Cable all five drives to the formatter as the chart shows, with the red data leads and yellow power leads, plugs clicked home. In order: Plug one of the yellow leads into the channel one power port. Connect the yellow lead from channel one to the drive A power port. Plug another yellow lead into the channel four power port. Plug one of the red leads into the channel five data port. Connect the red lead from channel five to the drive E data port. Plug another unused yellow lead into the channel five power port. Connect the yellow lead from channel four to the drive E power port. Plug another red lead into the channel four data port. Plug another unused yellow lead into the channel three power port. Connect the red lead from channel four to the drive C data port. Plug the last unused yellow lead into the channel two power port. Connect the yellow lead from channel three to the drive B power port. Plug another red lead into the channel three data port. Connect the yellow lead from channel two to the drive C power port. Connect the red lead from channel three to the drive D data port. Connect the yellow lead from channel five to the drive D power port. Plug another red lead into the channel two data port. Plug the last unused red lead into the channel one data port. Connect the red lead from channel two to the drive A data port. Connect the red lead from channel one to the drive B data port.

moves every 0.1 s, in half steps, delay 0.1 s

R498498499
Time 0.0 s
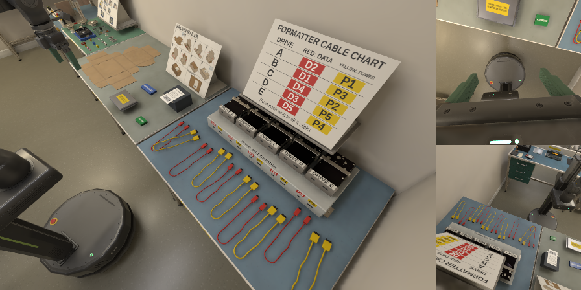C553 R339607440500600500586500448110e276532375

B500498501
B499494504
R501500498 B497487509
R501500496 B496480513
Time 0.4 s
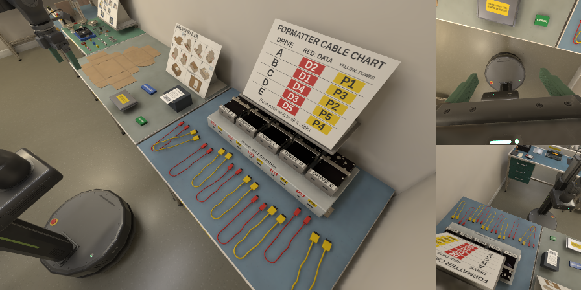C553 R340607440500600500586500450110e277532374

B495473517
B495467521
B494461525
B493455529
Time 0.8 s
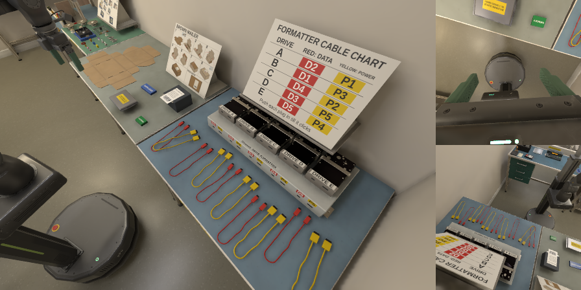C553 R345607436500600500589500455110e286532366

B492450532
B491446535
B491441538
B490437541
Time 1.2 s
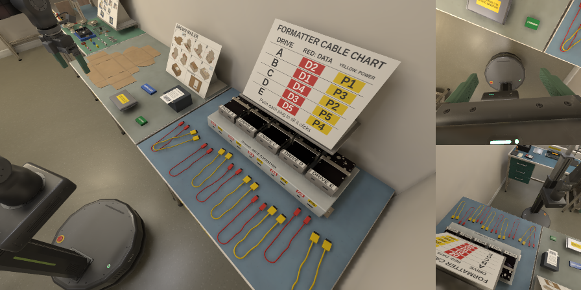C553 R352607430500600500593500463110e297532357

B490434543
B490432544
B490429546
B489428547
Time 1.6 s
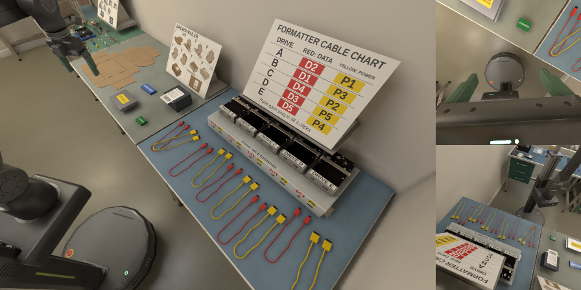C553 R364607423500600500597500477110e323532342

B489427547
B489427547
B489427547
B490428546
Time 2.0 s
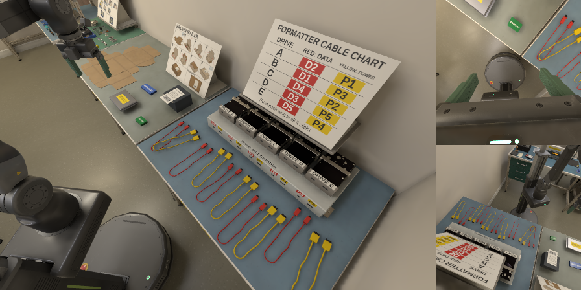C553 R377607418500600500600500491110e348532332

B490430545
B490432544
B490435542
B491438540
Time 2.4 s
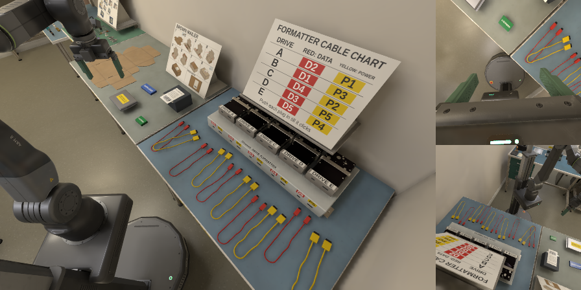C553 R388607416500600500600500502110e366532327

B491443537
B492447534
B492452531
B493458528
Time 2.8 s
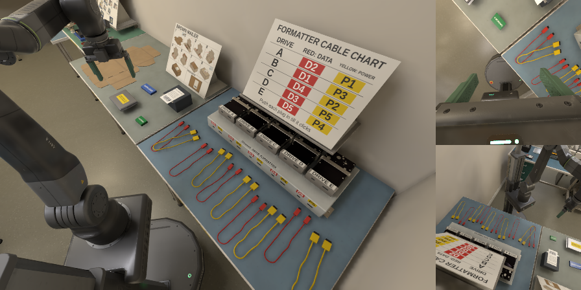C553 R399607414500600500599500513110e387532324

B494464524
B495469520
B495475516
B497482511
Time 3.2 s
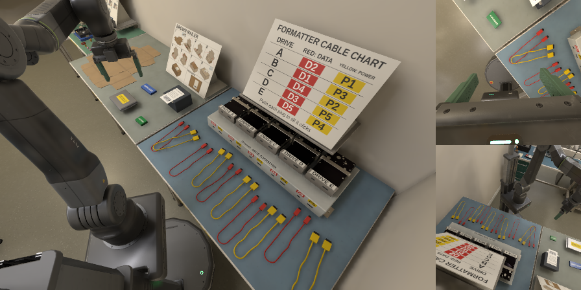C553 R405607414500600500598500520110e401532323

B498490507
B499496503
hold
hold
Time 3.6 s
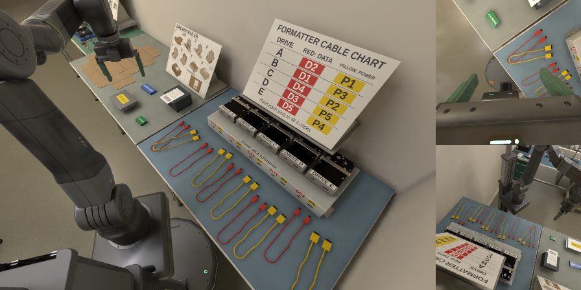C553 R407607414500600500598500522110e405532323

hold
E498501
E483511
E459527
E439541
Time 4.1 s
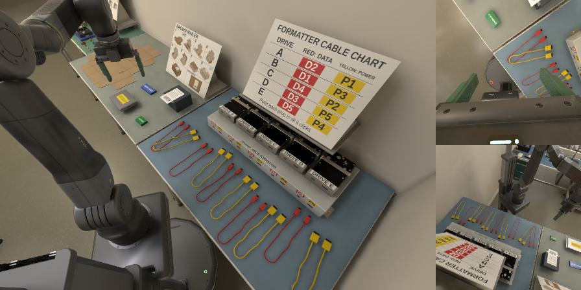C553 R407607414500600500598500522110e405532323

E438542
E456529
hold
hold
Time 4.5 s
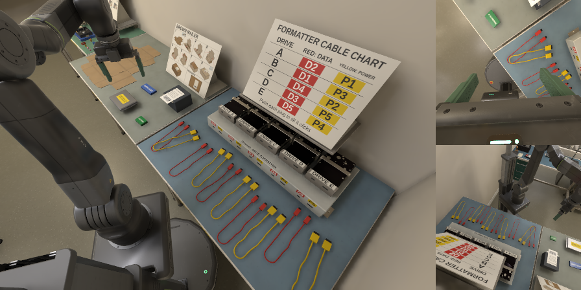C553 R407607414500600500598500522110e405532323

hold
hold
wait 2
R518500490500510500460
R539502478500524500460
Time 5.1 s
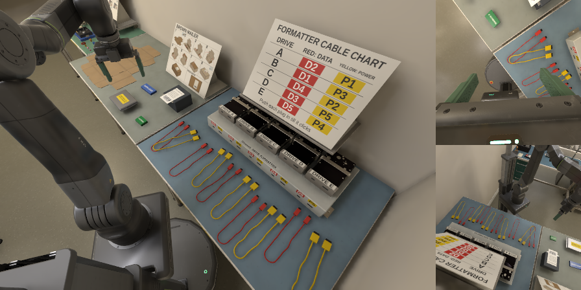C553 R407607414500600500598500522110e405532323

R573504459500544500460
R599510443500562500500
R614518430500574500460
R615528421500578500461
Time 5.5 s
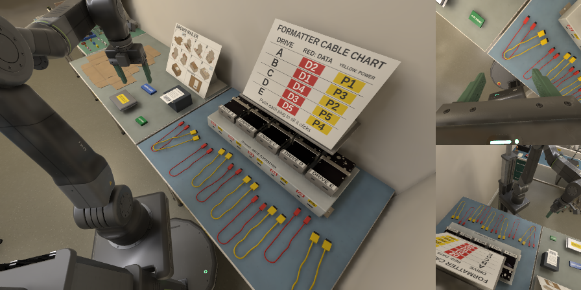C553 R424609405499600500599501484061e409531314

R607544415500578497500
R595562412500576497500
R581580414499570499500
R567590419499564499500
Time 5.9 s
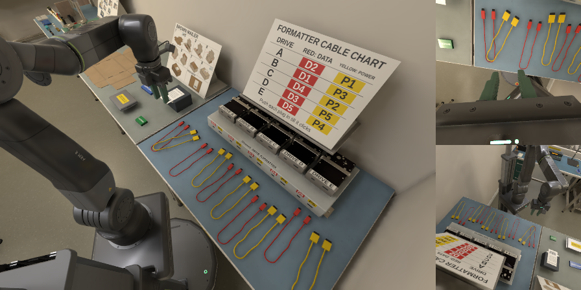C553 R446620387499600500575501434033e410530307

R551584431499554499500
R538570444499544499500
R526548463500530497500
R515530478500516497500
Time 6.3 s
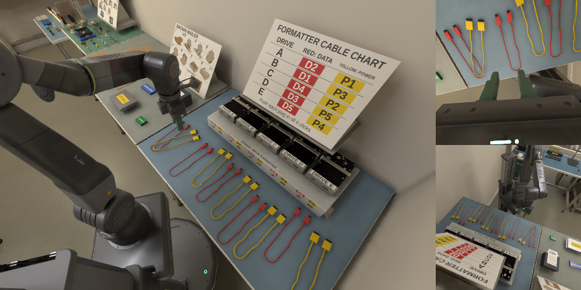C553 R455635374499600500548500412033e411530307

R506514489499508499500
hold
R497498500500500500500
R497498500
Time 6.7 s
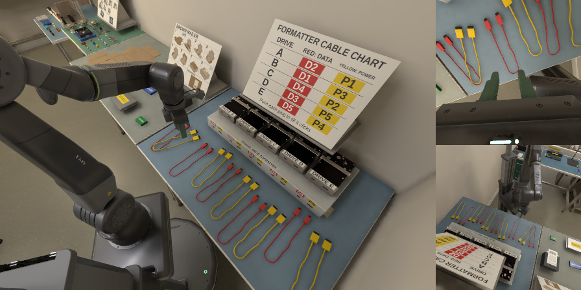C553 R458639371500600500541500409033e412530308

R499502501
R499512511
R500524524
R502546547500502500500
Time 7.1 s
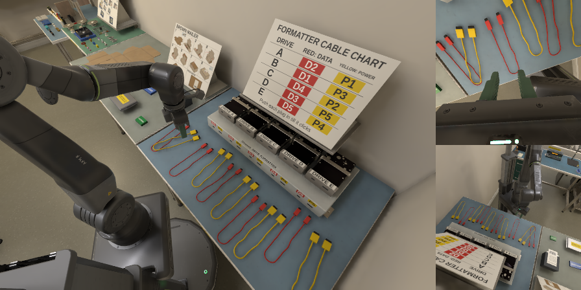C553 R458640372500600500541500409033e412530310

R503568567500504500500
R504580580500506500500
R504584582
R504584582501504499500
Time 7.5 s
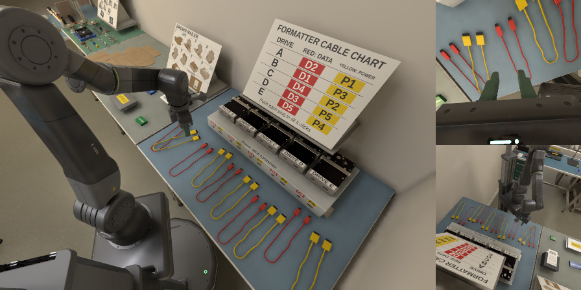C553 R459655387500600499538499407033e421535334

R504582585501506499500
R504574585
R504564580503504500500
R503546570
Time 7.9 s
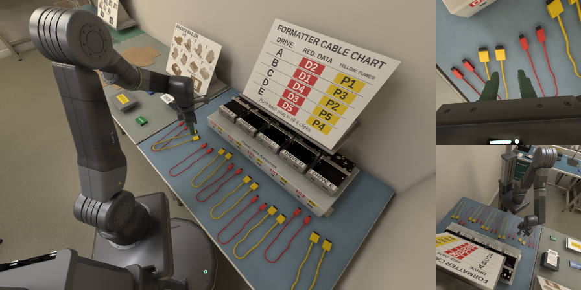C553 R460670403500600499535499406033e425543351

R503532557
R501518540
R500510524
hold
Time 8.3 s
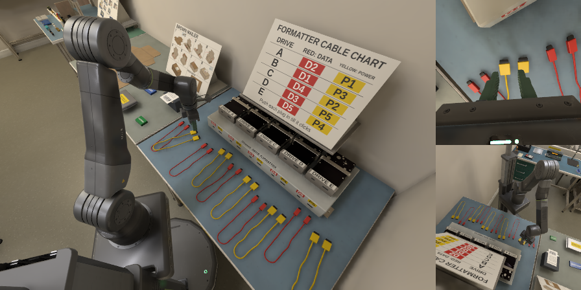C553 R460679416500600500534500406033e427552364

hold
R499498499
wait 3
R499496496
hold
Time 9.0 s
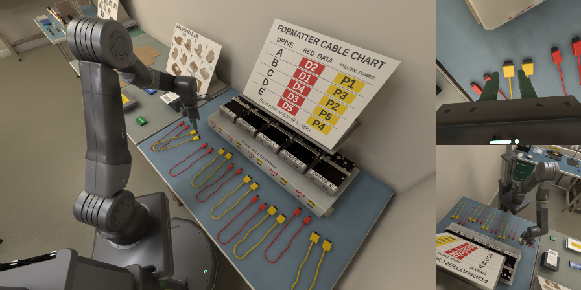C553 R460679417500600500534500406033e428552364

R497496497
R497498497
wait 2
R493506495
R488516495
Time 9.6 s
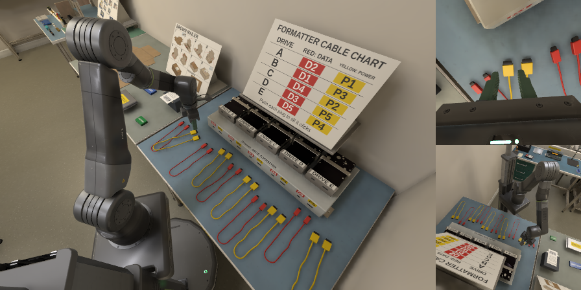C553 R460679417500600500534500406033e427551364

R483532493
R485540492
R490536492
R496522496
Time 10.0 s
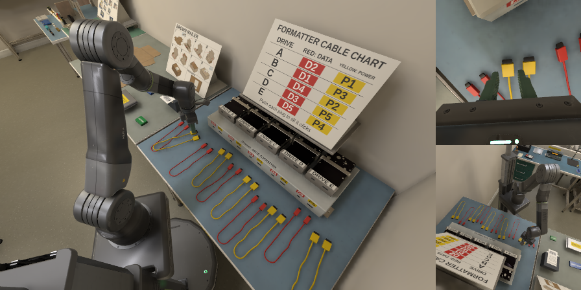C553 R457685416500600500534500406033e427554367

R497514497
R499512499
R499510499
R500506497
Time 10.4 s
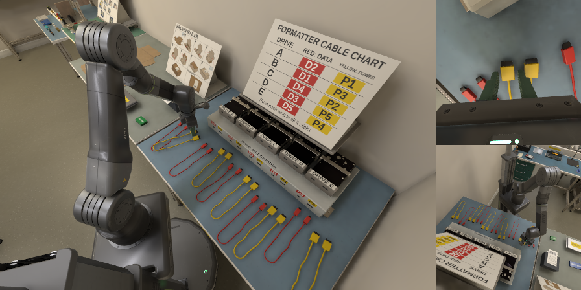C553 R457690416500600500534500406033e427556370

hold
R499500499
hold
hold
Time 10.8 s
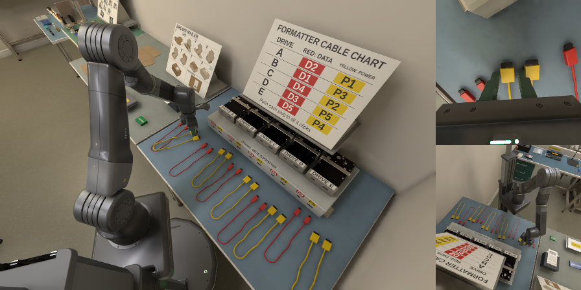C553 R457691416500600500534500406033e428557370

R499498496500500500467
hold
R499498499
hold
R499496499
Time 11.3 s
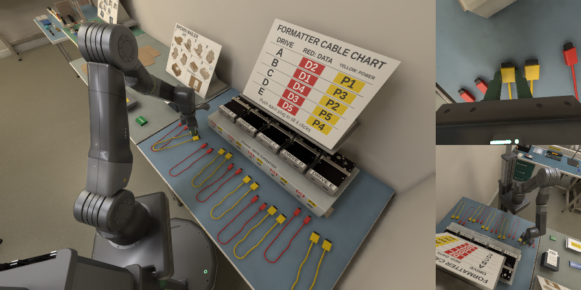C553 R457691416500600500534500406023e428557370

R500482497
R505464493500498500500
R524442484500488500500
R550432472500478500500
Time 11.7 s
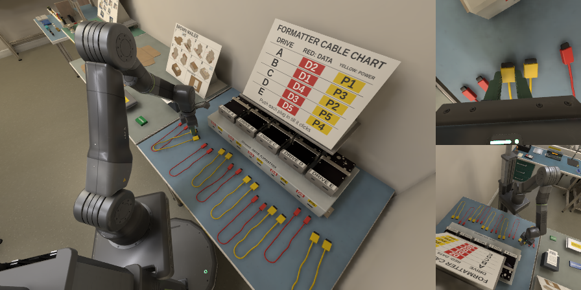C553 R458687415500600500535500406023e427555368

R579450459500468500500
R596480451500464500500
R597506456499466499500
R584520465500470497500
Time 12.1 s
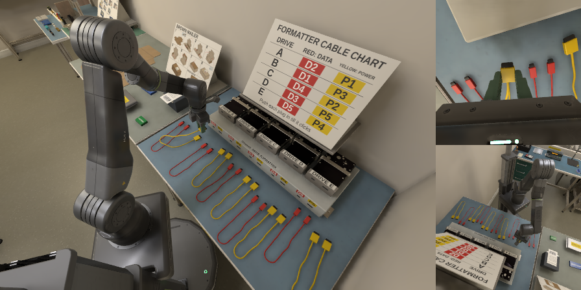C553 R475678407499600500556501417023e437551359

R556528485500480497500
R528530502
R510524508
R504514504500500500500
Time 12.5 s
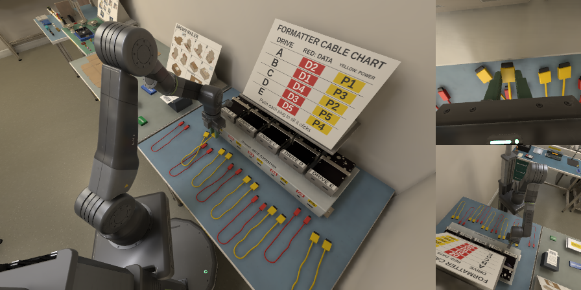C553 R486684404500600500566500425023e443555362

hold
R499500499
hold
hold
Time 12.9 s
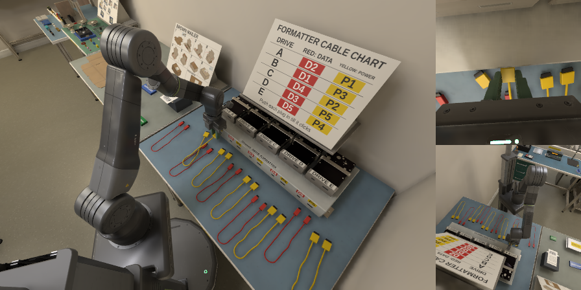C553 R487685405500600500566500425023e444556363

R503498503
R508498506503500500500
R512498511
R515498511
R519500515
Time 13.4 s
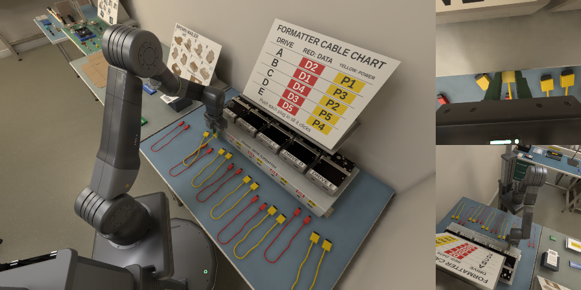C553 R488685406500600501566501425023e444556363

R520500517
R519500515
R512500511
R504502504
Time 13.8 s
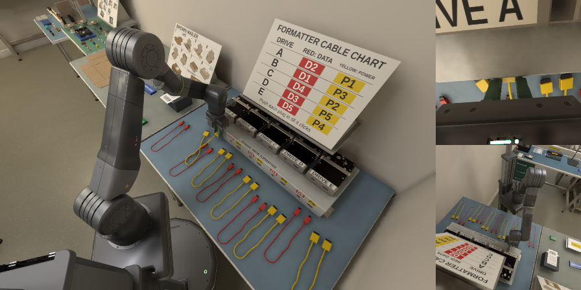C553 R489685407498600499566501425023e446558364

R499502499
R497500497
hold
hold
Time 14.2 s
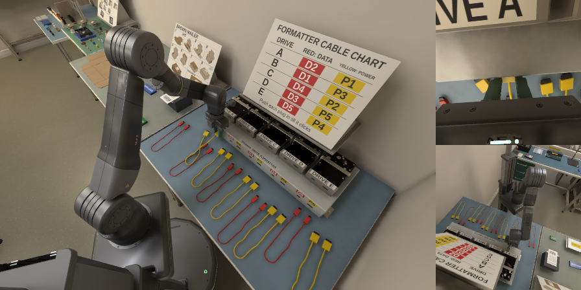C553 R489685407500600501566501425023e445557364

R499500496500500500510
hold
hold
R497500497
R499498499
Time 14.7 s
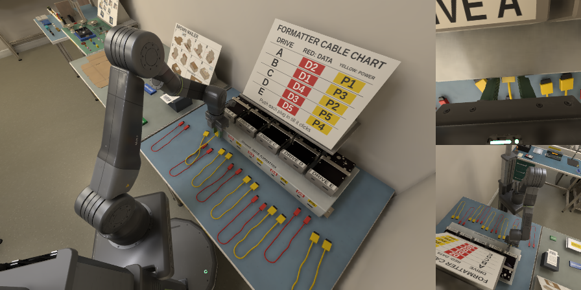C553 R489685407500600501566501425033e445557364

R497486497
R495470497
R481448503499490499500
R470436514499476499500
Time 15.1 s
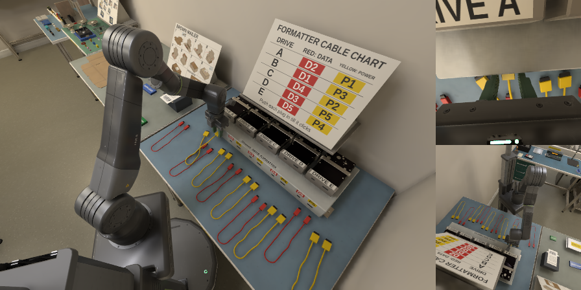C553 R488681407500600501567501425033e442554361

R459452523500456500500
R455482527500440500500
R457512527500448500500
R463528522500466500500
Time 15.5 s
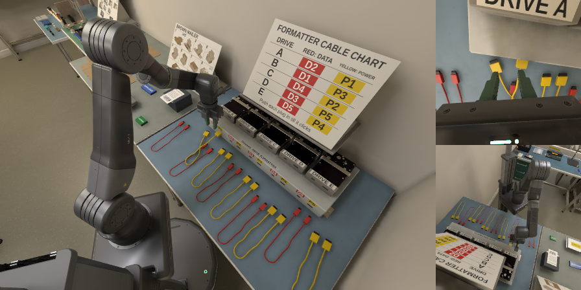C553 R480674412500600501588500452033e436552361

R475528514500482500500
R484518506
R493506501500498500500
hold
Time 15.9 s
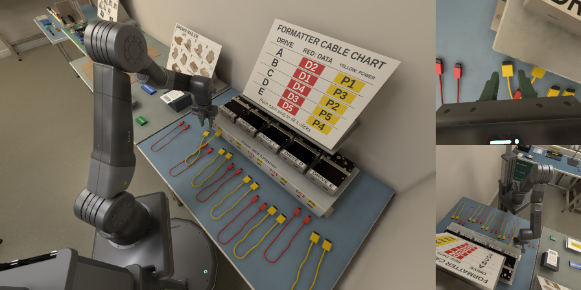C553 R476679415500600500593500463033e436554364

hold
R496508493
R494518487
R492530483
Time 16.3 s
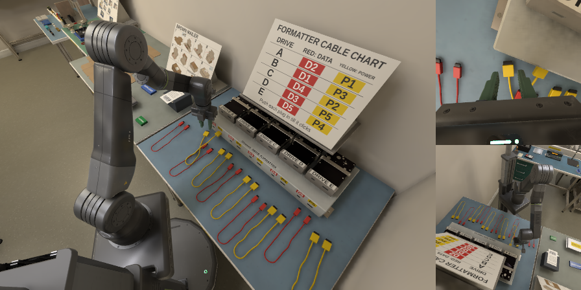C553 R475681414500600500593500463033e436554365

R494538484
R495534488
R499520496
R497512497
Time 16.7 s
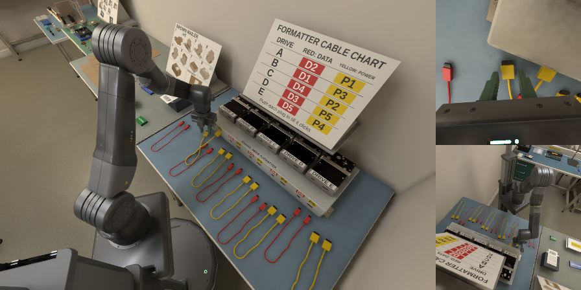C553 R474687412500600500593500463033e437556367

R499512499
R499510499
R499506499
hold
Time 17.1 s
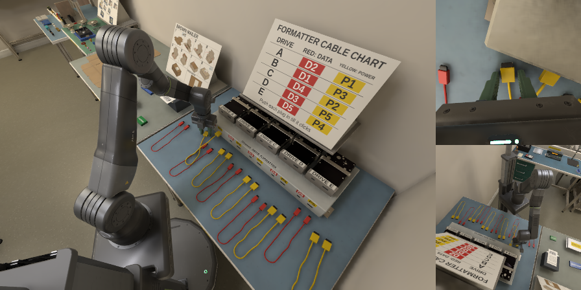C553 R474690412500600500593500463033e438558369

hold
hold
R500500497500500500467
hold
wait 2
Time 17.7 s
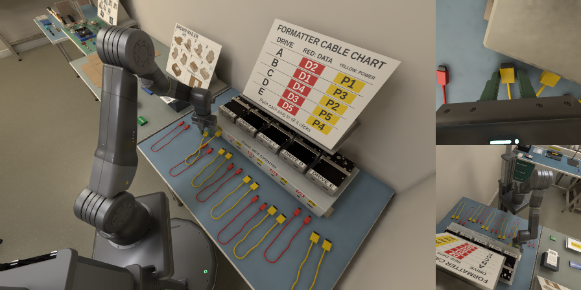C553 R474691412500600500593500463023e438558369

hold
hold
R499490499
R499474499
R497448497500504500500
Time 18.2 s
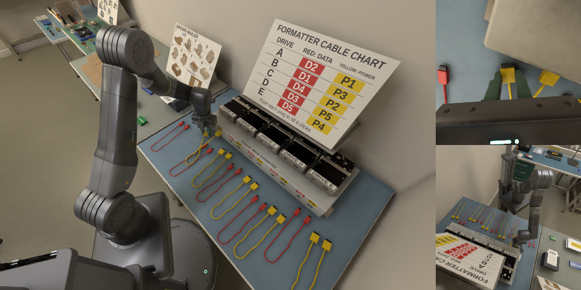C553 R474688412500600500593500463023e437557368

R497420497500508500500
R504400496501514499500
R516392497501520499500
R543408494503534500500
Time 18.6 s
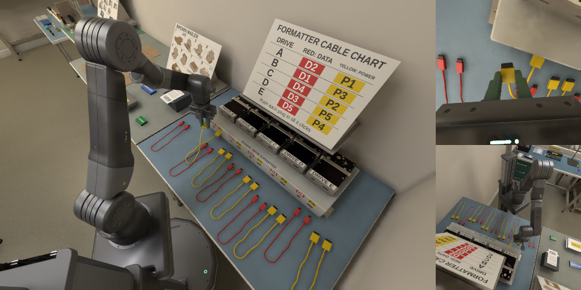C553 R475672412501600501590500456023e434550360

R576444489504550499500
R590484492504550496500
R578514506502538496500
R554528516500522497500
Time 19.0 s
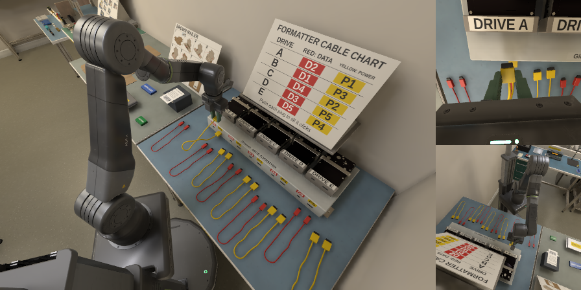C553 R491663411502600503571500430023e438548354

R533530516
R518522511501502499500
R508512506
R504504504
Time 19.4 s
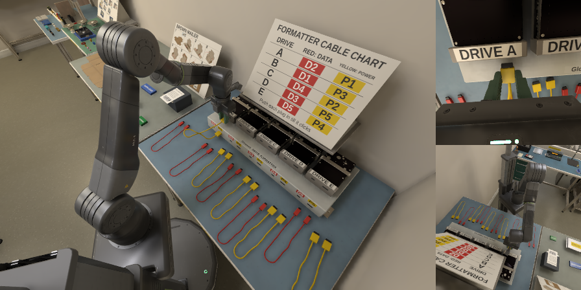C553 R498669414503600503566500425023e444554360

hold
R499500499
hold
hold
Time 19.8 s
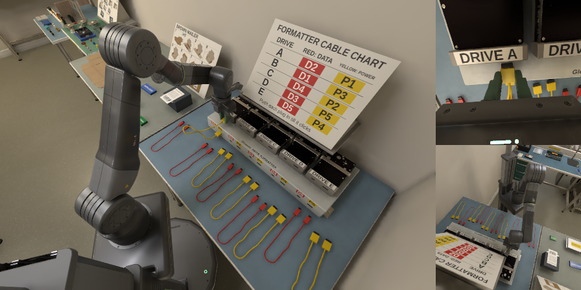C553 R498669415503600503566500425023e444554360

hold
hold
R504498502500502500500
R508498506500504503500
R512500511
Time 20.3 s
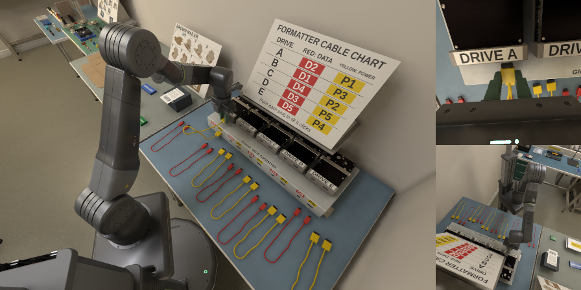C553 R498669415503600503566500425023e445554360

R515498514
R518500514
R520500517
R518500514
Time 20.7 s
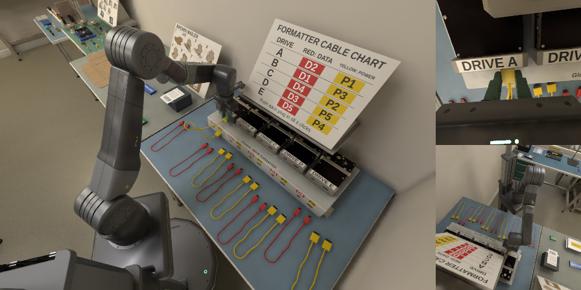C553 R501669417501600502565501424023e447557363

R511500509
R504500504
R497500497
R496500496
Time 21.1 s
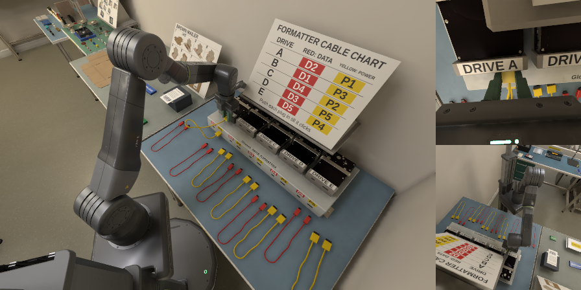C553 R501669417501600502565501424023e447557362

hold
hold
hold
hold
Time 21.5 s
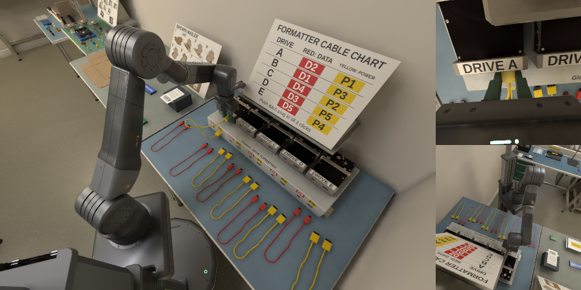C553 R501669417502600503565501424023e446556362

R497500497500500500510
hold
hold
hold
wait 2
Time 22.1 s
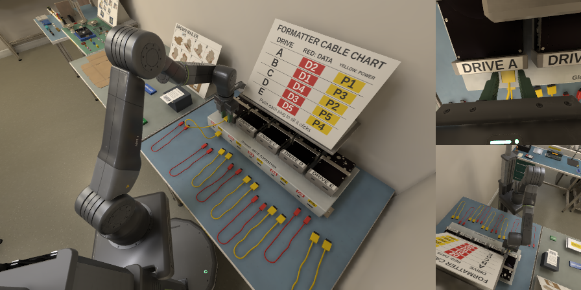C553 R500669417502600503565501424033e446556362

R499488496
R496472493
R503454473
R517444441
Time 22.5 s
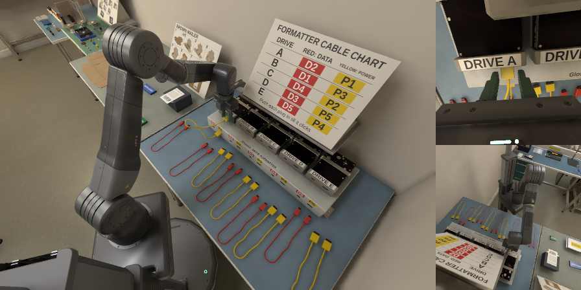C553 R500664415502600503565501424033e445553359

R533452411499500501500
R541474393
R547492385
R549496384
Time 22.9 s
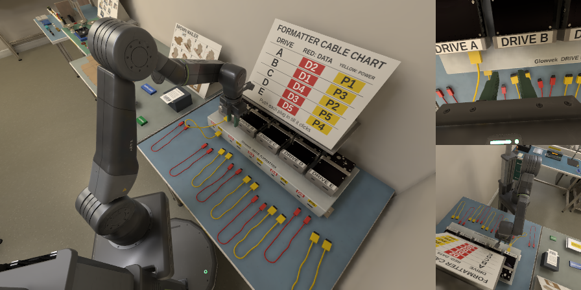C553 R508658397501600503565501424033e446548349

R549496384
R547498382497502500500
R547500382
R549500384
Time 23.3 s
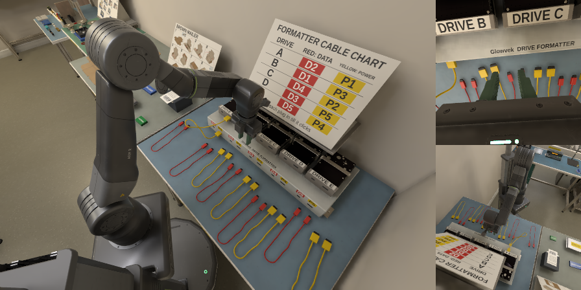C553 R519658372501600502565501424033e450545338

R549500384
R549498384497500500500
R549498384
R547498385
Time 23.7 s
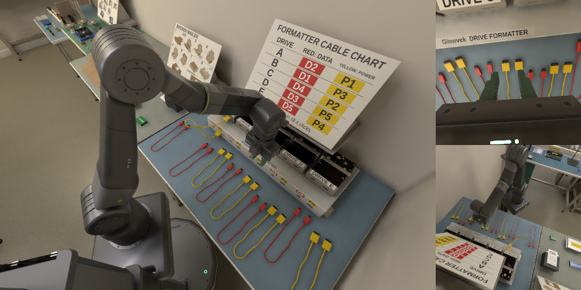C553 R531658344501600501565501424033e457544326

R547502385
R547510388499500501500
R539534406
R526562433
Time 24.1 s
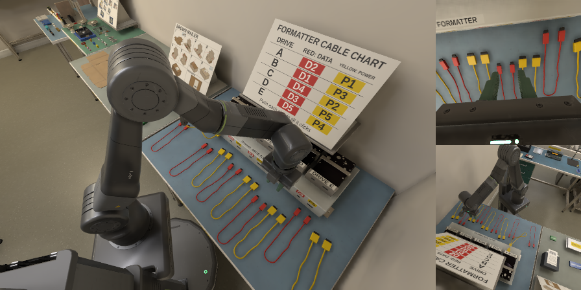C553 R541661321500600501564501424033e466547317

R513578461
R505576482
R502558493
R499538499
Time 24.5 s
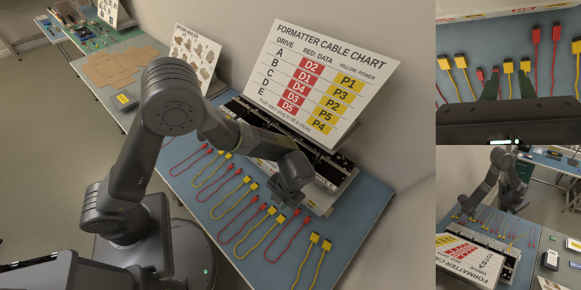C553 R543675316500600501565501424033e474553316

R499518501499500499500
R499506501
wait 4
R497500503
hold
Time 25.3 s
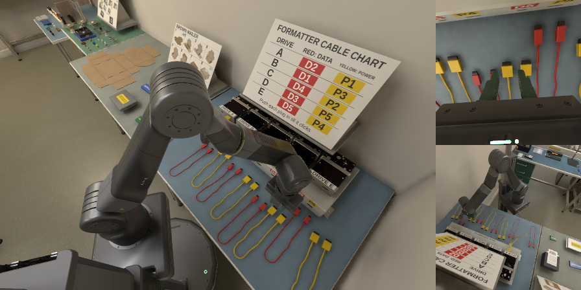C553 R543679315500600500565500424033e477555317

hold
R499498501
hold
R497500500500500500496
R492506497
R486516494
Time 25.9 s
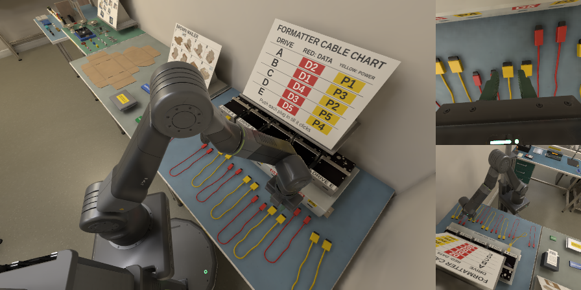C553 R543679316500600500565500424033e477555317

R484530491
R486540491
R490534495
R494524500
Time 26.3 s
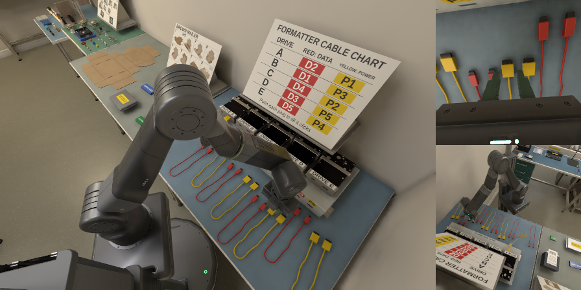C553 R540685314500600500565500424029e479557317

R497514500
R497512500
R499510501
R499508501
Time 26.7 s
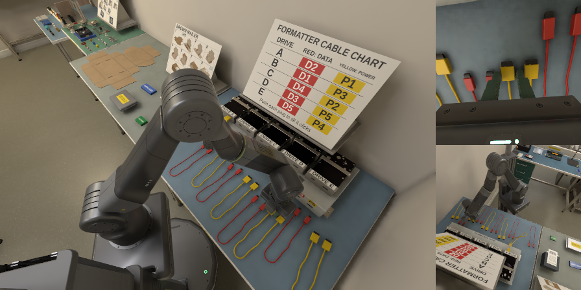C553 R540690314500600500565500424029e481559317

hold
hold
hold
R499500501500500500471
hold
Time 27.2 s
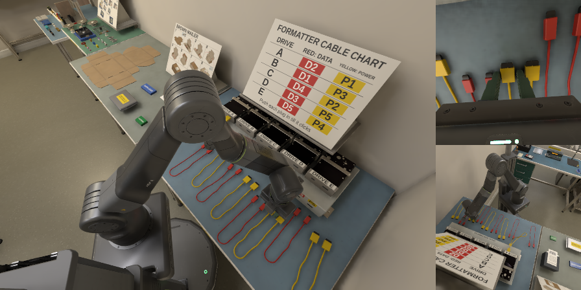C553 R540691314500600500565500424029e482560318

hold
hold
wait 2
R499488501
R499472501
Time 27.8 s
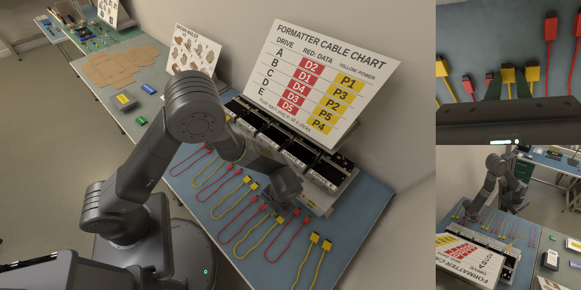C553 R540691314500600500565500424023e481559317

R503452519
R512436546
R523446573500498500500
R529480589500496500500
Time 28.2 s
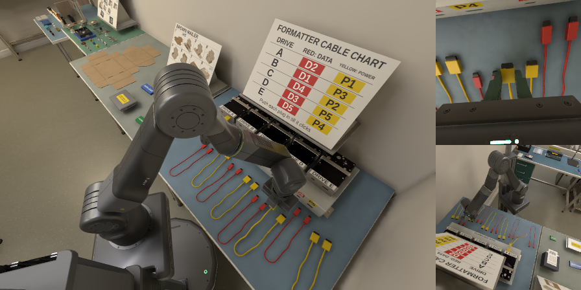C553 R541682318500600500565500424023e477556319

R528512579
R521530551
R514530522
R507520507
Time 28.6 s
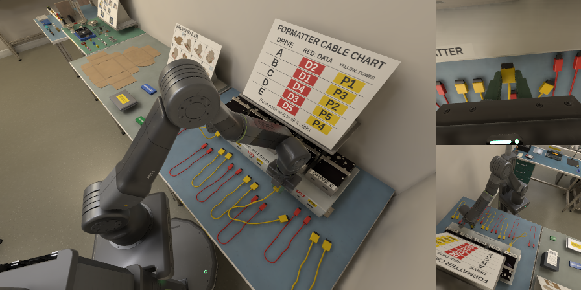C553 R548683334500600500566500425023e481561327

R503510503
hold
hold
hold
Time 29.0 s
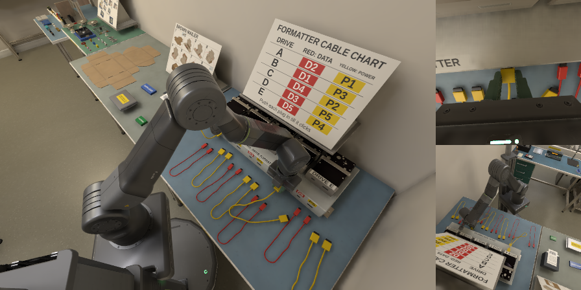C553 R549685335500600500566500425023e482562328

R503498506
R507500510
R512500513500498500500
R515500514
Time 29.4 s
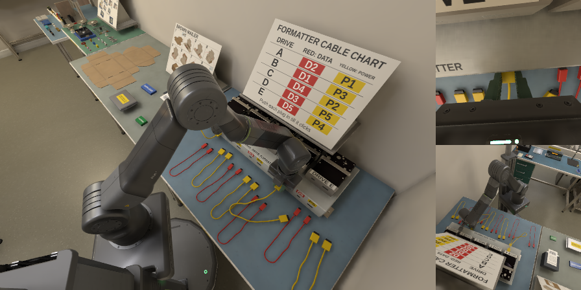C553 R550685336500600500566500425023e482563328

R518500517
R519500518
R518500517
hold
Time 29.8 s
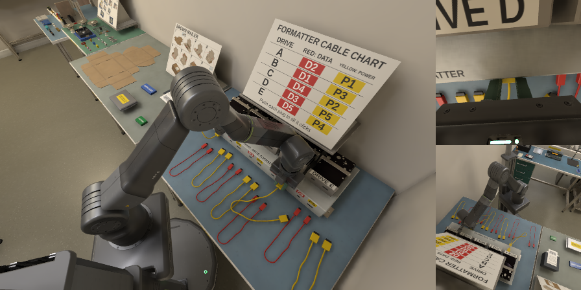C553 R551685337498600499566501425023e484565330

R505500506
R497500500
hold
R497500500
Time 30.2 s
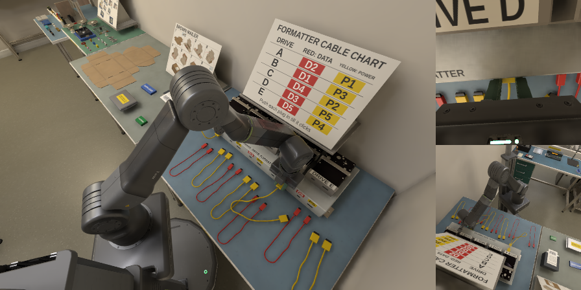C553 R551685337500600500566500425023e483564329

hold
hold
R497500500500500500510
hold
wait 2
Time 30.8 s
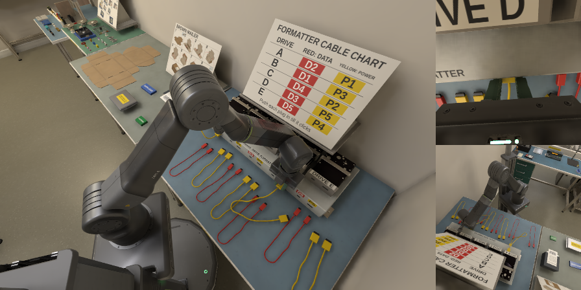C553 R551685337500600500566500425031e483564329

R497490500
R495476497
R504456483
R521438460
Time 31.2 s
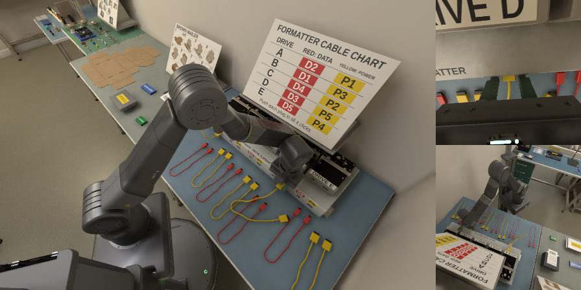C553 R551682337500600500566500425033e481561328

R540444437500498500500
R552474421500496500500
R552506424500496500500
R543526440
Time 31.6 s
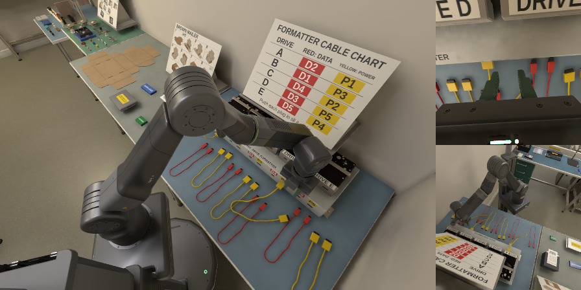C553 R560674322500600501568501426033e485563319

R526526460497498500500
R514520477
R506510489
hold
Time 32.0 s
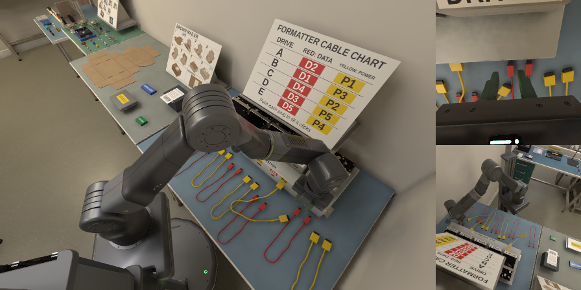C553 R566678315500600500569500427033e489567317

hold
hold
R493506495500500500494
R489516491
R485530489
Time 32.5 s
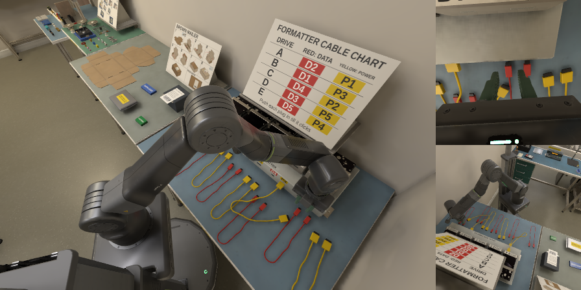C553 R566680314500600500569500427033e489568317

R485540489
R489536494
R496524498
R499514501
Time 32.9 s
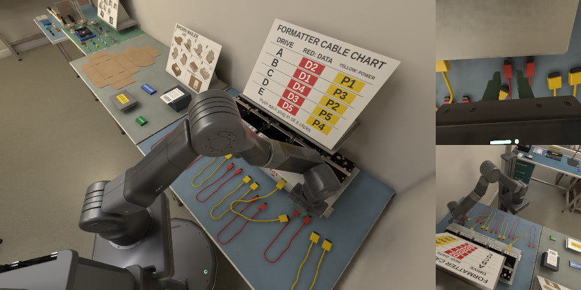C553 R563687312499600500569500427027e491570316

R497510500
R497508500
R497508500
hold
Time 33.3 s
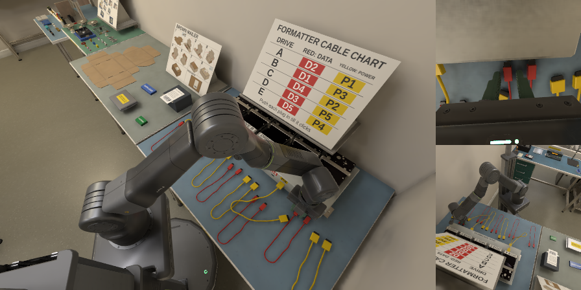C553 R563690312500600500569500427027e492571316

hold
hold
R499498501501500499473
hold
hold
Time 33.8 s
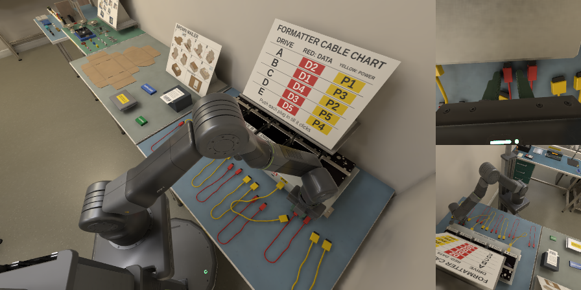C553 R563691312500600500569500427027e493571316

hold
hold
hold
R499490501
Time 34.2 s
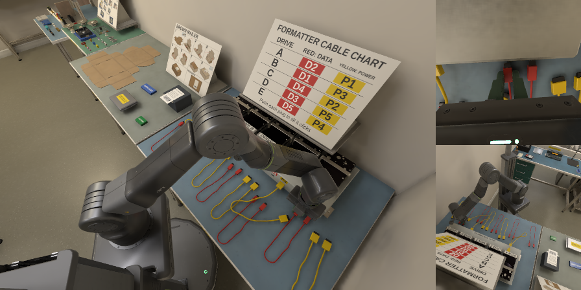C553 R563691312500600500569500427014e493571316

R499470501
R489452512
R471442534500504500500
R471462542500506500500
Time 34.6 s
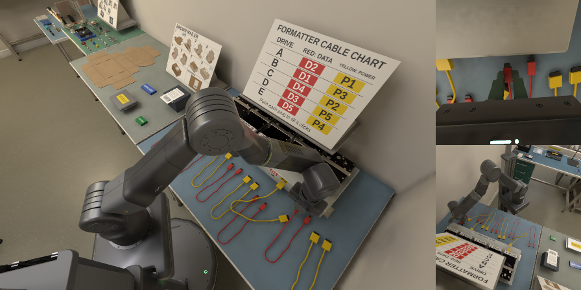C553 R562684313500600501568500427014e490568316

R490500536
R506528522499502501500
R508526512
R503512506
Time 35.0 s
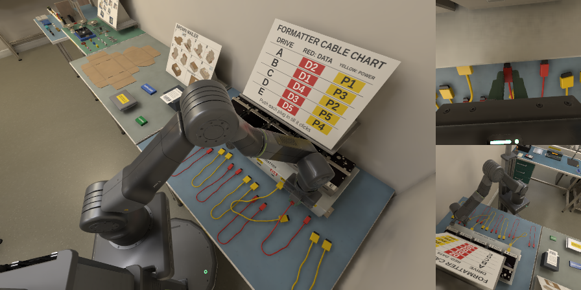C553 R561685320499600500566500425014e488567320

R500502503501500499500
hold
hold
R503496503
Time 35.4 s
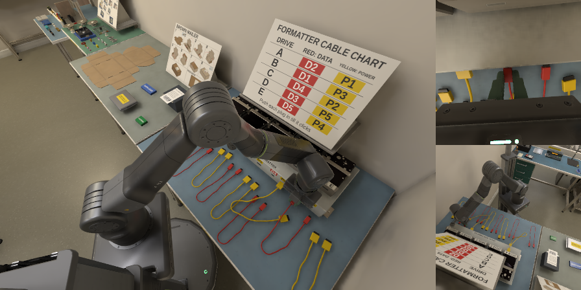C553 R561685320500600500566500425014e489568320

R508496509503502500500
R512498513
R513500515
R516500518
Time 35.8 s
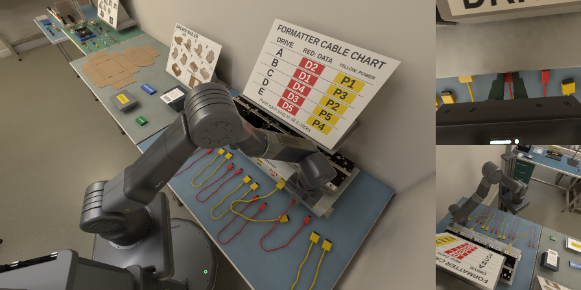C553 R563685322499600501565502424014e490569321

R520500519
R518500517
R512500511
R505500506
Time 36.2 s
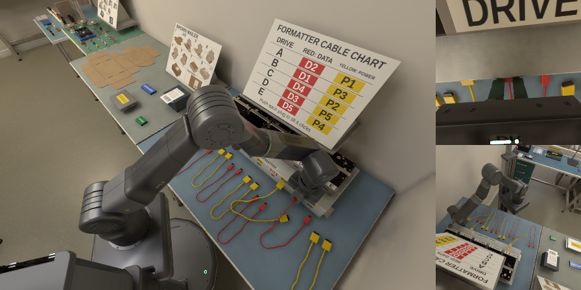C553 R564685323497600500566502424014e491571322

R497500500
R496500498
hold
hold
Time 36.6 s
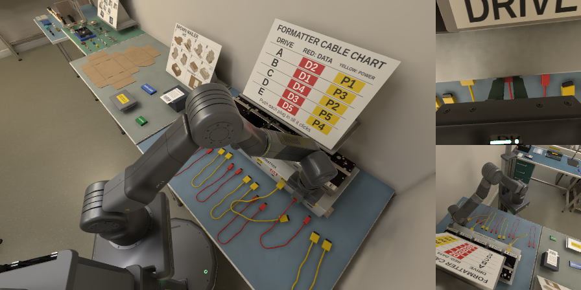C553 R564685323500600502566501425014e490569321

R497500500500500500513
hold
hold
hold
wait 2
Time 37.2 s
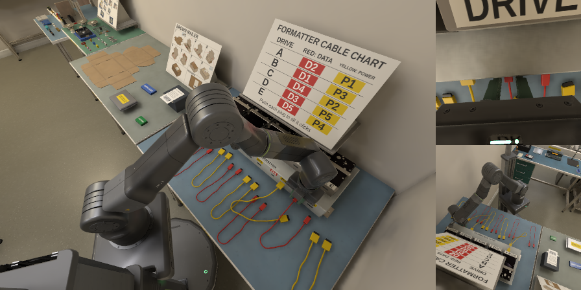C553 R563685323500600502566502425027e490569321

R497494500
R496478498
R499460490
R516446467499496499500
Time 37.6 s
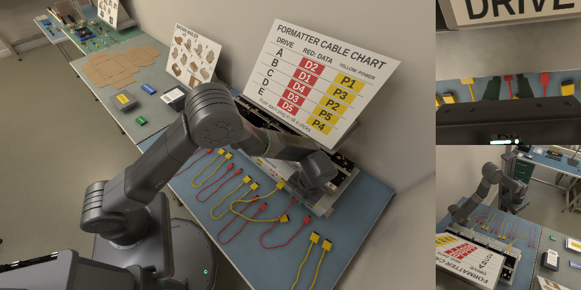C553 R563682322500600502566501424027e488567320

R534444442497494500500
R542476436497494500500
R537514443499494499500
R525528462
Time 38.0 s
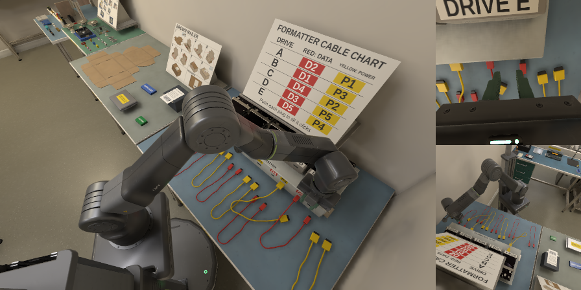C553 R570675311500600500568500427027e491569314

R512522481
R505510493
hold
R497498500
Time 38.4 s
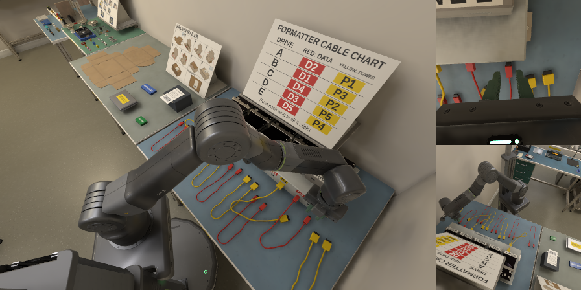C553 R573679307500600500569500428027e494572313

hold
hold
R493506498
R488516492
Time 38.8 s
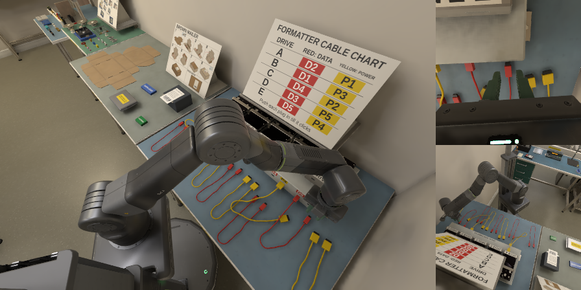C553 R573679307501600500569500428027e494572313

R485530489
R485540489499500501500
R489536494
R495524497
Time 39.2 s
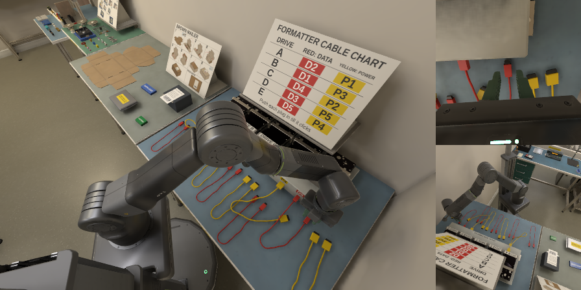C553 R571686304500600500569500428027e495574312

R497514500
R499512501
R497510503
R499506501
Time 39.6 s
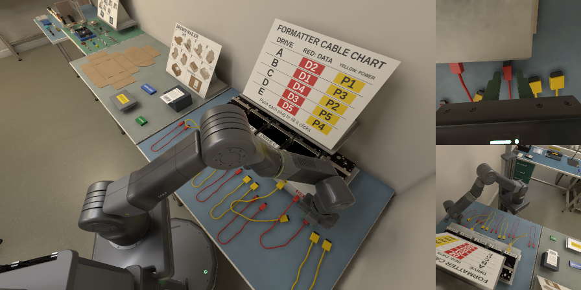C553 R570690304500600500569500428027e496575312

R499502501
hold
hold
hold
R499498501500498500473
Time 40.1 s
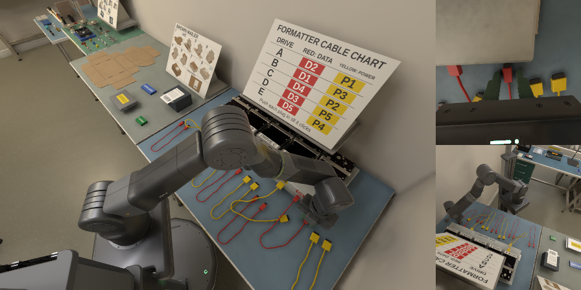C553 R570691304500600500569500428027e497576312

hold
hold
hold
hold
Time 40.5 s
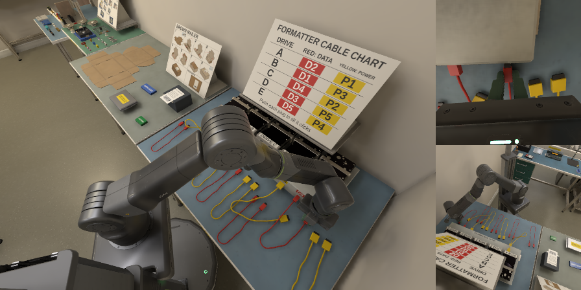C553 R570691304500600500570500428014e497576312

hold
R497490500
R497474500
R499446501
R497416503500502500500
R495396510
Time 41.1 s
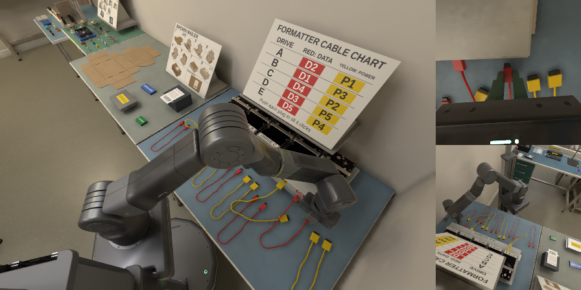C553 R571683304500600500570500428014e493570312

R493390525500502500500
R489410553500504500500
R481446587500506500500
R485486600
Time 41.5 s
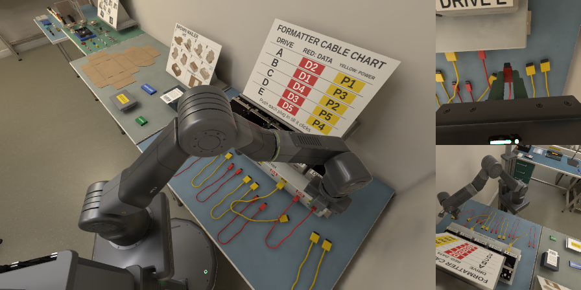C553 R569663312500600500568500426014e485562316

R500516586500502500500
R512530562
R516530536
R515522519501502499500
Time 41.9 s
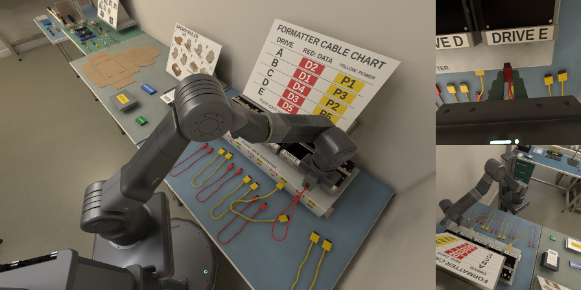C553 R569665327500600499567500425014e486565322

R509516510
R505508506
hold
hold
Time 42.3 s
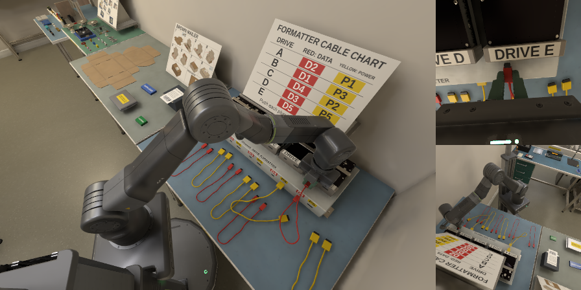C553 R572669330500600500566500425014e489568324

hold
hold
hold
R503498506500500503500
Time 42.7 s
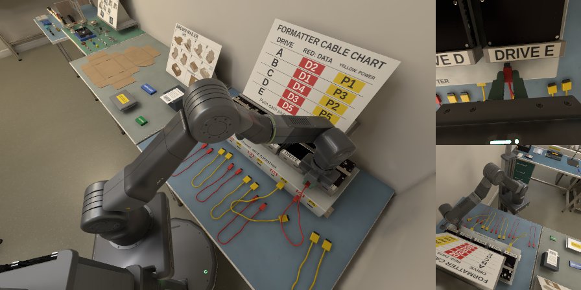C553 R572669330501600500566500425014e489568324

R507496510
R512498513
R513498515
R518498517
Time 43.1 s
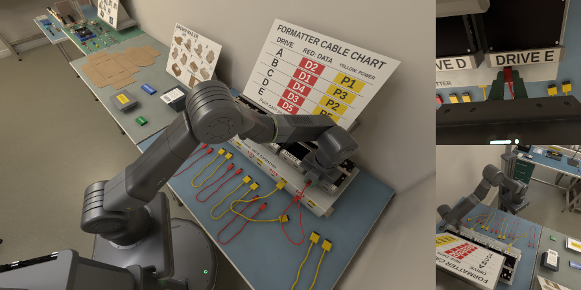C553 R574669332499600500566501425014e491571325

R519500518
R516500515
hold
R504500504
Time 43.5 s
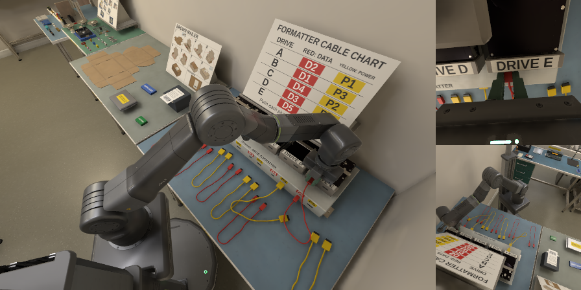C553 R575669333497600499566501425014e492574326

R497500500
R496500498
R494500500501500499500
hold
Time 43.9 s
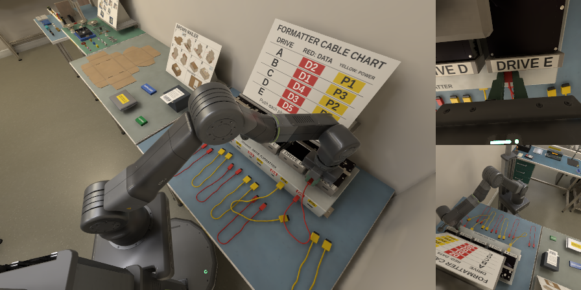C553 R575669333499600500566501425014e491572326

hold
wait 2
R497498500500500500519
hold
hold
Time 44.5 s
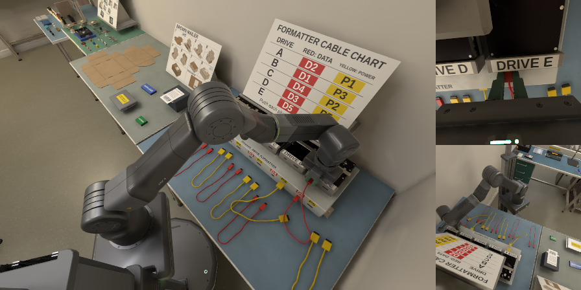C553 R575669333500600501566501425014e491571325

hold
hold
hold
R497498500
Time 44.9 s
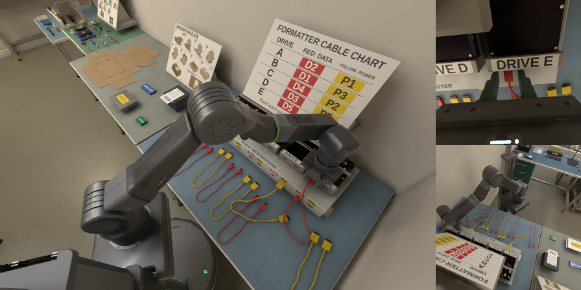C553 R575669333499600501566501425033e491571325

R496486498
R495470494
R495452467500496500500
R498444435500492500500
R500458404500488500500
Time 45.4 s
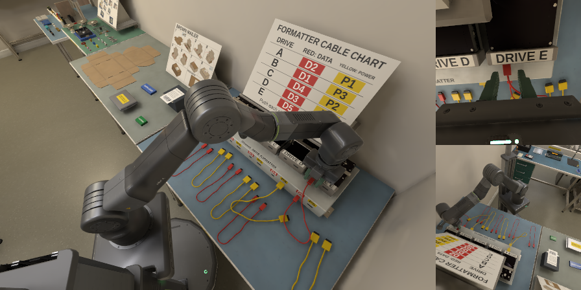C553 R574662328499600500568501426033e488567321

R502480385500484500500
R502496380499482499500
R502504385499484499500
R501518411499486499500
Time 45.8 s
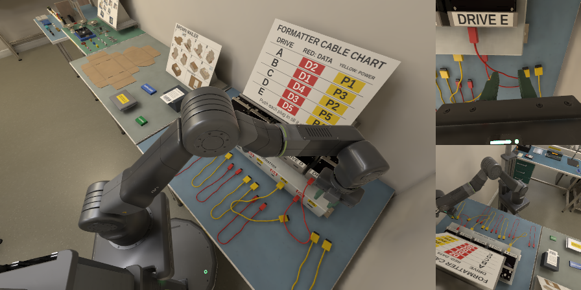C553 R575658304500600500576500435033e489565309

R501532438499490499500
R498532467499492501500
R499524487
R500512497
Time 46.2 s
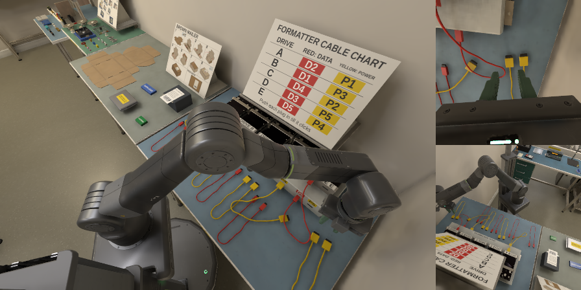C553 R575664292499600500580501440033e491568305

R497504500499500499500
hold
hold
R500508503
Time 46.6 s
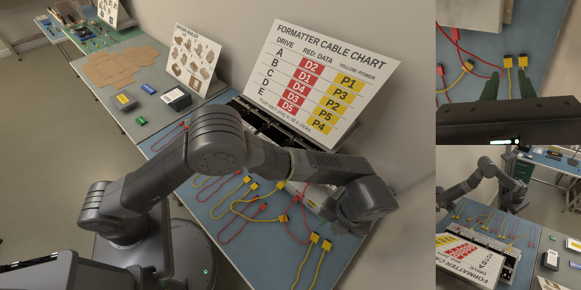C553 R575665292500600500580500440033e491568305

R498522504
R500544506
R500560506
R500570506
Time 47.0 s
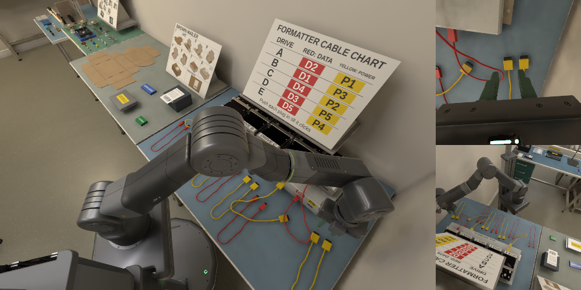C553 R576672292500600500580500440033e494572305

R500570506
R500558506
R498542504
R497526503
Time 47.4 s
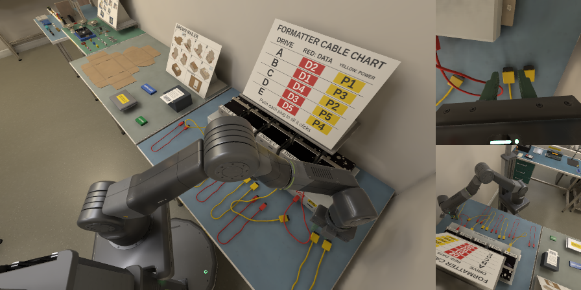C553 R576686293499600500580500440033e499578306

R499514501
R497510500
R496510498
R490506492
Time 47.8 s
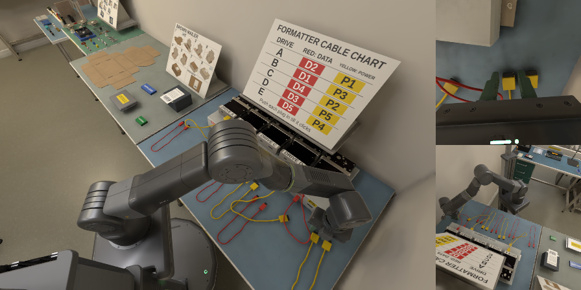C553 R576689293500600500580500440033e500579306

R487502485
R485500484501500499497
R487498485501500499497
R489498491500500500497
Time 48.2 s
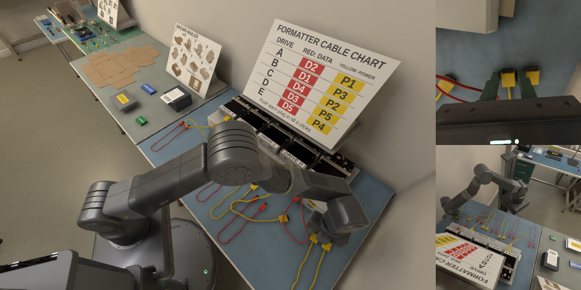C553 R574691290500600500580500440033e499578304

R493498495
R496498498
hold
hold
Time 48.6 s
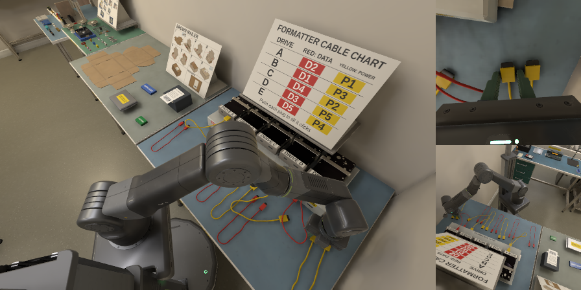C553 R573691289500600500580500440030e499578303

hold
hold
hold
R499498501500500500470
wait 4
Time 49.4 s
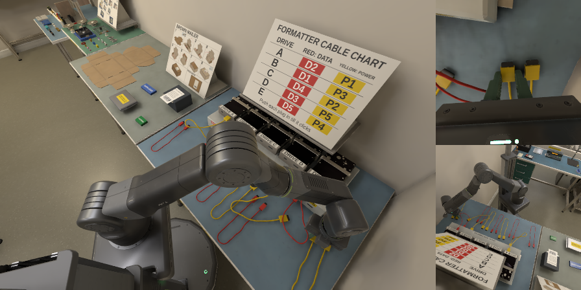C553 R573691289500600500580500440023e499578303

hold
R499490501
R497472503
R498444504
R500412508500502500500
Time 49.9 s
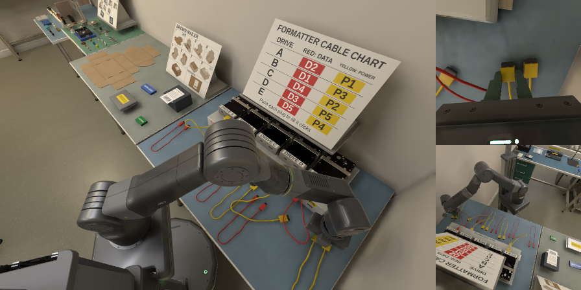C553 R573685289500600500580500440023e496575304

R502388514499506499500
R502380520500510500500
R504420526500516500500
R509494535500526500500
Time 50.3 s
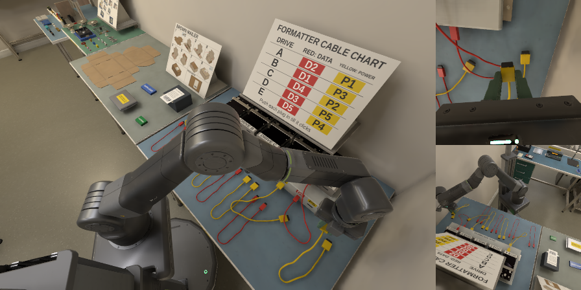C553 R574663293501600500576500435023e490566305

R506560540500528500500
R499594538500516500500
R484584539
R468552548
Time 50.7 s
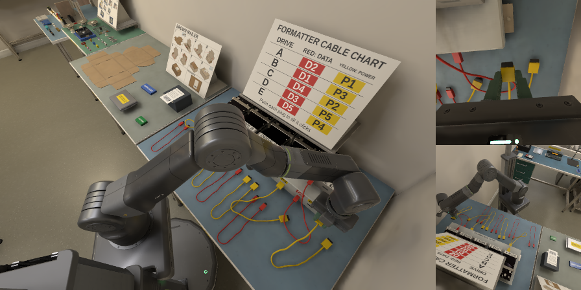C553 R575677300500600500567500425023e494571309

R463522552
R472514544500502500500
R486516532
R495514518
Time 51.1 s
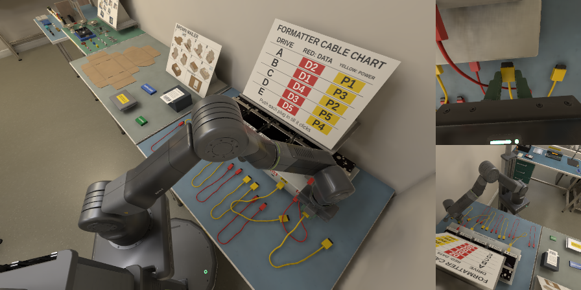C553 R569684310500600500566500425023e493571315

R500508508
R500504503
R499500501
hold
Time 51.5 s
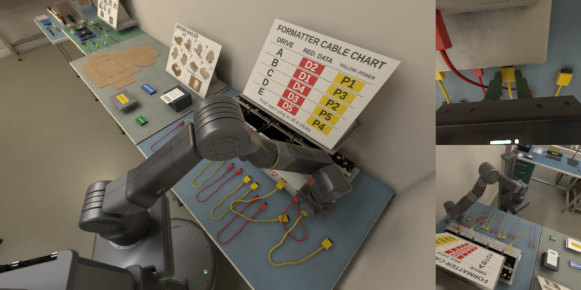C553 R569685311500600500566500425023e493572315

hold
R503498506501500501500
R507498510
R512498513
R515498516
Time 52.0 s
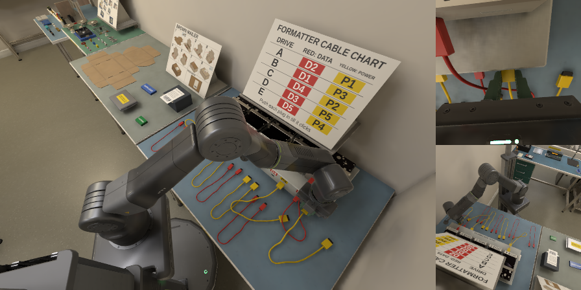C553 R570685312499600501566501425023e494573316

R516500518
R519500521
R519500518503500497500
R511500512
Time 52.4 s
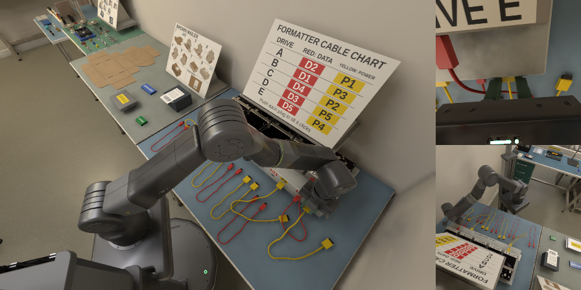C553 R572685313497600500566502425023e496576317

R504500504
R497500500
R496500498
hold
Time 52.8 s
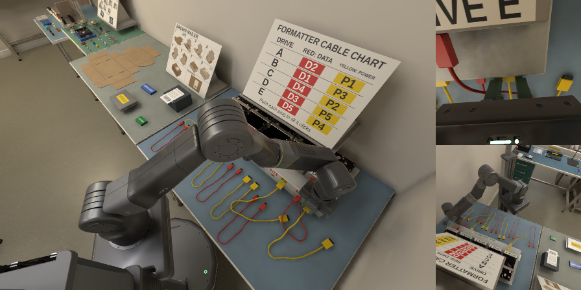C553 R572685313499600501566502425023e495575317

hold
R496500501500500500510
hold
hold
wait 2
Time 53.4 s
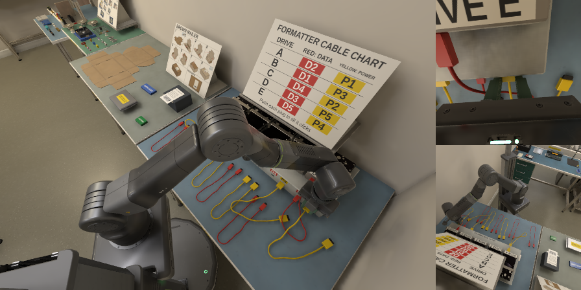C553 R571685313499600501566502425030e495574316

hold
R497490500
R496476498
R492450494
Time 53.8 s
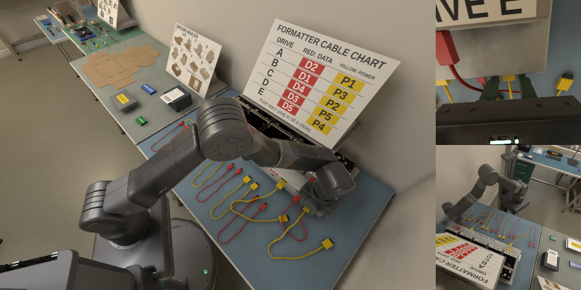C553 R571683313499600501566502425033e494573316

R486420494500504500500
R478400493499512499500
R465394491499522499500
R450416489500540500500
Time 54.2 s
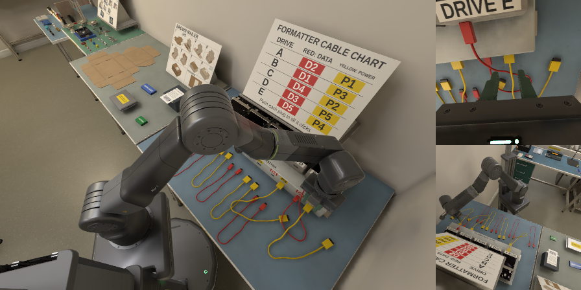C553 R567664311500600501559501419033e484562314

R433456482500560500500
R433498482499562501500
R450526486499548501500
R471536494499530501500
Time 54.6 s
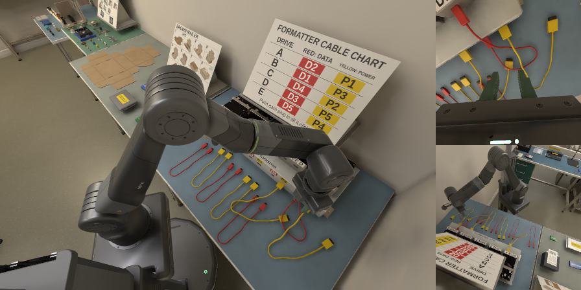C553 R554661308500600500523500403033e475553312

R485528498500514500500
R490514501500506500500
R494506500
hold
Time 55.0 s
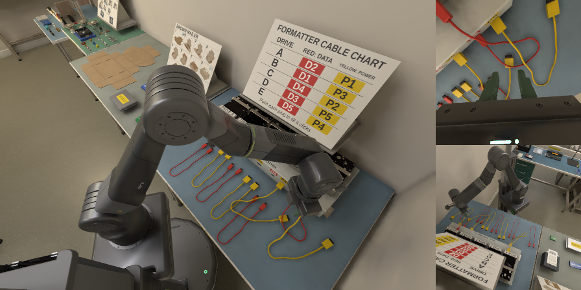C553 R552665307500600500515500401033e476554312

hold
R499498501
R496504501
R490514501
R482530498
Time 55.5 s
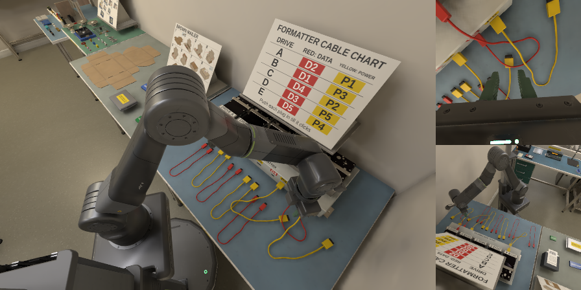C553 R552667307500600500516500401033e476554312

R472550496
R465564494
R461568492
R468562494
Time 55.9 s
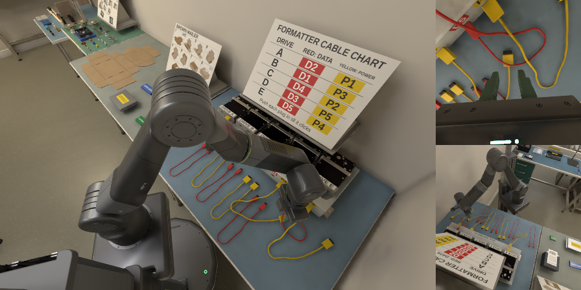C553 R546678306500600500516500401033e478555312

R479552497
R490538501
R496524501
R497514500
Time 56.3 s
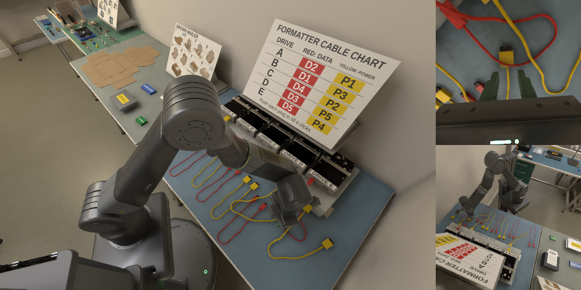C553 R543688305500600500516500401033e482559313

R499510501
R504508502
R517504504
R522500504
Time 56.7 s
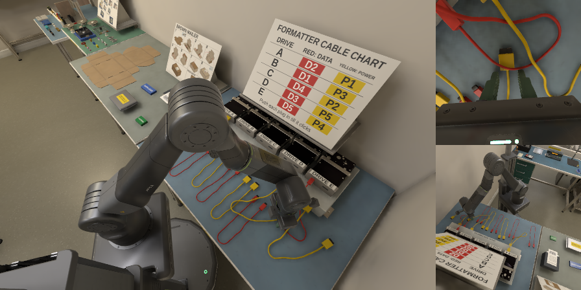C553 R544690306500600500516500401033e484561313

R521500505
R517498504499500499497
R510498502
R505498503500500500496
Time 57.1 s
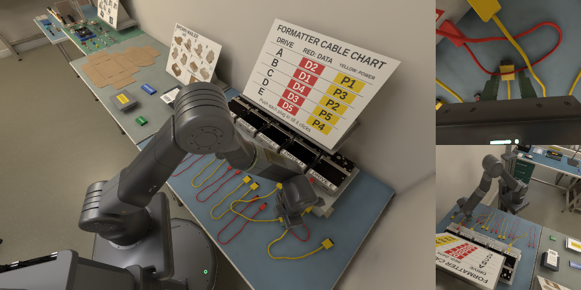C553 R548690306500600500516500401033e486563313

R501498501500500500508
hold
hold
hold
R499500501
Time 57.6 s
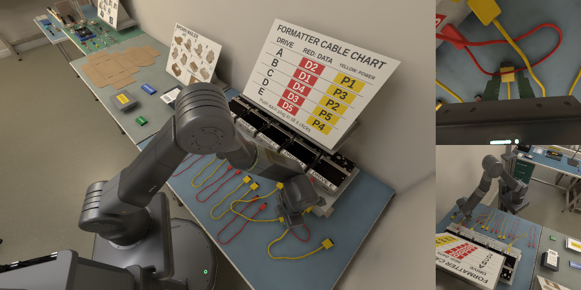C553 R549690306500600500516500401031e486563313

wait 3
R499498501500500500490
R499498501500500500490
R499498501500500500490
hold
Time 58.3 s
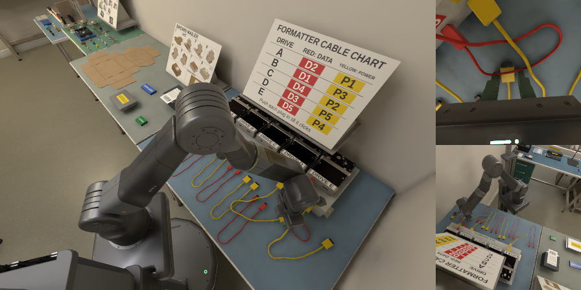C553 R549690306500600500516500401030e486563313

R497500500500500500490
R497500500500500500490
R497500500500500500490
hold
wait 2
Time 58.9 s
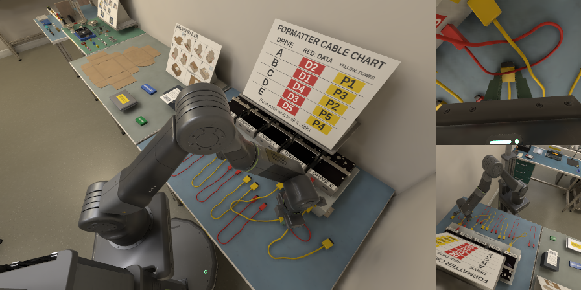C553 R549690306500600500516500401023e486563313

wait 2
R490500501
R483498499
R470498497
R463496495
R458488495
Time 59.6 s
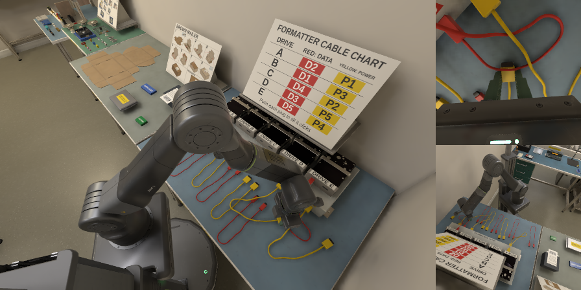C553 R546690306500600500516500401023e485562313

R461474495
R482436500500494500500
R508400506500488500500
R532386512500482500500
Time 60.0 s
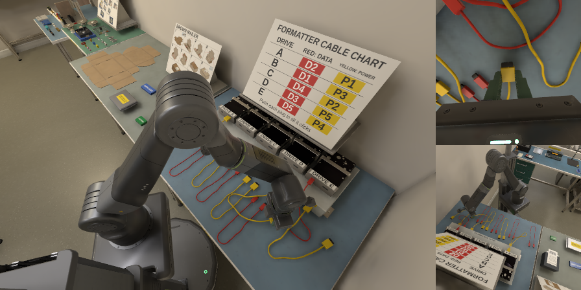C553 R539684305500600500517500401023e478555312

R550396517500474500500
R577428525500464500500
R599460532500458500500
R610484536500456500500
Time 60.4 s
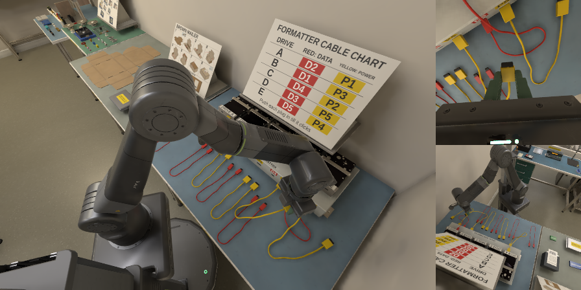C553 R550663308500600500536500407023e473552312

R608496537500456500500
R590512535499466499500
R568526533500478497500
R544530528500488497500
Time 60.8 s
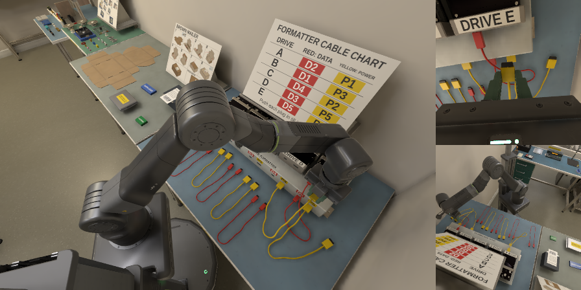C553 R572662316499600500562500421023e488565317

R527528521
R513520515501498499500
R505512509
R501504504
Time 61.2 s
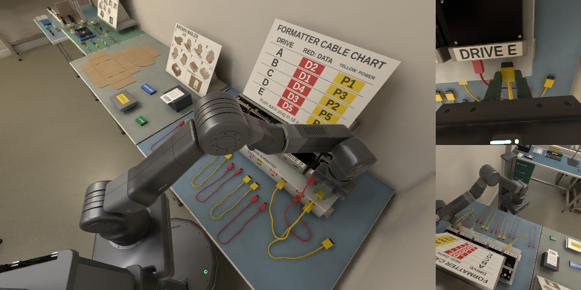C553 R580668320500600500566500425023e494573319

hold
hold
hold
R503498503
R508498509
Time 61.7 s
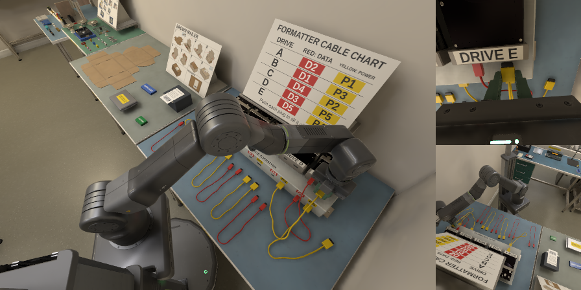C553 R580669321500600500566500425023e494574320

R512498513
R515498516
R516500518
R519500521
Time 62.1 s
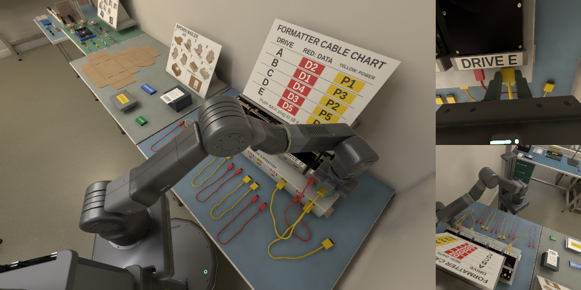C553 R582669322499600500566500425023e496577321

R519500518
R511500512
R504500504
R497500500
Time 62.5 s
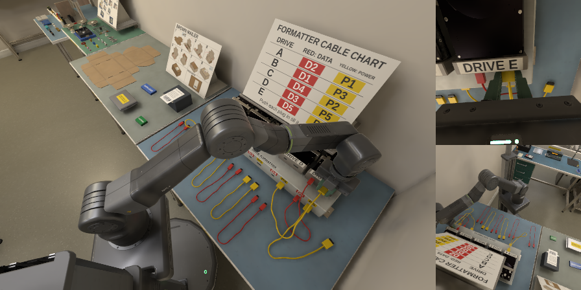C553 R583669323498600499566501425023e497579321

R496500498
hold
hold
R496500501500500500510
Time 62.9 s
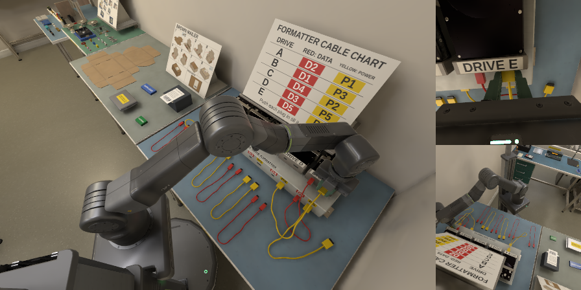C553 R583669323500600500566500425023e496577321

hold
hold
hold
hold
hold
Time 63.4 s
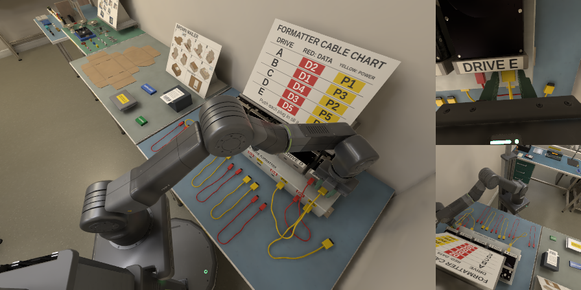C553 R583669323500600500566500425033e496576321

R497488500
R495474497
R476456506
R448446523
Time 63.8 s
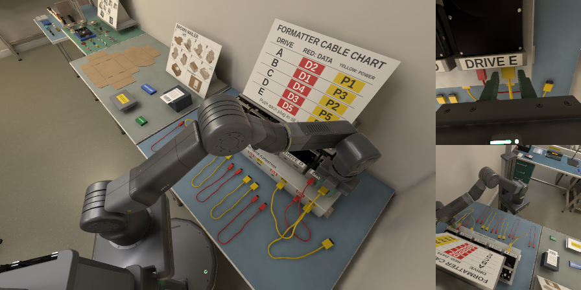C553 R582666323500600500566500425033e495575321

R421452541
R402472550
R393490558500502500500
R391498558
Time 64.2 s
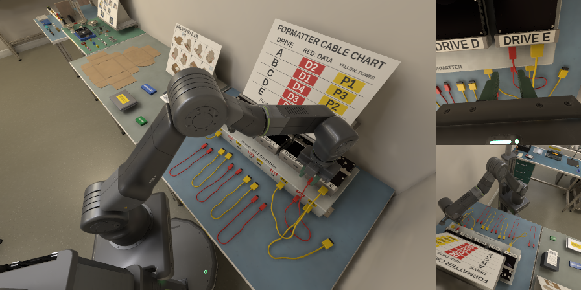C553 R565658332500600500566500425033e482562323

R391498558
R392498556
R392498556499500501500
R391500558
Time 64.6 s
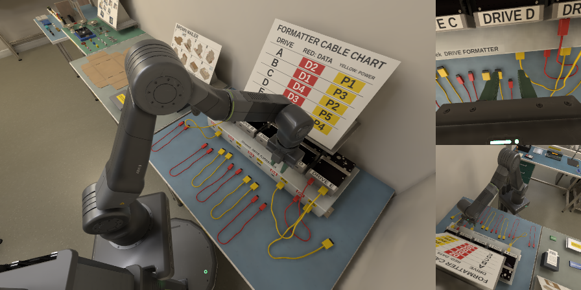C553 R542658344501600500566500425033e467550327

R393504558
R398514554501502501500
R415536544
R442564531
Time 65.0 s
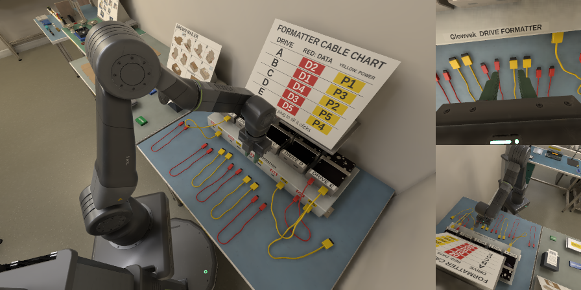C553 R520660356500600500565500424033e453543330

R467578517
R483572508
R491554502
R496534501
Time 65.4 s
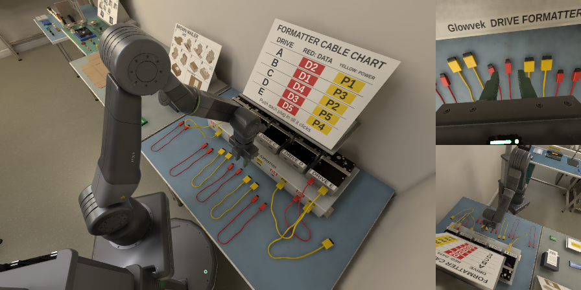C553 R514676359500600500565500424033e457548337

R497518500
hold
hold
R499498499
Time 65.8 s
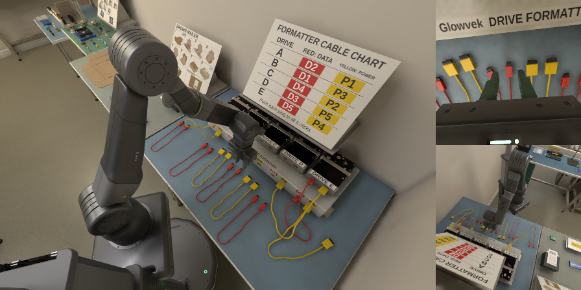C553 R513679359500600500565500424033e458549338

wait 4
R499500499
hold
hold
hold
R492506494500502500494
R488516489
R486530488500502500500
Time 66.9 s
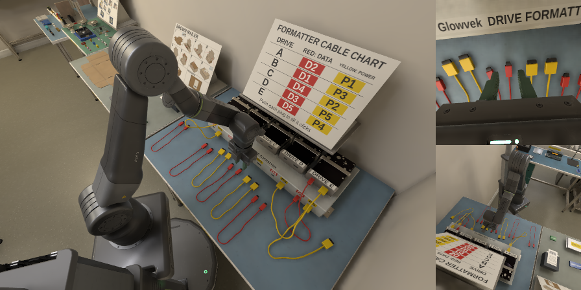C553 R513680359500600500565500424033e458549338

R486540488
R490536492499502499500
R496524498
R497514500
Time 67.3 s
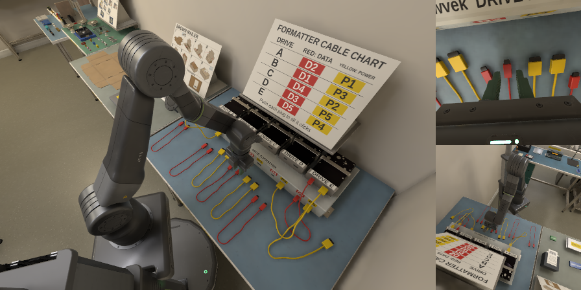C553 R511687357500600500564500423027e461552340

R499512499
R499510499
R499506499
R497502500
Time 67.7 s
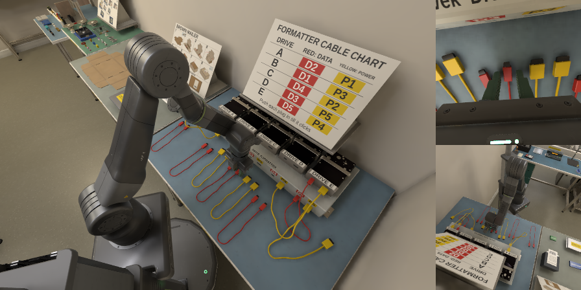C553 R511690357500600499563499423027e463553342

hold
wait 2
R500500500500500500473
hold
R499498499
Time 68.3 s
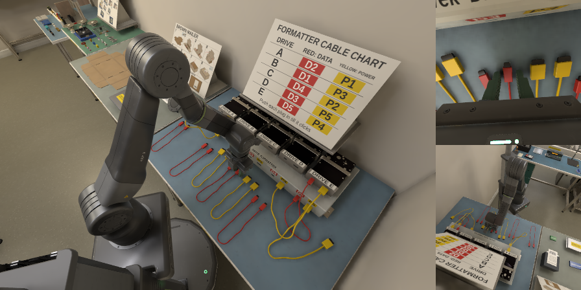C553 R511691357500600499563499423025e463554342

hold
hold
hold
R499490499
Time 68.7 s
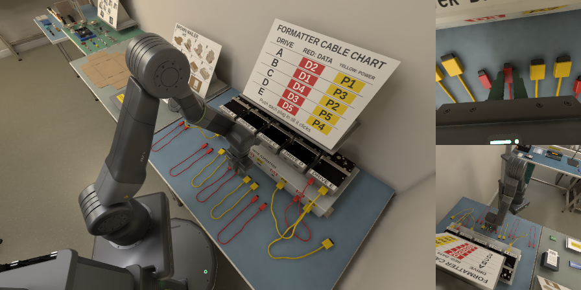C553 R511690357500600499563499423014e463554342

R499472499
R503442497
R509410495
R518390487
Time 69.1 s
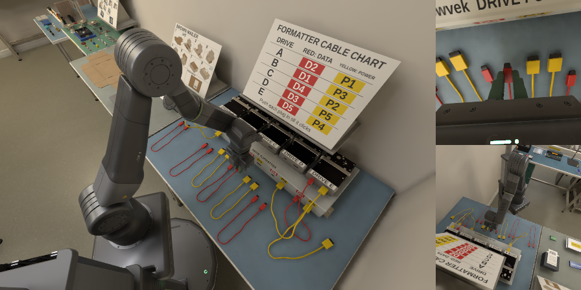C553 R511682356500600499563499423014e460550339

R528384480500498500500
R550406469
R579446450500496500500
R592500444
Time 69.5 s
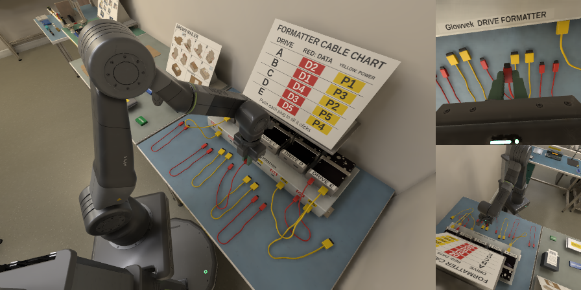C553 R523660349500600500565500424014e454543328

R585546448500498500500
R561578464500498500500
R536596484499498499500
R518590500
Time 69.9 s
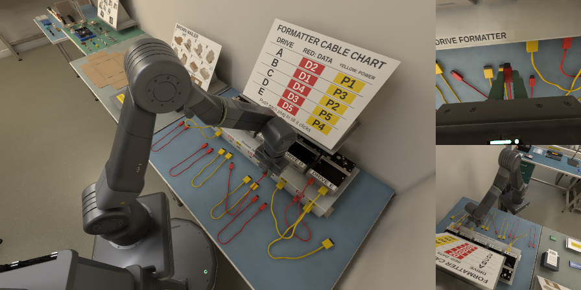C553 R536671341499600500566501425014e466550328

R512566511
R509540510
R507522507
R503510506
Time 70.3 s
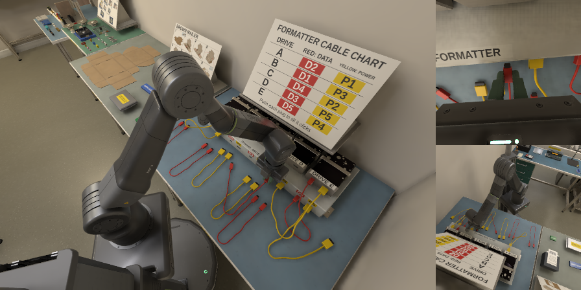C553 R539684343500600499566500425014e475558332

R500504503
hold
hold
hold
R503500506501500501500
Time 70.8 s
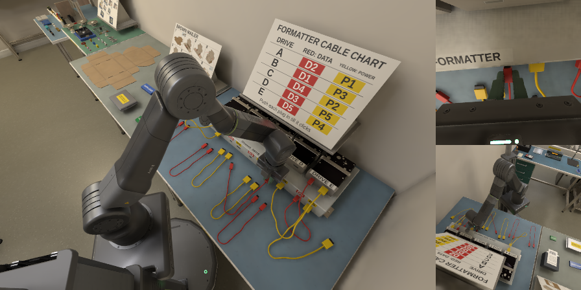C553 R540685343500600500566500425014e476559333

R508500512503500503500
R513500515
R513498515
R516500515
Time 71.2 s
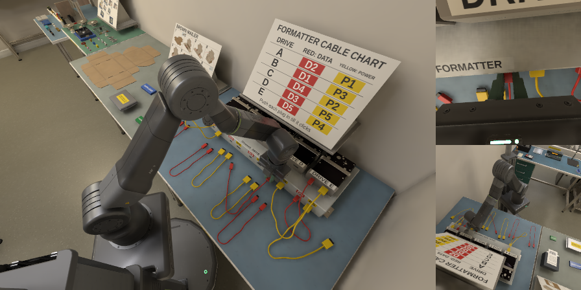C553 R542685345498600501566502425014e478561333

R519500518
R518500517
hold
R504500504
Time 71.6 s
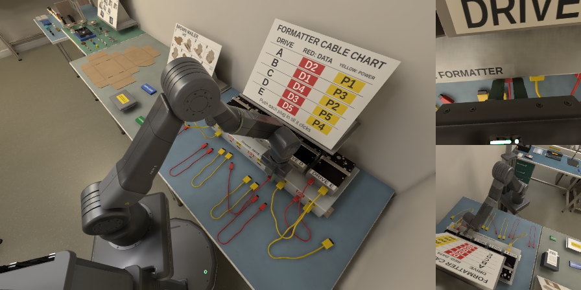C553 R543685346497600500566502425014e479563334

R497500497
R495500497
hold
hold
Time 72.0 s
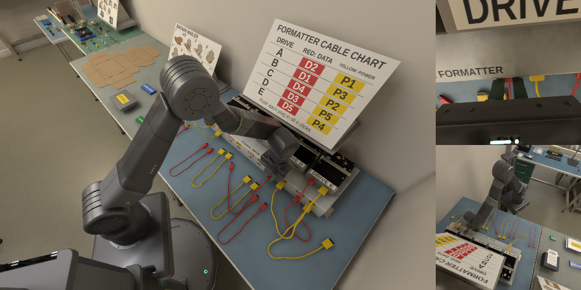C553 R543685346499600501566501425014e478561334

R496500498500500500519
hold
hold
hold
R499496499
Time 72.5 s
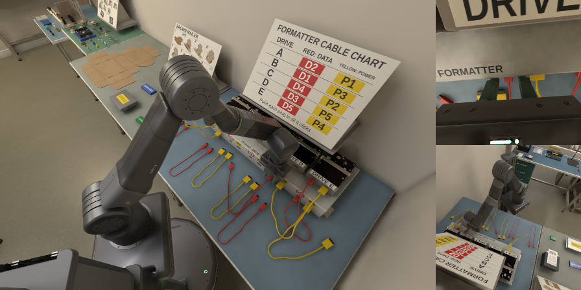C553 R543685346499600501566501425033e478561334

R496484498
R495464497
R487434498
R482410500
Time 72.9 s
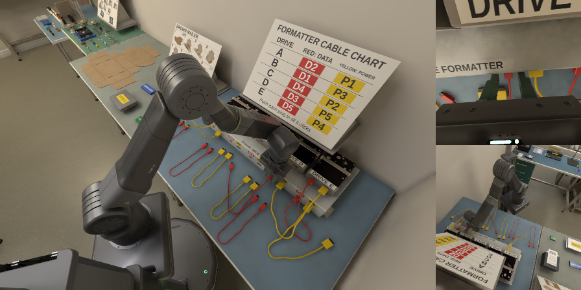C553 R542680346499600501566501425033e474557332

R469398504
R456404508
R431444513499500499500
R416496514
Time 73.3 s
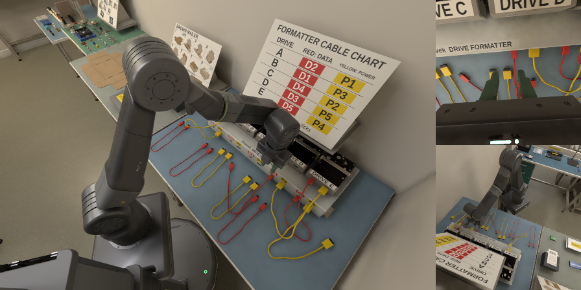C553 R535660347500600501566501425033e460546328

R433546512
R461574508499502501500
R481578503
R490562501
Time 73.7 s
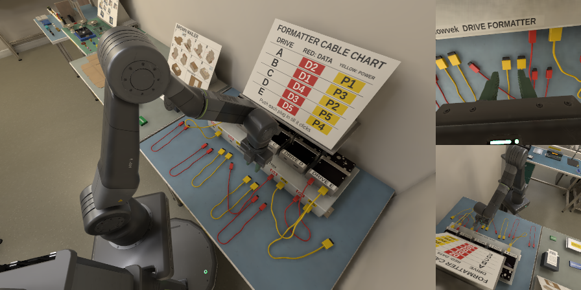C553 R523671349500600500565500424033e460548332

R494540500
R496524501
R497510500
hold
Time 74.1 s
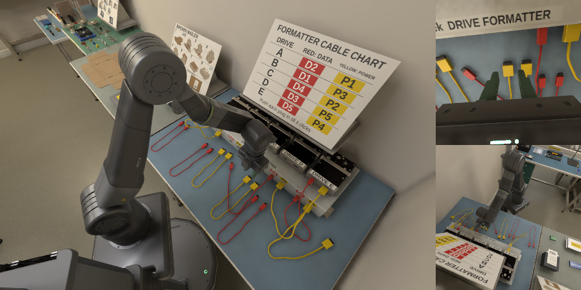C553 R522679349500600500565500424033e463550334

hold
R497498500
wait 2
R493508495
R489518491
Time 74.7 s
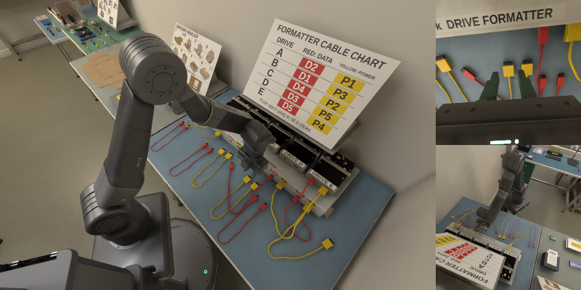C553 R522679349500600500565500424033e463550334

R485532489
R485538489
R490534492
R497524497
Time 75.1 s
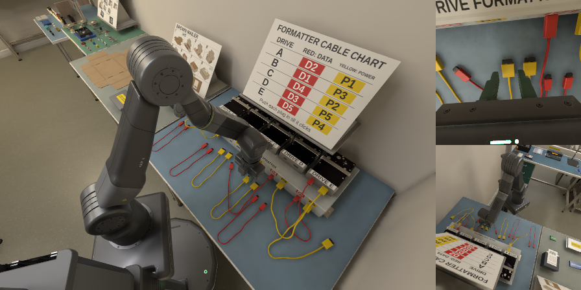C553 R519686347499600500565500424033e465552335

R497516500
R499510501
R497508500
R499508499
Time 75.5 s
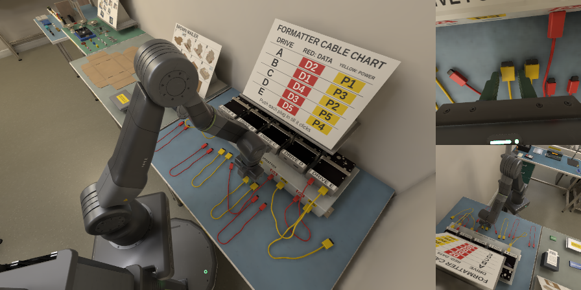C553 R519690347500600500565500424033e468554336

hold
hold
hold
R499498501501500499467
hold
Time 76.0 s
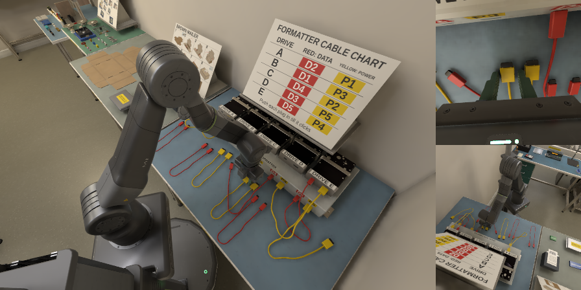C553 R519691347500600500565500424033e469555336

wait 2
R499500499
hold
R499492499
R499480499
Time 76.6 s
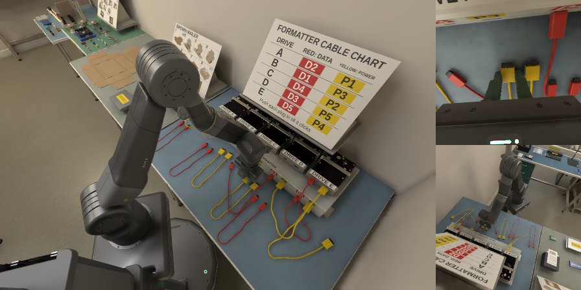C553 R519690347500600500565500424023e468554336

R504460507
R512440522
R522446537499498499500
R531480547
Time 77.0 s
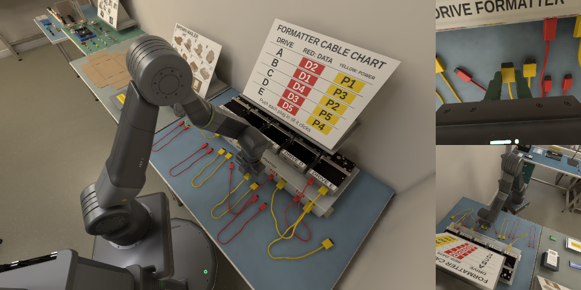C553 R520683349500600501565500424023e464551335

R532512541499498501500
R523526525
R511522512
R504514504
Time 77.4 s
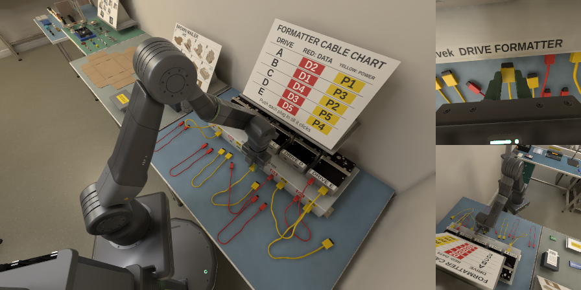C553 R527683357500600499566500425023e467555339

R501506501
hold
R497500500
R497500500
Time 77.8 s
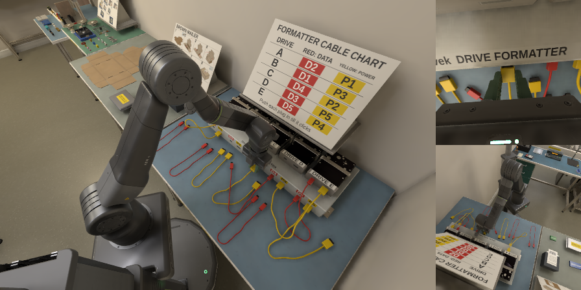C553 R527685358500600499566500425023e469556340

hold
hold
R504498504501502499500
R509496510
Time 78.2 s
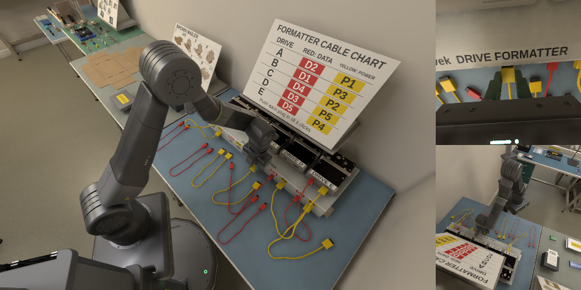C553 R527685358500600500566500425023e469557340

R515498514503500500500
R516498515
R516498515
R519500518
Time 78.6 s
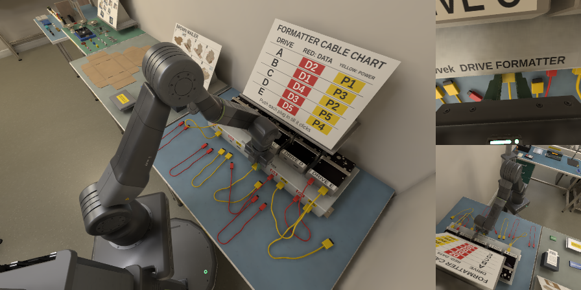C553 R530685360499600500566501425023e470558341

R518500517502500496500
hold
R504500504
R497500497
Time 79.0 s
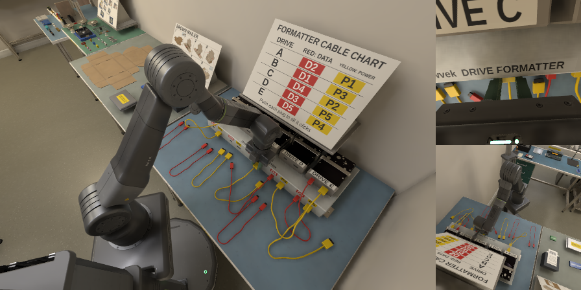C553 R531685361498600499566501425023e471559342

hold
R496500498
hold
hold
R496500498500500500510
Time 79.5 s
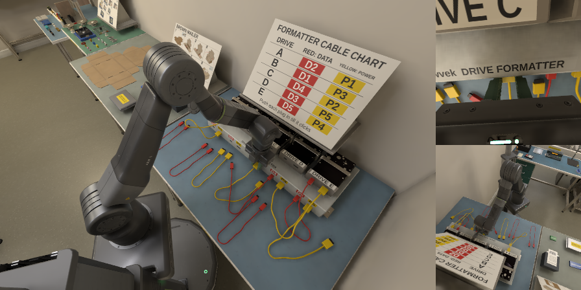C553 R531685361500600501566500425023e470558341

hold
hold
hold
R499488499
R496470496
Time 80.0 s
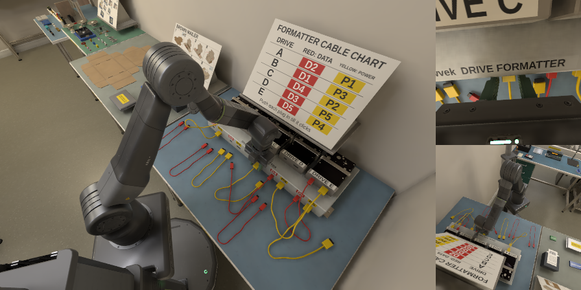C553 R530685360500600501566500425033e470558341

R489442497500498500500
R480410502500492500500
R465394509500478500500
R444400515500458500500
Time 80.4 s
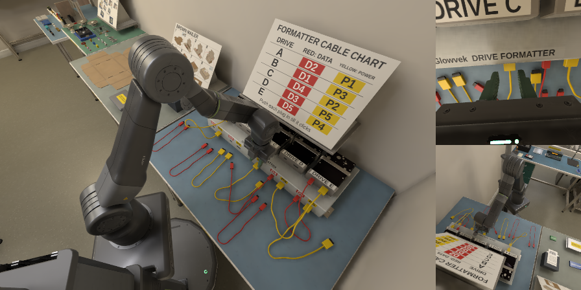C553 R528673360500600501568500427033e463552337

R428430522499438501500
R418468525497424500500
R424502523499424501500
R438526518500438500500
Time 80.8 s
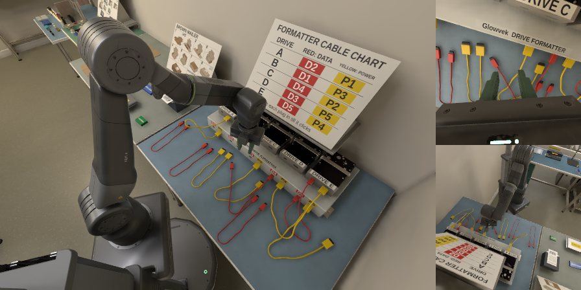C553 R514658364500600500592500461033e448542333

R461534511500458500500
R478530506500476500500
R491518502500490500500
hold
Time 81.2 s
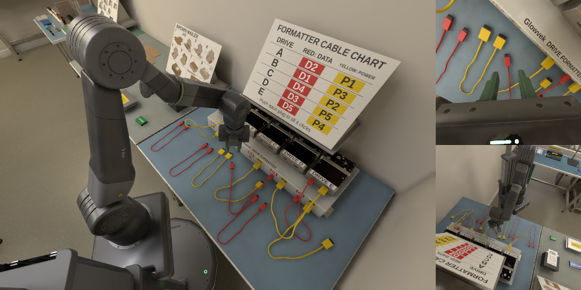C553 R505665367500600500600500495033e446542336

hold
hold
R497510494501500501494
R496522487
R497540484
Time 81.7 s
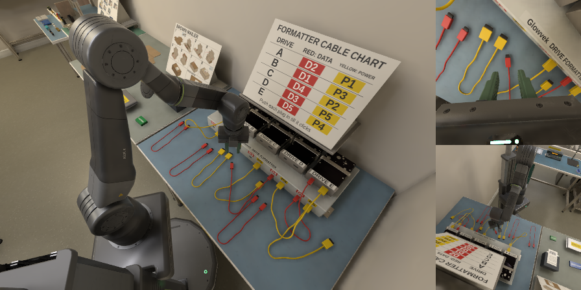C553 R505666367500600500600500495033e446542336

R495552483
R495558488499502499500
R499554496
R497552500
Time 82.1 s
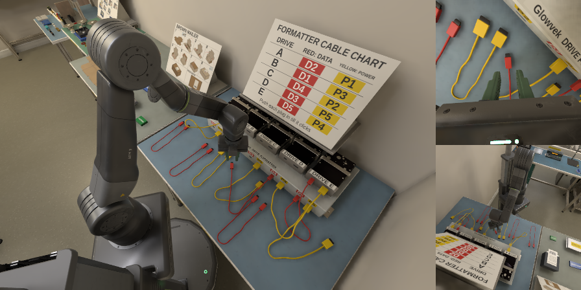C553 R504678364500600500600500495027e453547340

R499550499
R499536499
R499522499
R497514500
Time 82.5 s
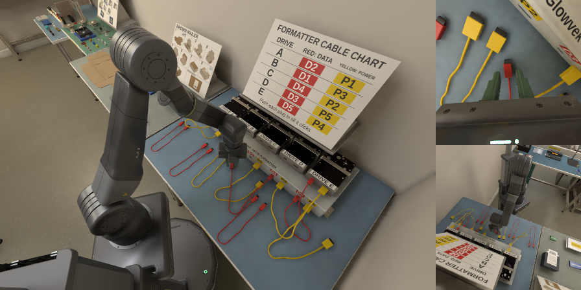C553 R505687364500600500600500495027e457551344

R497512500
R499510499
R499508499
hold
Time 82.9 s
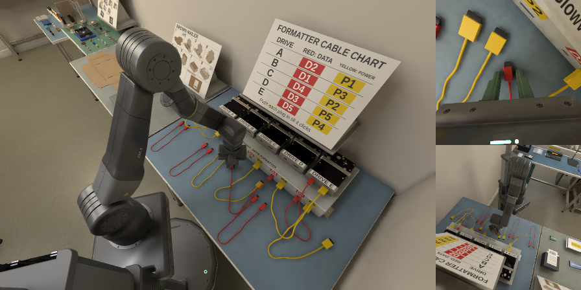C553 R504690364500600500600500495027e459553346

hold
hold
R499500499500500500473
hold
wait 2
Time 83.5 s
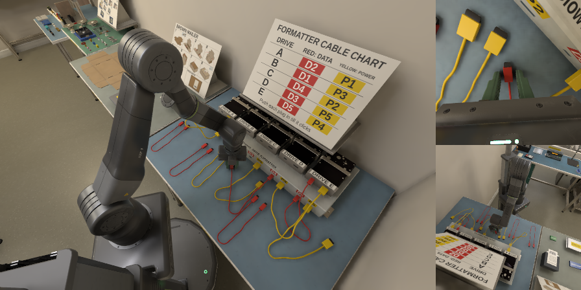C553 R504690364500600500600500495027e459553346

hold
hold
R499490501
R499474501
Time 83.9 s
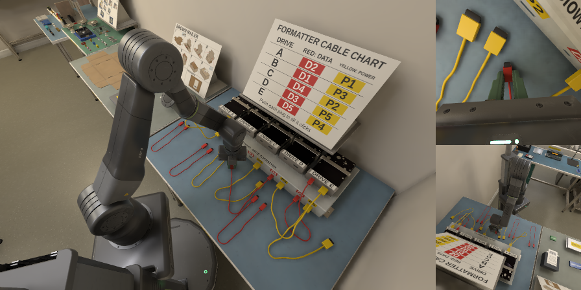C553 R504690364500600500600500495014e459553346

R503444500501504499500
R510414502503512500500
R522394510503526500500
R537392515501542501500
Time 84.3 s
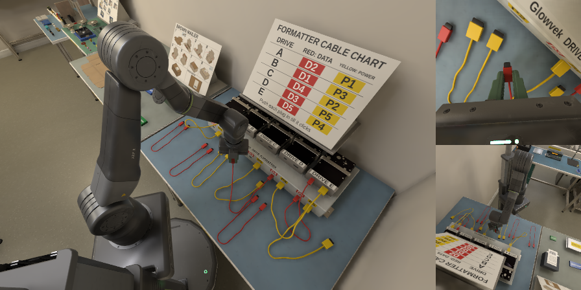C553 R506676365500600501599500488014e453547340

R553414520500558500500
R567452526501574499500
R575488532503574497500
R572514535503562497500
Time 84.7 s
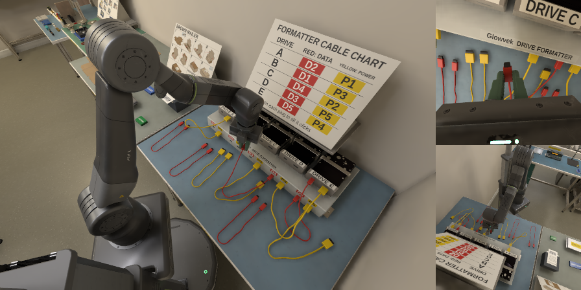C553 R519661370501600502584500445014e451545336

R556526533503542497500
R535530525501522499500
R520526517
R509516510
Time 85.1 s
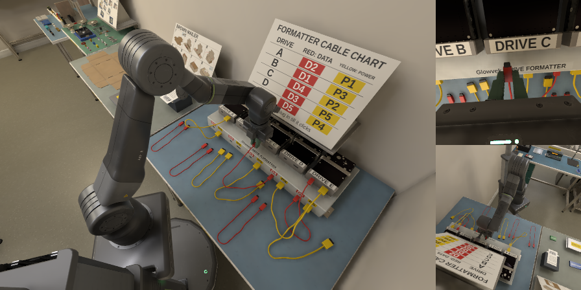C553 R529667376503600502566500425014e460552342

R504508504501500499500
hold
hold
hold
R504498504499500501500
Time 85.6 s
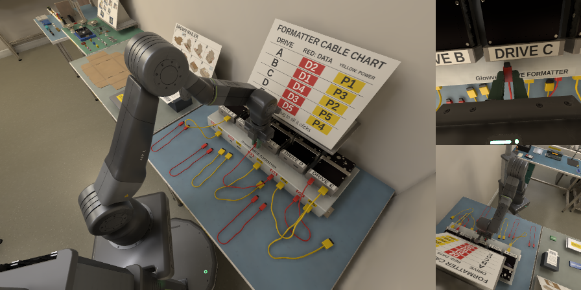C553 R531669377503600503566500425014e462554344

R508498509497502505500
R512500513
R515500514
R516500515
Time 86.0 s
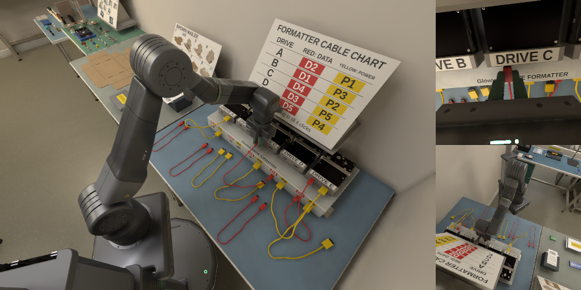C553 R532669379500600501565501424014e464556345

R519500518
R515500514
hold
R504500504503500495500
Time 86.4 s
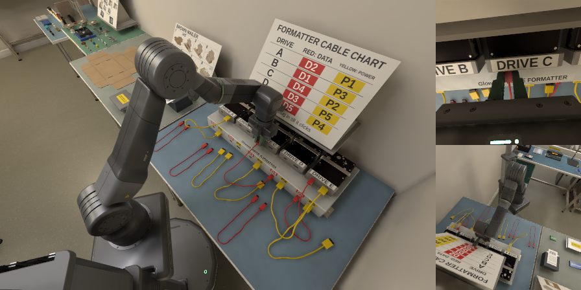C553 R533669380499600500565501424014e466558347

R499500499
R497500497
R497500497
hold
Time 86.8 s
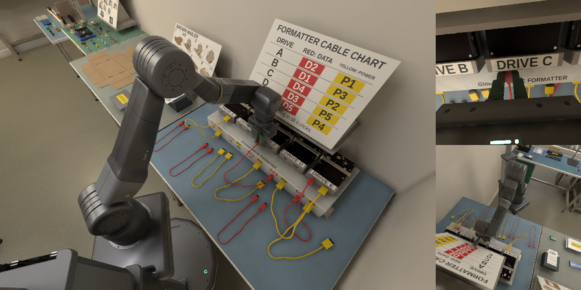C553 R533669380501600501566501424014e465557346

hold
R497500497500500500519
hold
hold
hold
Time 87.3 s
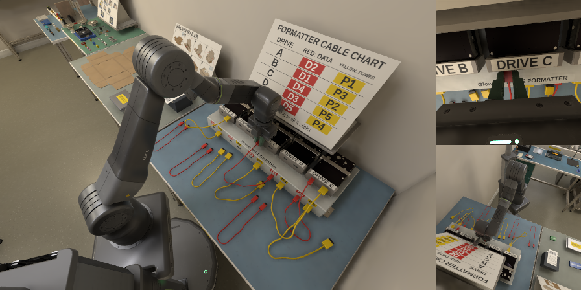C553 R533669380501600502566501425024e465556346

R497498500
hold
R496488498
R493472495
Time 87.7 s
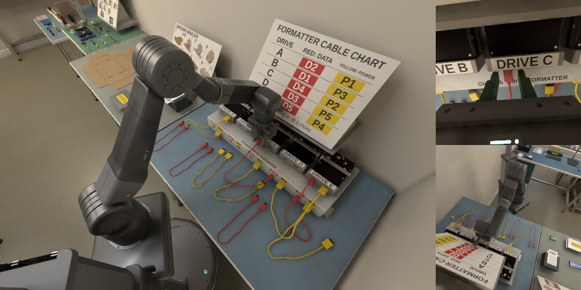C553 R533668379501600501566501424033e464556345

R472456496500498500500
R439446498500492500500
R408454502499486499500
R386476505497480500500
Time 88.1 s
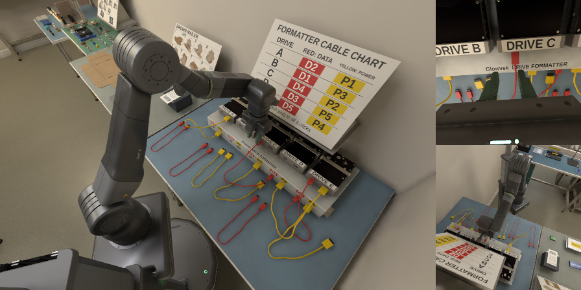C553 R522659379501600501570500428033e454548341

R394506504499480501500
R422528503499484501500
R453534502499490501500
R476528500500494503500
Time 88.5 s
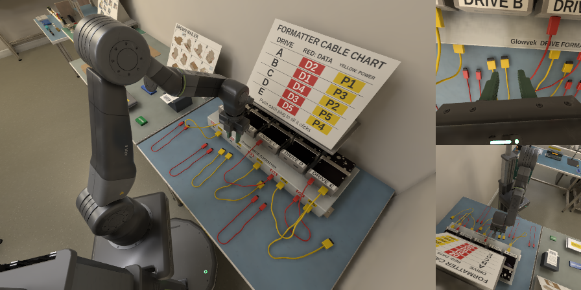C553 R505662380501600500577499436033e446544340

R490518498
hold
hold
hold
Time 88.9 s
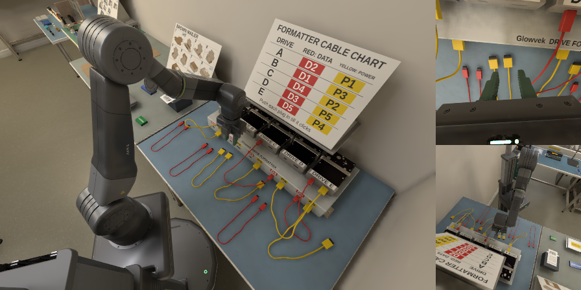C553 R503665380500600500578500438033e446545342

R495510494
R491522490
R488540487
R488552487
R492556491499502499500
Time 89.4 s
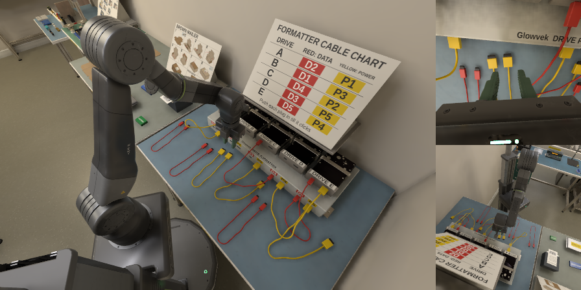C553 R502670378500600500578500438033e447546343

R496554496
R499552499501500499500
R499550499
R499538499
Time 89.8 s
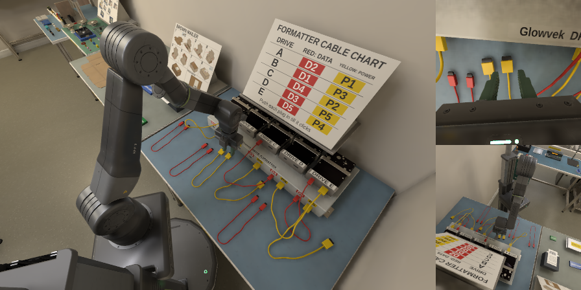C553 R501682377500600500578500437033e452550348

R497524500
R497516500
R499512499
R499510499
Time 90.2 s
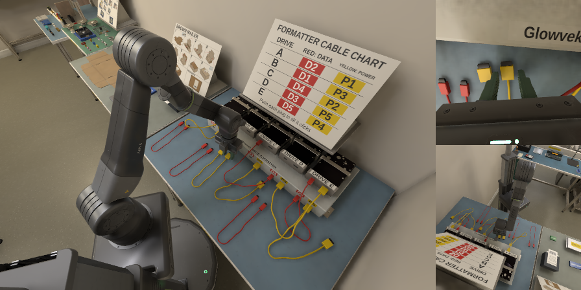C553 R501689377500600500578500437033e455554352

R499508499
hold
R499500499
hold
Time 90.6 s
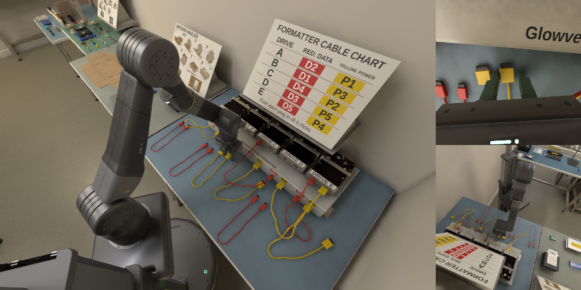C553 R501691377500600500578500437033e456555352

hold
R499498499500500500467
hold
hold
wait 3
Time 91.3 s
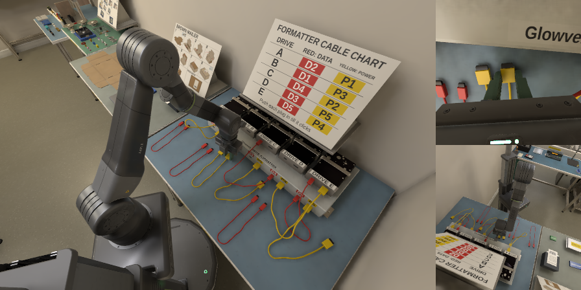C553 R501691377500600500578500437023e456555352

R499490499
R499474499
R500444500500502500500
R500412500
R501388501500504500500
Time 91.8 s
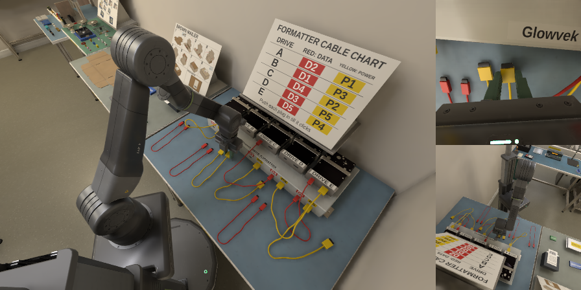C553 R501685377500600500578500437023e453552349

R501380501500508500500
R503422500500514500500
R506502500500522500500
R510566505500522500500
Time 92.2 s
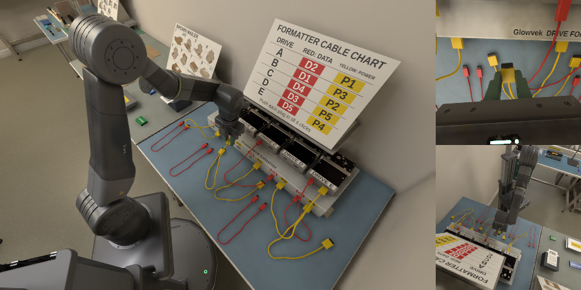C553 R502663378501600501572500431023e445544340

R514592509
R514582512
R514560512
R511536509501502499500
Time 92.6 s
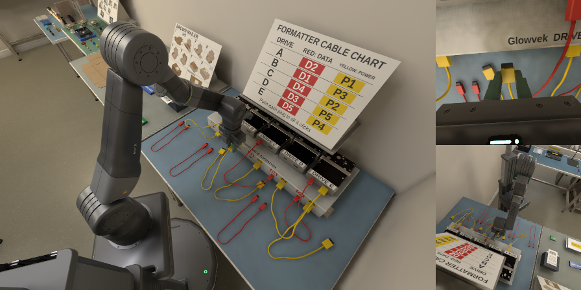C553 R505679380500600500567500425023e452551348

R507520505
R503508503500500500500
hold
hold
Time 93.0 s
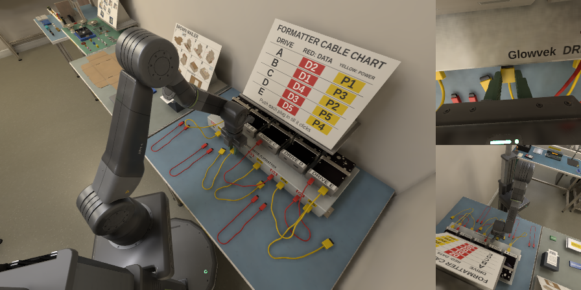C553 R507685381501600500566500425023e456554351

hold
R504500504501502501500
R509498510501504501500
R514498512
R515498514
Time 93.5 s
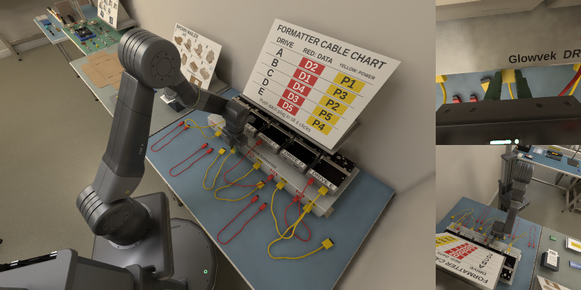C553 R508685383500600501565501424023e457555352

R516500515
R519500518
R518500517
hold
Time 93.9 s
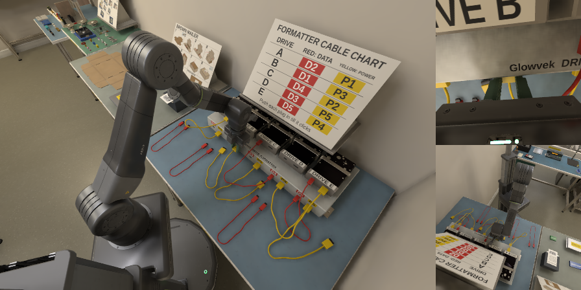C553 R510685384498600499565501424023e458557353

R504500504
R499500499
R497500497
R497500497
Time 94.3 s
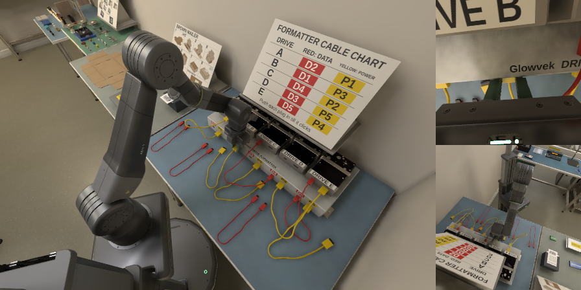C553 R510685384500600501565501424023e458556353

hold
hold
R497500497500500500510
hold
hold
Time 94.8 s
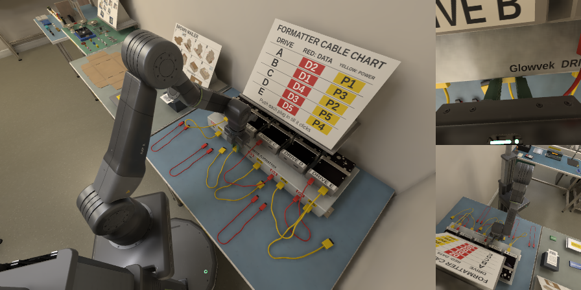C553 R510685384500600501565501424023e458556353

hold
R496490498
R495476497
R498452491
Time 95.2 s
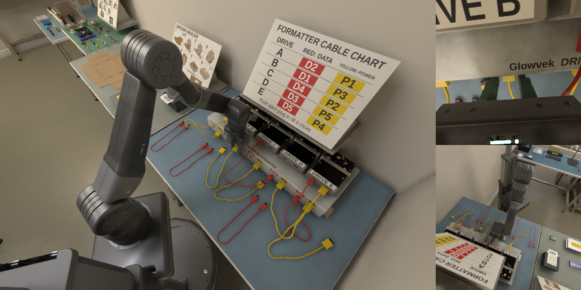C553 R509683384500600501565501424033e457555351

R504424483
R513406472
R522400462
R534418445
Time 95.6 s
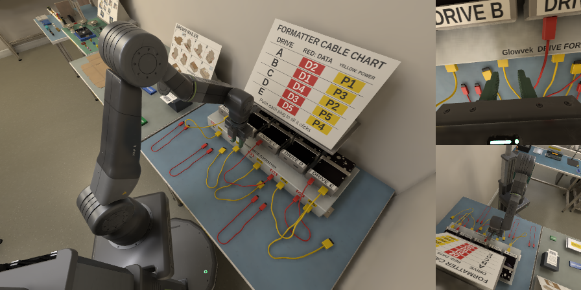C553 R512665378500600501565501424033e451547342

R548448425
R556476410
R561492403497500500500
R559500404
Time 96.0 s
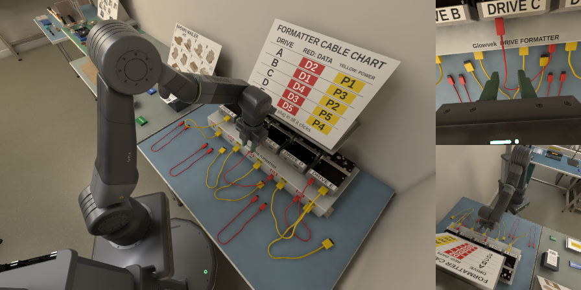C553 R524658360500600501565501424033e454545332

R557506408
R547516423
R531528448
R516532473
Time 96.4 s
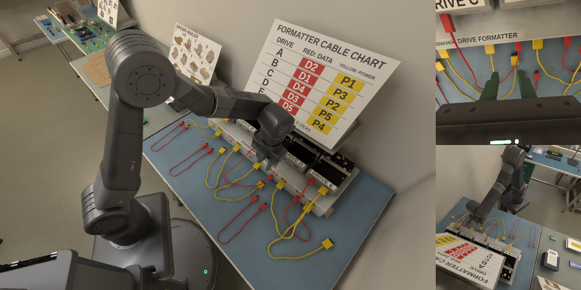C553 R533660345499600501565501424033e460546328

R505526488499502499500
R502516496
hold
hold
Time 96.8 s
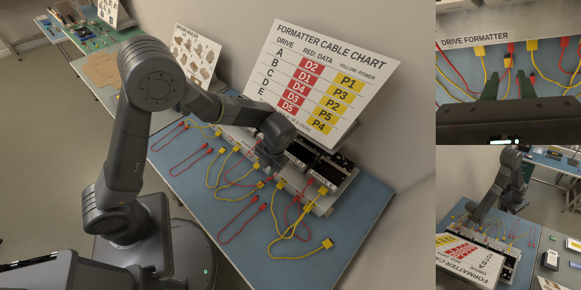C553 R535665343500600500565500424033e464549328

hold
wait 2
R492506494500502500483
R481514488500504500500
R465528475500510500500
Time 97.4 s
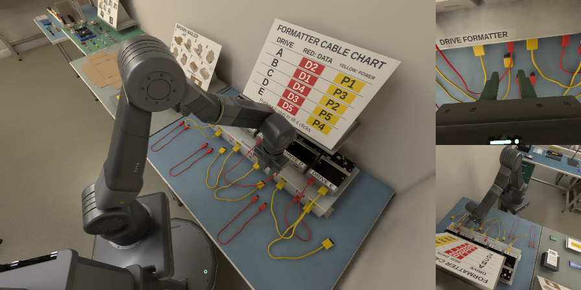C553 R534666342500600500564500423033e464549327

R454540466500514500500
R447546459500518500500
R444548459500518500500
R446552460500518500500
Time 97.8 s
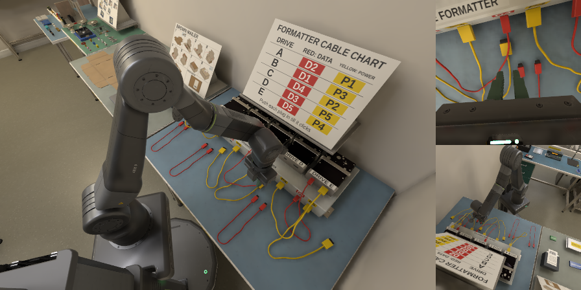C553 R523676334500600500554500416016e463547325

R452552465500516500500
R470548479
R486540491
R496528498
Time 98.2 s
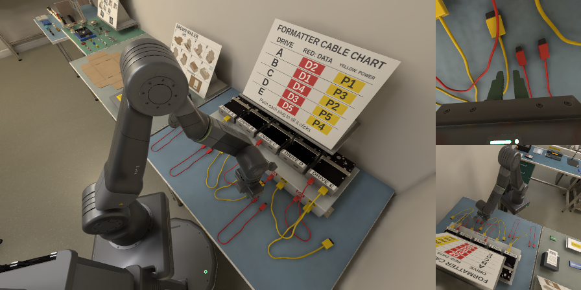C553 R517687329500600500548500412016e467550326

R497516500
R499510501
R499510501
R497510500
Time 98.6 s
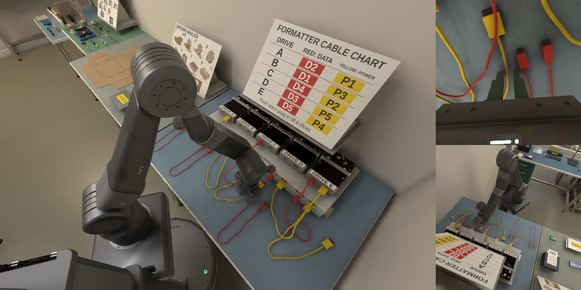C553 R517690329500600500548500412016e469551326

R497508500
hold
hold
hold
R500500500499502499484
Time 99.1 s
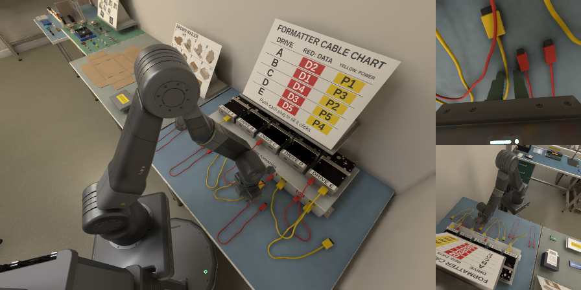C553 R516691329500600500548500412016e470552327

hold
R497500500500500500500
hold
hold
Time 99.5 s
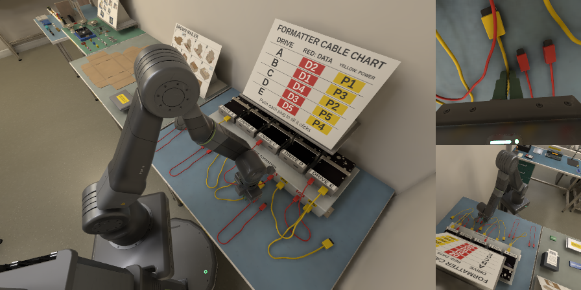C553 R517691329500600500547500412003e470552327

hold
R495500497
R486498494
R471498486
R457498476
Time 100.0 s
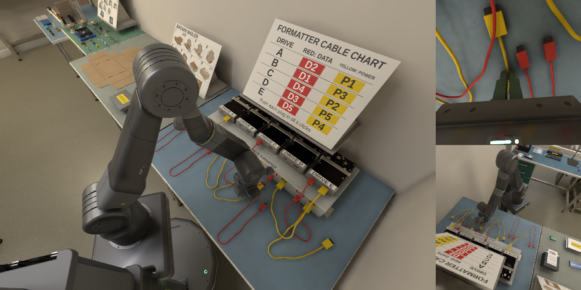C553 R514691327500600500547500412003e469551326

R446496479
R438496488
R440498505
R443498524
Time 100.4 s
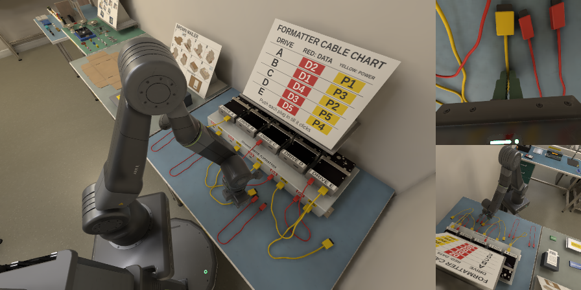C553 R503691324500600500547500412003e465548325

R450498534
R458498535
R469500525
R479500516
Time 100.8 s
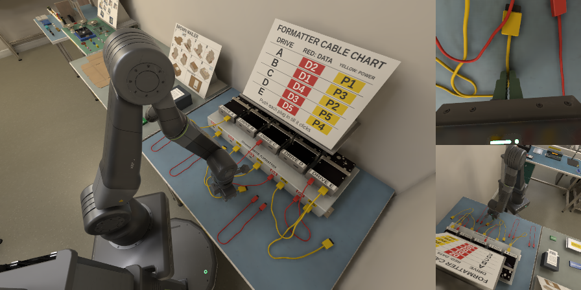C553 R494691331500600499547499412003e459546329

R487500509
hold
hold
hold
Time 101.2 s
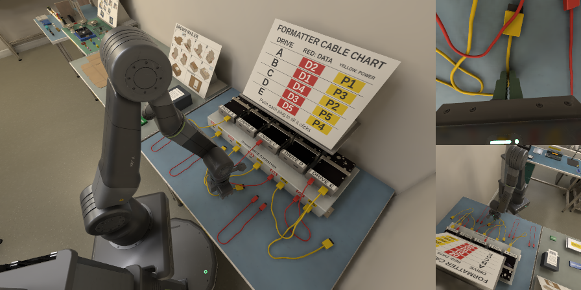C553 R492691332500600500547500412003e457546331

R500498500500500500530
hold
hold
hold
hold
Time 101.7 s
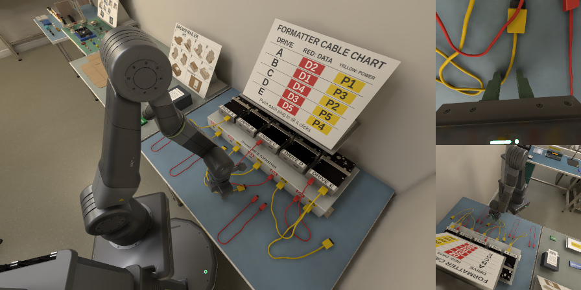C553 R492691332500600500547500412033e457546331

hold
R496490498
R495472497
R495440494501502499500
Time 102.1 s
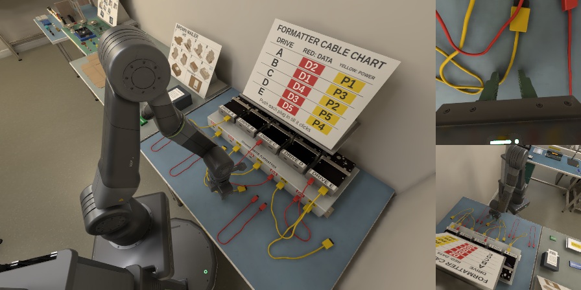C553 R492688332500600500547500412033e455544329

R498408491500504500500
R509386492500510500500
R523380496500516500500
R549402504500532500500
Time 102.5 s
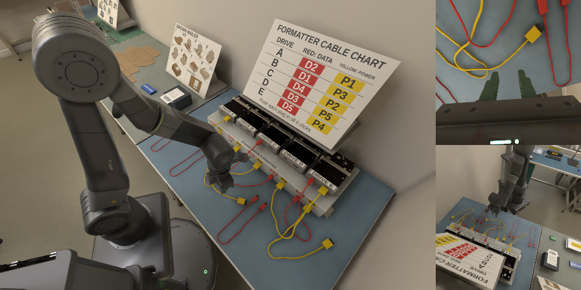C553 R494666331501600500541500409033e437535318

R584442516499554501500
R596488524499560501500
R580522520500550500500
R549534513500534500500
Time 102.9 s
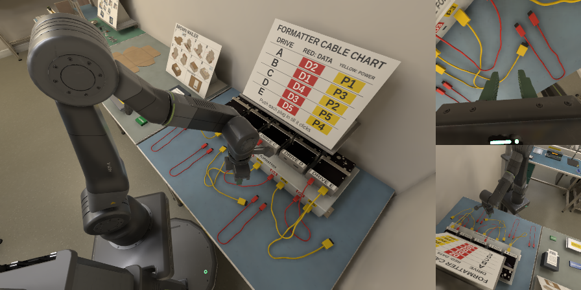C553 R510660334500600500508500400033e442536319

R521530505500518500500
R507520502501508499500
hold
hold
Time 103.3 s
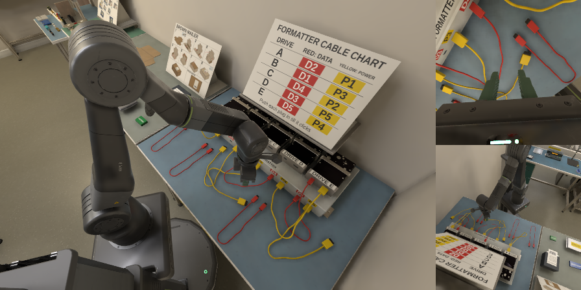C553 R515665335500600500495500400033e451540322

hold
R495504491499508499500
R493512480499518499500
R489520461500534500500
R486530448500546500500
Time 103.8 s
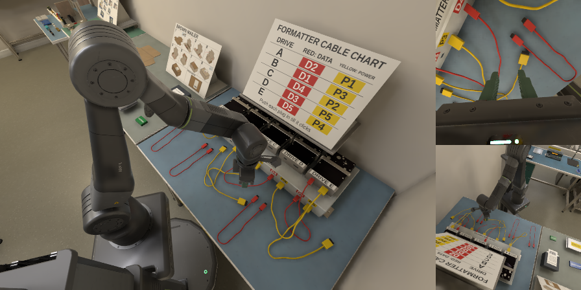C553 R514666333501600500489500401033e451540322

R487540455500542500500
R490548471500528500500
R494552487500514500500
R496552496
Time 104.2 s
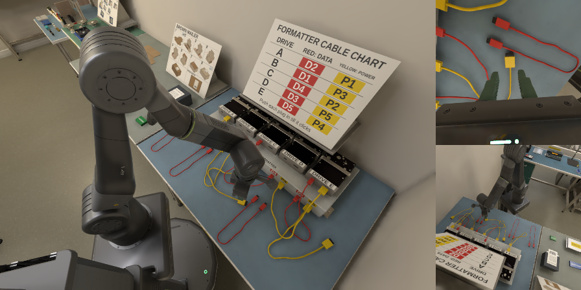C553 R512675324500600500462500408033e456542320

R497550500
R497544500
R499532501
R499520501
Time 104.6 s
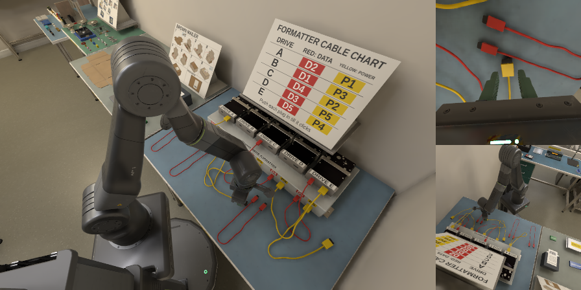C553 R512687324500600500460500408033e465548323

R499514501
R497512500
R497510500
R497506500
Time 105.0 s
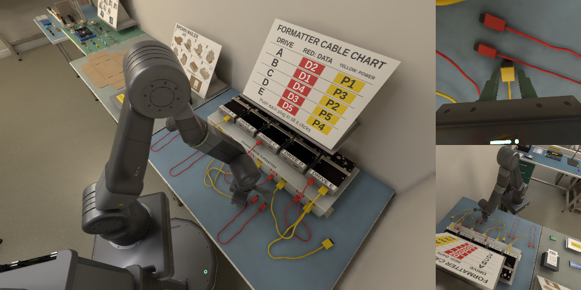C553 R512690324500600500460500408033e467550324

R499504501
hold
hold
hold
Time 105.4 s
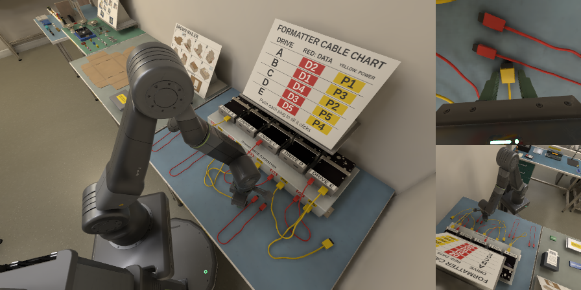C553 R512691324500600500460500408033e468550325

R499498499500500500467
hold
hold
hold
hold
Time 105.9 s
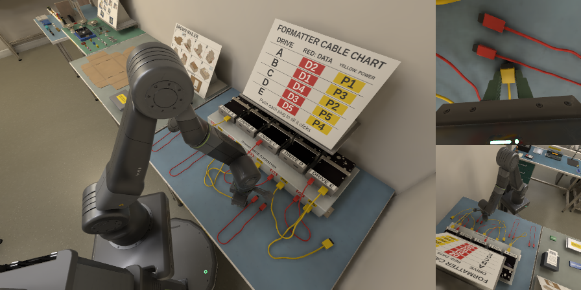C553 R512691324500600500460500408023e468550324

hold
R497496500
R499482501
R497464503500498500500
R498434510500488500500
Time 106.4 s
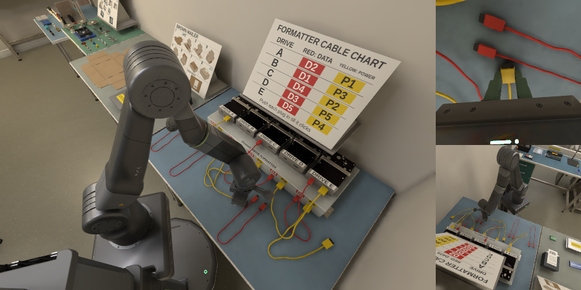C553 R512687324500600500460500408023e465548323

R498408518500478500500
R498396534500468500500
R500400551500460500500
R501428579500454500500
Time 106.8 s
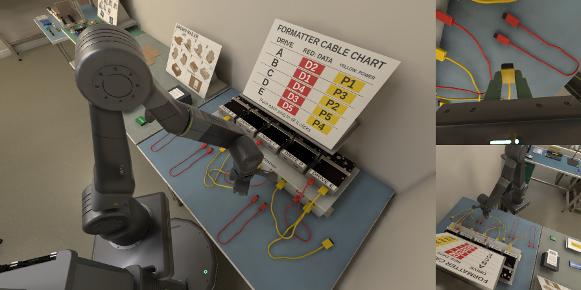C553 R512669329501600500478500403023e453541321

R501460603500448500500
R501484618500446500500
R501496620500448500500
R499500619500448500500
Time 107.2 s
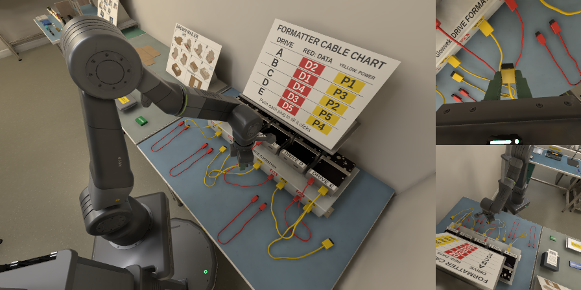C553 R512661351501600499515499401023e447540326

R499500619501448499500
R501500618503448500500
R502502613501452501500
R512514594500462500500
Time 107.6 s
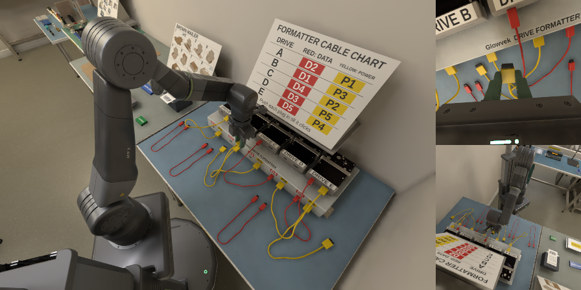C553 R513661376501600500551500414023e449544338

R519526569501474499500
R522530542503484500500
R519526524
R514518512501498499500
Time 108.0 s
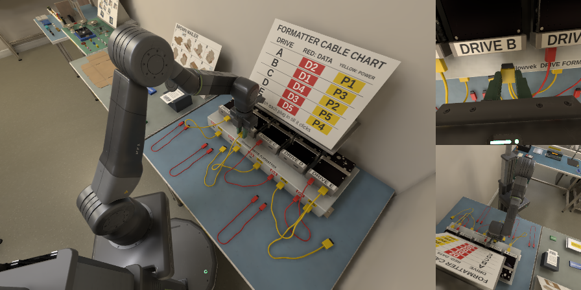C553 R517667390500600500566500425023e454552349

R508512506
hold
hold
hold
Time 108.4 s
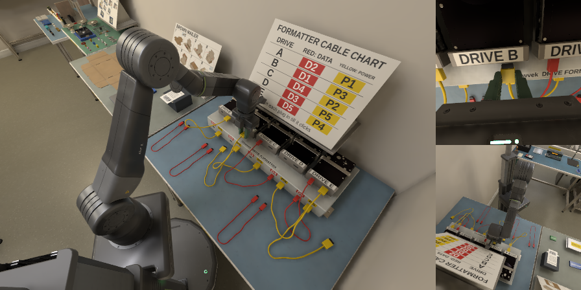C553 R518669392501600500566500425023e456554351

hold
hold
R503498503499498501500
R508498509500498503500
R514498512
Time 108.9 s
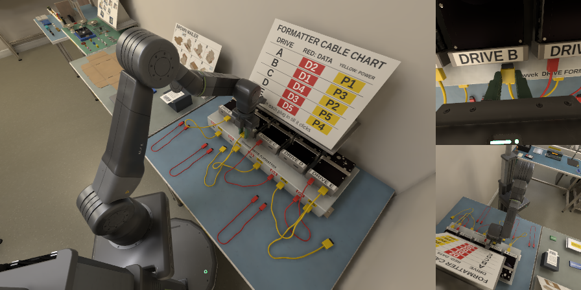C553 R519669392500600500567500425023e457555352

R516498512
R518500514
R520500517
R518500517
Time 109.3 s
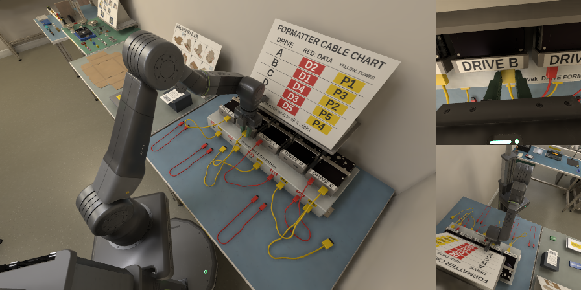C553 R521669394498600499567501425023e459557353

hold
R504500504
R497500497
R496500496
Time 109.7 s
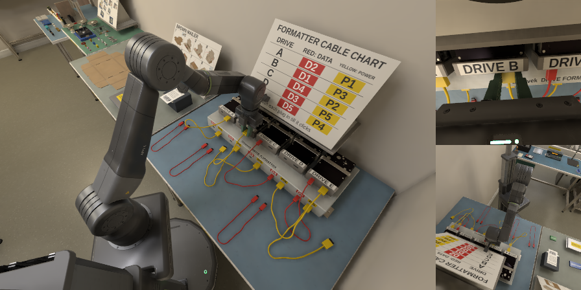C553 R521669394499600500567501425023e459557353

hold
hold
R497500497500500500510
hold
hold
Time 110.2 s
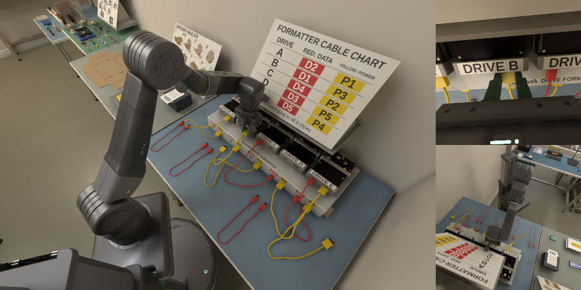C553 R521669394500600501567501426023e458556352

hold
hold
hold
R497494500
R497482497
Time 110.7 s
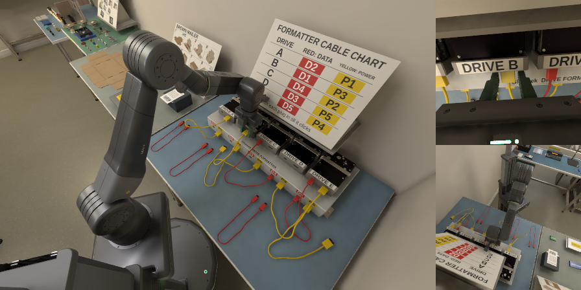C553 R521669394499600500567501426033e458556352

R495466488
R498450459
R504444427
R510460400
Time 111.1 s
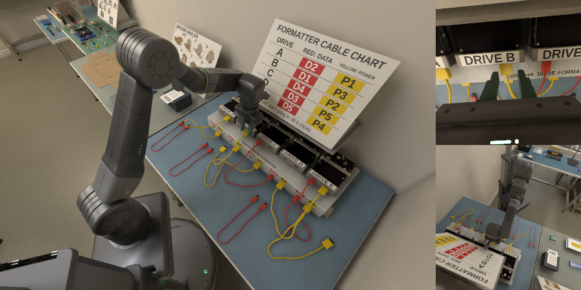C553 R521663390499600500567501426033e456553348

R509482384
R511496377
R511498377499500499500
R512500379
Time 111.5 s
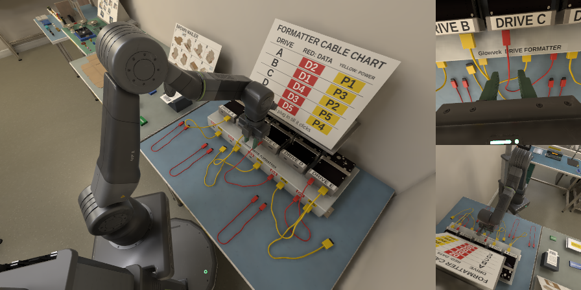C553 R524658364499600501567501426033e454545332

R511500380
R511502380
R510506389
R507520415
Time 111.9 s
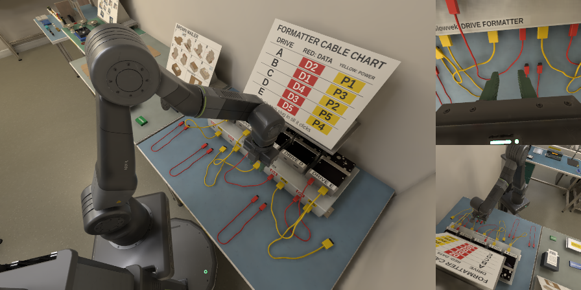C553 R526658341500600501567501426033e454543324

R504532445
R502532472
R498524489
R497512497
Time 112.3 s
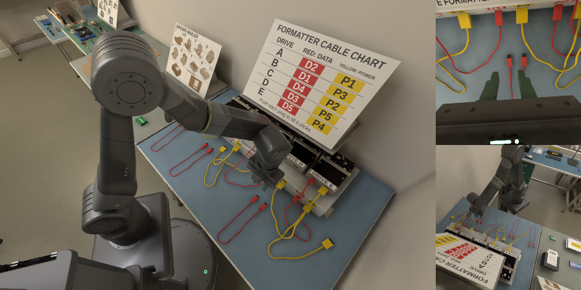C553 R528664328500600501567501426033e459544320

hold
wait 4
R499498501
hold
hold
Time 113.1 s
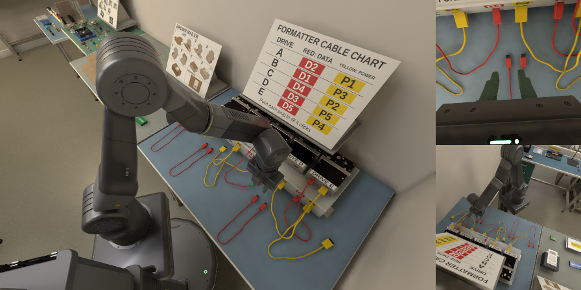C553 R528665328500600500567500426033e459544320

hold
R493510498499500499494
R488522492
R485538489500502500500
R485552489
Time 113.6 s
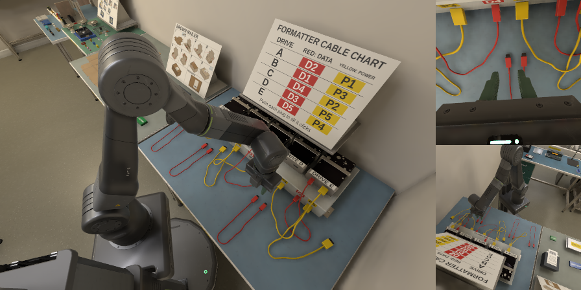C553 R526670326500600500566500425027e461545320

R489558494
R495554497
R497552500
R497550500
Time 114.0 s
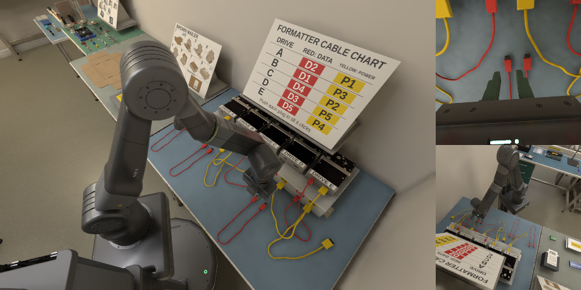C553 R525681325500600500566500425027e466549322

R497538500
R497524500
R499516501
R499514501
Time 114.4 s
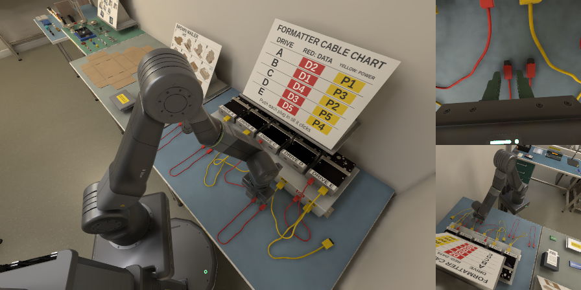C553 R525688325500600500566500425027e472553324

R499510501
R497506500
R497504500
hold
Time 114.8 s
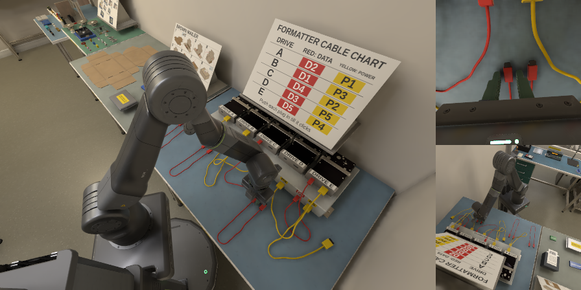C553 R524690325500600500566500425027e473554325

hold
hold
R500498500500500500473
hold
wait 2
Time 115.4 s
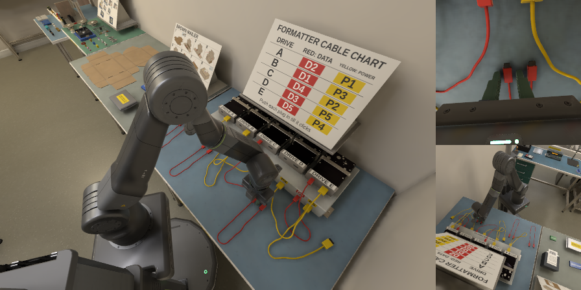C553 R525690325500600500566500425014e473554325

hold
hold
R497490500
R497474500
R497448505
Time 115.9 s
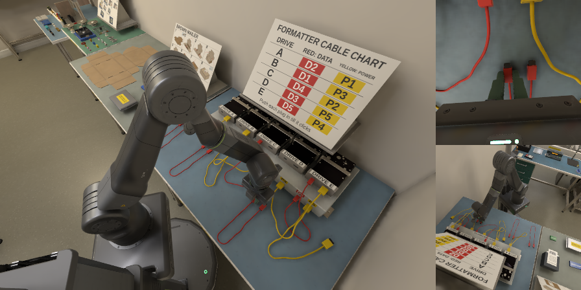C553 R525688325500600500566500425014e472553324

R498416513
R497394521
R497388530
R497404554
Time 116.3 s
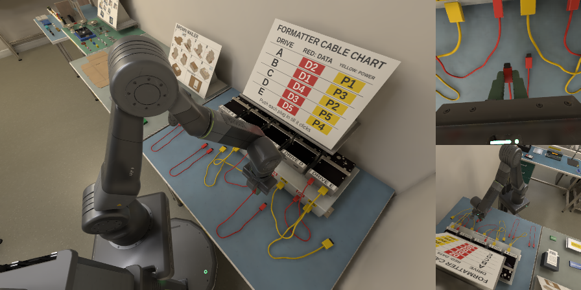C553 R524671328501600500566500425014e462546322

R497436586
R496480606
R496522609
R497560589
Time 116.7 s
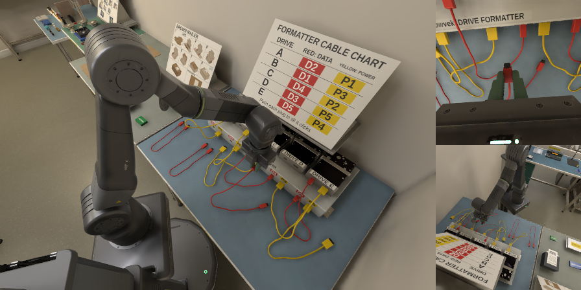C553 R524661347500600499566499425014e454543326

R497592556
R489594539
R478572541
R472546544
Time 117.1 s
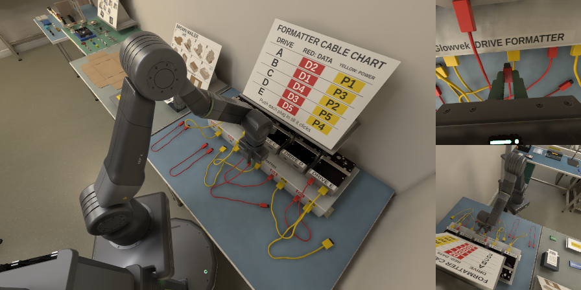C553 R522680361500600500566500425014e463552340

R478530538501500499500
R489518526
R496512514
R500508506
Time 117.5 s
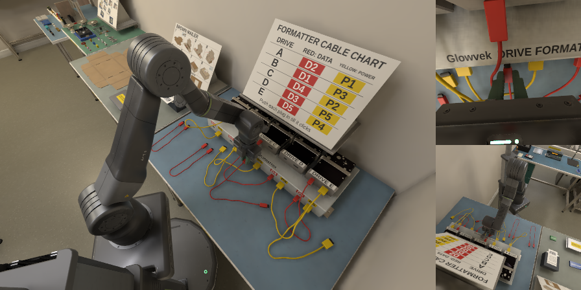C553 R519684367501600500566500425014e463554344

hold
R499500499
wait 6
R503498503
R508498509501500501500
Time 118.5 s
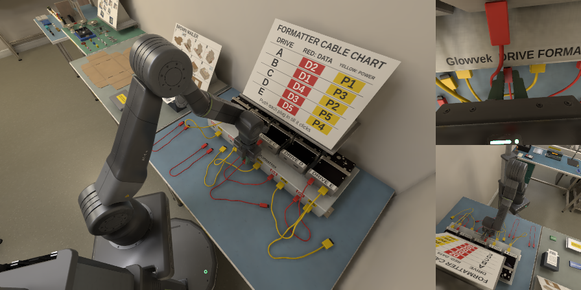C553 R519685367500600500566500425014e464555345

R514498512
R516498515
R516500515
R519500518
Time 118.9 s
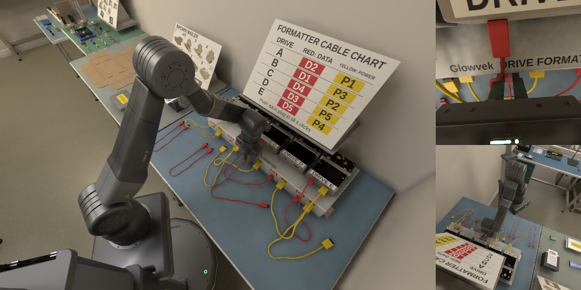C553 R522685369499600500566501425014e466557346

R518500517
R512500511
R504500504
R499500499
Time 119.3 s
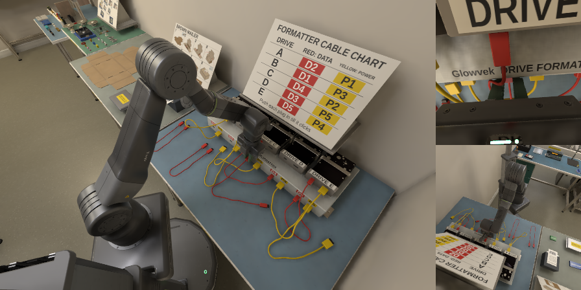C553 R522685370498600500566501425014e466558346

R496500498
R496500498
hold
hold
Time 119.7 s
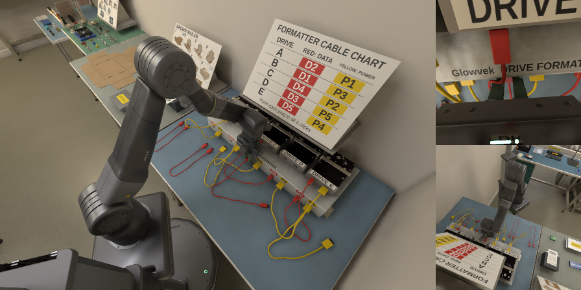C553 R522685370500600501566501425014e465557346

R497500497500500500519
hold
hold
hold
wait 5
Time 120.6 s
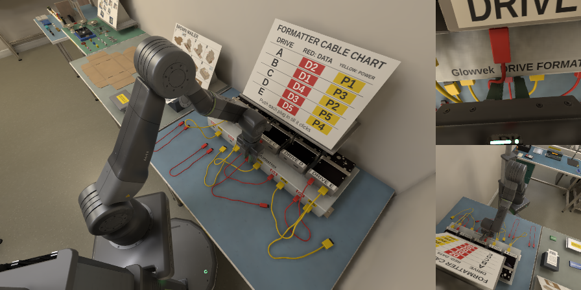C553 R522685370500600501566501425028e465557345

hold
R497490500
R495472497
R487442501
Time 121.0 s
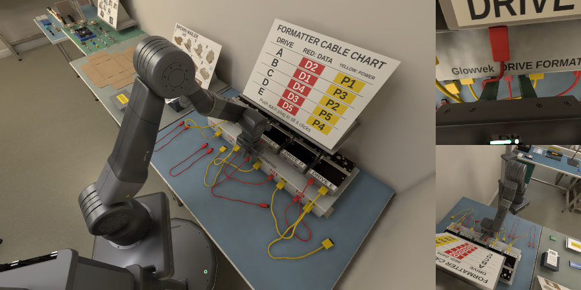C553 R522683369500600501566501425033e464555345

R481408509500498500500
R466392525500496500500
R448398541500492500500
R430428557499488501500
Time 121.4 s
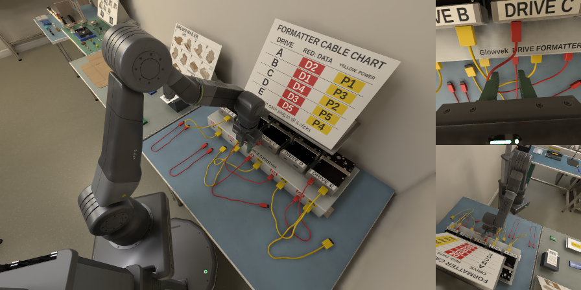C553 R517665373500600501568501426033e455548340

R415468570497484500500
R417504569499482499500
R436526555500486500500
R460534530501492501500
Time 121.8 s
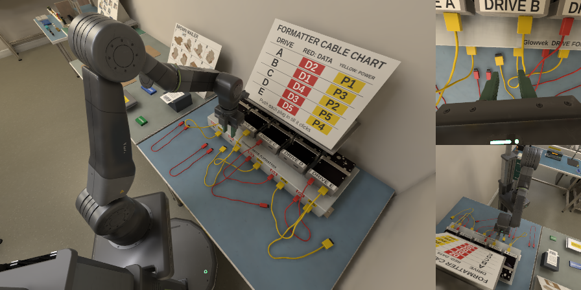C553 R500660387501600500576499435033e443543342

R481530515501494501500
R490518504
R497508500
hold
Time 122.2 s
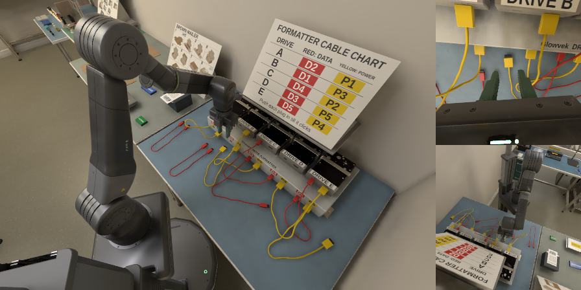C553 R497665390500600500578500437033e442545346

R499498499
hold
R496504496
R492514491
R491530487500502500500
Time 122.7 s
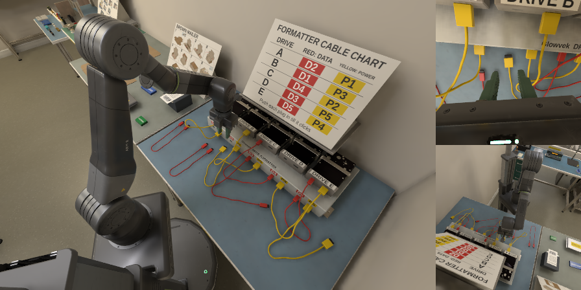C553 R496666390500600500578500437033e443545346

R489546485
R489554488
R495556494
R497554497
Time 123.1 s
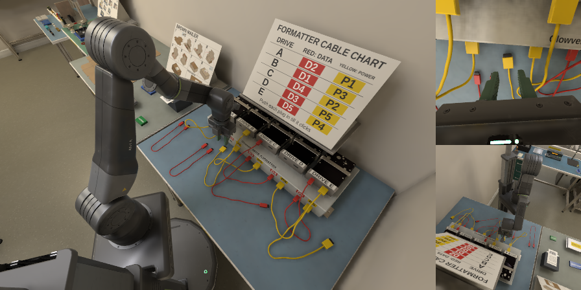C553 R495678388500600500577500437033e446549351

R499552499
R499544499
R499530499
R499520499
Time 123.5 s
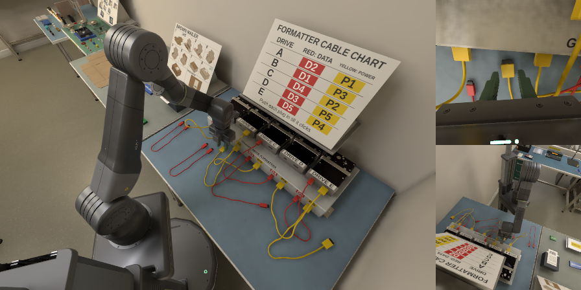C553 R495687388500600500577500437033e449553355

R499514499
R499510499
R499508499
R499506499
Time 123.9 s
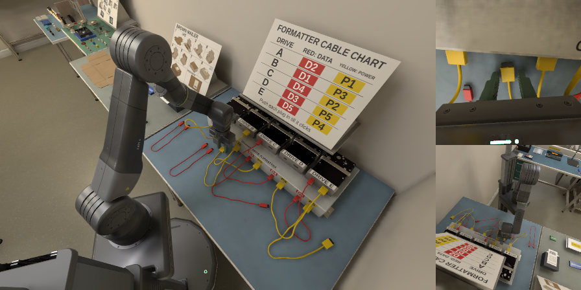C553 R495690388500600500577500437033e451555357

hold
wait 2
R497498497500500500467
hold
R499498499
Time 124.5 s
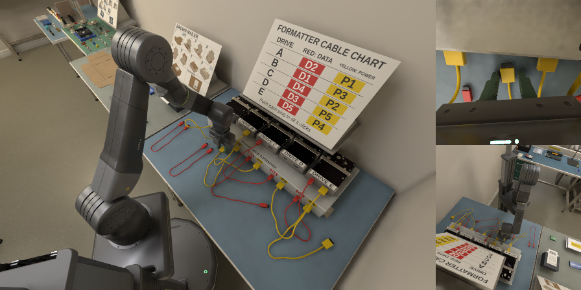C553 R494691387500600500577500437033e451556357

hold
hold
hold
R497490500
R497476500
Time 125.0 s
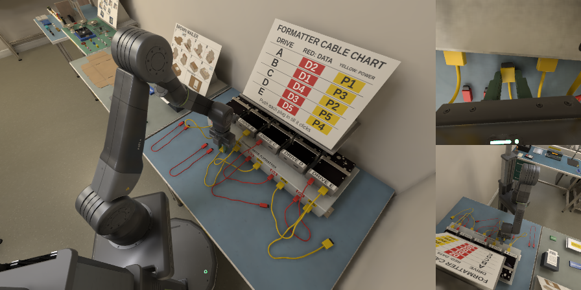C553 R495690388500600500577500437023e451555357

R499448499500502500500
R499418499
R505398493500504500500
R519392485500506500500
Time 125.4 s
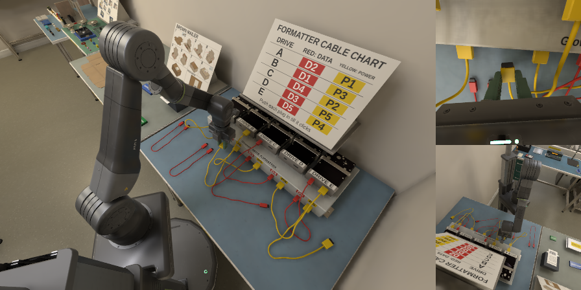C553 R494677388500600500577500436023e445548349

R544412471500508500500
R571446453500508500500
R590476441500510500500
R598490436499510499500
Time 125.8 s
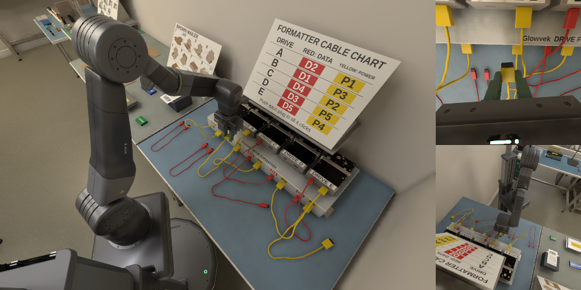C553 R506662380500600501573501431023e447545340

R598498436499508499500
R596500436499508499500
R588508451499508499500
R574520474499506499500
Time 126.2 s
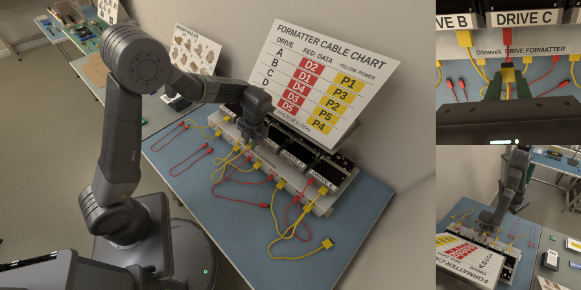C553 R527661367500600500568500427023e460549337

R554530497
R535530512501502499500
R518522514
R508514509
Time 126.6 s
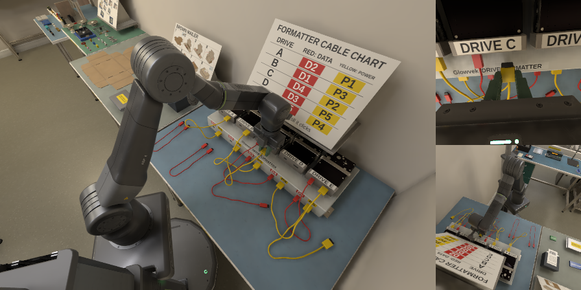C553 R537667366500600500566500425023e466555339

R504506504
R500502503
hold
hold
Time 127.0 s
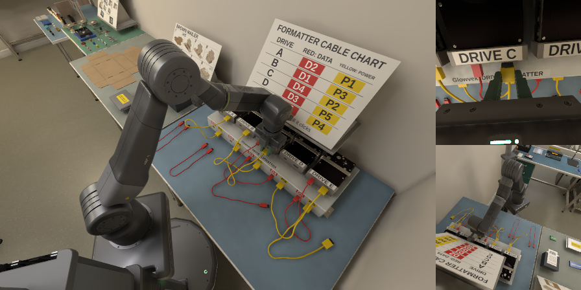C553 R539669368500600500566500425023e468556341

hold
R503498503
R507498507500500503500
R512498511
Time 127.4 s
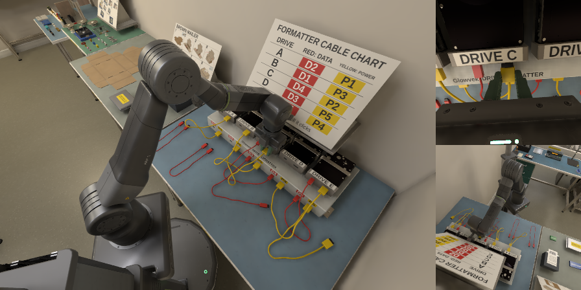C553 R540669369499600500566501425023e469557341

R515498514
R518500517
R519500518
R518500517
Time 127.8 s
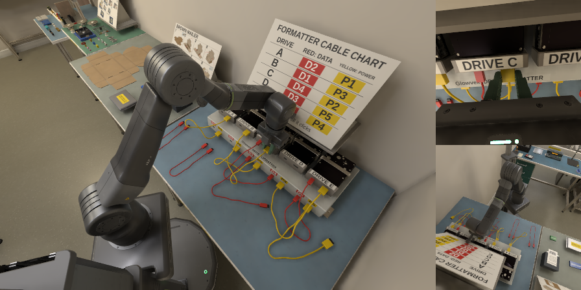C553 R542669370497600499566501425023e471560343

hold
R504502504503500495500
R497502497
hold
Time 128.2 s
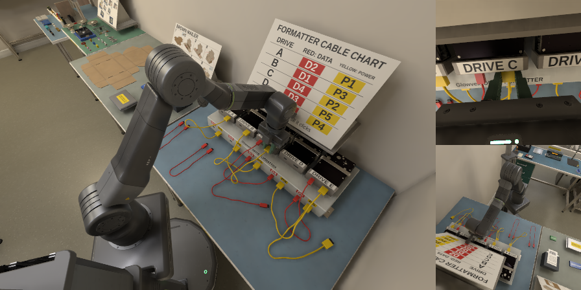C553 R542669370498600500566501425023e471560343

R496500498
R496500498
hold
R497500497500500500510
hold
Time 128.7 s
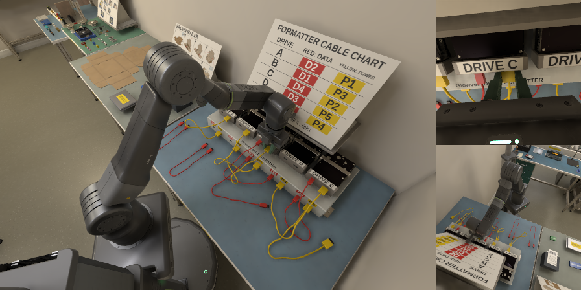C553 R542669370500600501566501425023e470558342

hold
hold
hold
hold
R497496500
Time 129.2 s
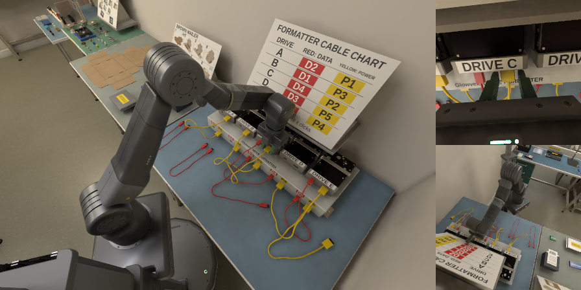C553 R541669370499600501566501425033e470558342

R496482498
R493466490500502500500
R492450464500514500500
R490446431500530500500
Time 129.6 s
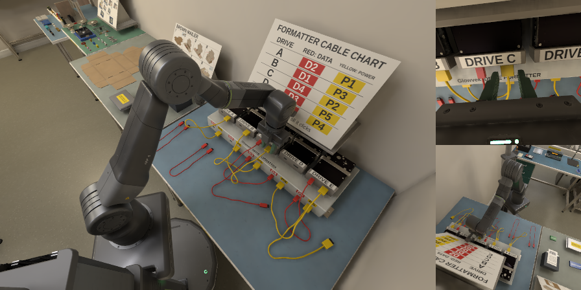C553 R541663367499600500563501422033e467555339

R490460405500544500500
R488482387499552499500
R486496383499556499500
R486498383499556501500
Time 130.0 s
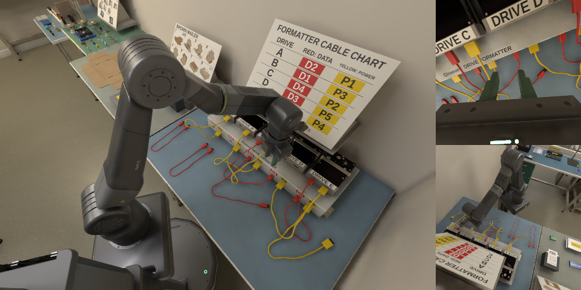C553 R538658344500600501531500405033e463548327

R486502386499556501500
R487508393497554500500
R489522419499546499500
R493532450500536500500
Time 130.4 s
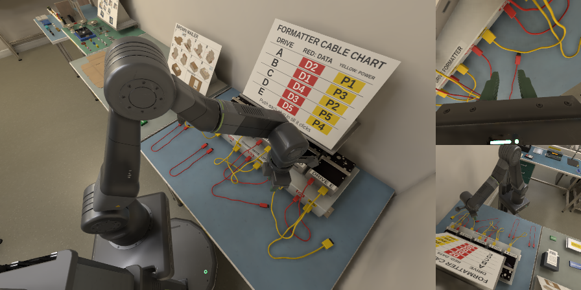C553 R536659324500600500496500400033e462545319

R497532476499522501500
R496522490497512500500
R497510497
R497502500
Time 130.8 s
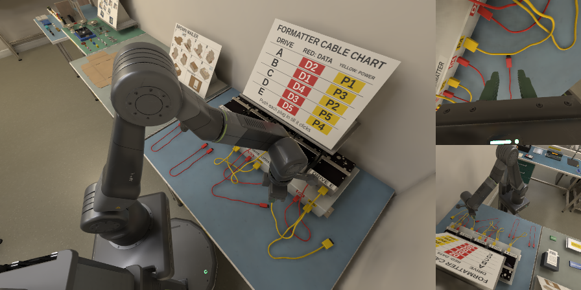C553 R536665319500600499481499402033e465547317

hold
hold
R493508501500500500494
R486520502
R480538502
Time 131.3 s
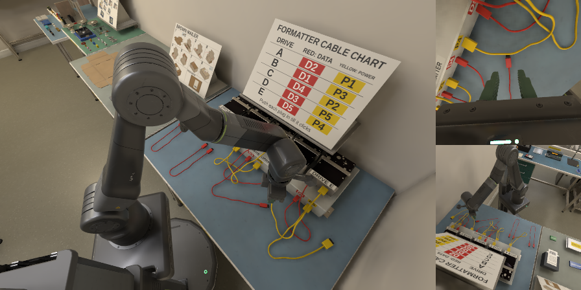C553 R535668319500600499481499402026e465547317

R480552502
R487556501
R493556501
R497554500
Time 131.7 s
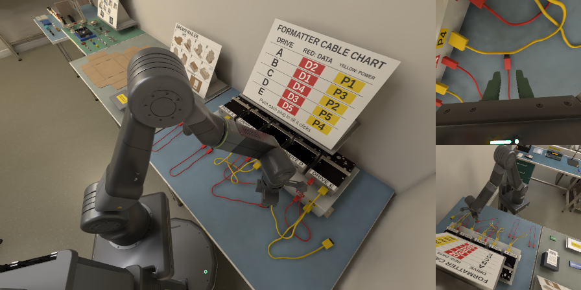C553 R532678319500600499481499402027e469550319

R497550500
R499538501501500499500
R499524501
R497516500
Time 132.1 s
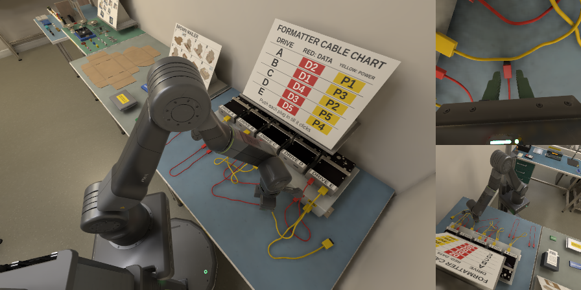C553 R532688319500600500481500402027e476555321

R499512501
R499510501
R499508501
hold
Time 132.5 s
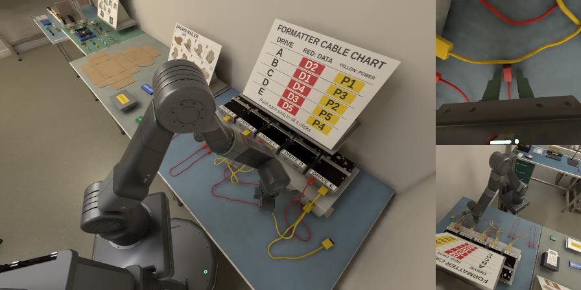C553 R532690319500600500481500402027e477556321

hold
hold
R499498499500500500473
hold
hold
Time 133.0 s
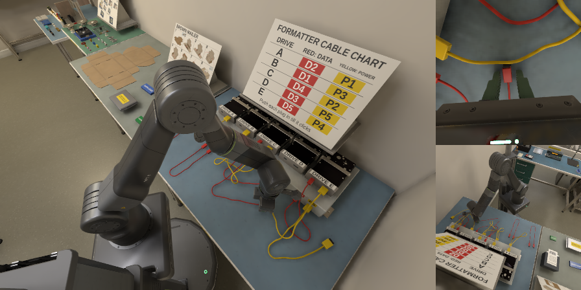C553 R532691319500600500481500402027e478557321

hold
hold
hold
R499492501
R499476501500498500500
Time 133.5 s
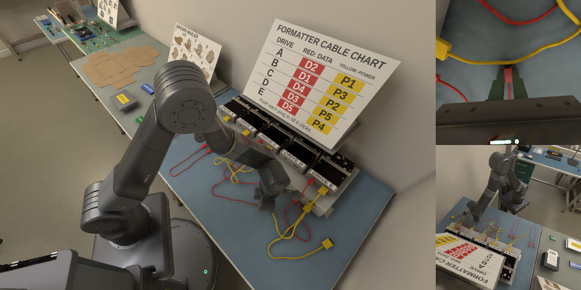C553 R532690319500600500481500402014e477556321

R500450506500494500500
R502422511500488500500
R507404523500478500500
R514398533500468500500
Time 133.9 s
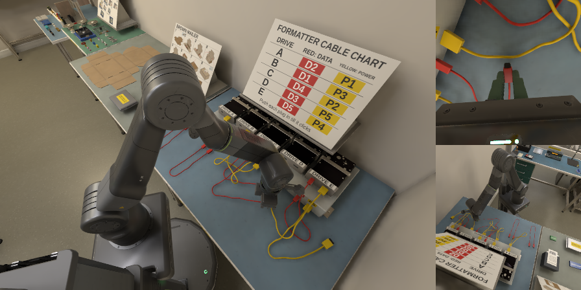C553 R533678321500600500488500401014e469550320

R523412552500452500500
R533440575500436500500
R539468591500426500500
R543490596500424500500
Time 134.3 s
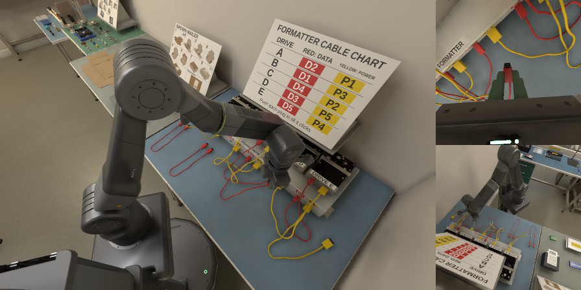C553 R538663331500600500520500402014e465548322

R542508586500436500500
R539522567501456499500
R532530544501474499500
R523528528
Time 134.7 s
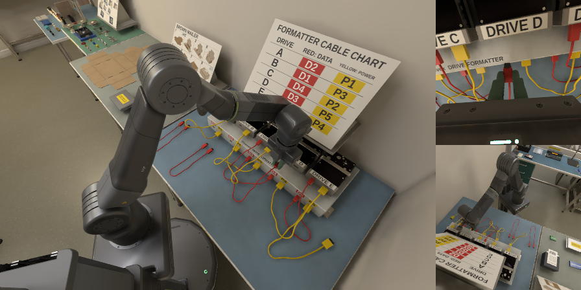C553 R547664349500600500562500421014e471555331

R515522516501496499500
R508514509
R504506504
hold
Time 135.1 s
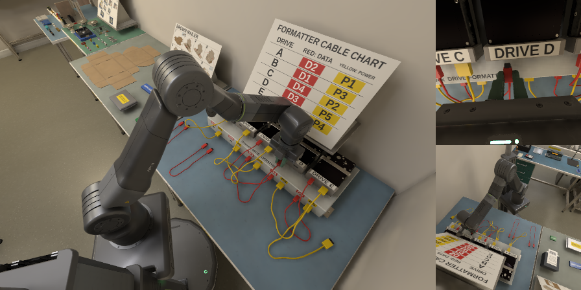C553 R551669354500600501566500425014e476559334

hold
hold
R503498503
R508498509499498501500
R512498513
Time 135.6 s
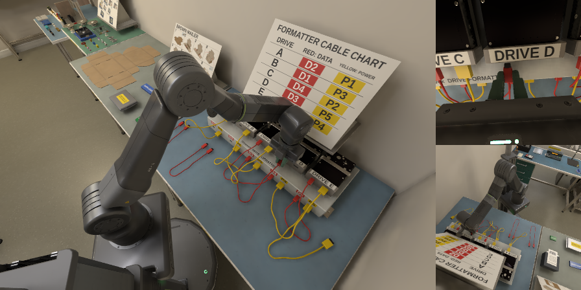C553 R552669354500600501566500425014e476560335

R513498515
R516500515
R519500518
R516500515
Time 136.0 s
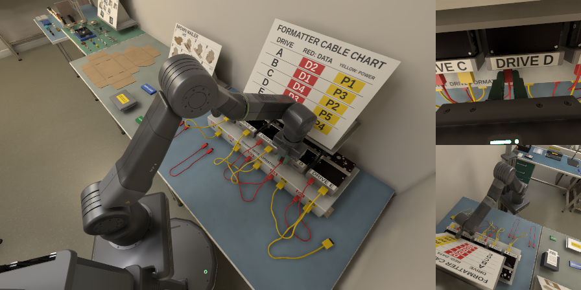C553 R554669356498600499567500426014e478562336

hold
R504500504
R496500498
hold
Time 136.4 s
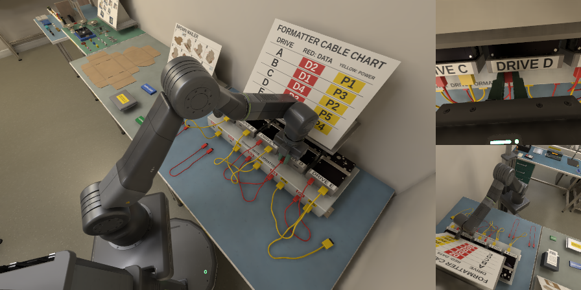C553 R554669356498600499567501426014e478563337

R496500498
hold
hold
R496500498500500500519
hold
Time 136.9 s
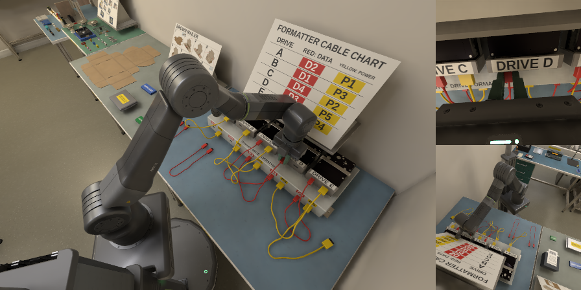C553 R554669356500600500567500426014e477562336

hold
hold
hold
hold
R499490499
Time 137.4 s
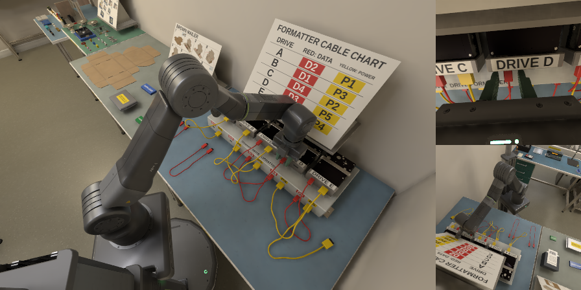C553 R554669356500600500567500426033e477562336

R496474496
R503458479500502500500
R515446451500506500500
R533452422500510500500
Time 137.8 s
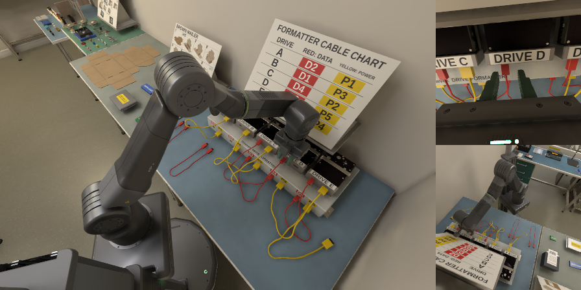C553 R555663353500600500566500425033e476560334

R541474402500510500500
R548492392500512500500
R548498389500512500500
R547498391499512499500
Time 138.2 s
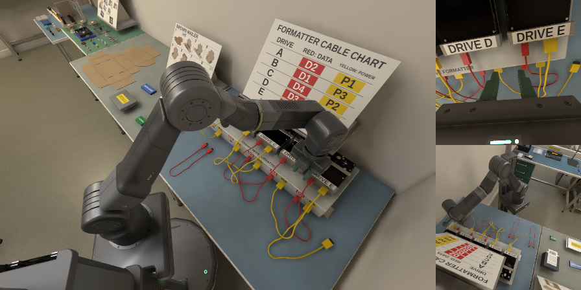C553 R566658329499600501559501419033e481560322

R547498391499510499500
R548500392499510499500
R548500392500512500500
R545504395500512500500
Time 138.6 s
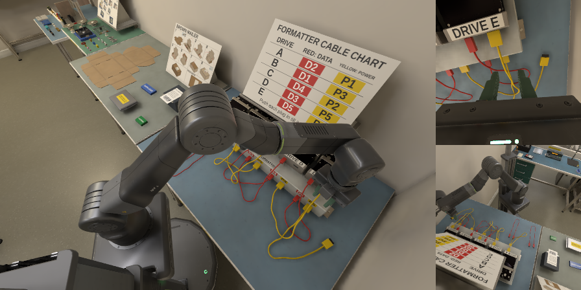C553 R575658309500600500553500415033e487564314

R545514398499512499500
R537538416499510499500
R524566446499508499500
R513576472499506499500
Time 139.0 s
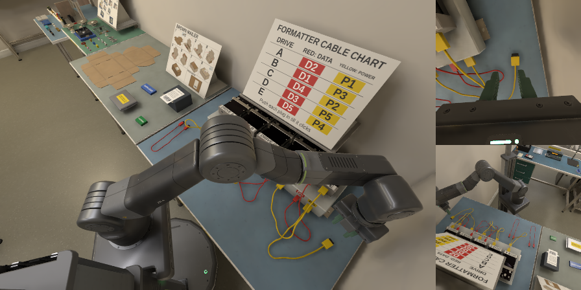C553 R584664289500600501546501411033e496574304

R503570489
R500552494500502500500
R499534499500502500500
R497516500
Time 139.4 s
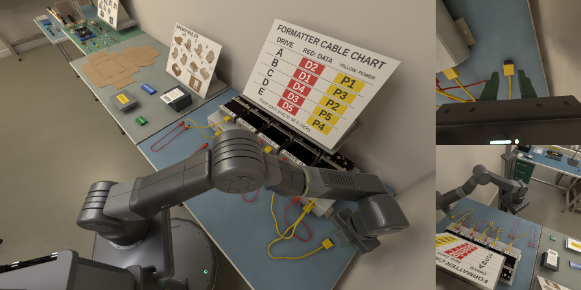C553 R585678286500600500544501410033e501582302

R496506501
hold
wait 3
R498498504
hold
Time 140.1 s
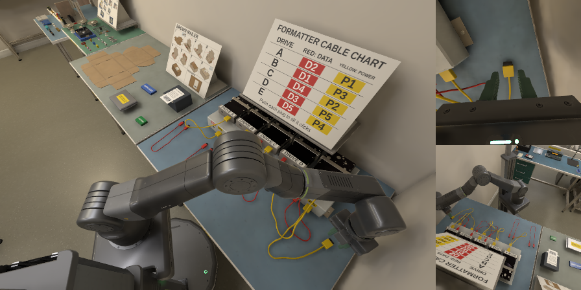C553 R585679286500600500543500410033e502583302

hold
hold
R492506500
R485516495
R482530492
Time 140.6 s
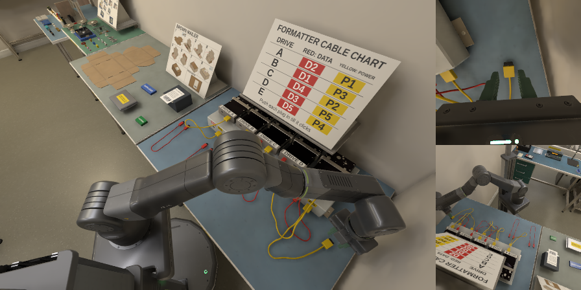C553 R585680286500600500543500410033e502582302

R482538492
R489534497
R494524500499498499500
R497516503
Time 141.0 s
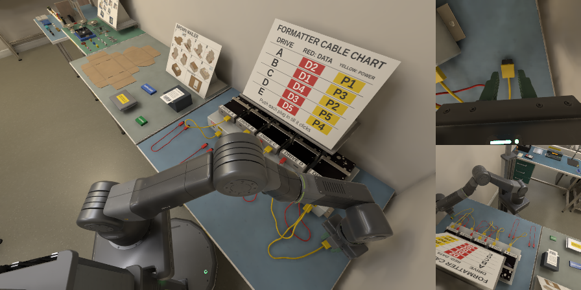C553 R582687284500600500543500410033e502583301

R497510503
R499508501
R499506501
hold
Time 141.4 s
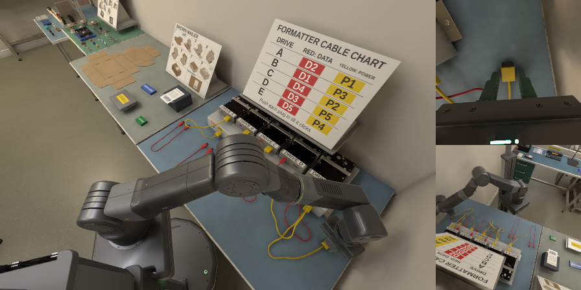C553 R582690284500600500544500410033e503585301

hold
hold
R499500501500500500467
hold
R497498500
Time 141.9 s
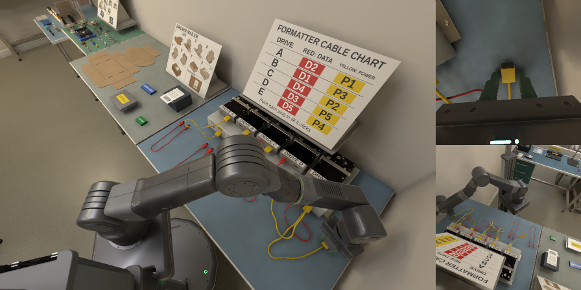C553 R582691284500600500544500410033e503585301

hold
hold
hold
R497490503
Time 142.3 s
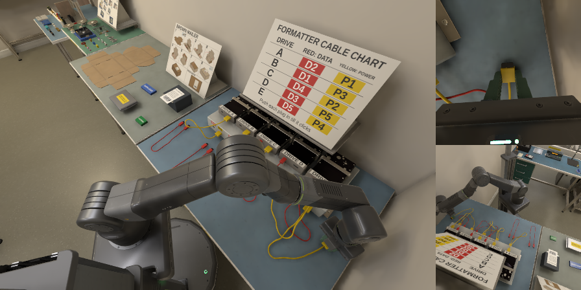C553 R582691284500600500544500410023e503585301

R497476503
R495448507
R492418512500496500500
R486400523500494500500
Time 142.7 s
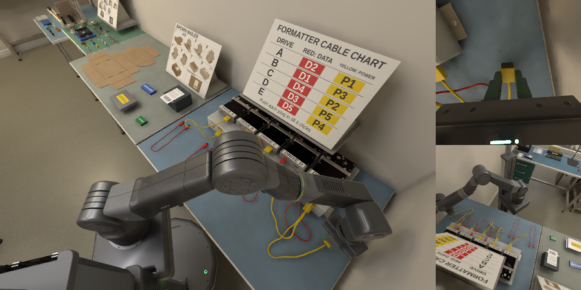C553 R582683285500600500544500410023e501582301

R481396536500492500500
R470412556500490500500
R457440581499488501500
R448470598499488501500
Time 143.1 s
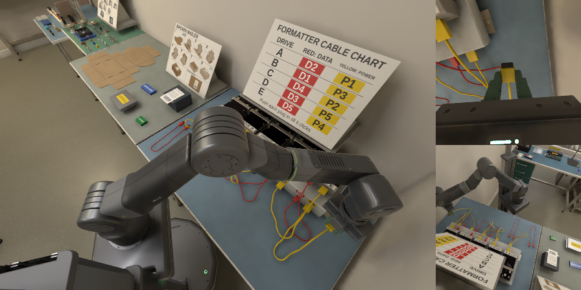C553 R576663297501600500551499414023e490567308

R446488605501488501500
R446496605501488501500
R445496606500488500500
R445496606500488500500
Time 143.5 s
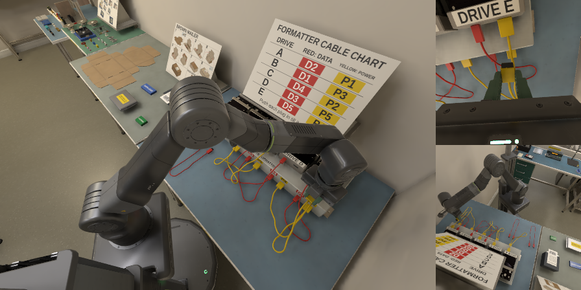C553 R566661316500600500558500419023e484561315

R443498605501488499500
R458508594503488500500
R482520578501492501500
R504532555500496500500
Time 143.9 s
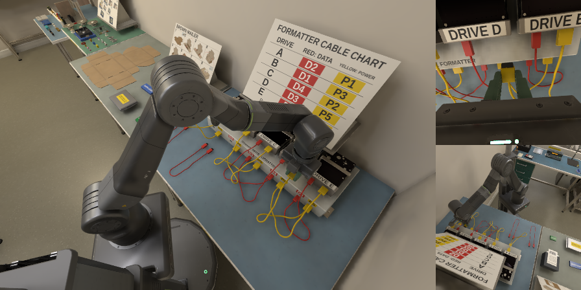C553 R556662337501600500565500424023e476557325

R515530535500498500500
R513522518
R508514509
R504508504
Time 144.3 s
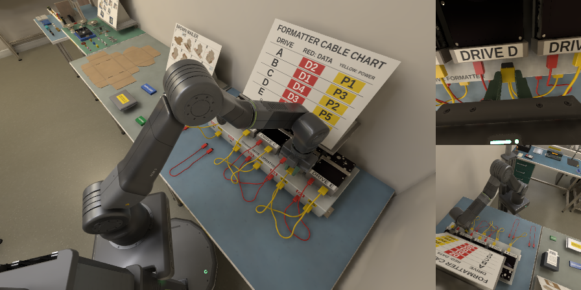C553 R559668344500600500566500425023e480562330

hold
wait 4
R497498497
hold
hold
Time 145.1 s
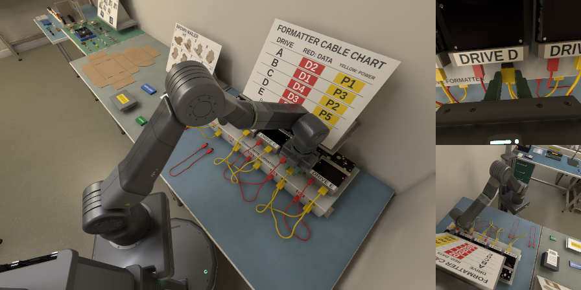C553 R560669344500600500566500425023e481562330

hold
R504500504500498500500
R508500509
R512500513
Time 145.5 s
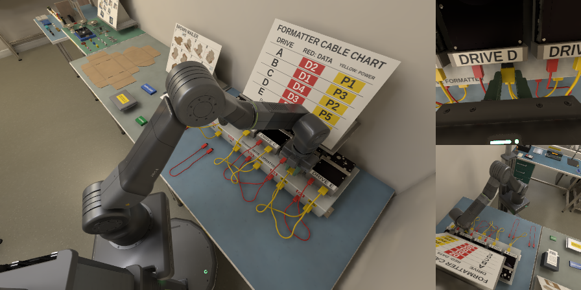C553 R560669345500600500566500425023e481563331

R513498515499500499500
R516500515
R519500518
R519500518
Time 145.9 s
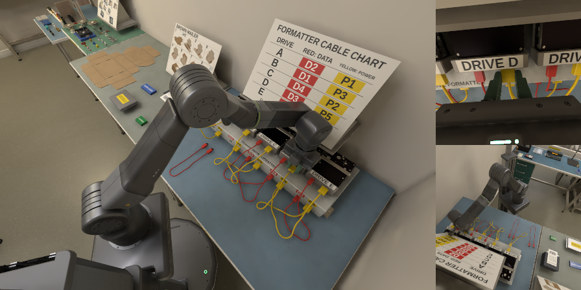C553 R562669347499600498566499425023e483566333

R512500511
R504500504
R499500499
R496500498
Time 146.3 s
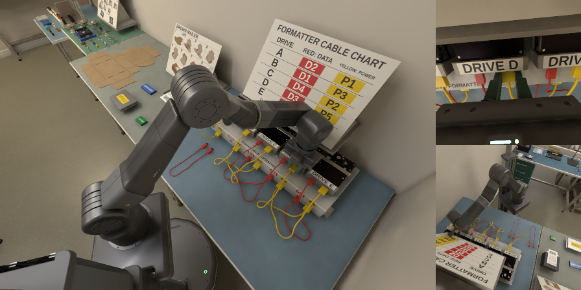C553 R562669347500600499566499425023e483565332

R496500498
hold
hold
R496500498500500500510
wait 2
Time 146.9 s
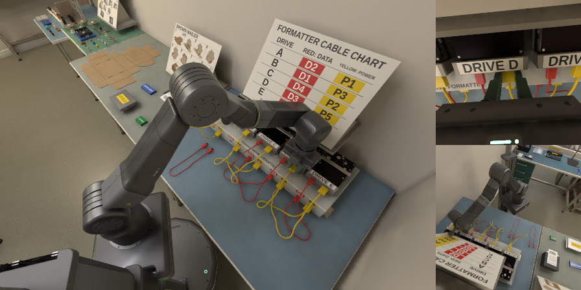C553 R562669347501600500566499425023e482564332

hold
hold
hold
R497490500
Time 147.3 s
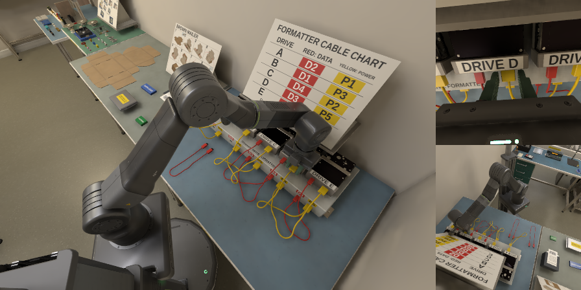C553 R562669347501600500566499425033e482564332

R496474498
R478458506
R449446521
R421450538
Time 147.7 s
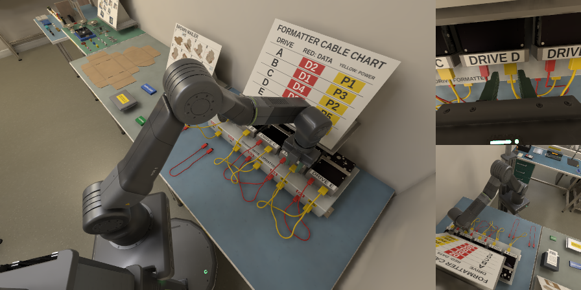C553 R557661348501600500566499425033e476559331

R401472548
R394492555
R392498556
R391498555
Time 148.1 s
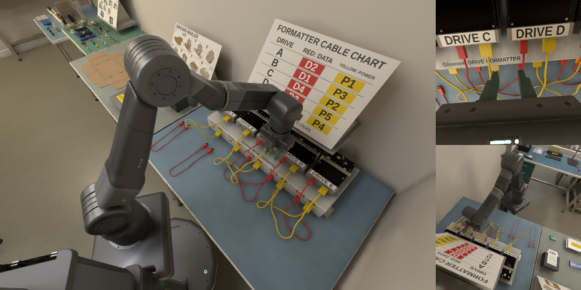C553 R539658358501600499566499425033e465551333

R392498554
R392498554
R391500555501502501500
R391500555
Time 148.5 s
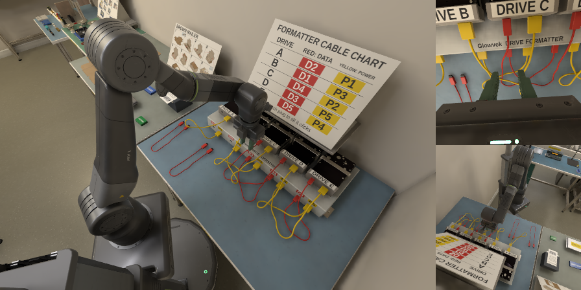C553 R513658371501600499566499425033e447543336

R391498555
R395500554
R397504552
R413514543
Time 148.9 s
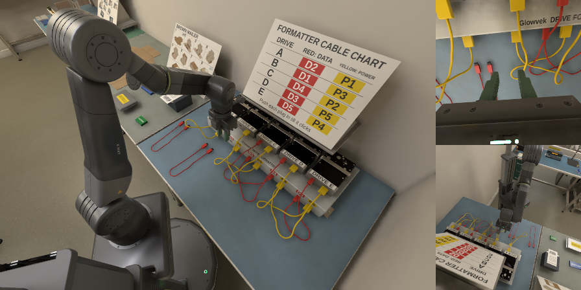C553 R493658382501600500566499425033e438540337

R437528532
R465534518
R483528508
R493516501
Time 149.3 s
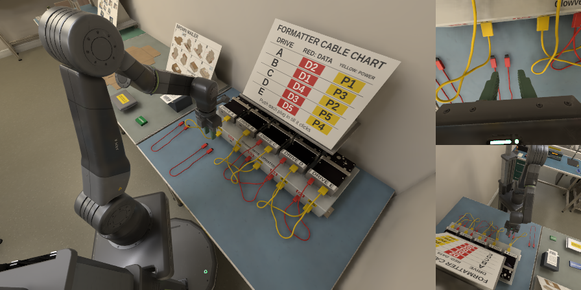C553 R482664388501600499566499425033e433540341

hold
hold
hold
R493508495500500500494
R489522491
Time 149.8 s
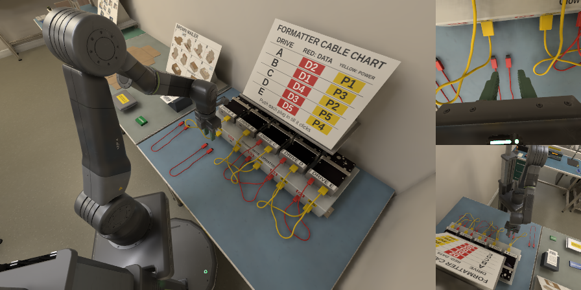C553 R481666388500600500566500425033e434541343

R486540488
R486552488501498501500
R489556491
R496554496
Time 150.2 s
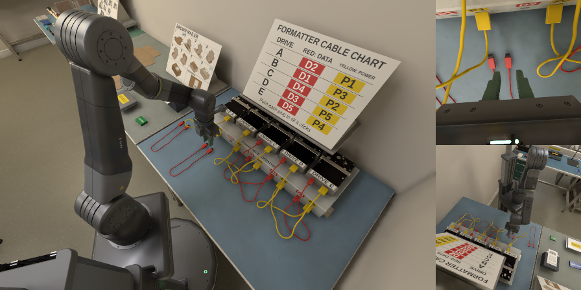C553 R479675386500600500566500425027e436543346

R497552497
R499550499
R499538499
R499524499
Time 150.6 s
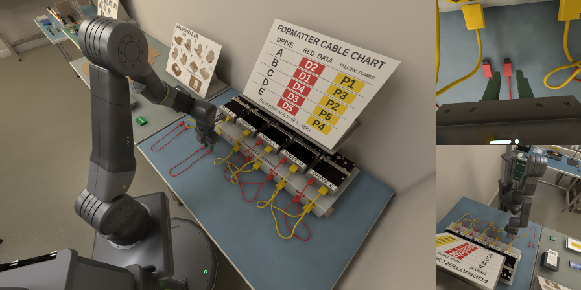C553 R479687386500600500566500425027e441549355

R499514499
R499512499
R499510499
R499508499
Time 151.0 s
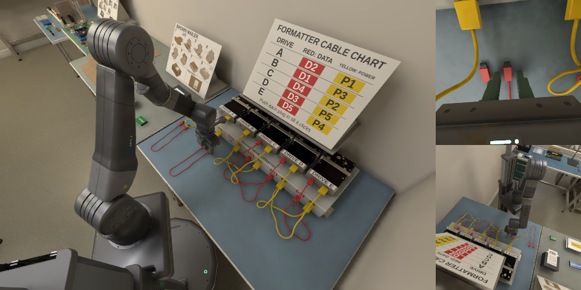C553 R479690386500600500566500425027e442551357

hold
hold
hold
R499498499500500500473
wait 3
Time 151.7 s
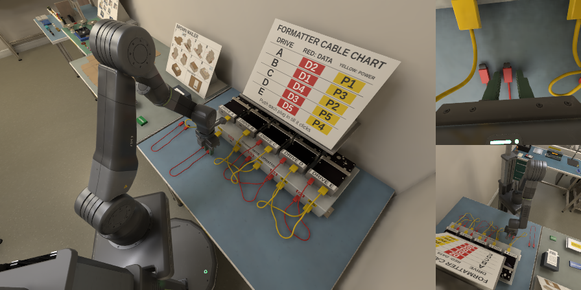C553 R479690386500600500566500425017e442551357

hold
hold
R497490500
R499476499
R501452499
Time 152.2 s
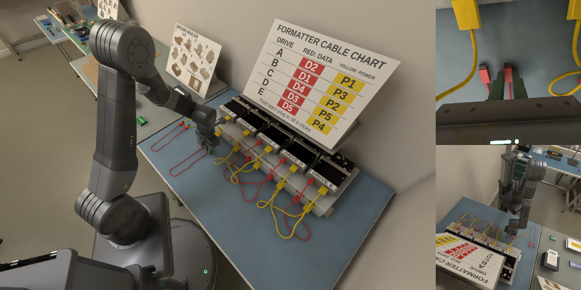C553 R478689386500600500566500425014e441550356

R504424499
R508400500
R514388501
R532406503
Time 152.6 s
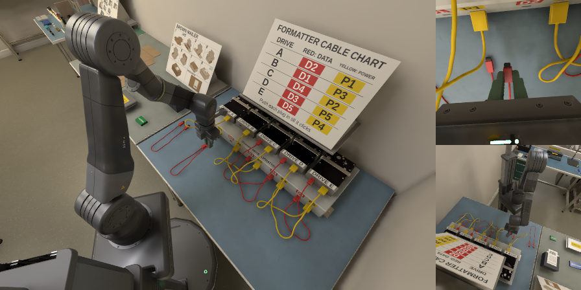C553 R480675386500600500566500425014e437544347

R560440508
R569496508
R556556506
R536590508500500497500
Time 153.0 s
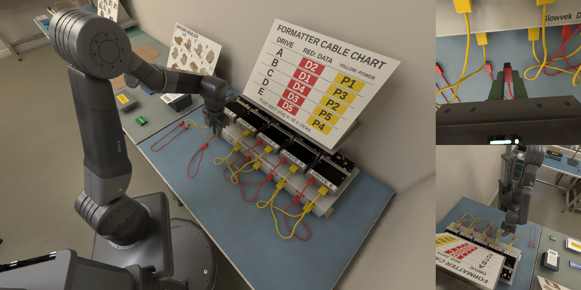C553 R490662387499600500566501425014e438542342

R524590508
R515570508
R514548509
R510530508
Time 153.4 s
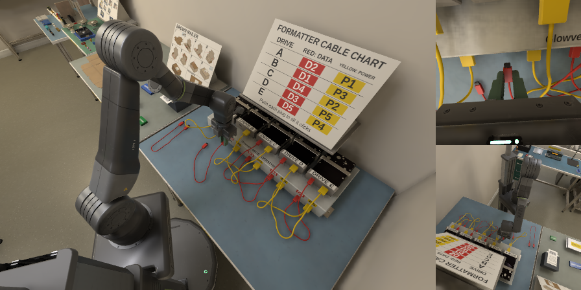C553 R497680389500600500566500425014e448551353

R504518504
R501508501
R500502500
hold
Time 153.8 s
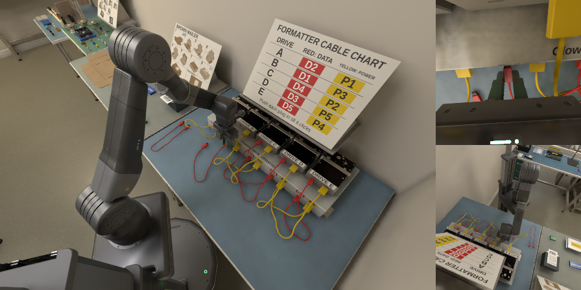C553 R499685391500600500566500425014e451554356

hold
R504498504501500501500
R509498510
R512498513501500501500
R514498512
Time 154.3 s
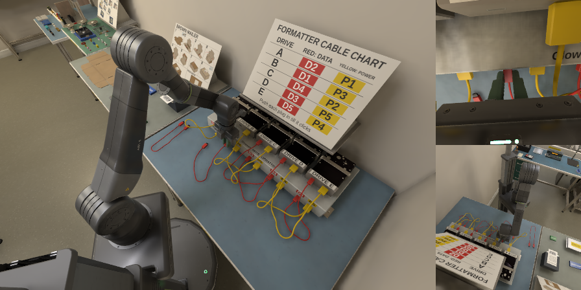C553 R500685392500600501566501425014e452555356

R518500517
R519500518
R516500515501500499500
R512500511
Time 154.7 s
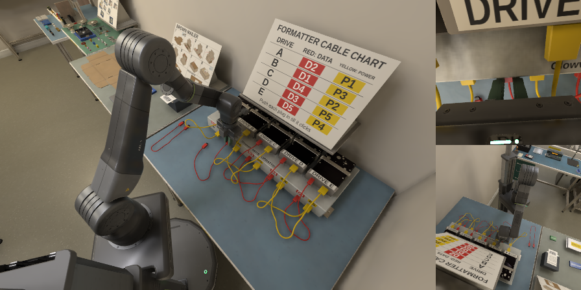C553 R502685393498600500566501425014e453557358

R504500504
R499500499
R497500497
R497500497
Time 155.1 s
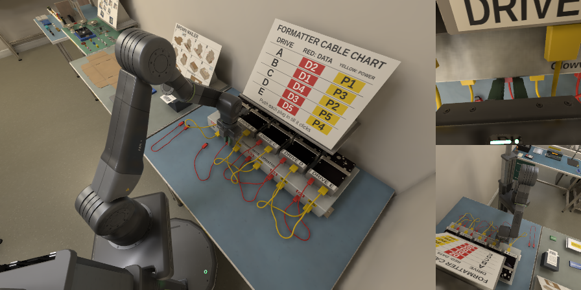C553 R502685393499600501566502425014e453556357

hold
hold
R497500497500500500513
hold
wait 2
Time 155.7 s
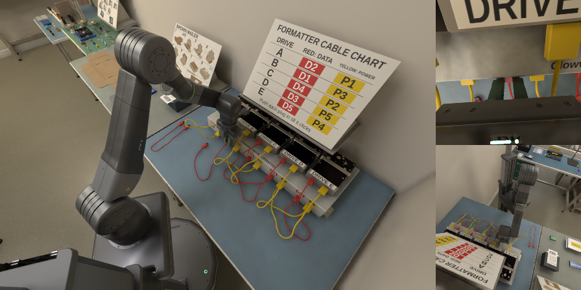C553 R502685393499600501566502425015e453556357

hold
hold
R499490499
R495476497
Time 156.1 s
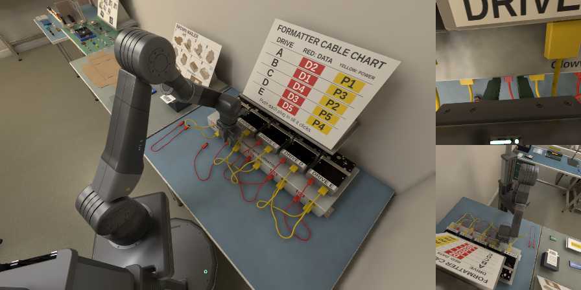C553 R501685393499600501566502425027e453556357

R490450498
R483420505
R472402514
R459400523500498500500
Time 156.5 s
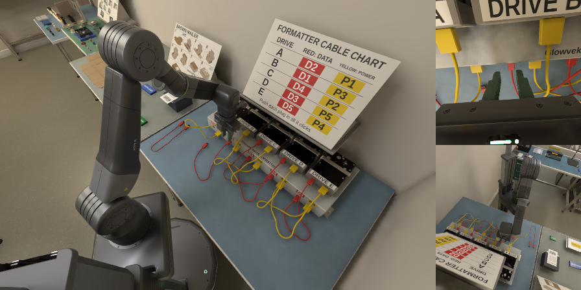C553 R498670394499600501566502425027e445548350

R441418536500496500500
R422452551499494499500
R407480562499494499500
R402494564500494500500
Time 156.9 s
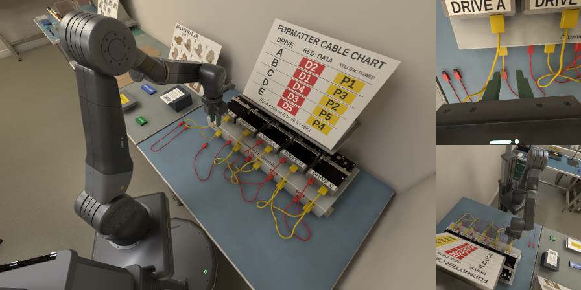C553 R485658403500600501569500427027e436544347

R402498564500494500500
R402498564500494500500
R403506563501494501500
R408520559501494501500
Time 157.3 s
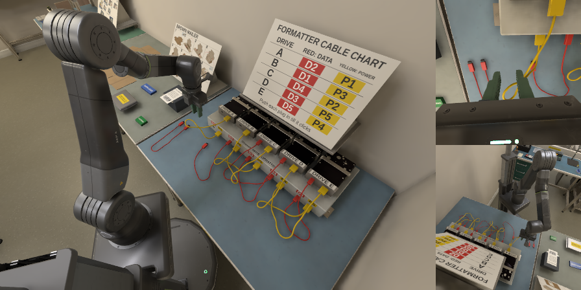C553 R464658417500600500572500430027e427544352

R427542547
R452566530500496500500
R475576514
R488568505
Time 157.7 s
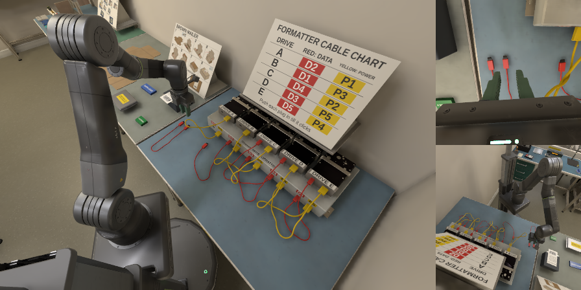C553 R451669426500600500574499433027e421549361

R493550501
R496532498
R499516499
R499504499
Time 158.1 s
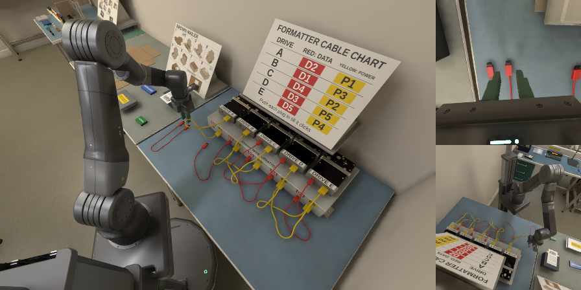C553 R450679427500600500574500433027e422554368

hold
hold
R496506493500498500500
R492516488
R488532487
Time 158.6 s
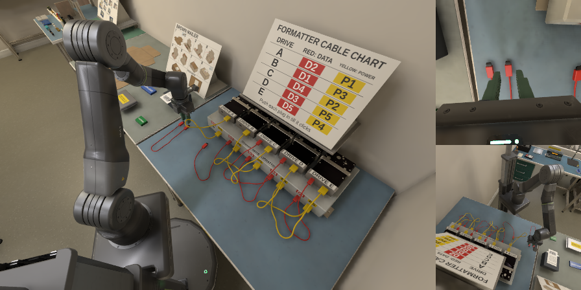C553 R449680426500600500575500434027e422554369

R488540487
R493534490
R499520496
R499514499
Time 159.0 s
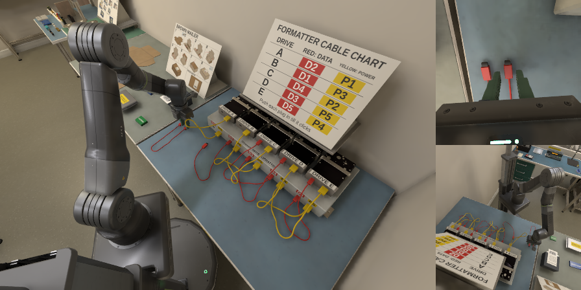C553 R448688424500600500575500434027e422557372

R499512499
R499508499
R500506497
hold
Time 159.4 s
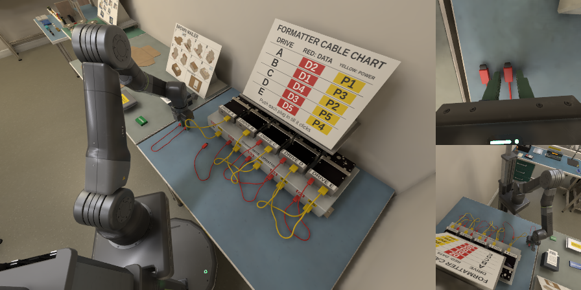C553 R448690425500600500575500434027e422558374

hold
R497500497
hold
R499498499500500500473
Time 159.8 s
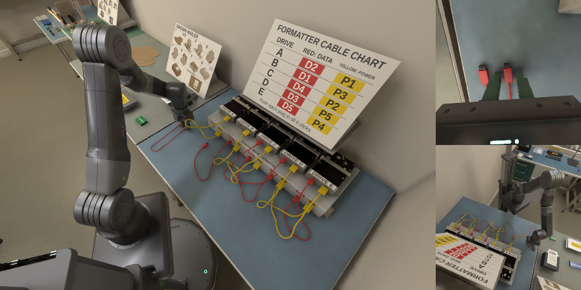C553 R448691424500600500575500434027e422559374

hold
hold
hold
hold
hold
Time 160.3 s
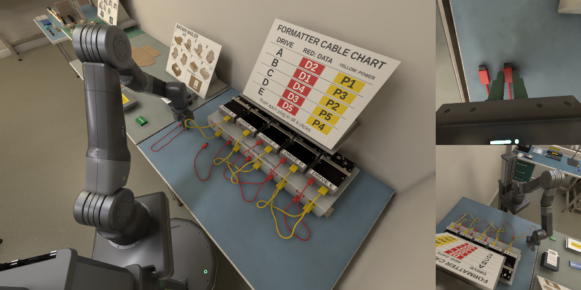C553 R448691424500600500575500434014e422558374

R499496499
R499480499
R500458497
R507426496
R516398494500502500500
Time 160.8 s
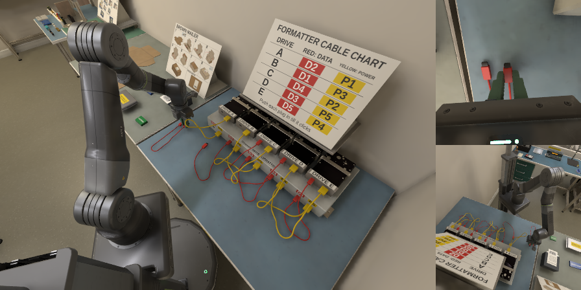C553 R448685424500600500575500434014e421556371

R526382493500504500500
R539390489500506500500
R566436484500512500500
R586494479500516500500
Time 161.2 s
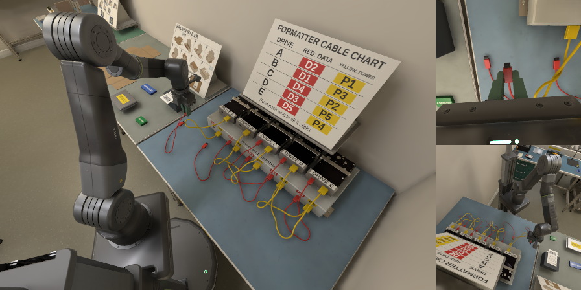C553 R455662423500600501572500431014e422547358

R573558483499512499500
R549596486499506499500
R537592478
R540568467501502499500
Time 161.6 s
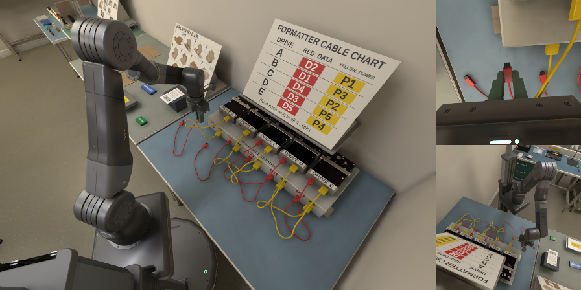C553 R470677419500600499567500426014e433553365

R539540468
R532524476
R522516488
R511512498
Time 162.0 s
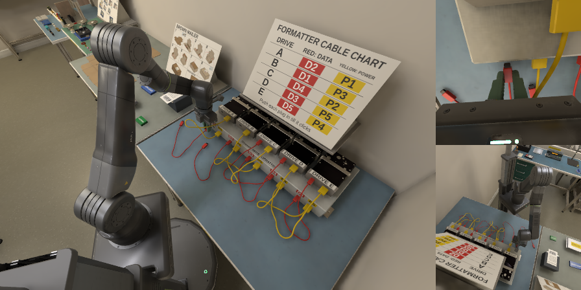C553 R478684414500600500566500425014e438556366

hold
hold
hold
hold
hold
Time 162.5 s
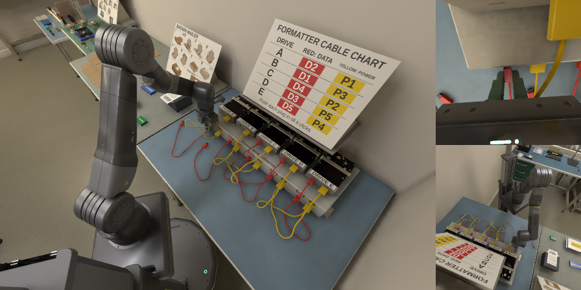C553 R478685414500600500566500425014e438557367

R500498497
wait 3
R503498503
R508498506
R514498509
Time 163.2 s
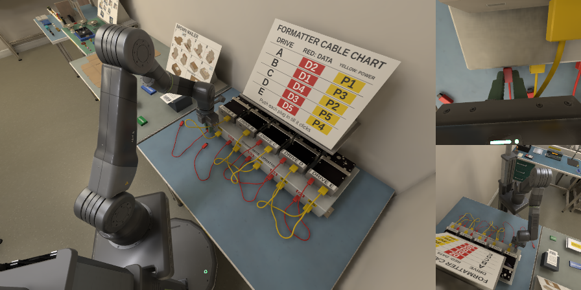C553 R479685415500600500566500425014e439557367

R515498511
R516500515500500500500
R519500518
R518500517
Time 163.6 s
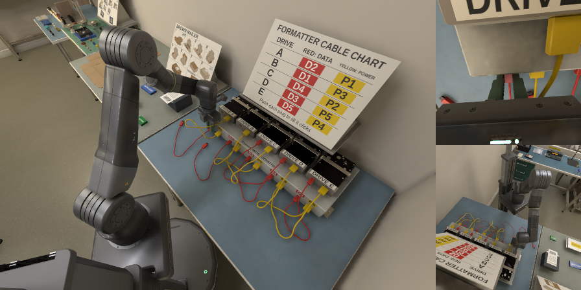C553 R480685416499600499567500425014e440559368

R511500509
R504500502
R497500497
R496500496
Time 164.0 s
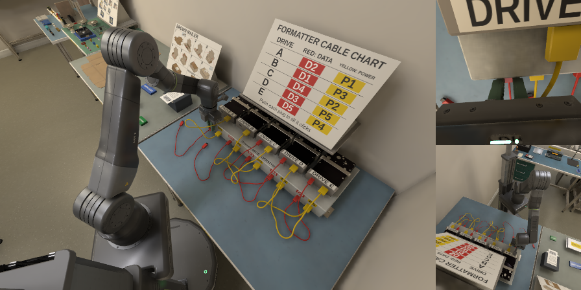C553 R481685417499600499566500425014e441559369

hold
hold
R499500496500502500513
hold
hold
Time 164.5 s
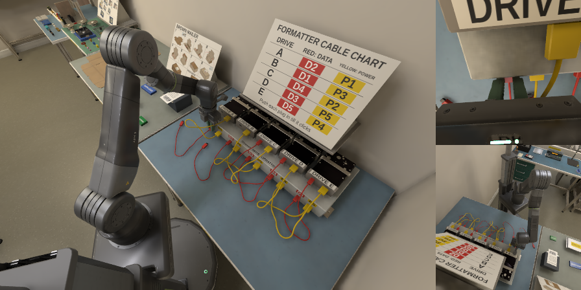C553 R481685417500600500566500425014e440558368

hold
R497498497
hold
R497490497
R496476496
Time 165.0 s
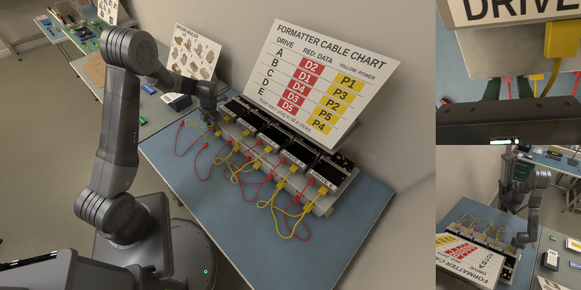C553 R481685416500600500566500425027e440558368

R493452493500498500500
R492424485
R491404475500496500500
R489396467500494500500
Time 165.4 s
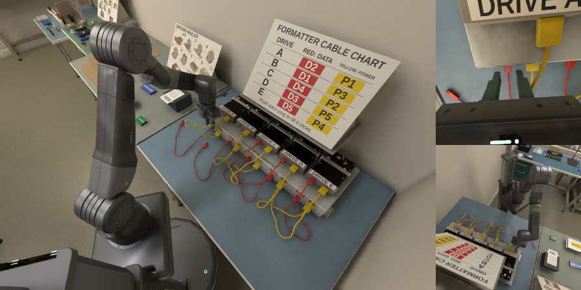C553 R480676415500600500566500425027e437553362

R486416448500488500500
R480454424500480500500
R477494421499480501500
R483522442499486501500
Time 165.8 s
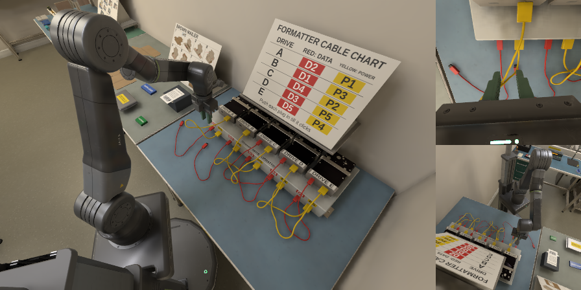C553 R477659402500600500574500433027e430541345

R490534468500490500500
R495528486
R496516493
hold
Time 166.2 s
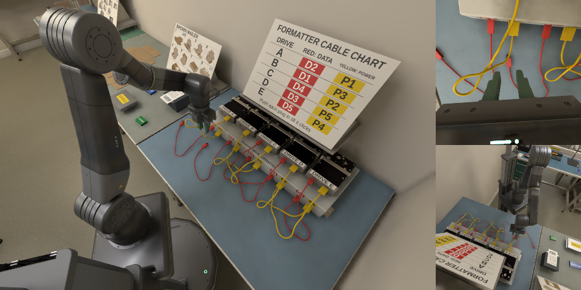C553 R475665396500600500578500438027e431542346

hold
R499498499
hold
R497504497
R493514493
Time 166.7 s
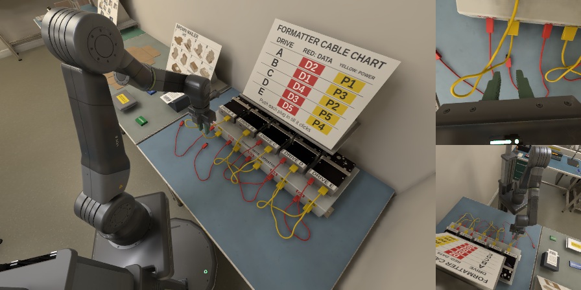C553 R475666396500600500578500438027e431542346

R489530488
R487546485499498499500
R489554488
R493556493500500500500
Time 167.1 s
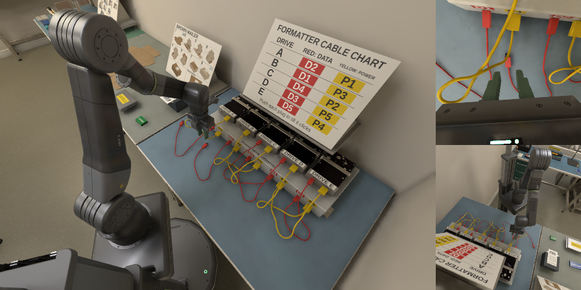C553 R473675393500600500579500438027e433544350

R499554496
R500552497
R499544499
R497530500
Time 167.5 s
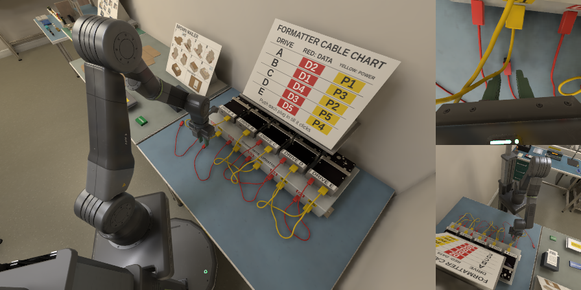C553 R473685393500600500579500438027e436548356

R499518499
R497514497
R499510499
R499508499
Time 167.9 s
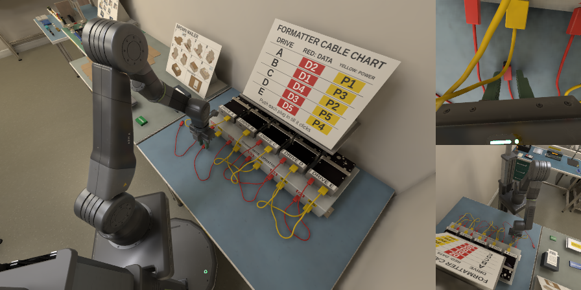C553 R473690393500600500579500438027e438552360

R499506499
hold
hold
hold
R499498499500500500473
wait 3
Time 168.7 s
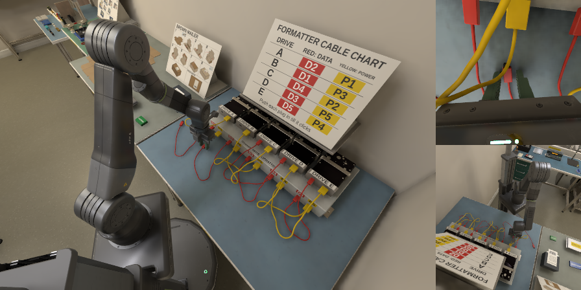C553 R473691393500600500579500438027e438552361

hold
hold
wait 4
R493494493
R491486490
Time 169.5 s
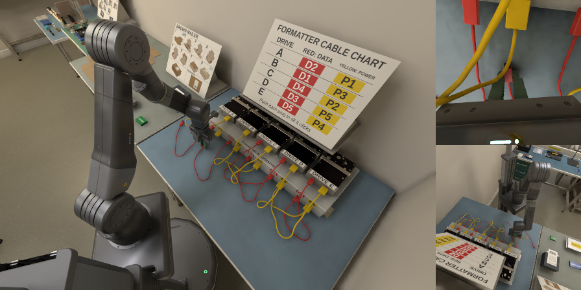C553 R473691393500600500579500438014e438552361

R495452494
R501418504500502500500
R508396517500504500500
R513396529500506500500
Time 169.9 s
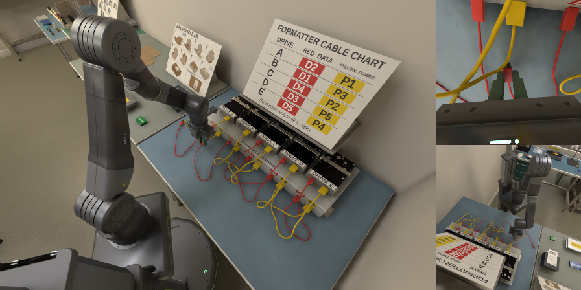C553 R472681393500600500578500438014e435547354

R523412552500510500500
R533436575500514500500
R540468593500516500500
R543494596500518500500
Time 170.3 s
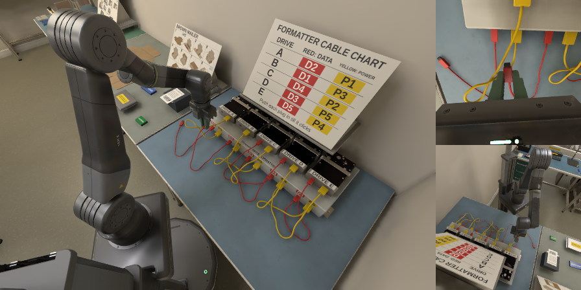C553 R477663404500600500574500432014e432544349

R541516579500514500500
R535526554
R528528531501502499500
R520524520
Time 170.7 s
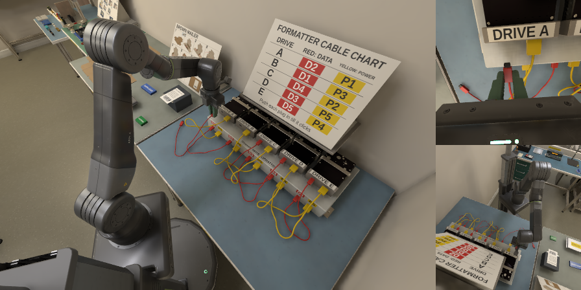C553 R486665421500600499567500426014e438553361

R512518511
R507510505
hold
hold
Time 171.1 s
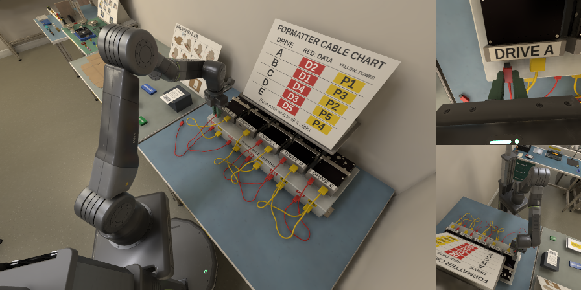C553 R489669424500600500567500425014e441557365

hold
R503498503501502501500
R510498508
R514498512501500501500
R515498514
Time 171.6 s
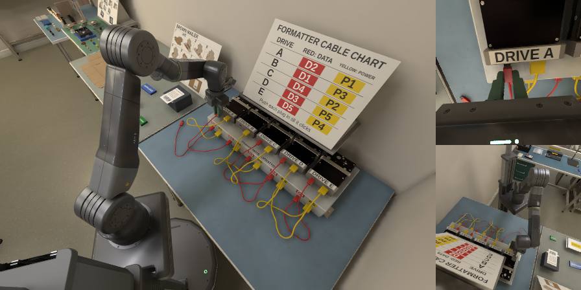C553 R491669425499600500566500425014e442558366

R516500515
R519500515
R516500512
R511500509
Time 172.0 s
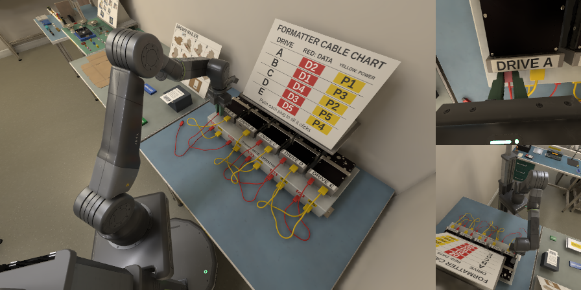C553 R492669427498600499566501425014e444560368

R505500503
R497500497
R496500496
hold
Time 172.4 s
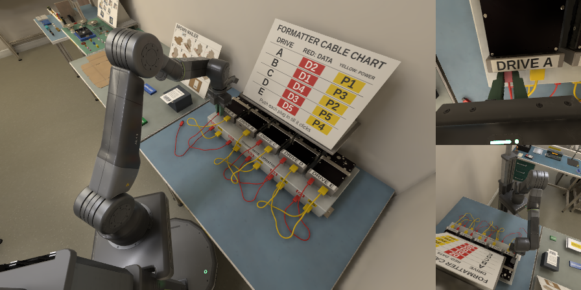C553 R492669427499600500566501425014e443559367

hold
R499498496500500500513
hold
hold
hold
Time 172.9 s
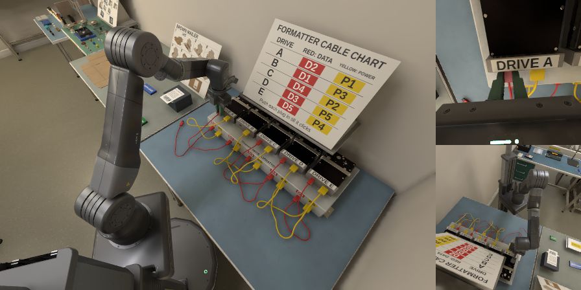C553 R492669427499600501566501425027e443559367

R497496497
R495484497
R489466497
R462450499500490500500
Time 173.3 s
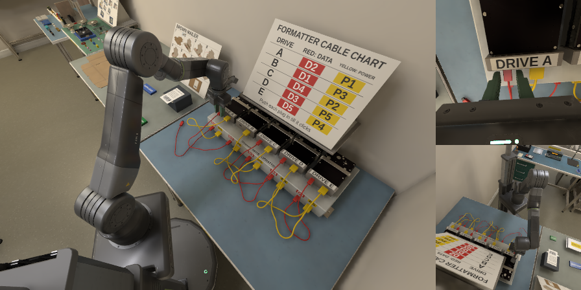C553 R492667426499600501566501425027e442557365

R430444506500478500500
R403460515500468500500
R387482518500462500500
R383496519500460500500
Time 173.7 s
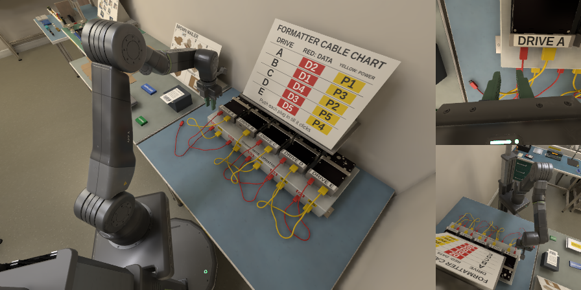C553 R479658428499600501576501435027e434552362

R381500518500458500500
R386510516500458500500
R396524516500462500500
R424552511500470500500
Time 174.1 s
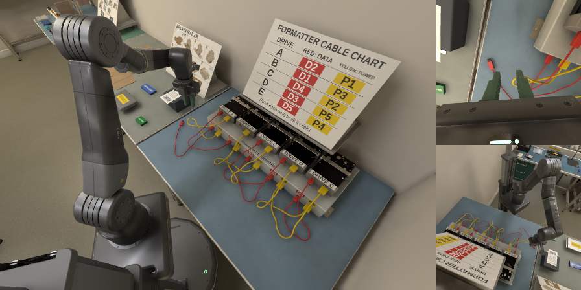C553 R451660433500600500594500465027e420549363

R453574507500478500500
R477576502500486500500
R489562499501492501500
R495542497501496501500
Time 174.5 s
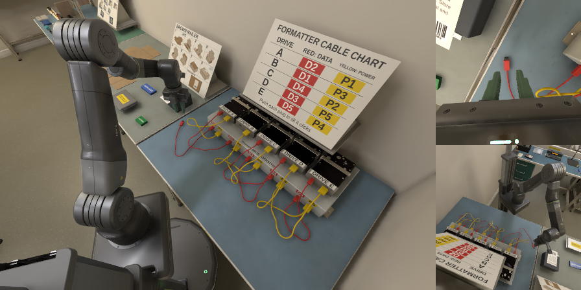C553 R442674434500600499598500479027e418555370

R497524497
R499508499
R499502499
hold
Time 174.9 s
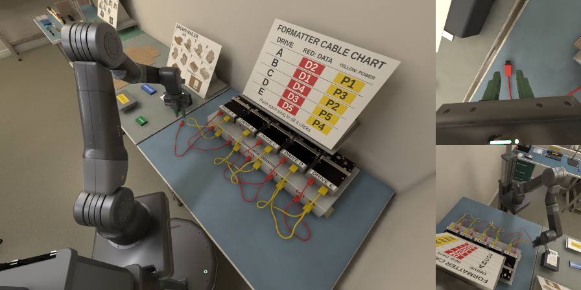C553 R442679434500600500598500480027e418556372

hold
R498506491501502499500
R495516486501508499500
R494530484500510500500
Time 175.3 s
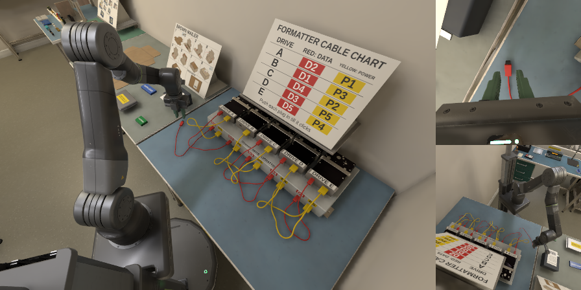C553 R442680434500600500598500479027e418556372

R495540486500510500500
R498536489
R499522496
R500514497
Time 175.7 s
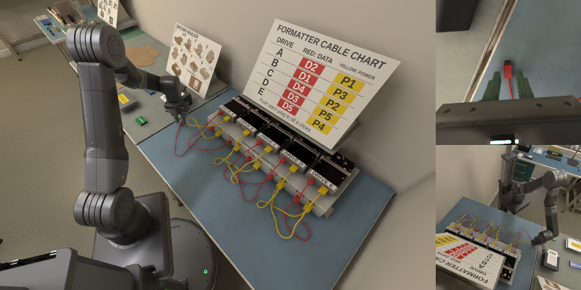C553 R441688431500600500596500473027e418559375

R499510499
R499508499
R499506499
hold
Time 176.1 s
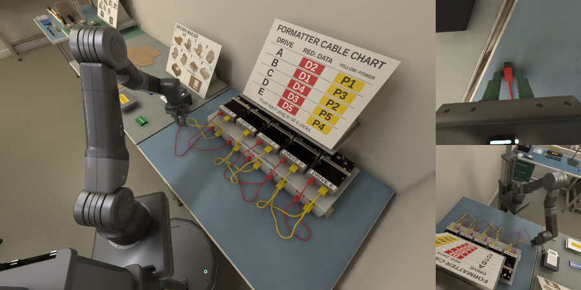C553 R441690432500600500596500473027e418560376

R500500497
hold
hold
R499498499500500500473
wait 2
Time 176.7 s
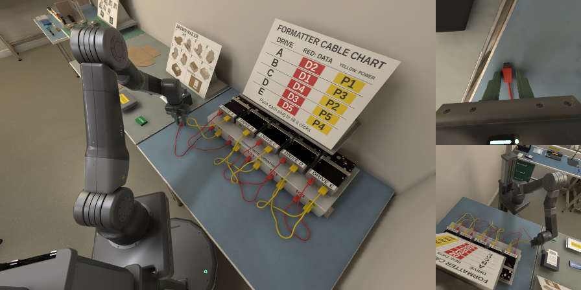C553 R441691432500600500596500473025e418561377

hold
R499496499
R500480497500502500500
R502458496
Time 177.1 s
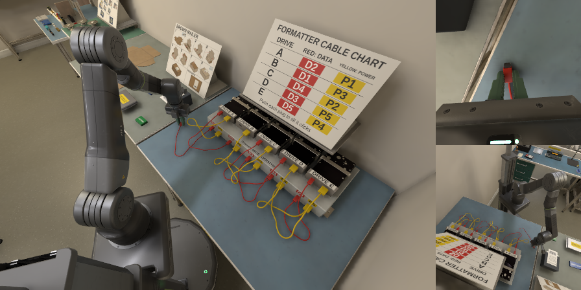C553 R441690432500600500596500473014e418560376

R507424493500506500500
R518398487500512500500
R538390477500518500500
R557402465500522500500
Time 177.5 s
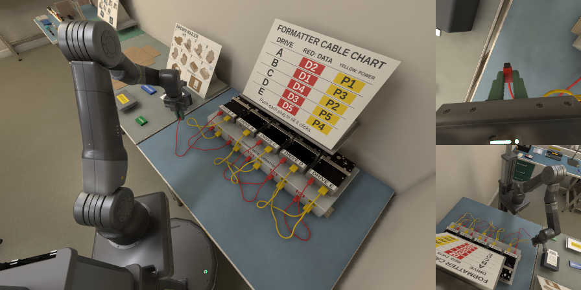C553 R443676430500600500595500468014e418553368

R580436452500524500500
R600470440499524499500
R610490437499524499500
R611496435500524500500
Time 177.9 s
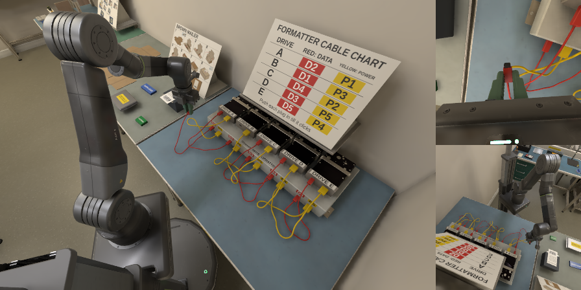C553 R462662419500600500587500451014e427546355

R611498435500524500500
R611498435499524499500
R611496435500524497500
R608498438500524497500
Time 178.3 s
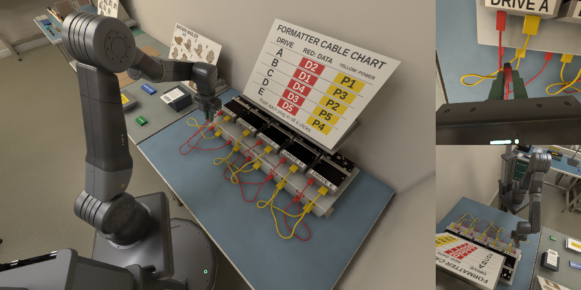C553 R487661406500600500577500436014e438546351

R597510453499520499500
R583524476499516499500
R558532499
R532530512501504499500
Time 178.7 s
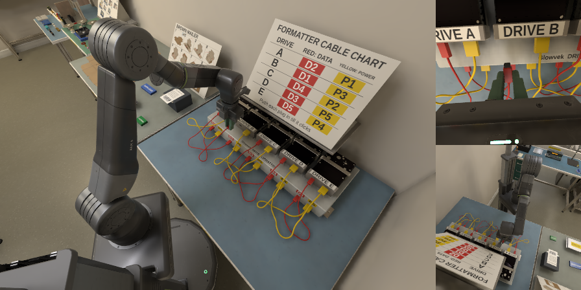C553 R507665398500600500567500426014e449551352

R515522514501502499500
R507512507
R503504503
hold
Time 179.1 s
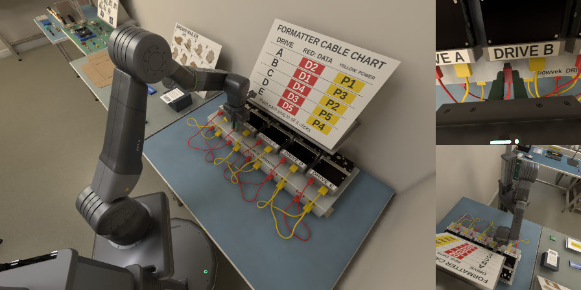C553 R510669400501600501566500425014e452554354

hold
R503498503501500501500
R507498507500502503500
R512500511500502503500
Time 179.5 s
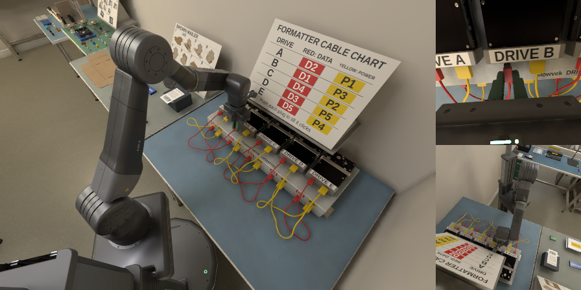C553 R511669401499600501566501425014e453555355

R515500514
R516500512
R520500517
R518500514
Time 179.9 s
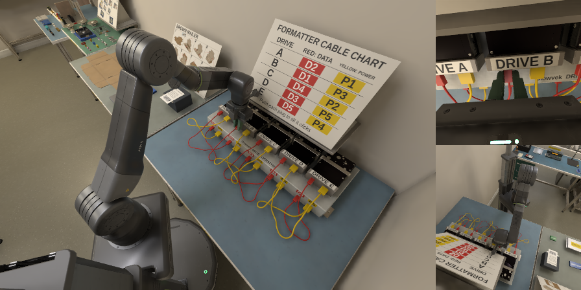C553 R513669403497600500566502425014e455557357

R511500509
R505500503
R497500497
R496500496
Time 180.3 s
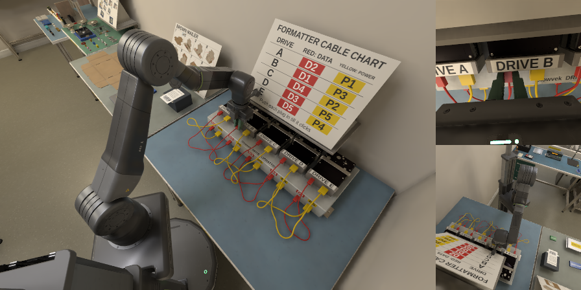C553 R513669403498600500566502425014e455557357

hold
hold
R497500497500500500512
hold
hold
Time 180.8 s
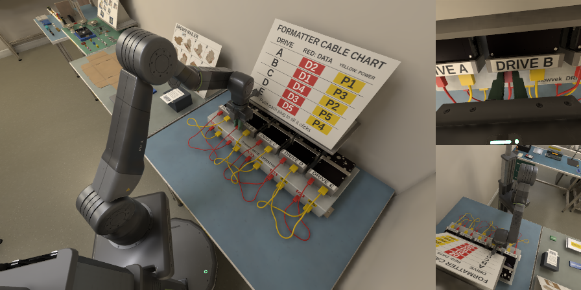C553 R513669403499600501566502425014e454556356

hold
R497494497
R497482497
R495466494
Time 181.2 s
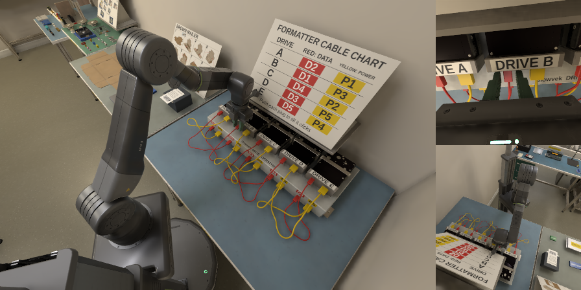C553 R513669403499600501566502425026e454556356

R492438491
R485416484499500499500
R478406466
R470412446
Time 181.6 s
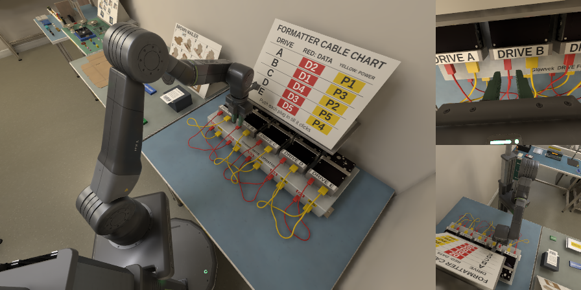C553 R511657401499600501566501425026e449551351

R467424427
R464436414
R461442411
R462446413
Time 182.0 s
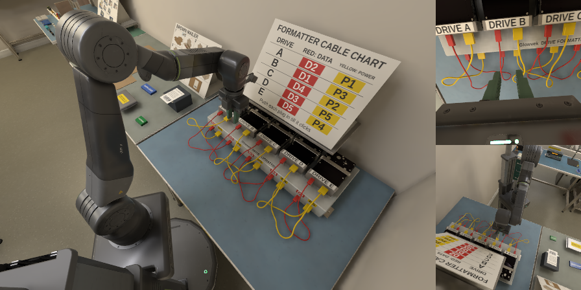C553 R505641387500600501566501425026e439540336

R467454427497500500500
R473464440
R481476461
R487486477
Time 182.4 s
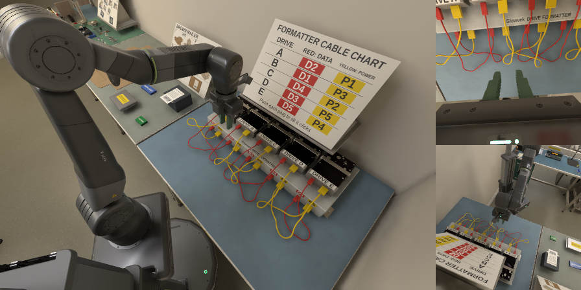C553 R498631371500600500566500425026e429534323

R493494490
hold
hold
R497498500
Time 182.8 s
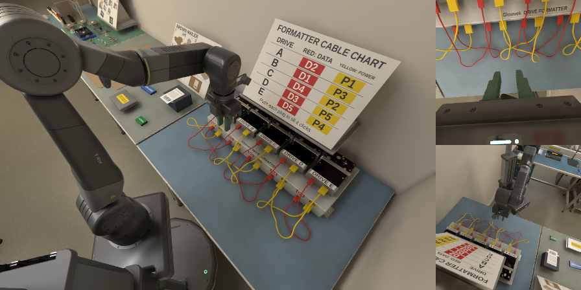C553 R497629368500600500566500425026e427533320

hold
hold
hold
hold
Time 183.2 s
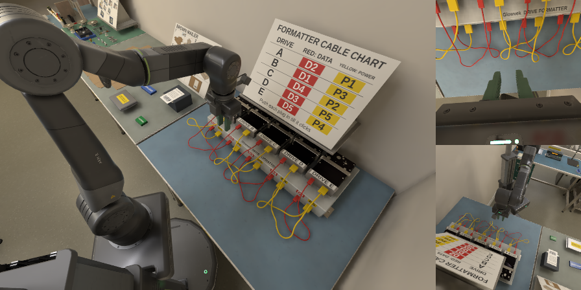C553 R496629368500600500566500425026e427533320

hold
hold
hold
hold
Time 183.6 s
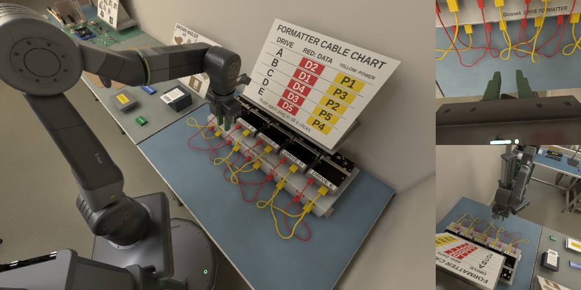C553 R496629368500600500566500425026e427533320

done
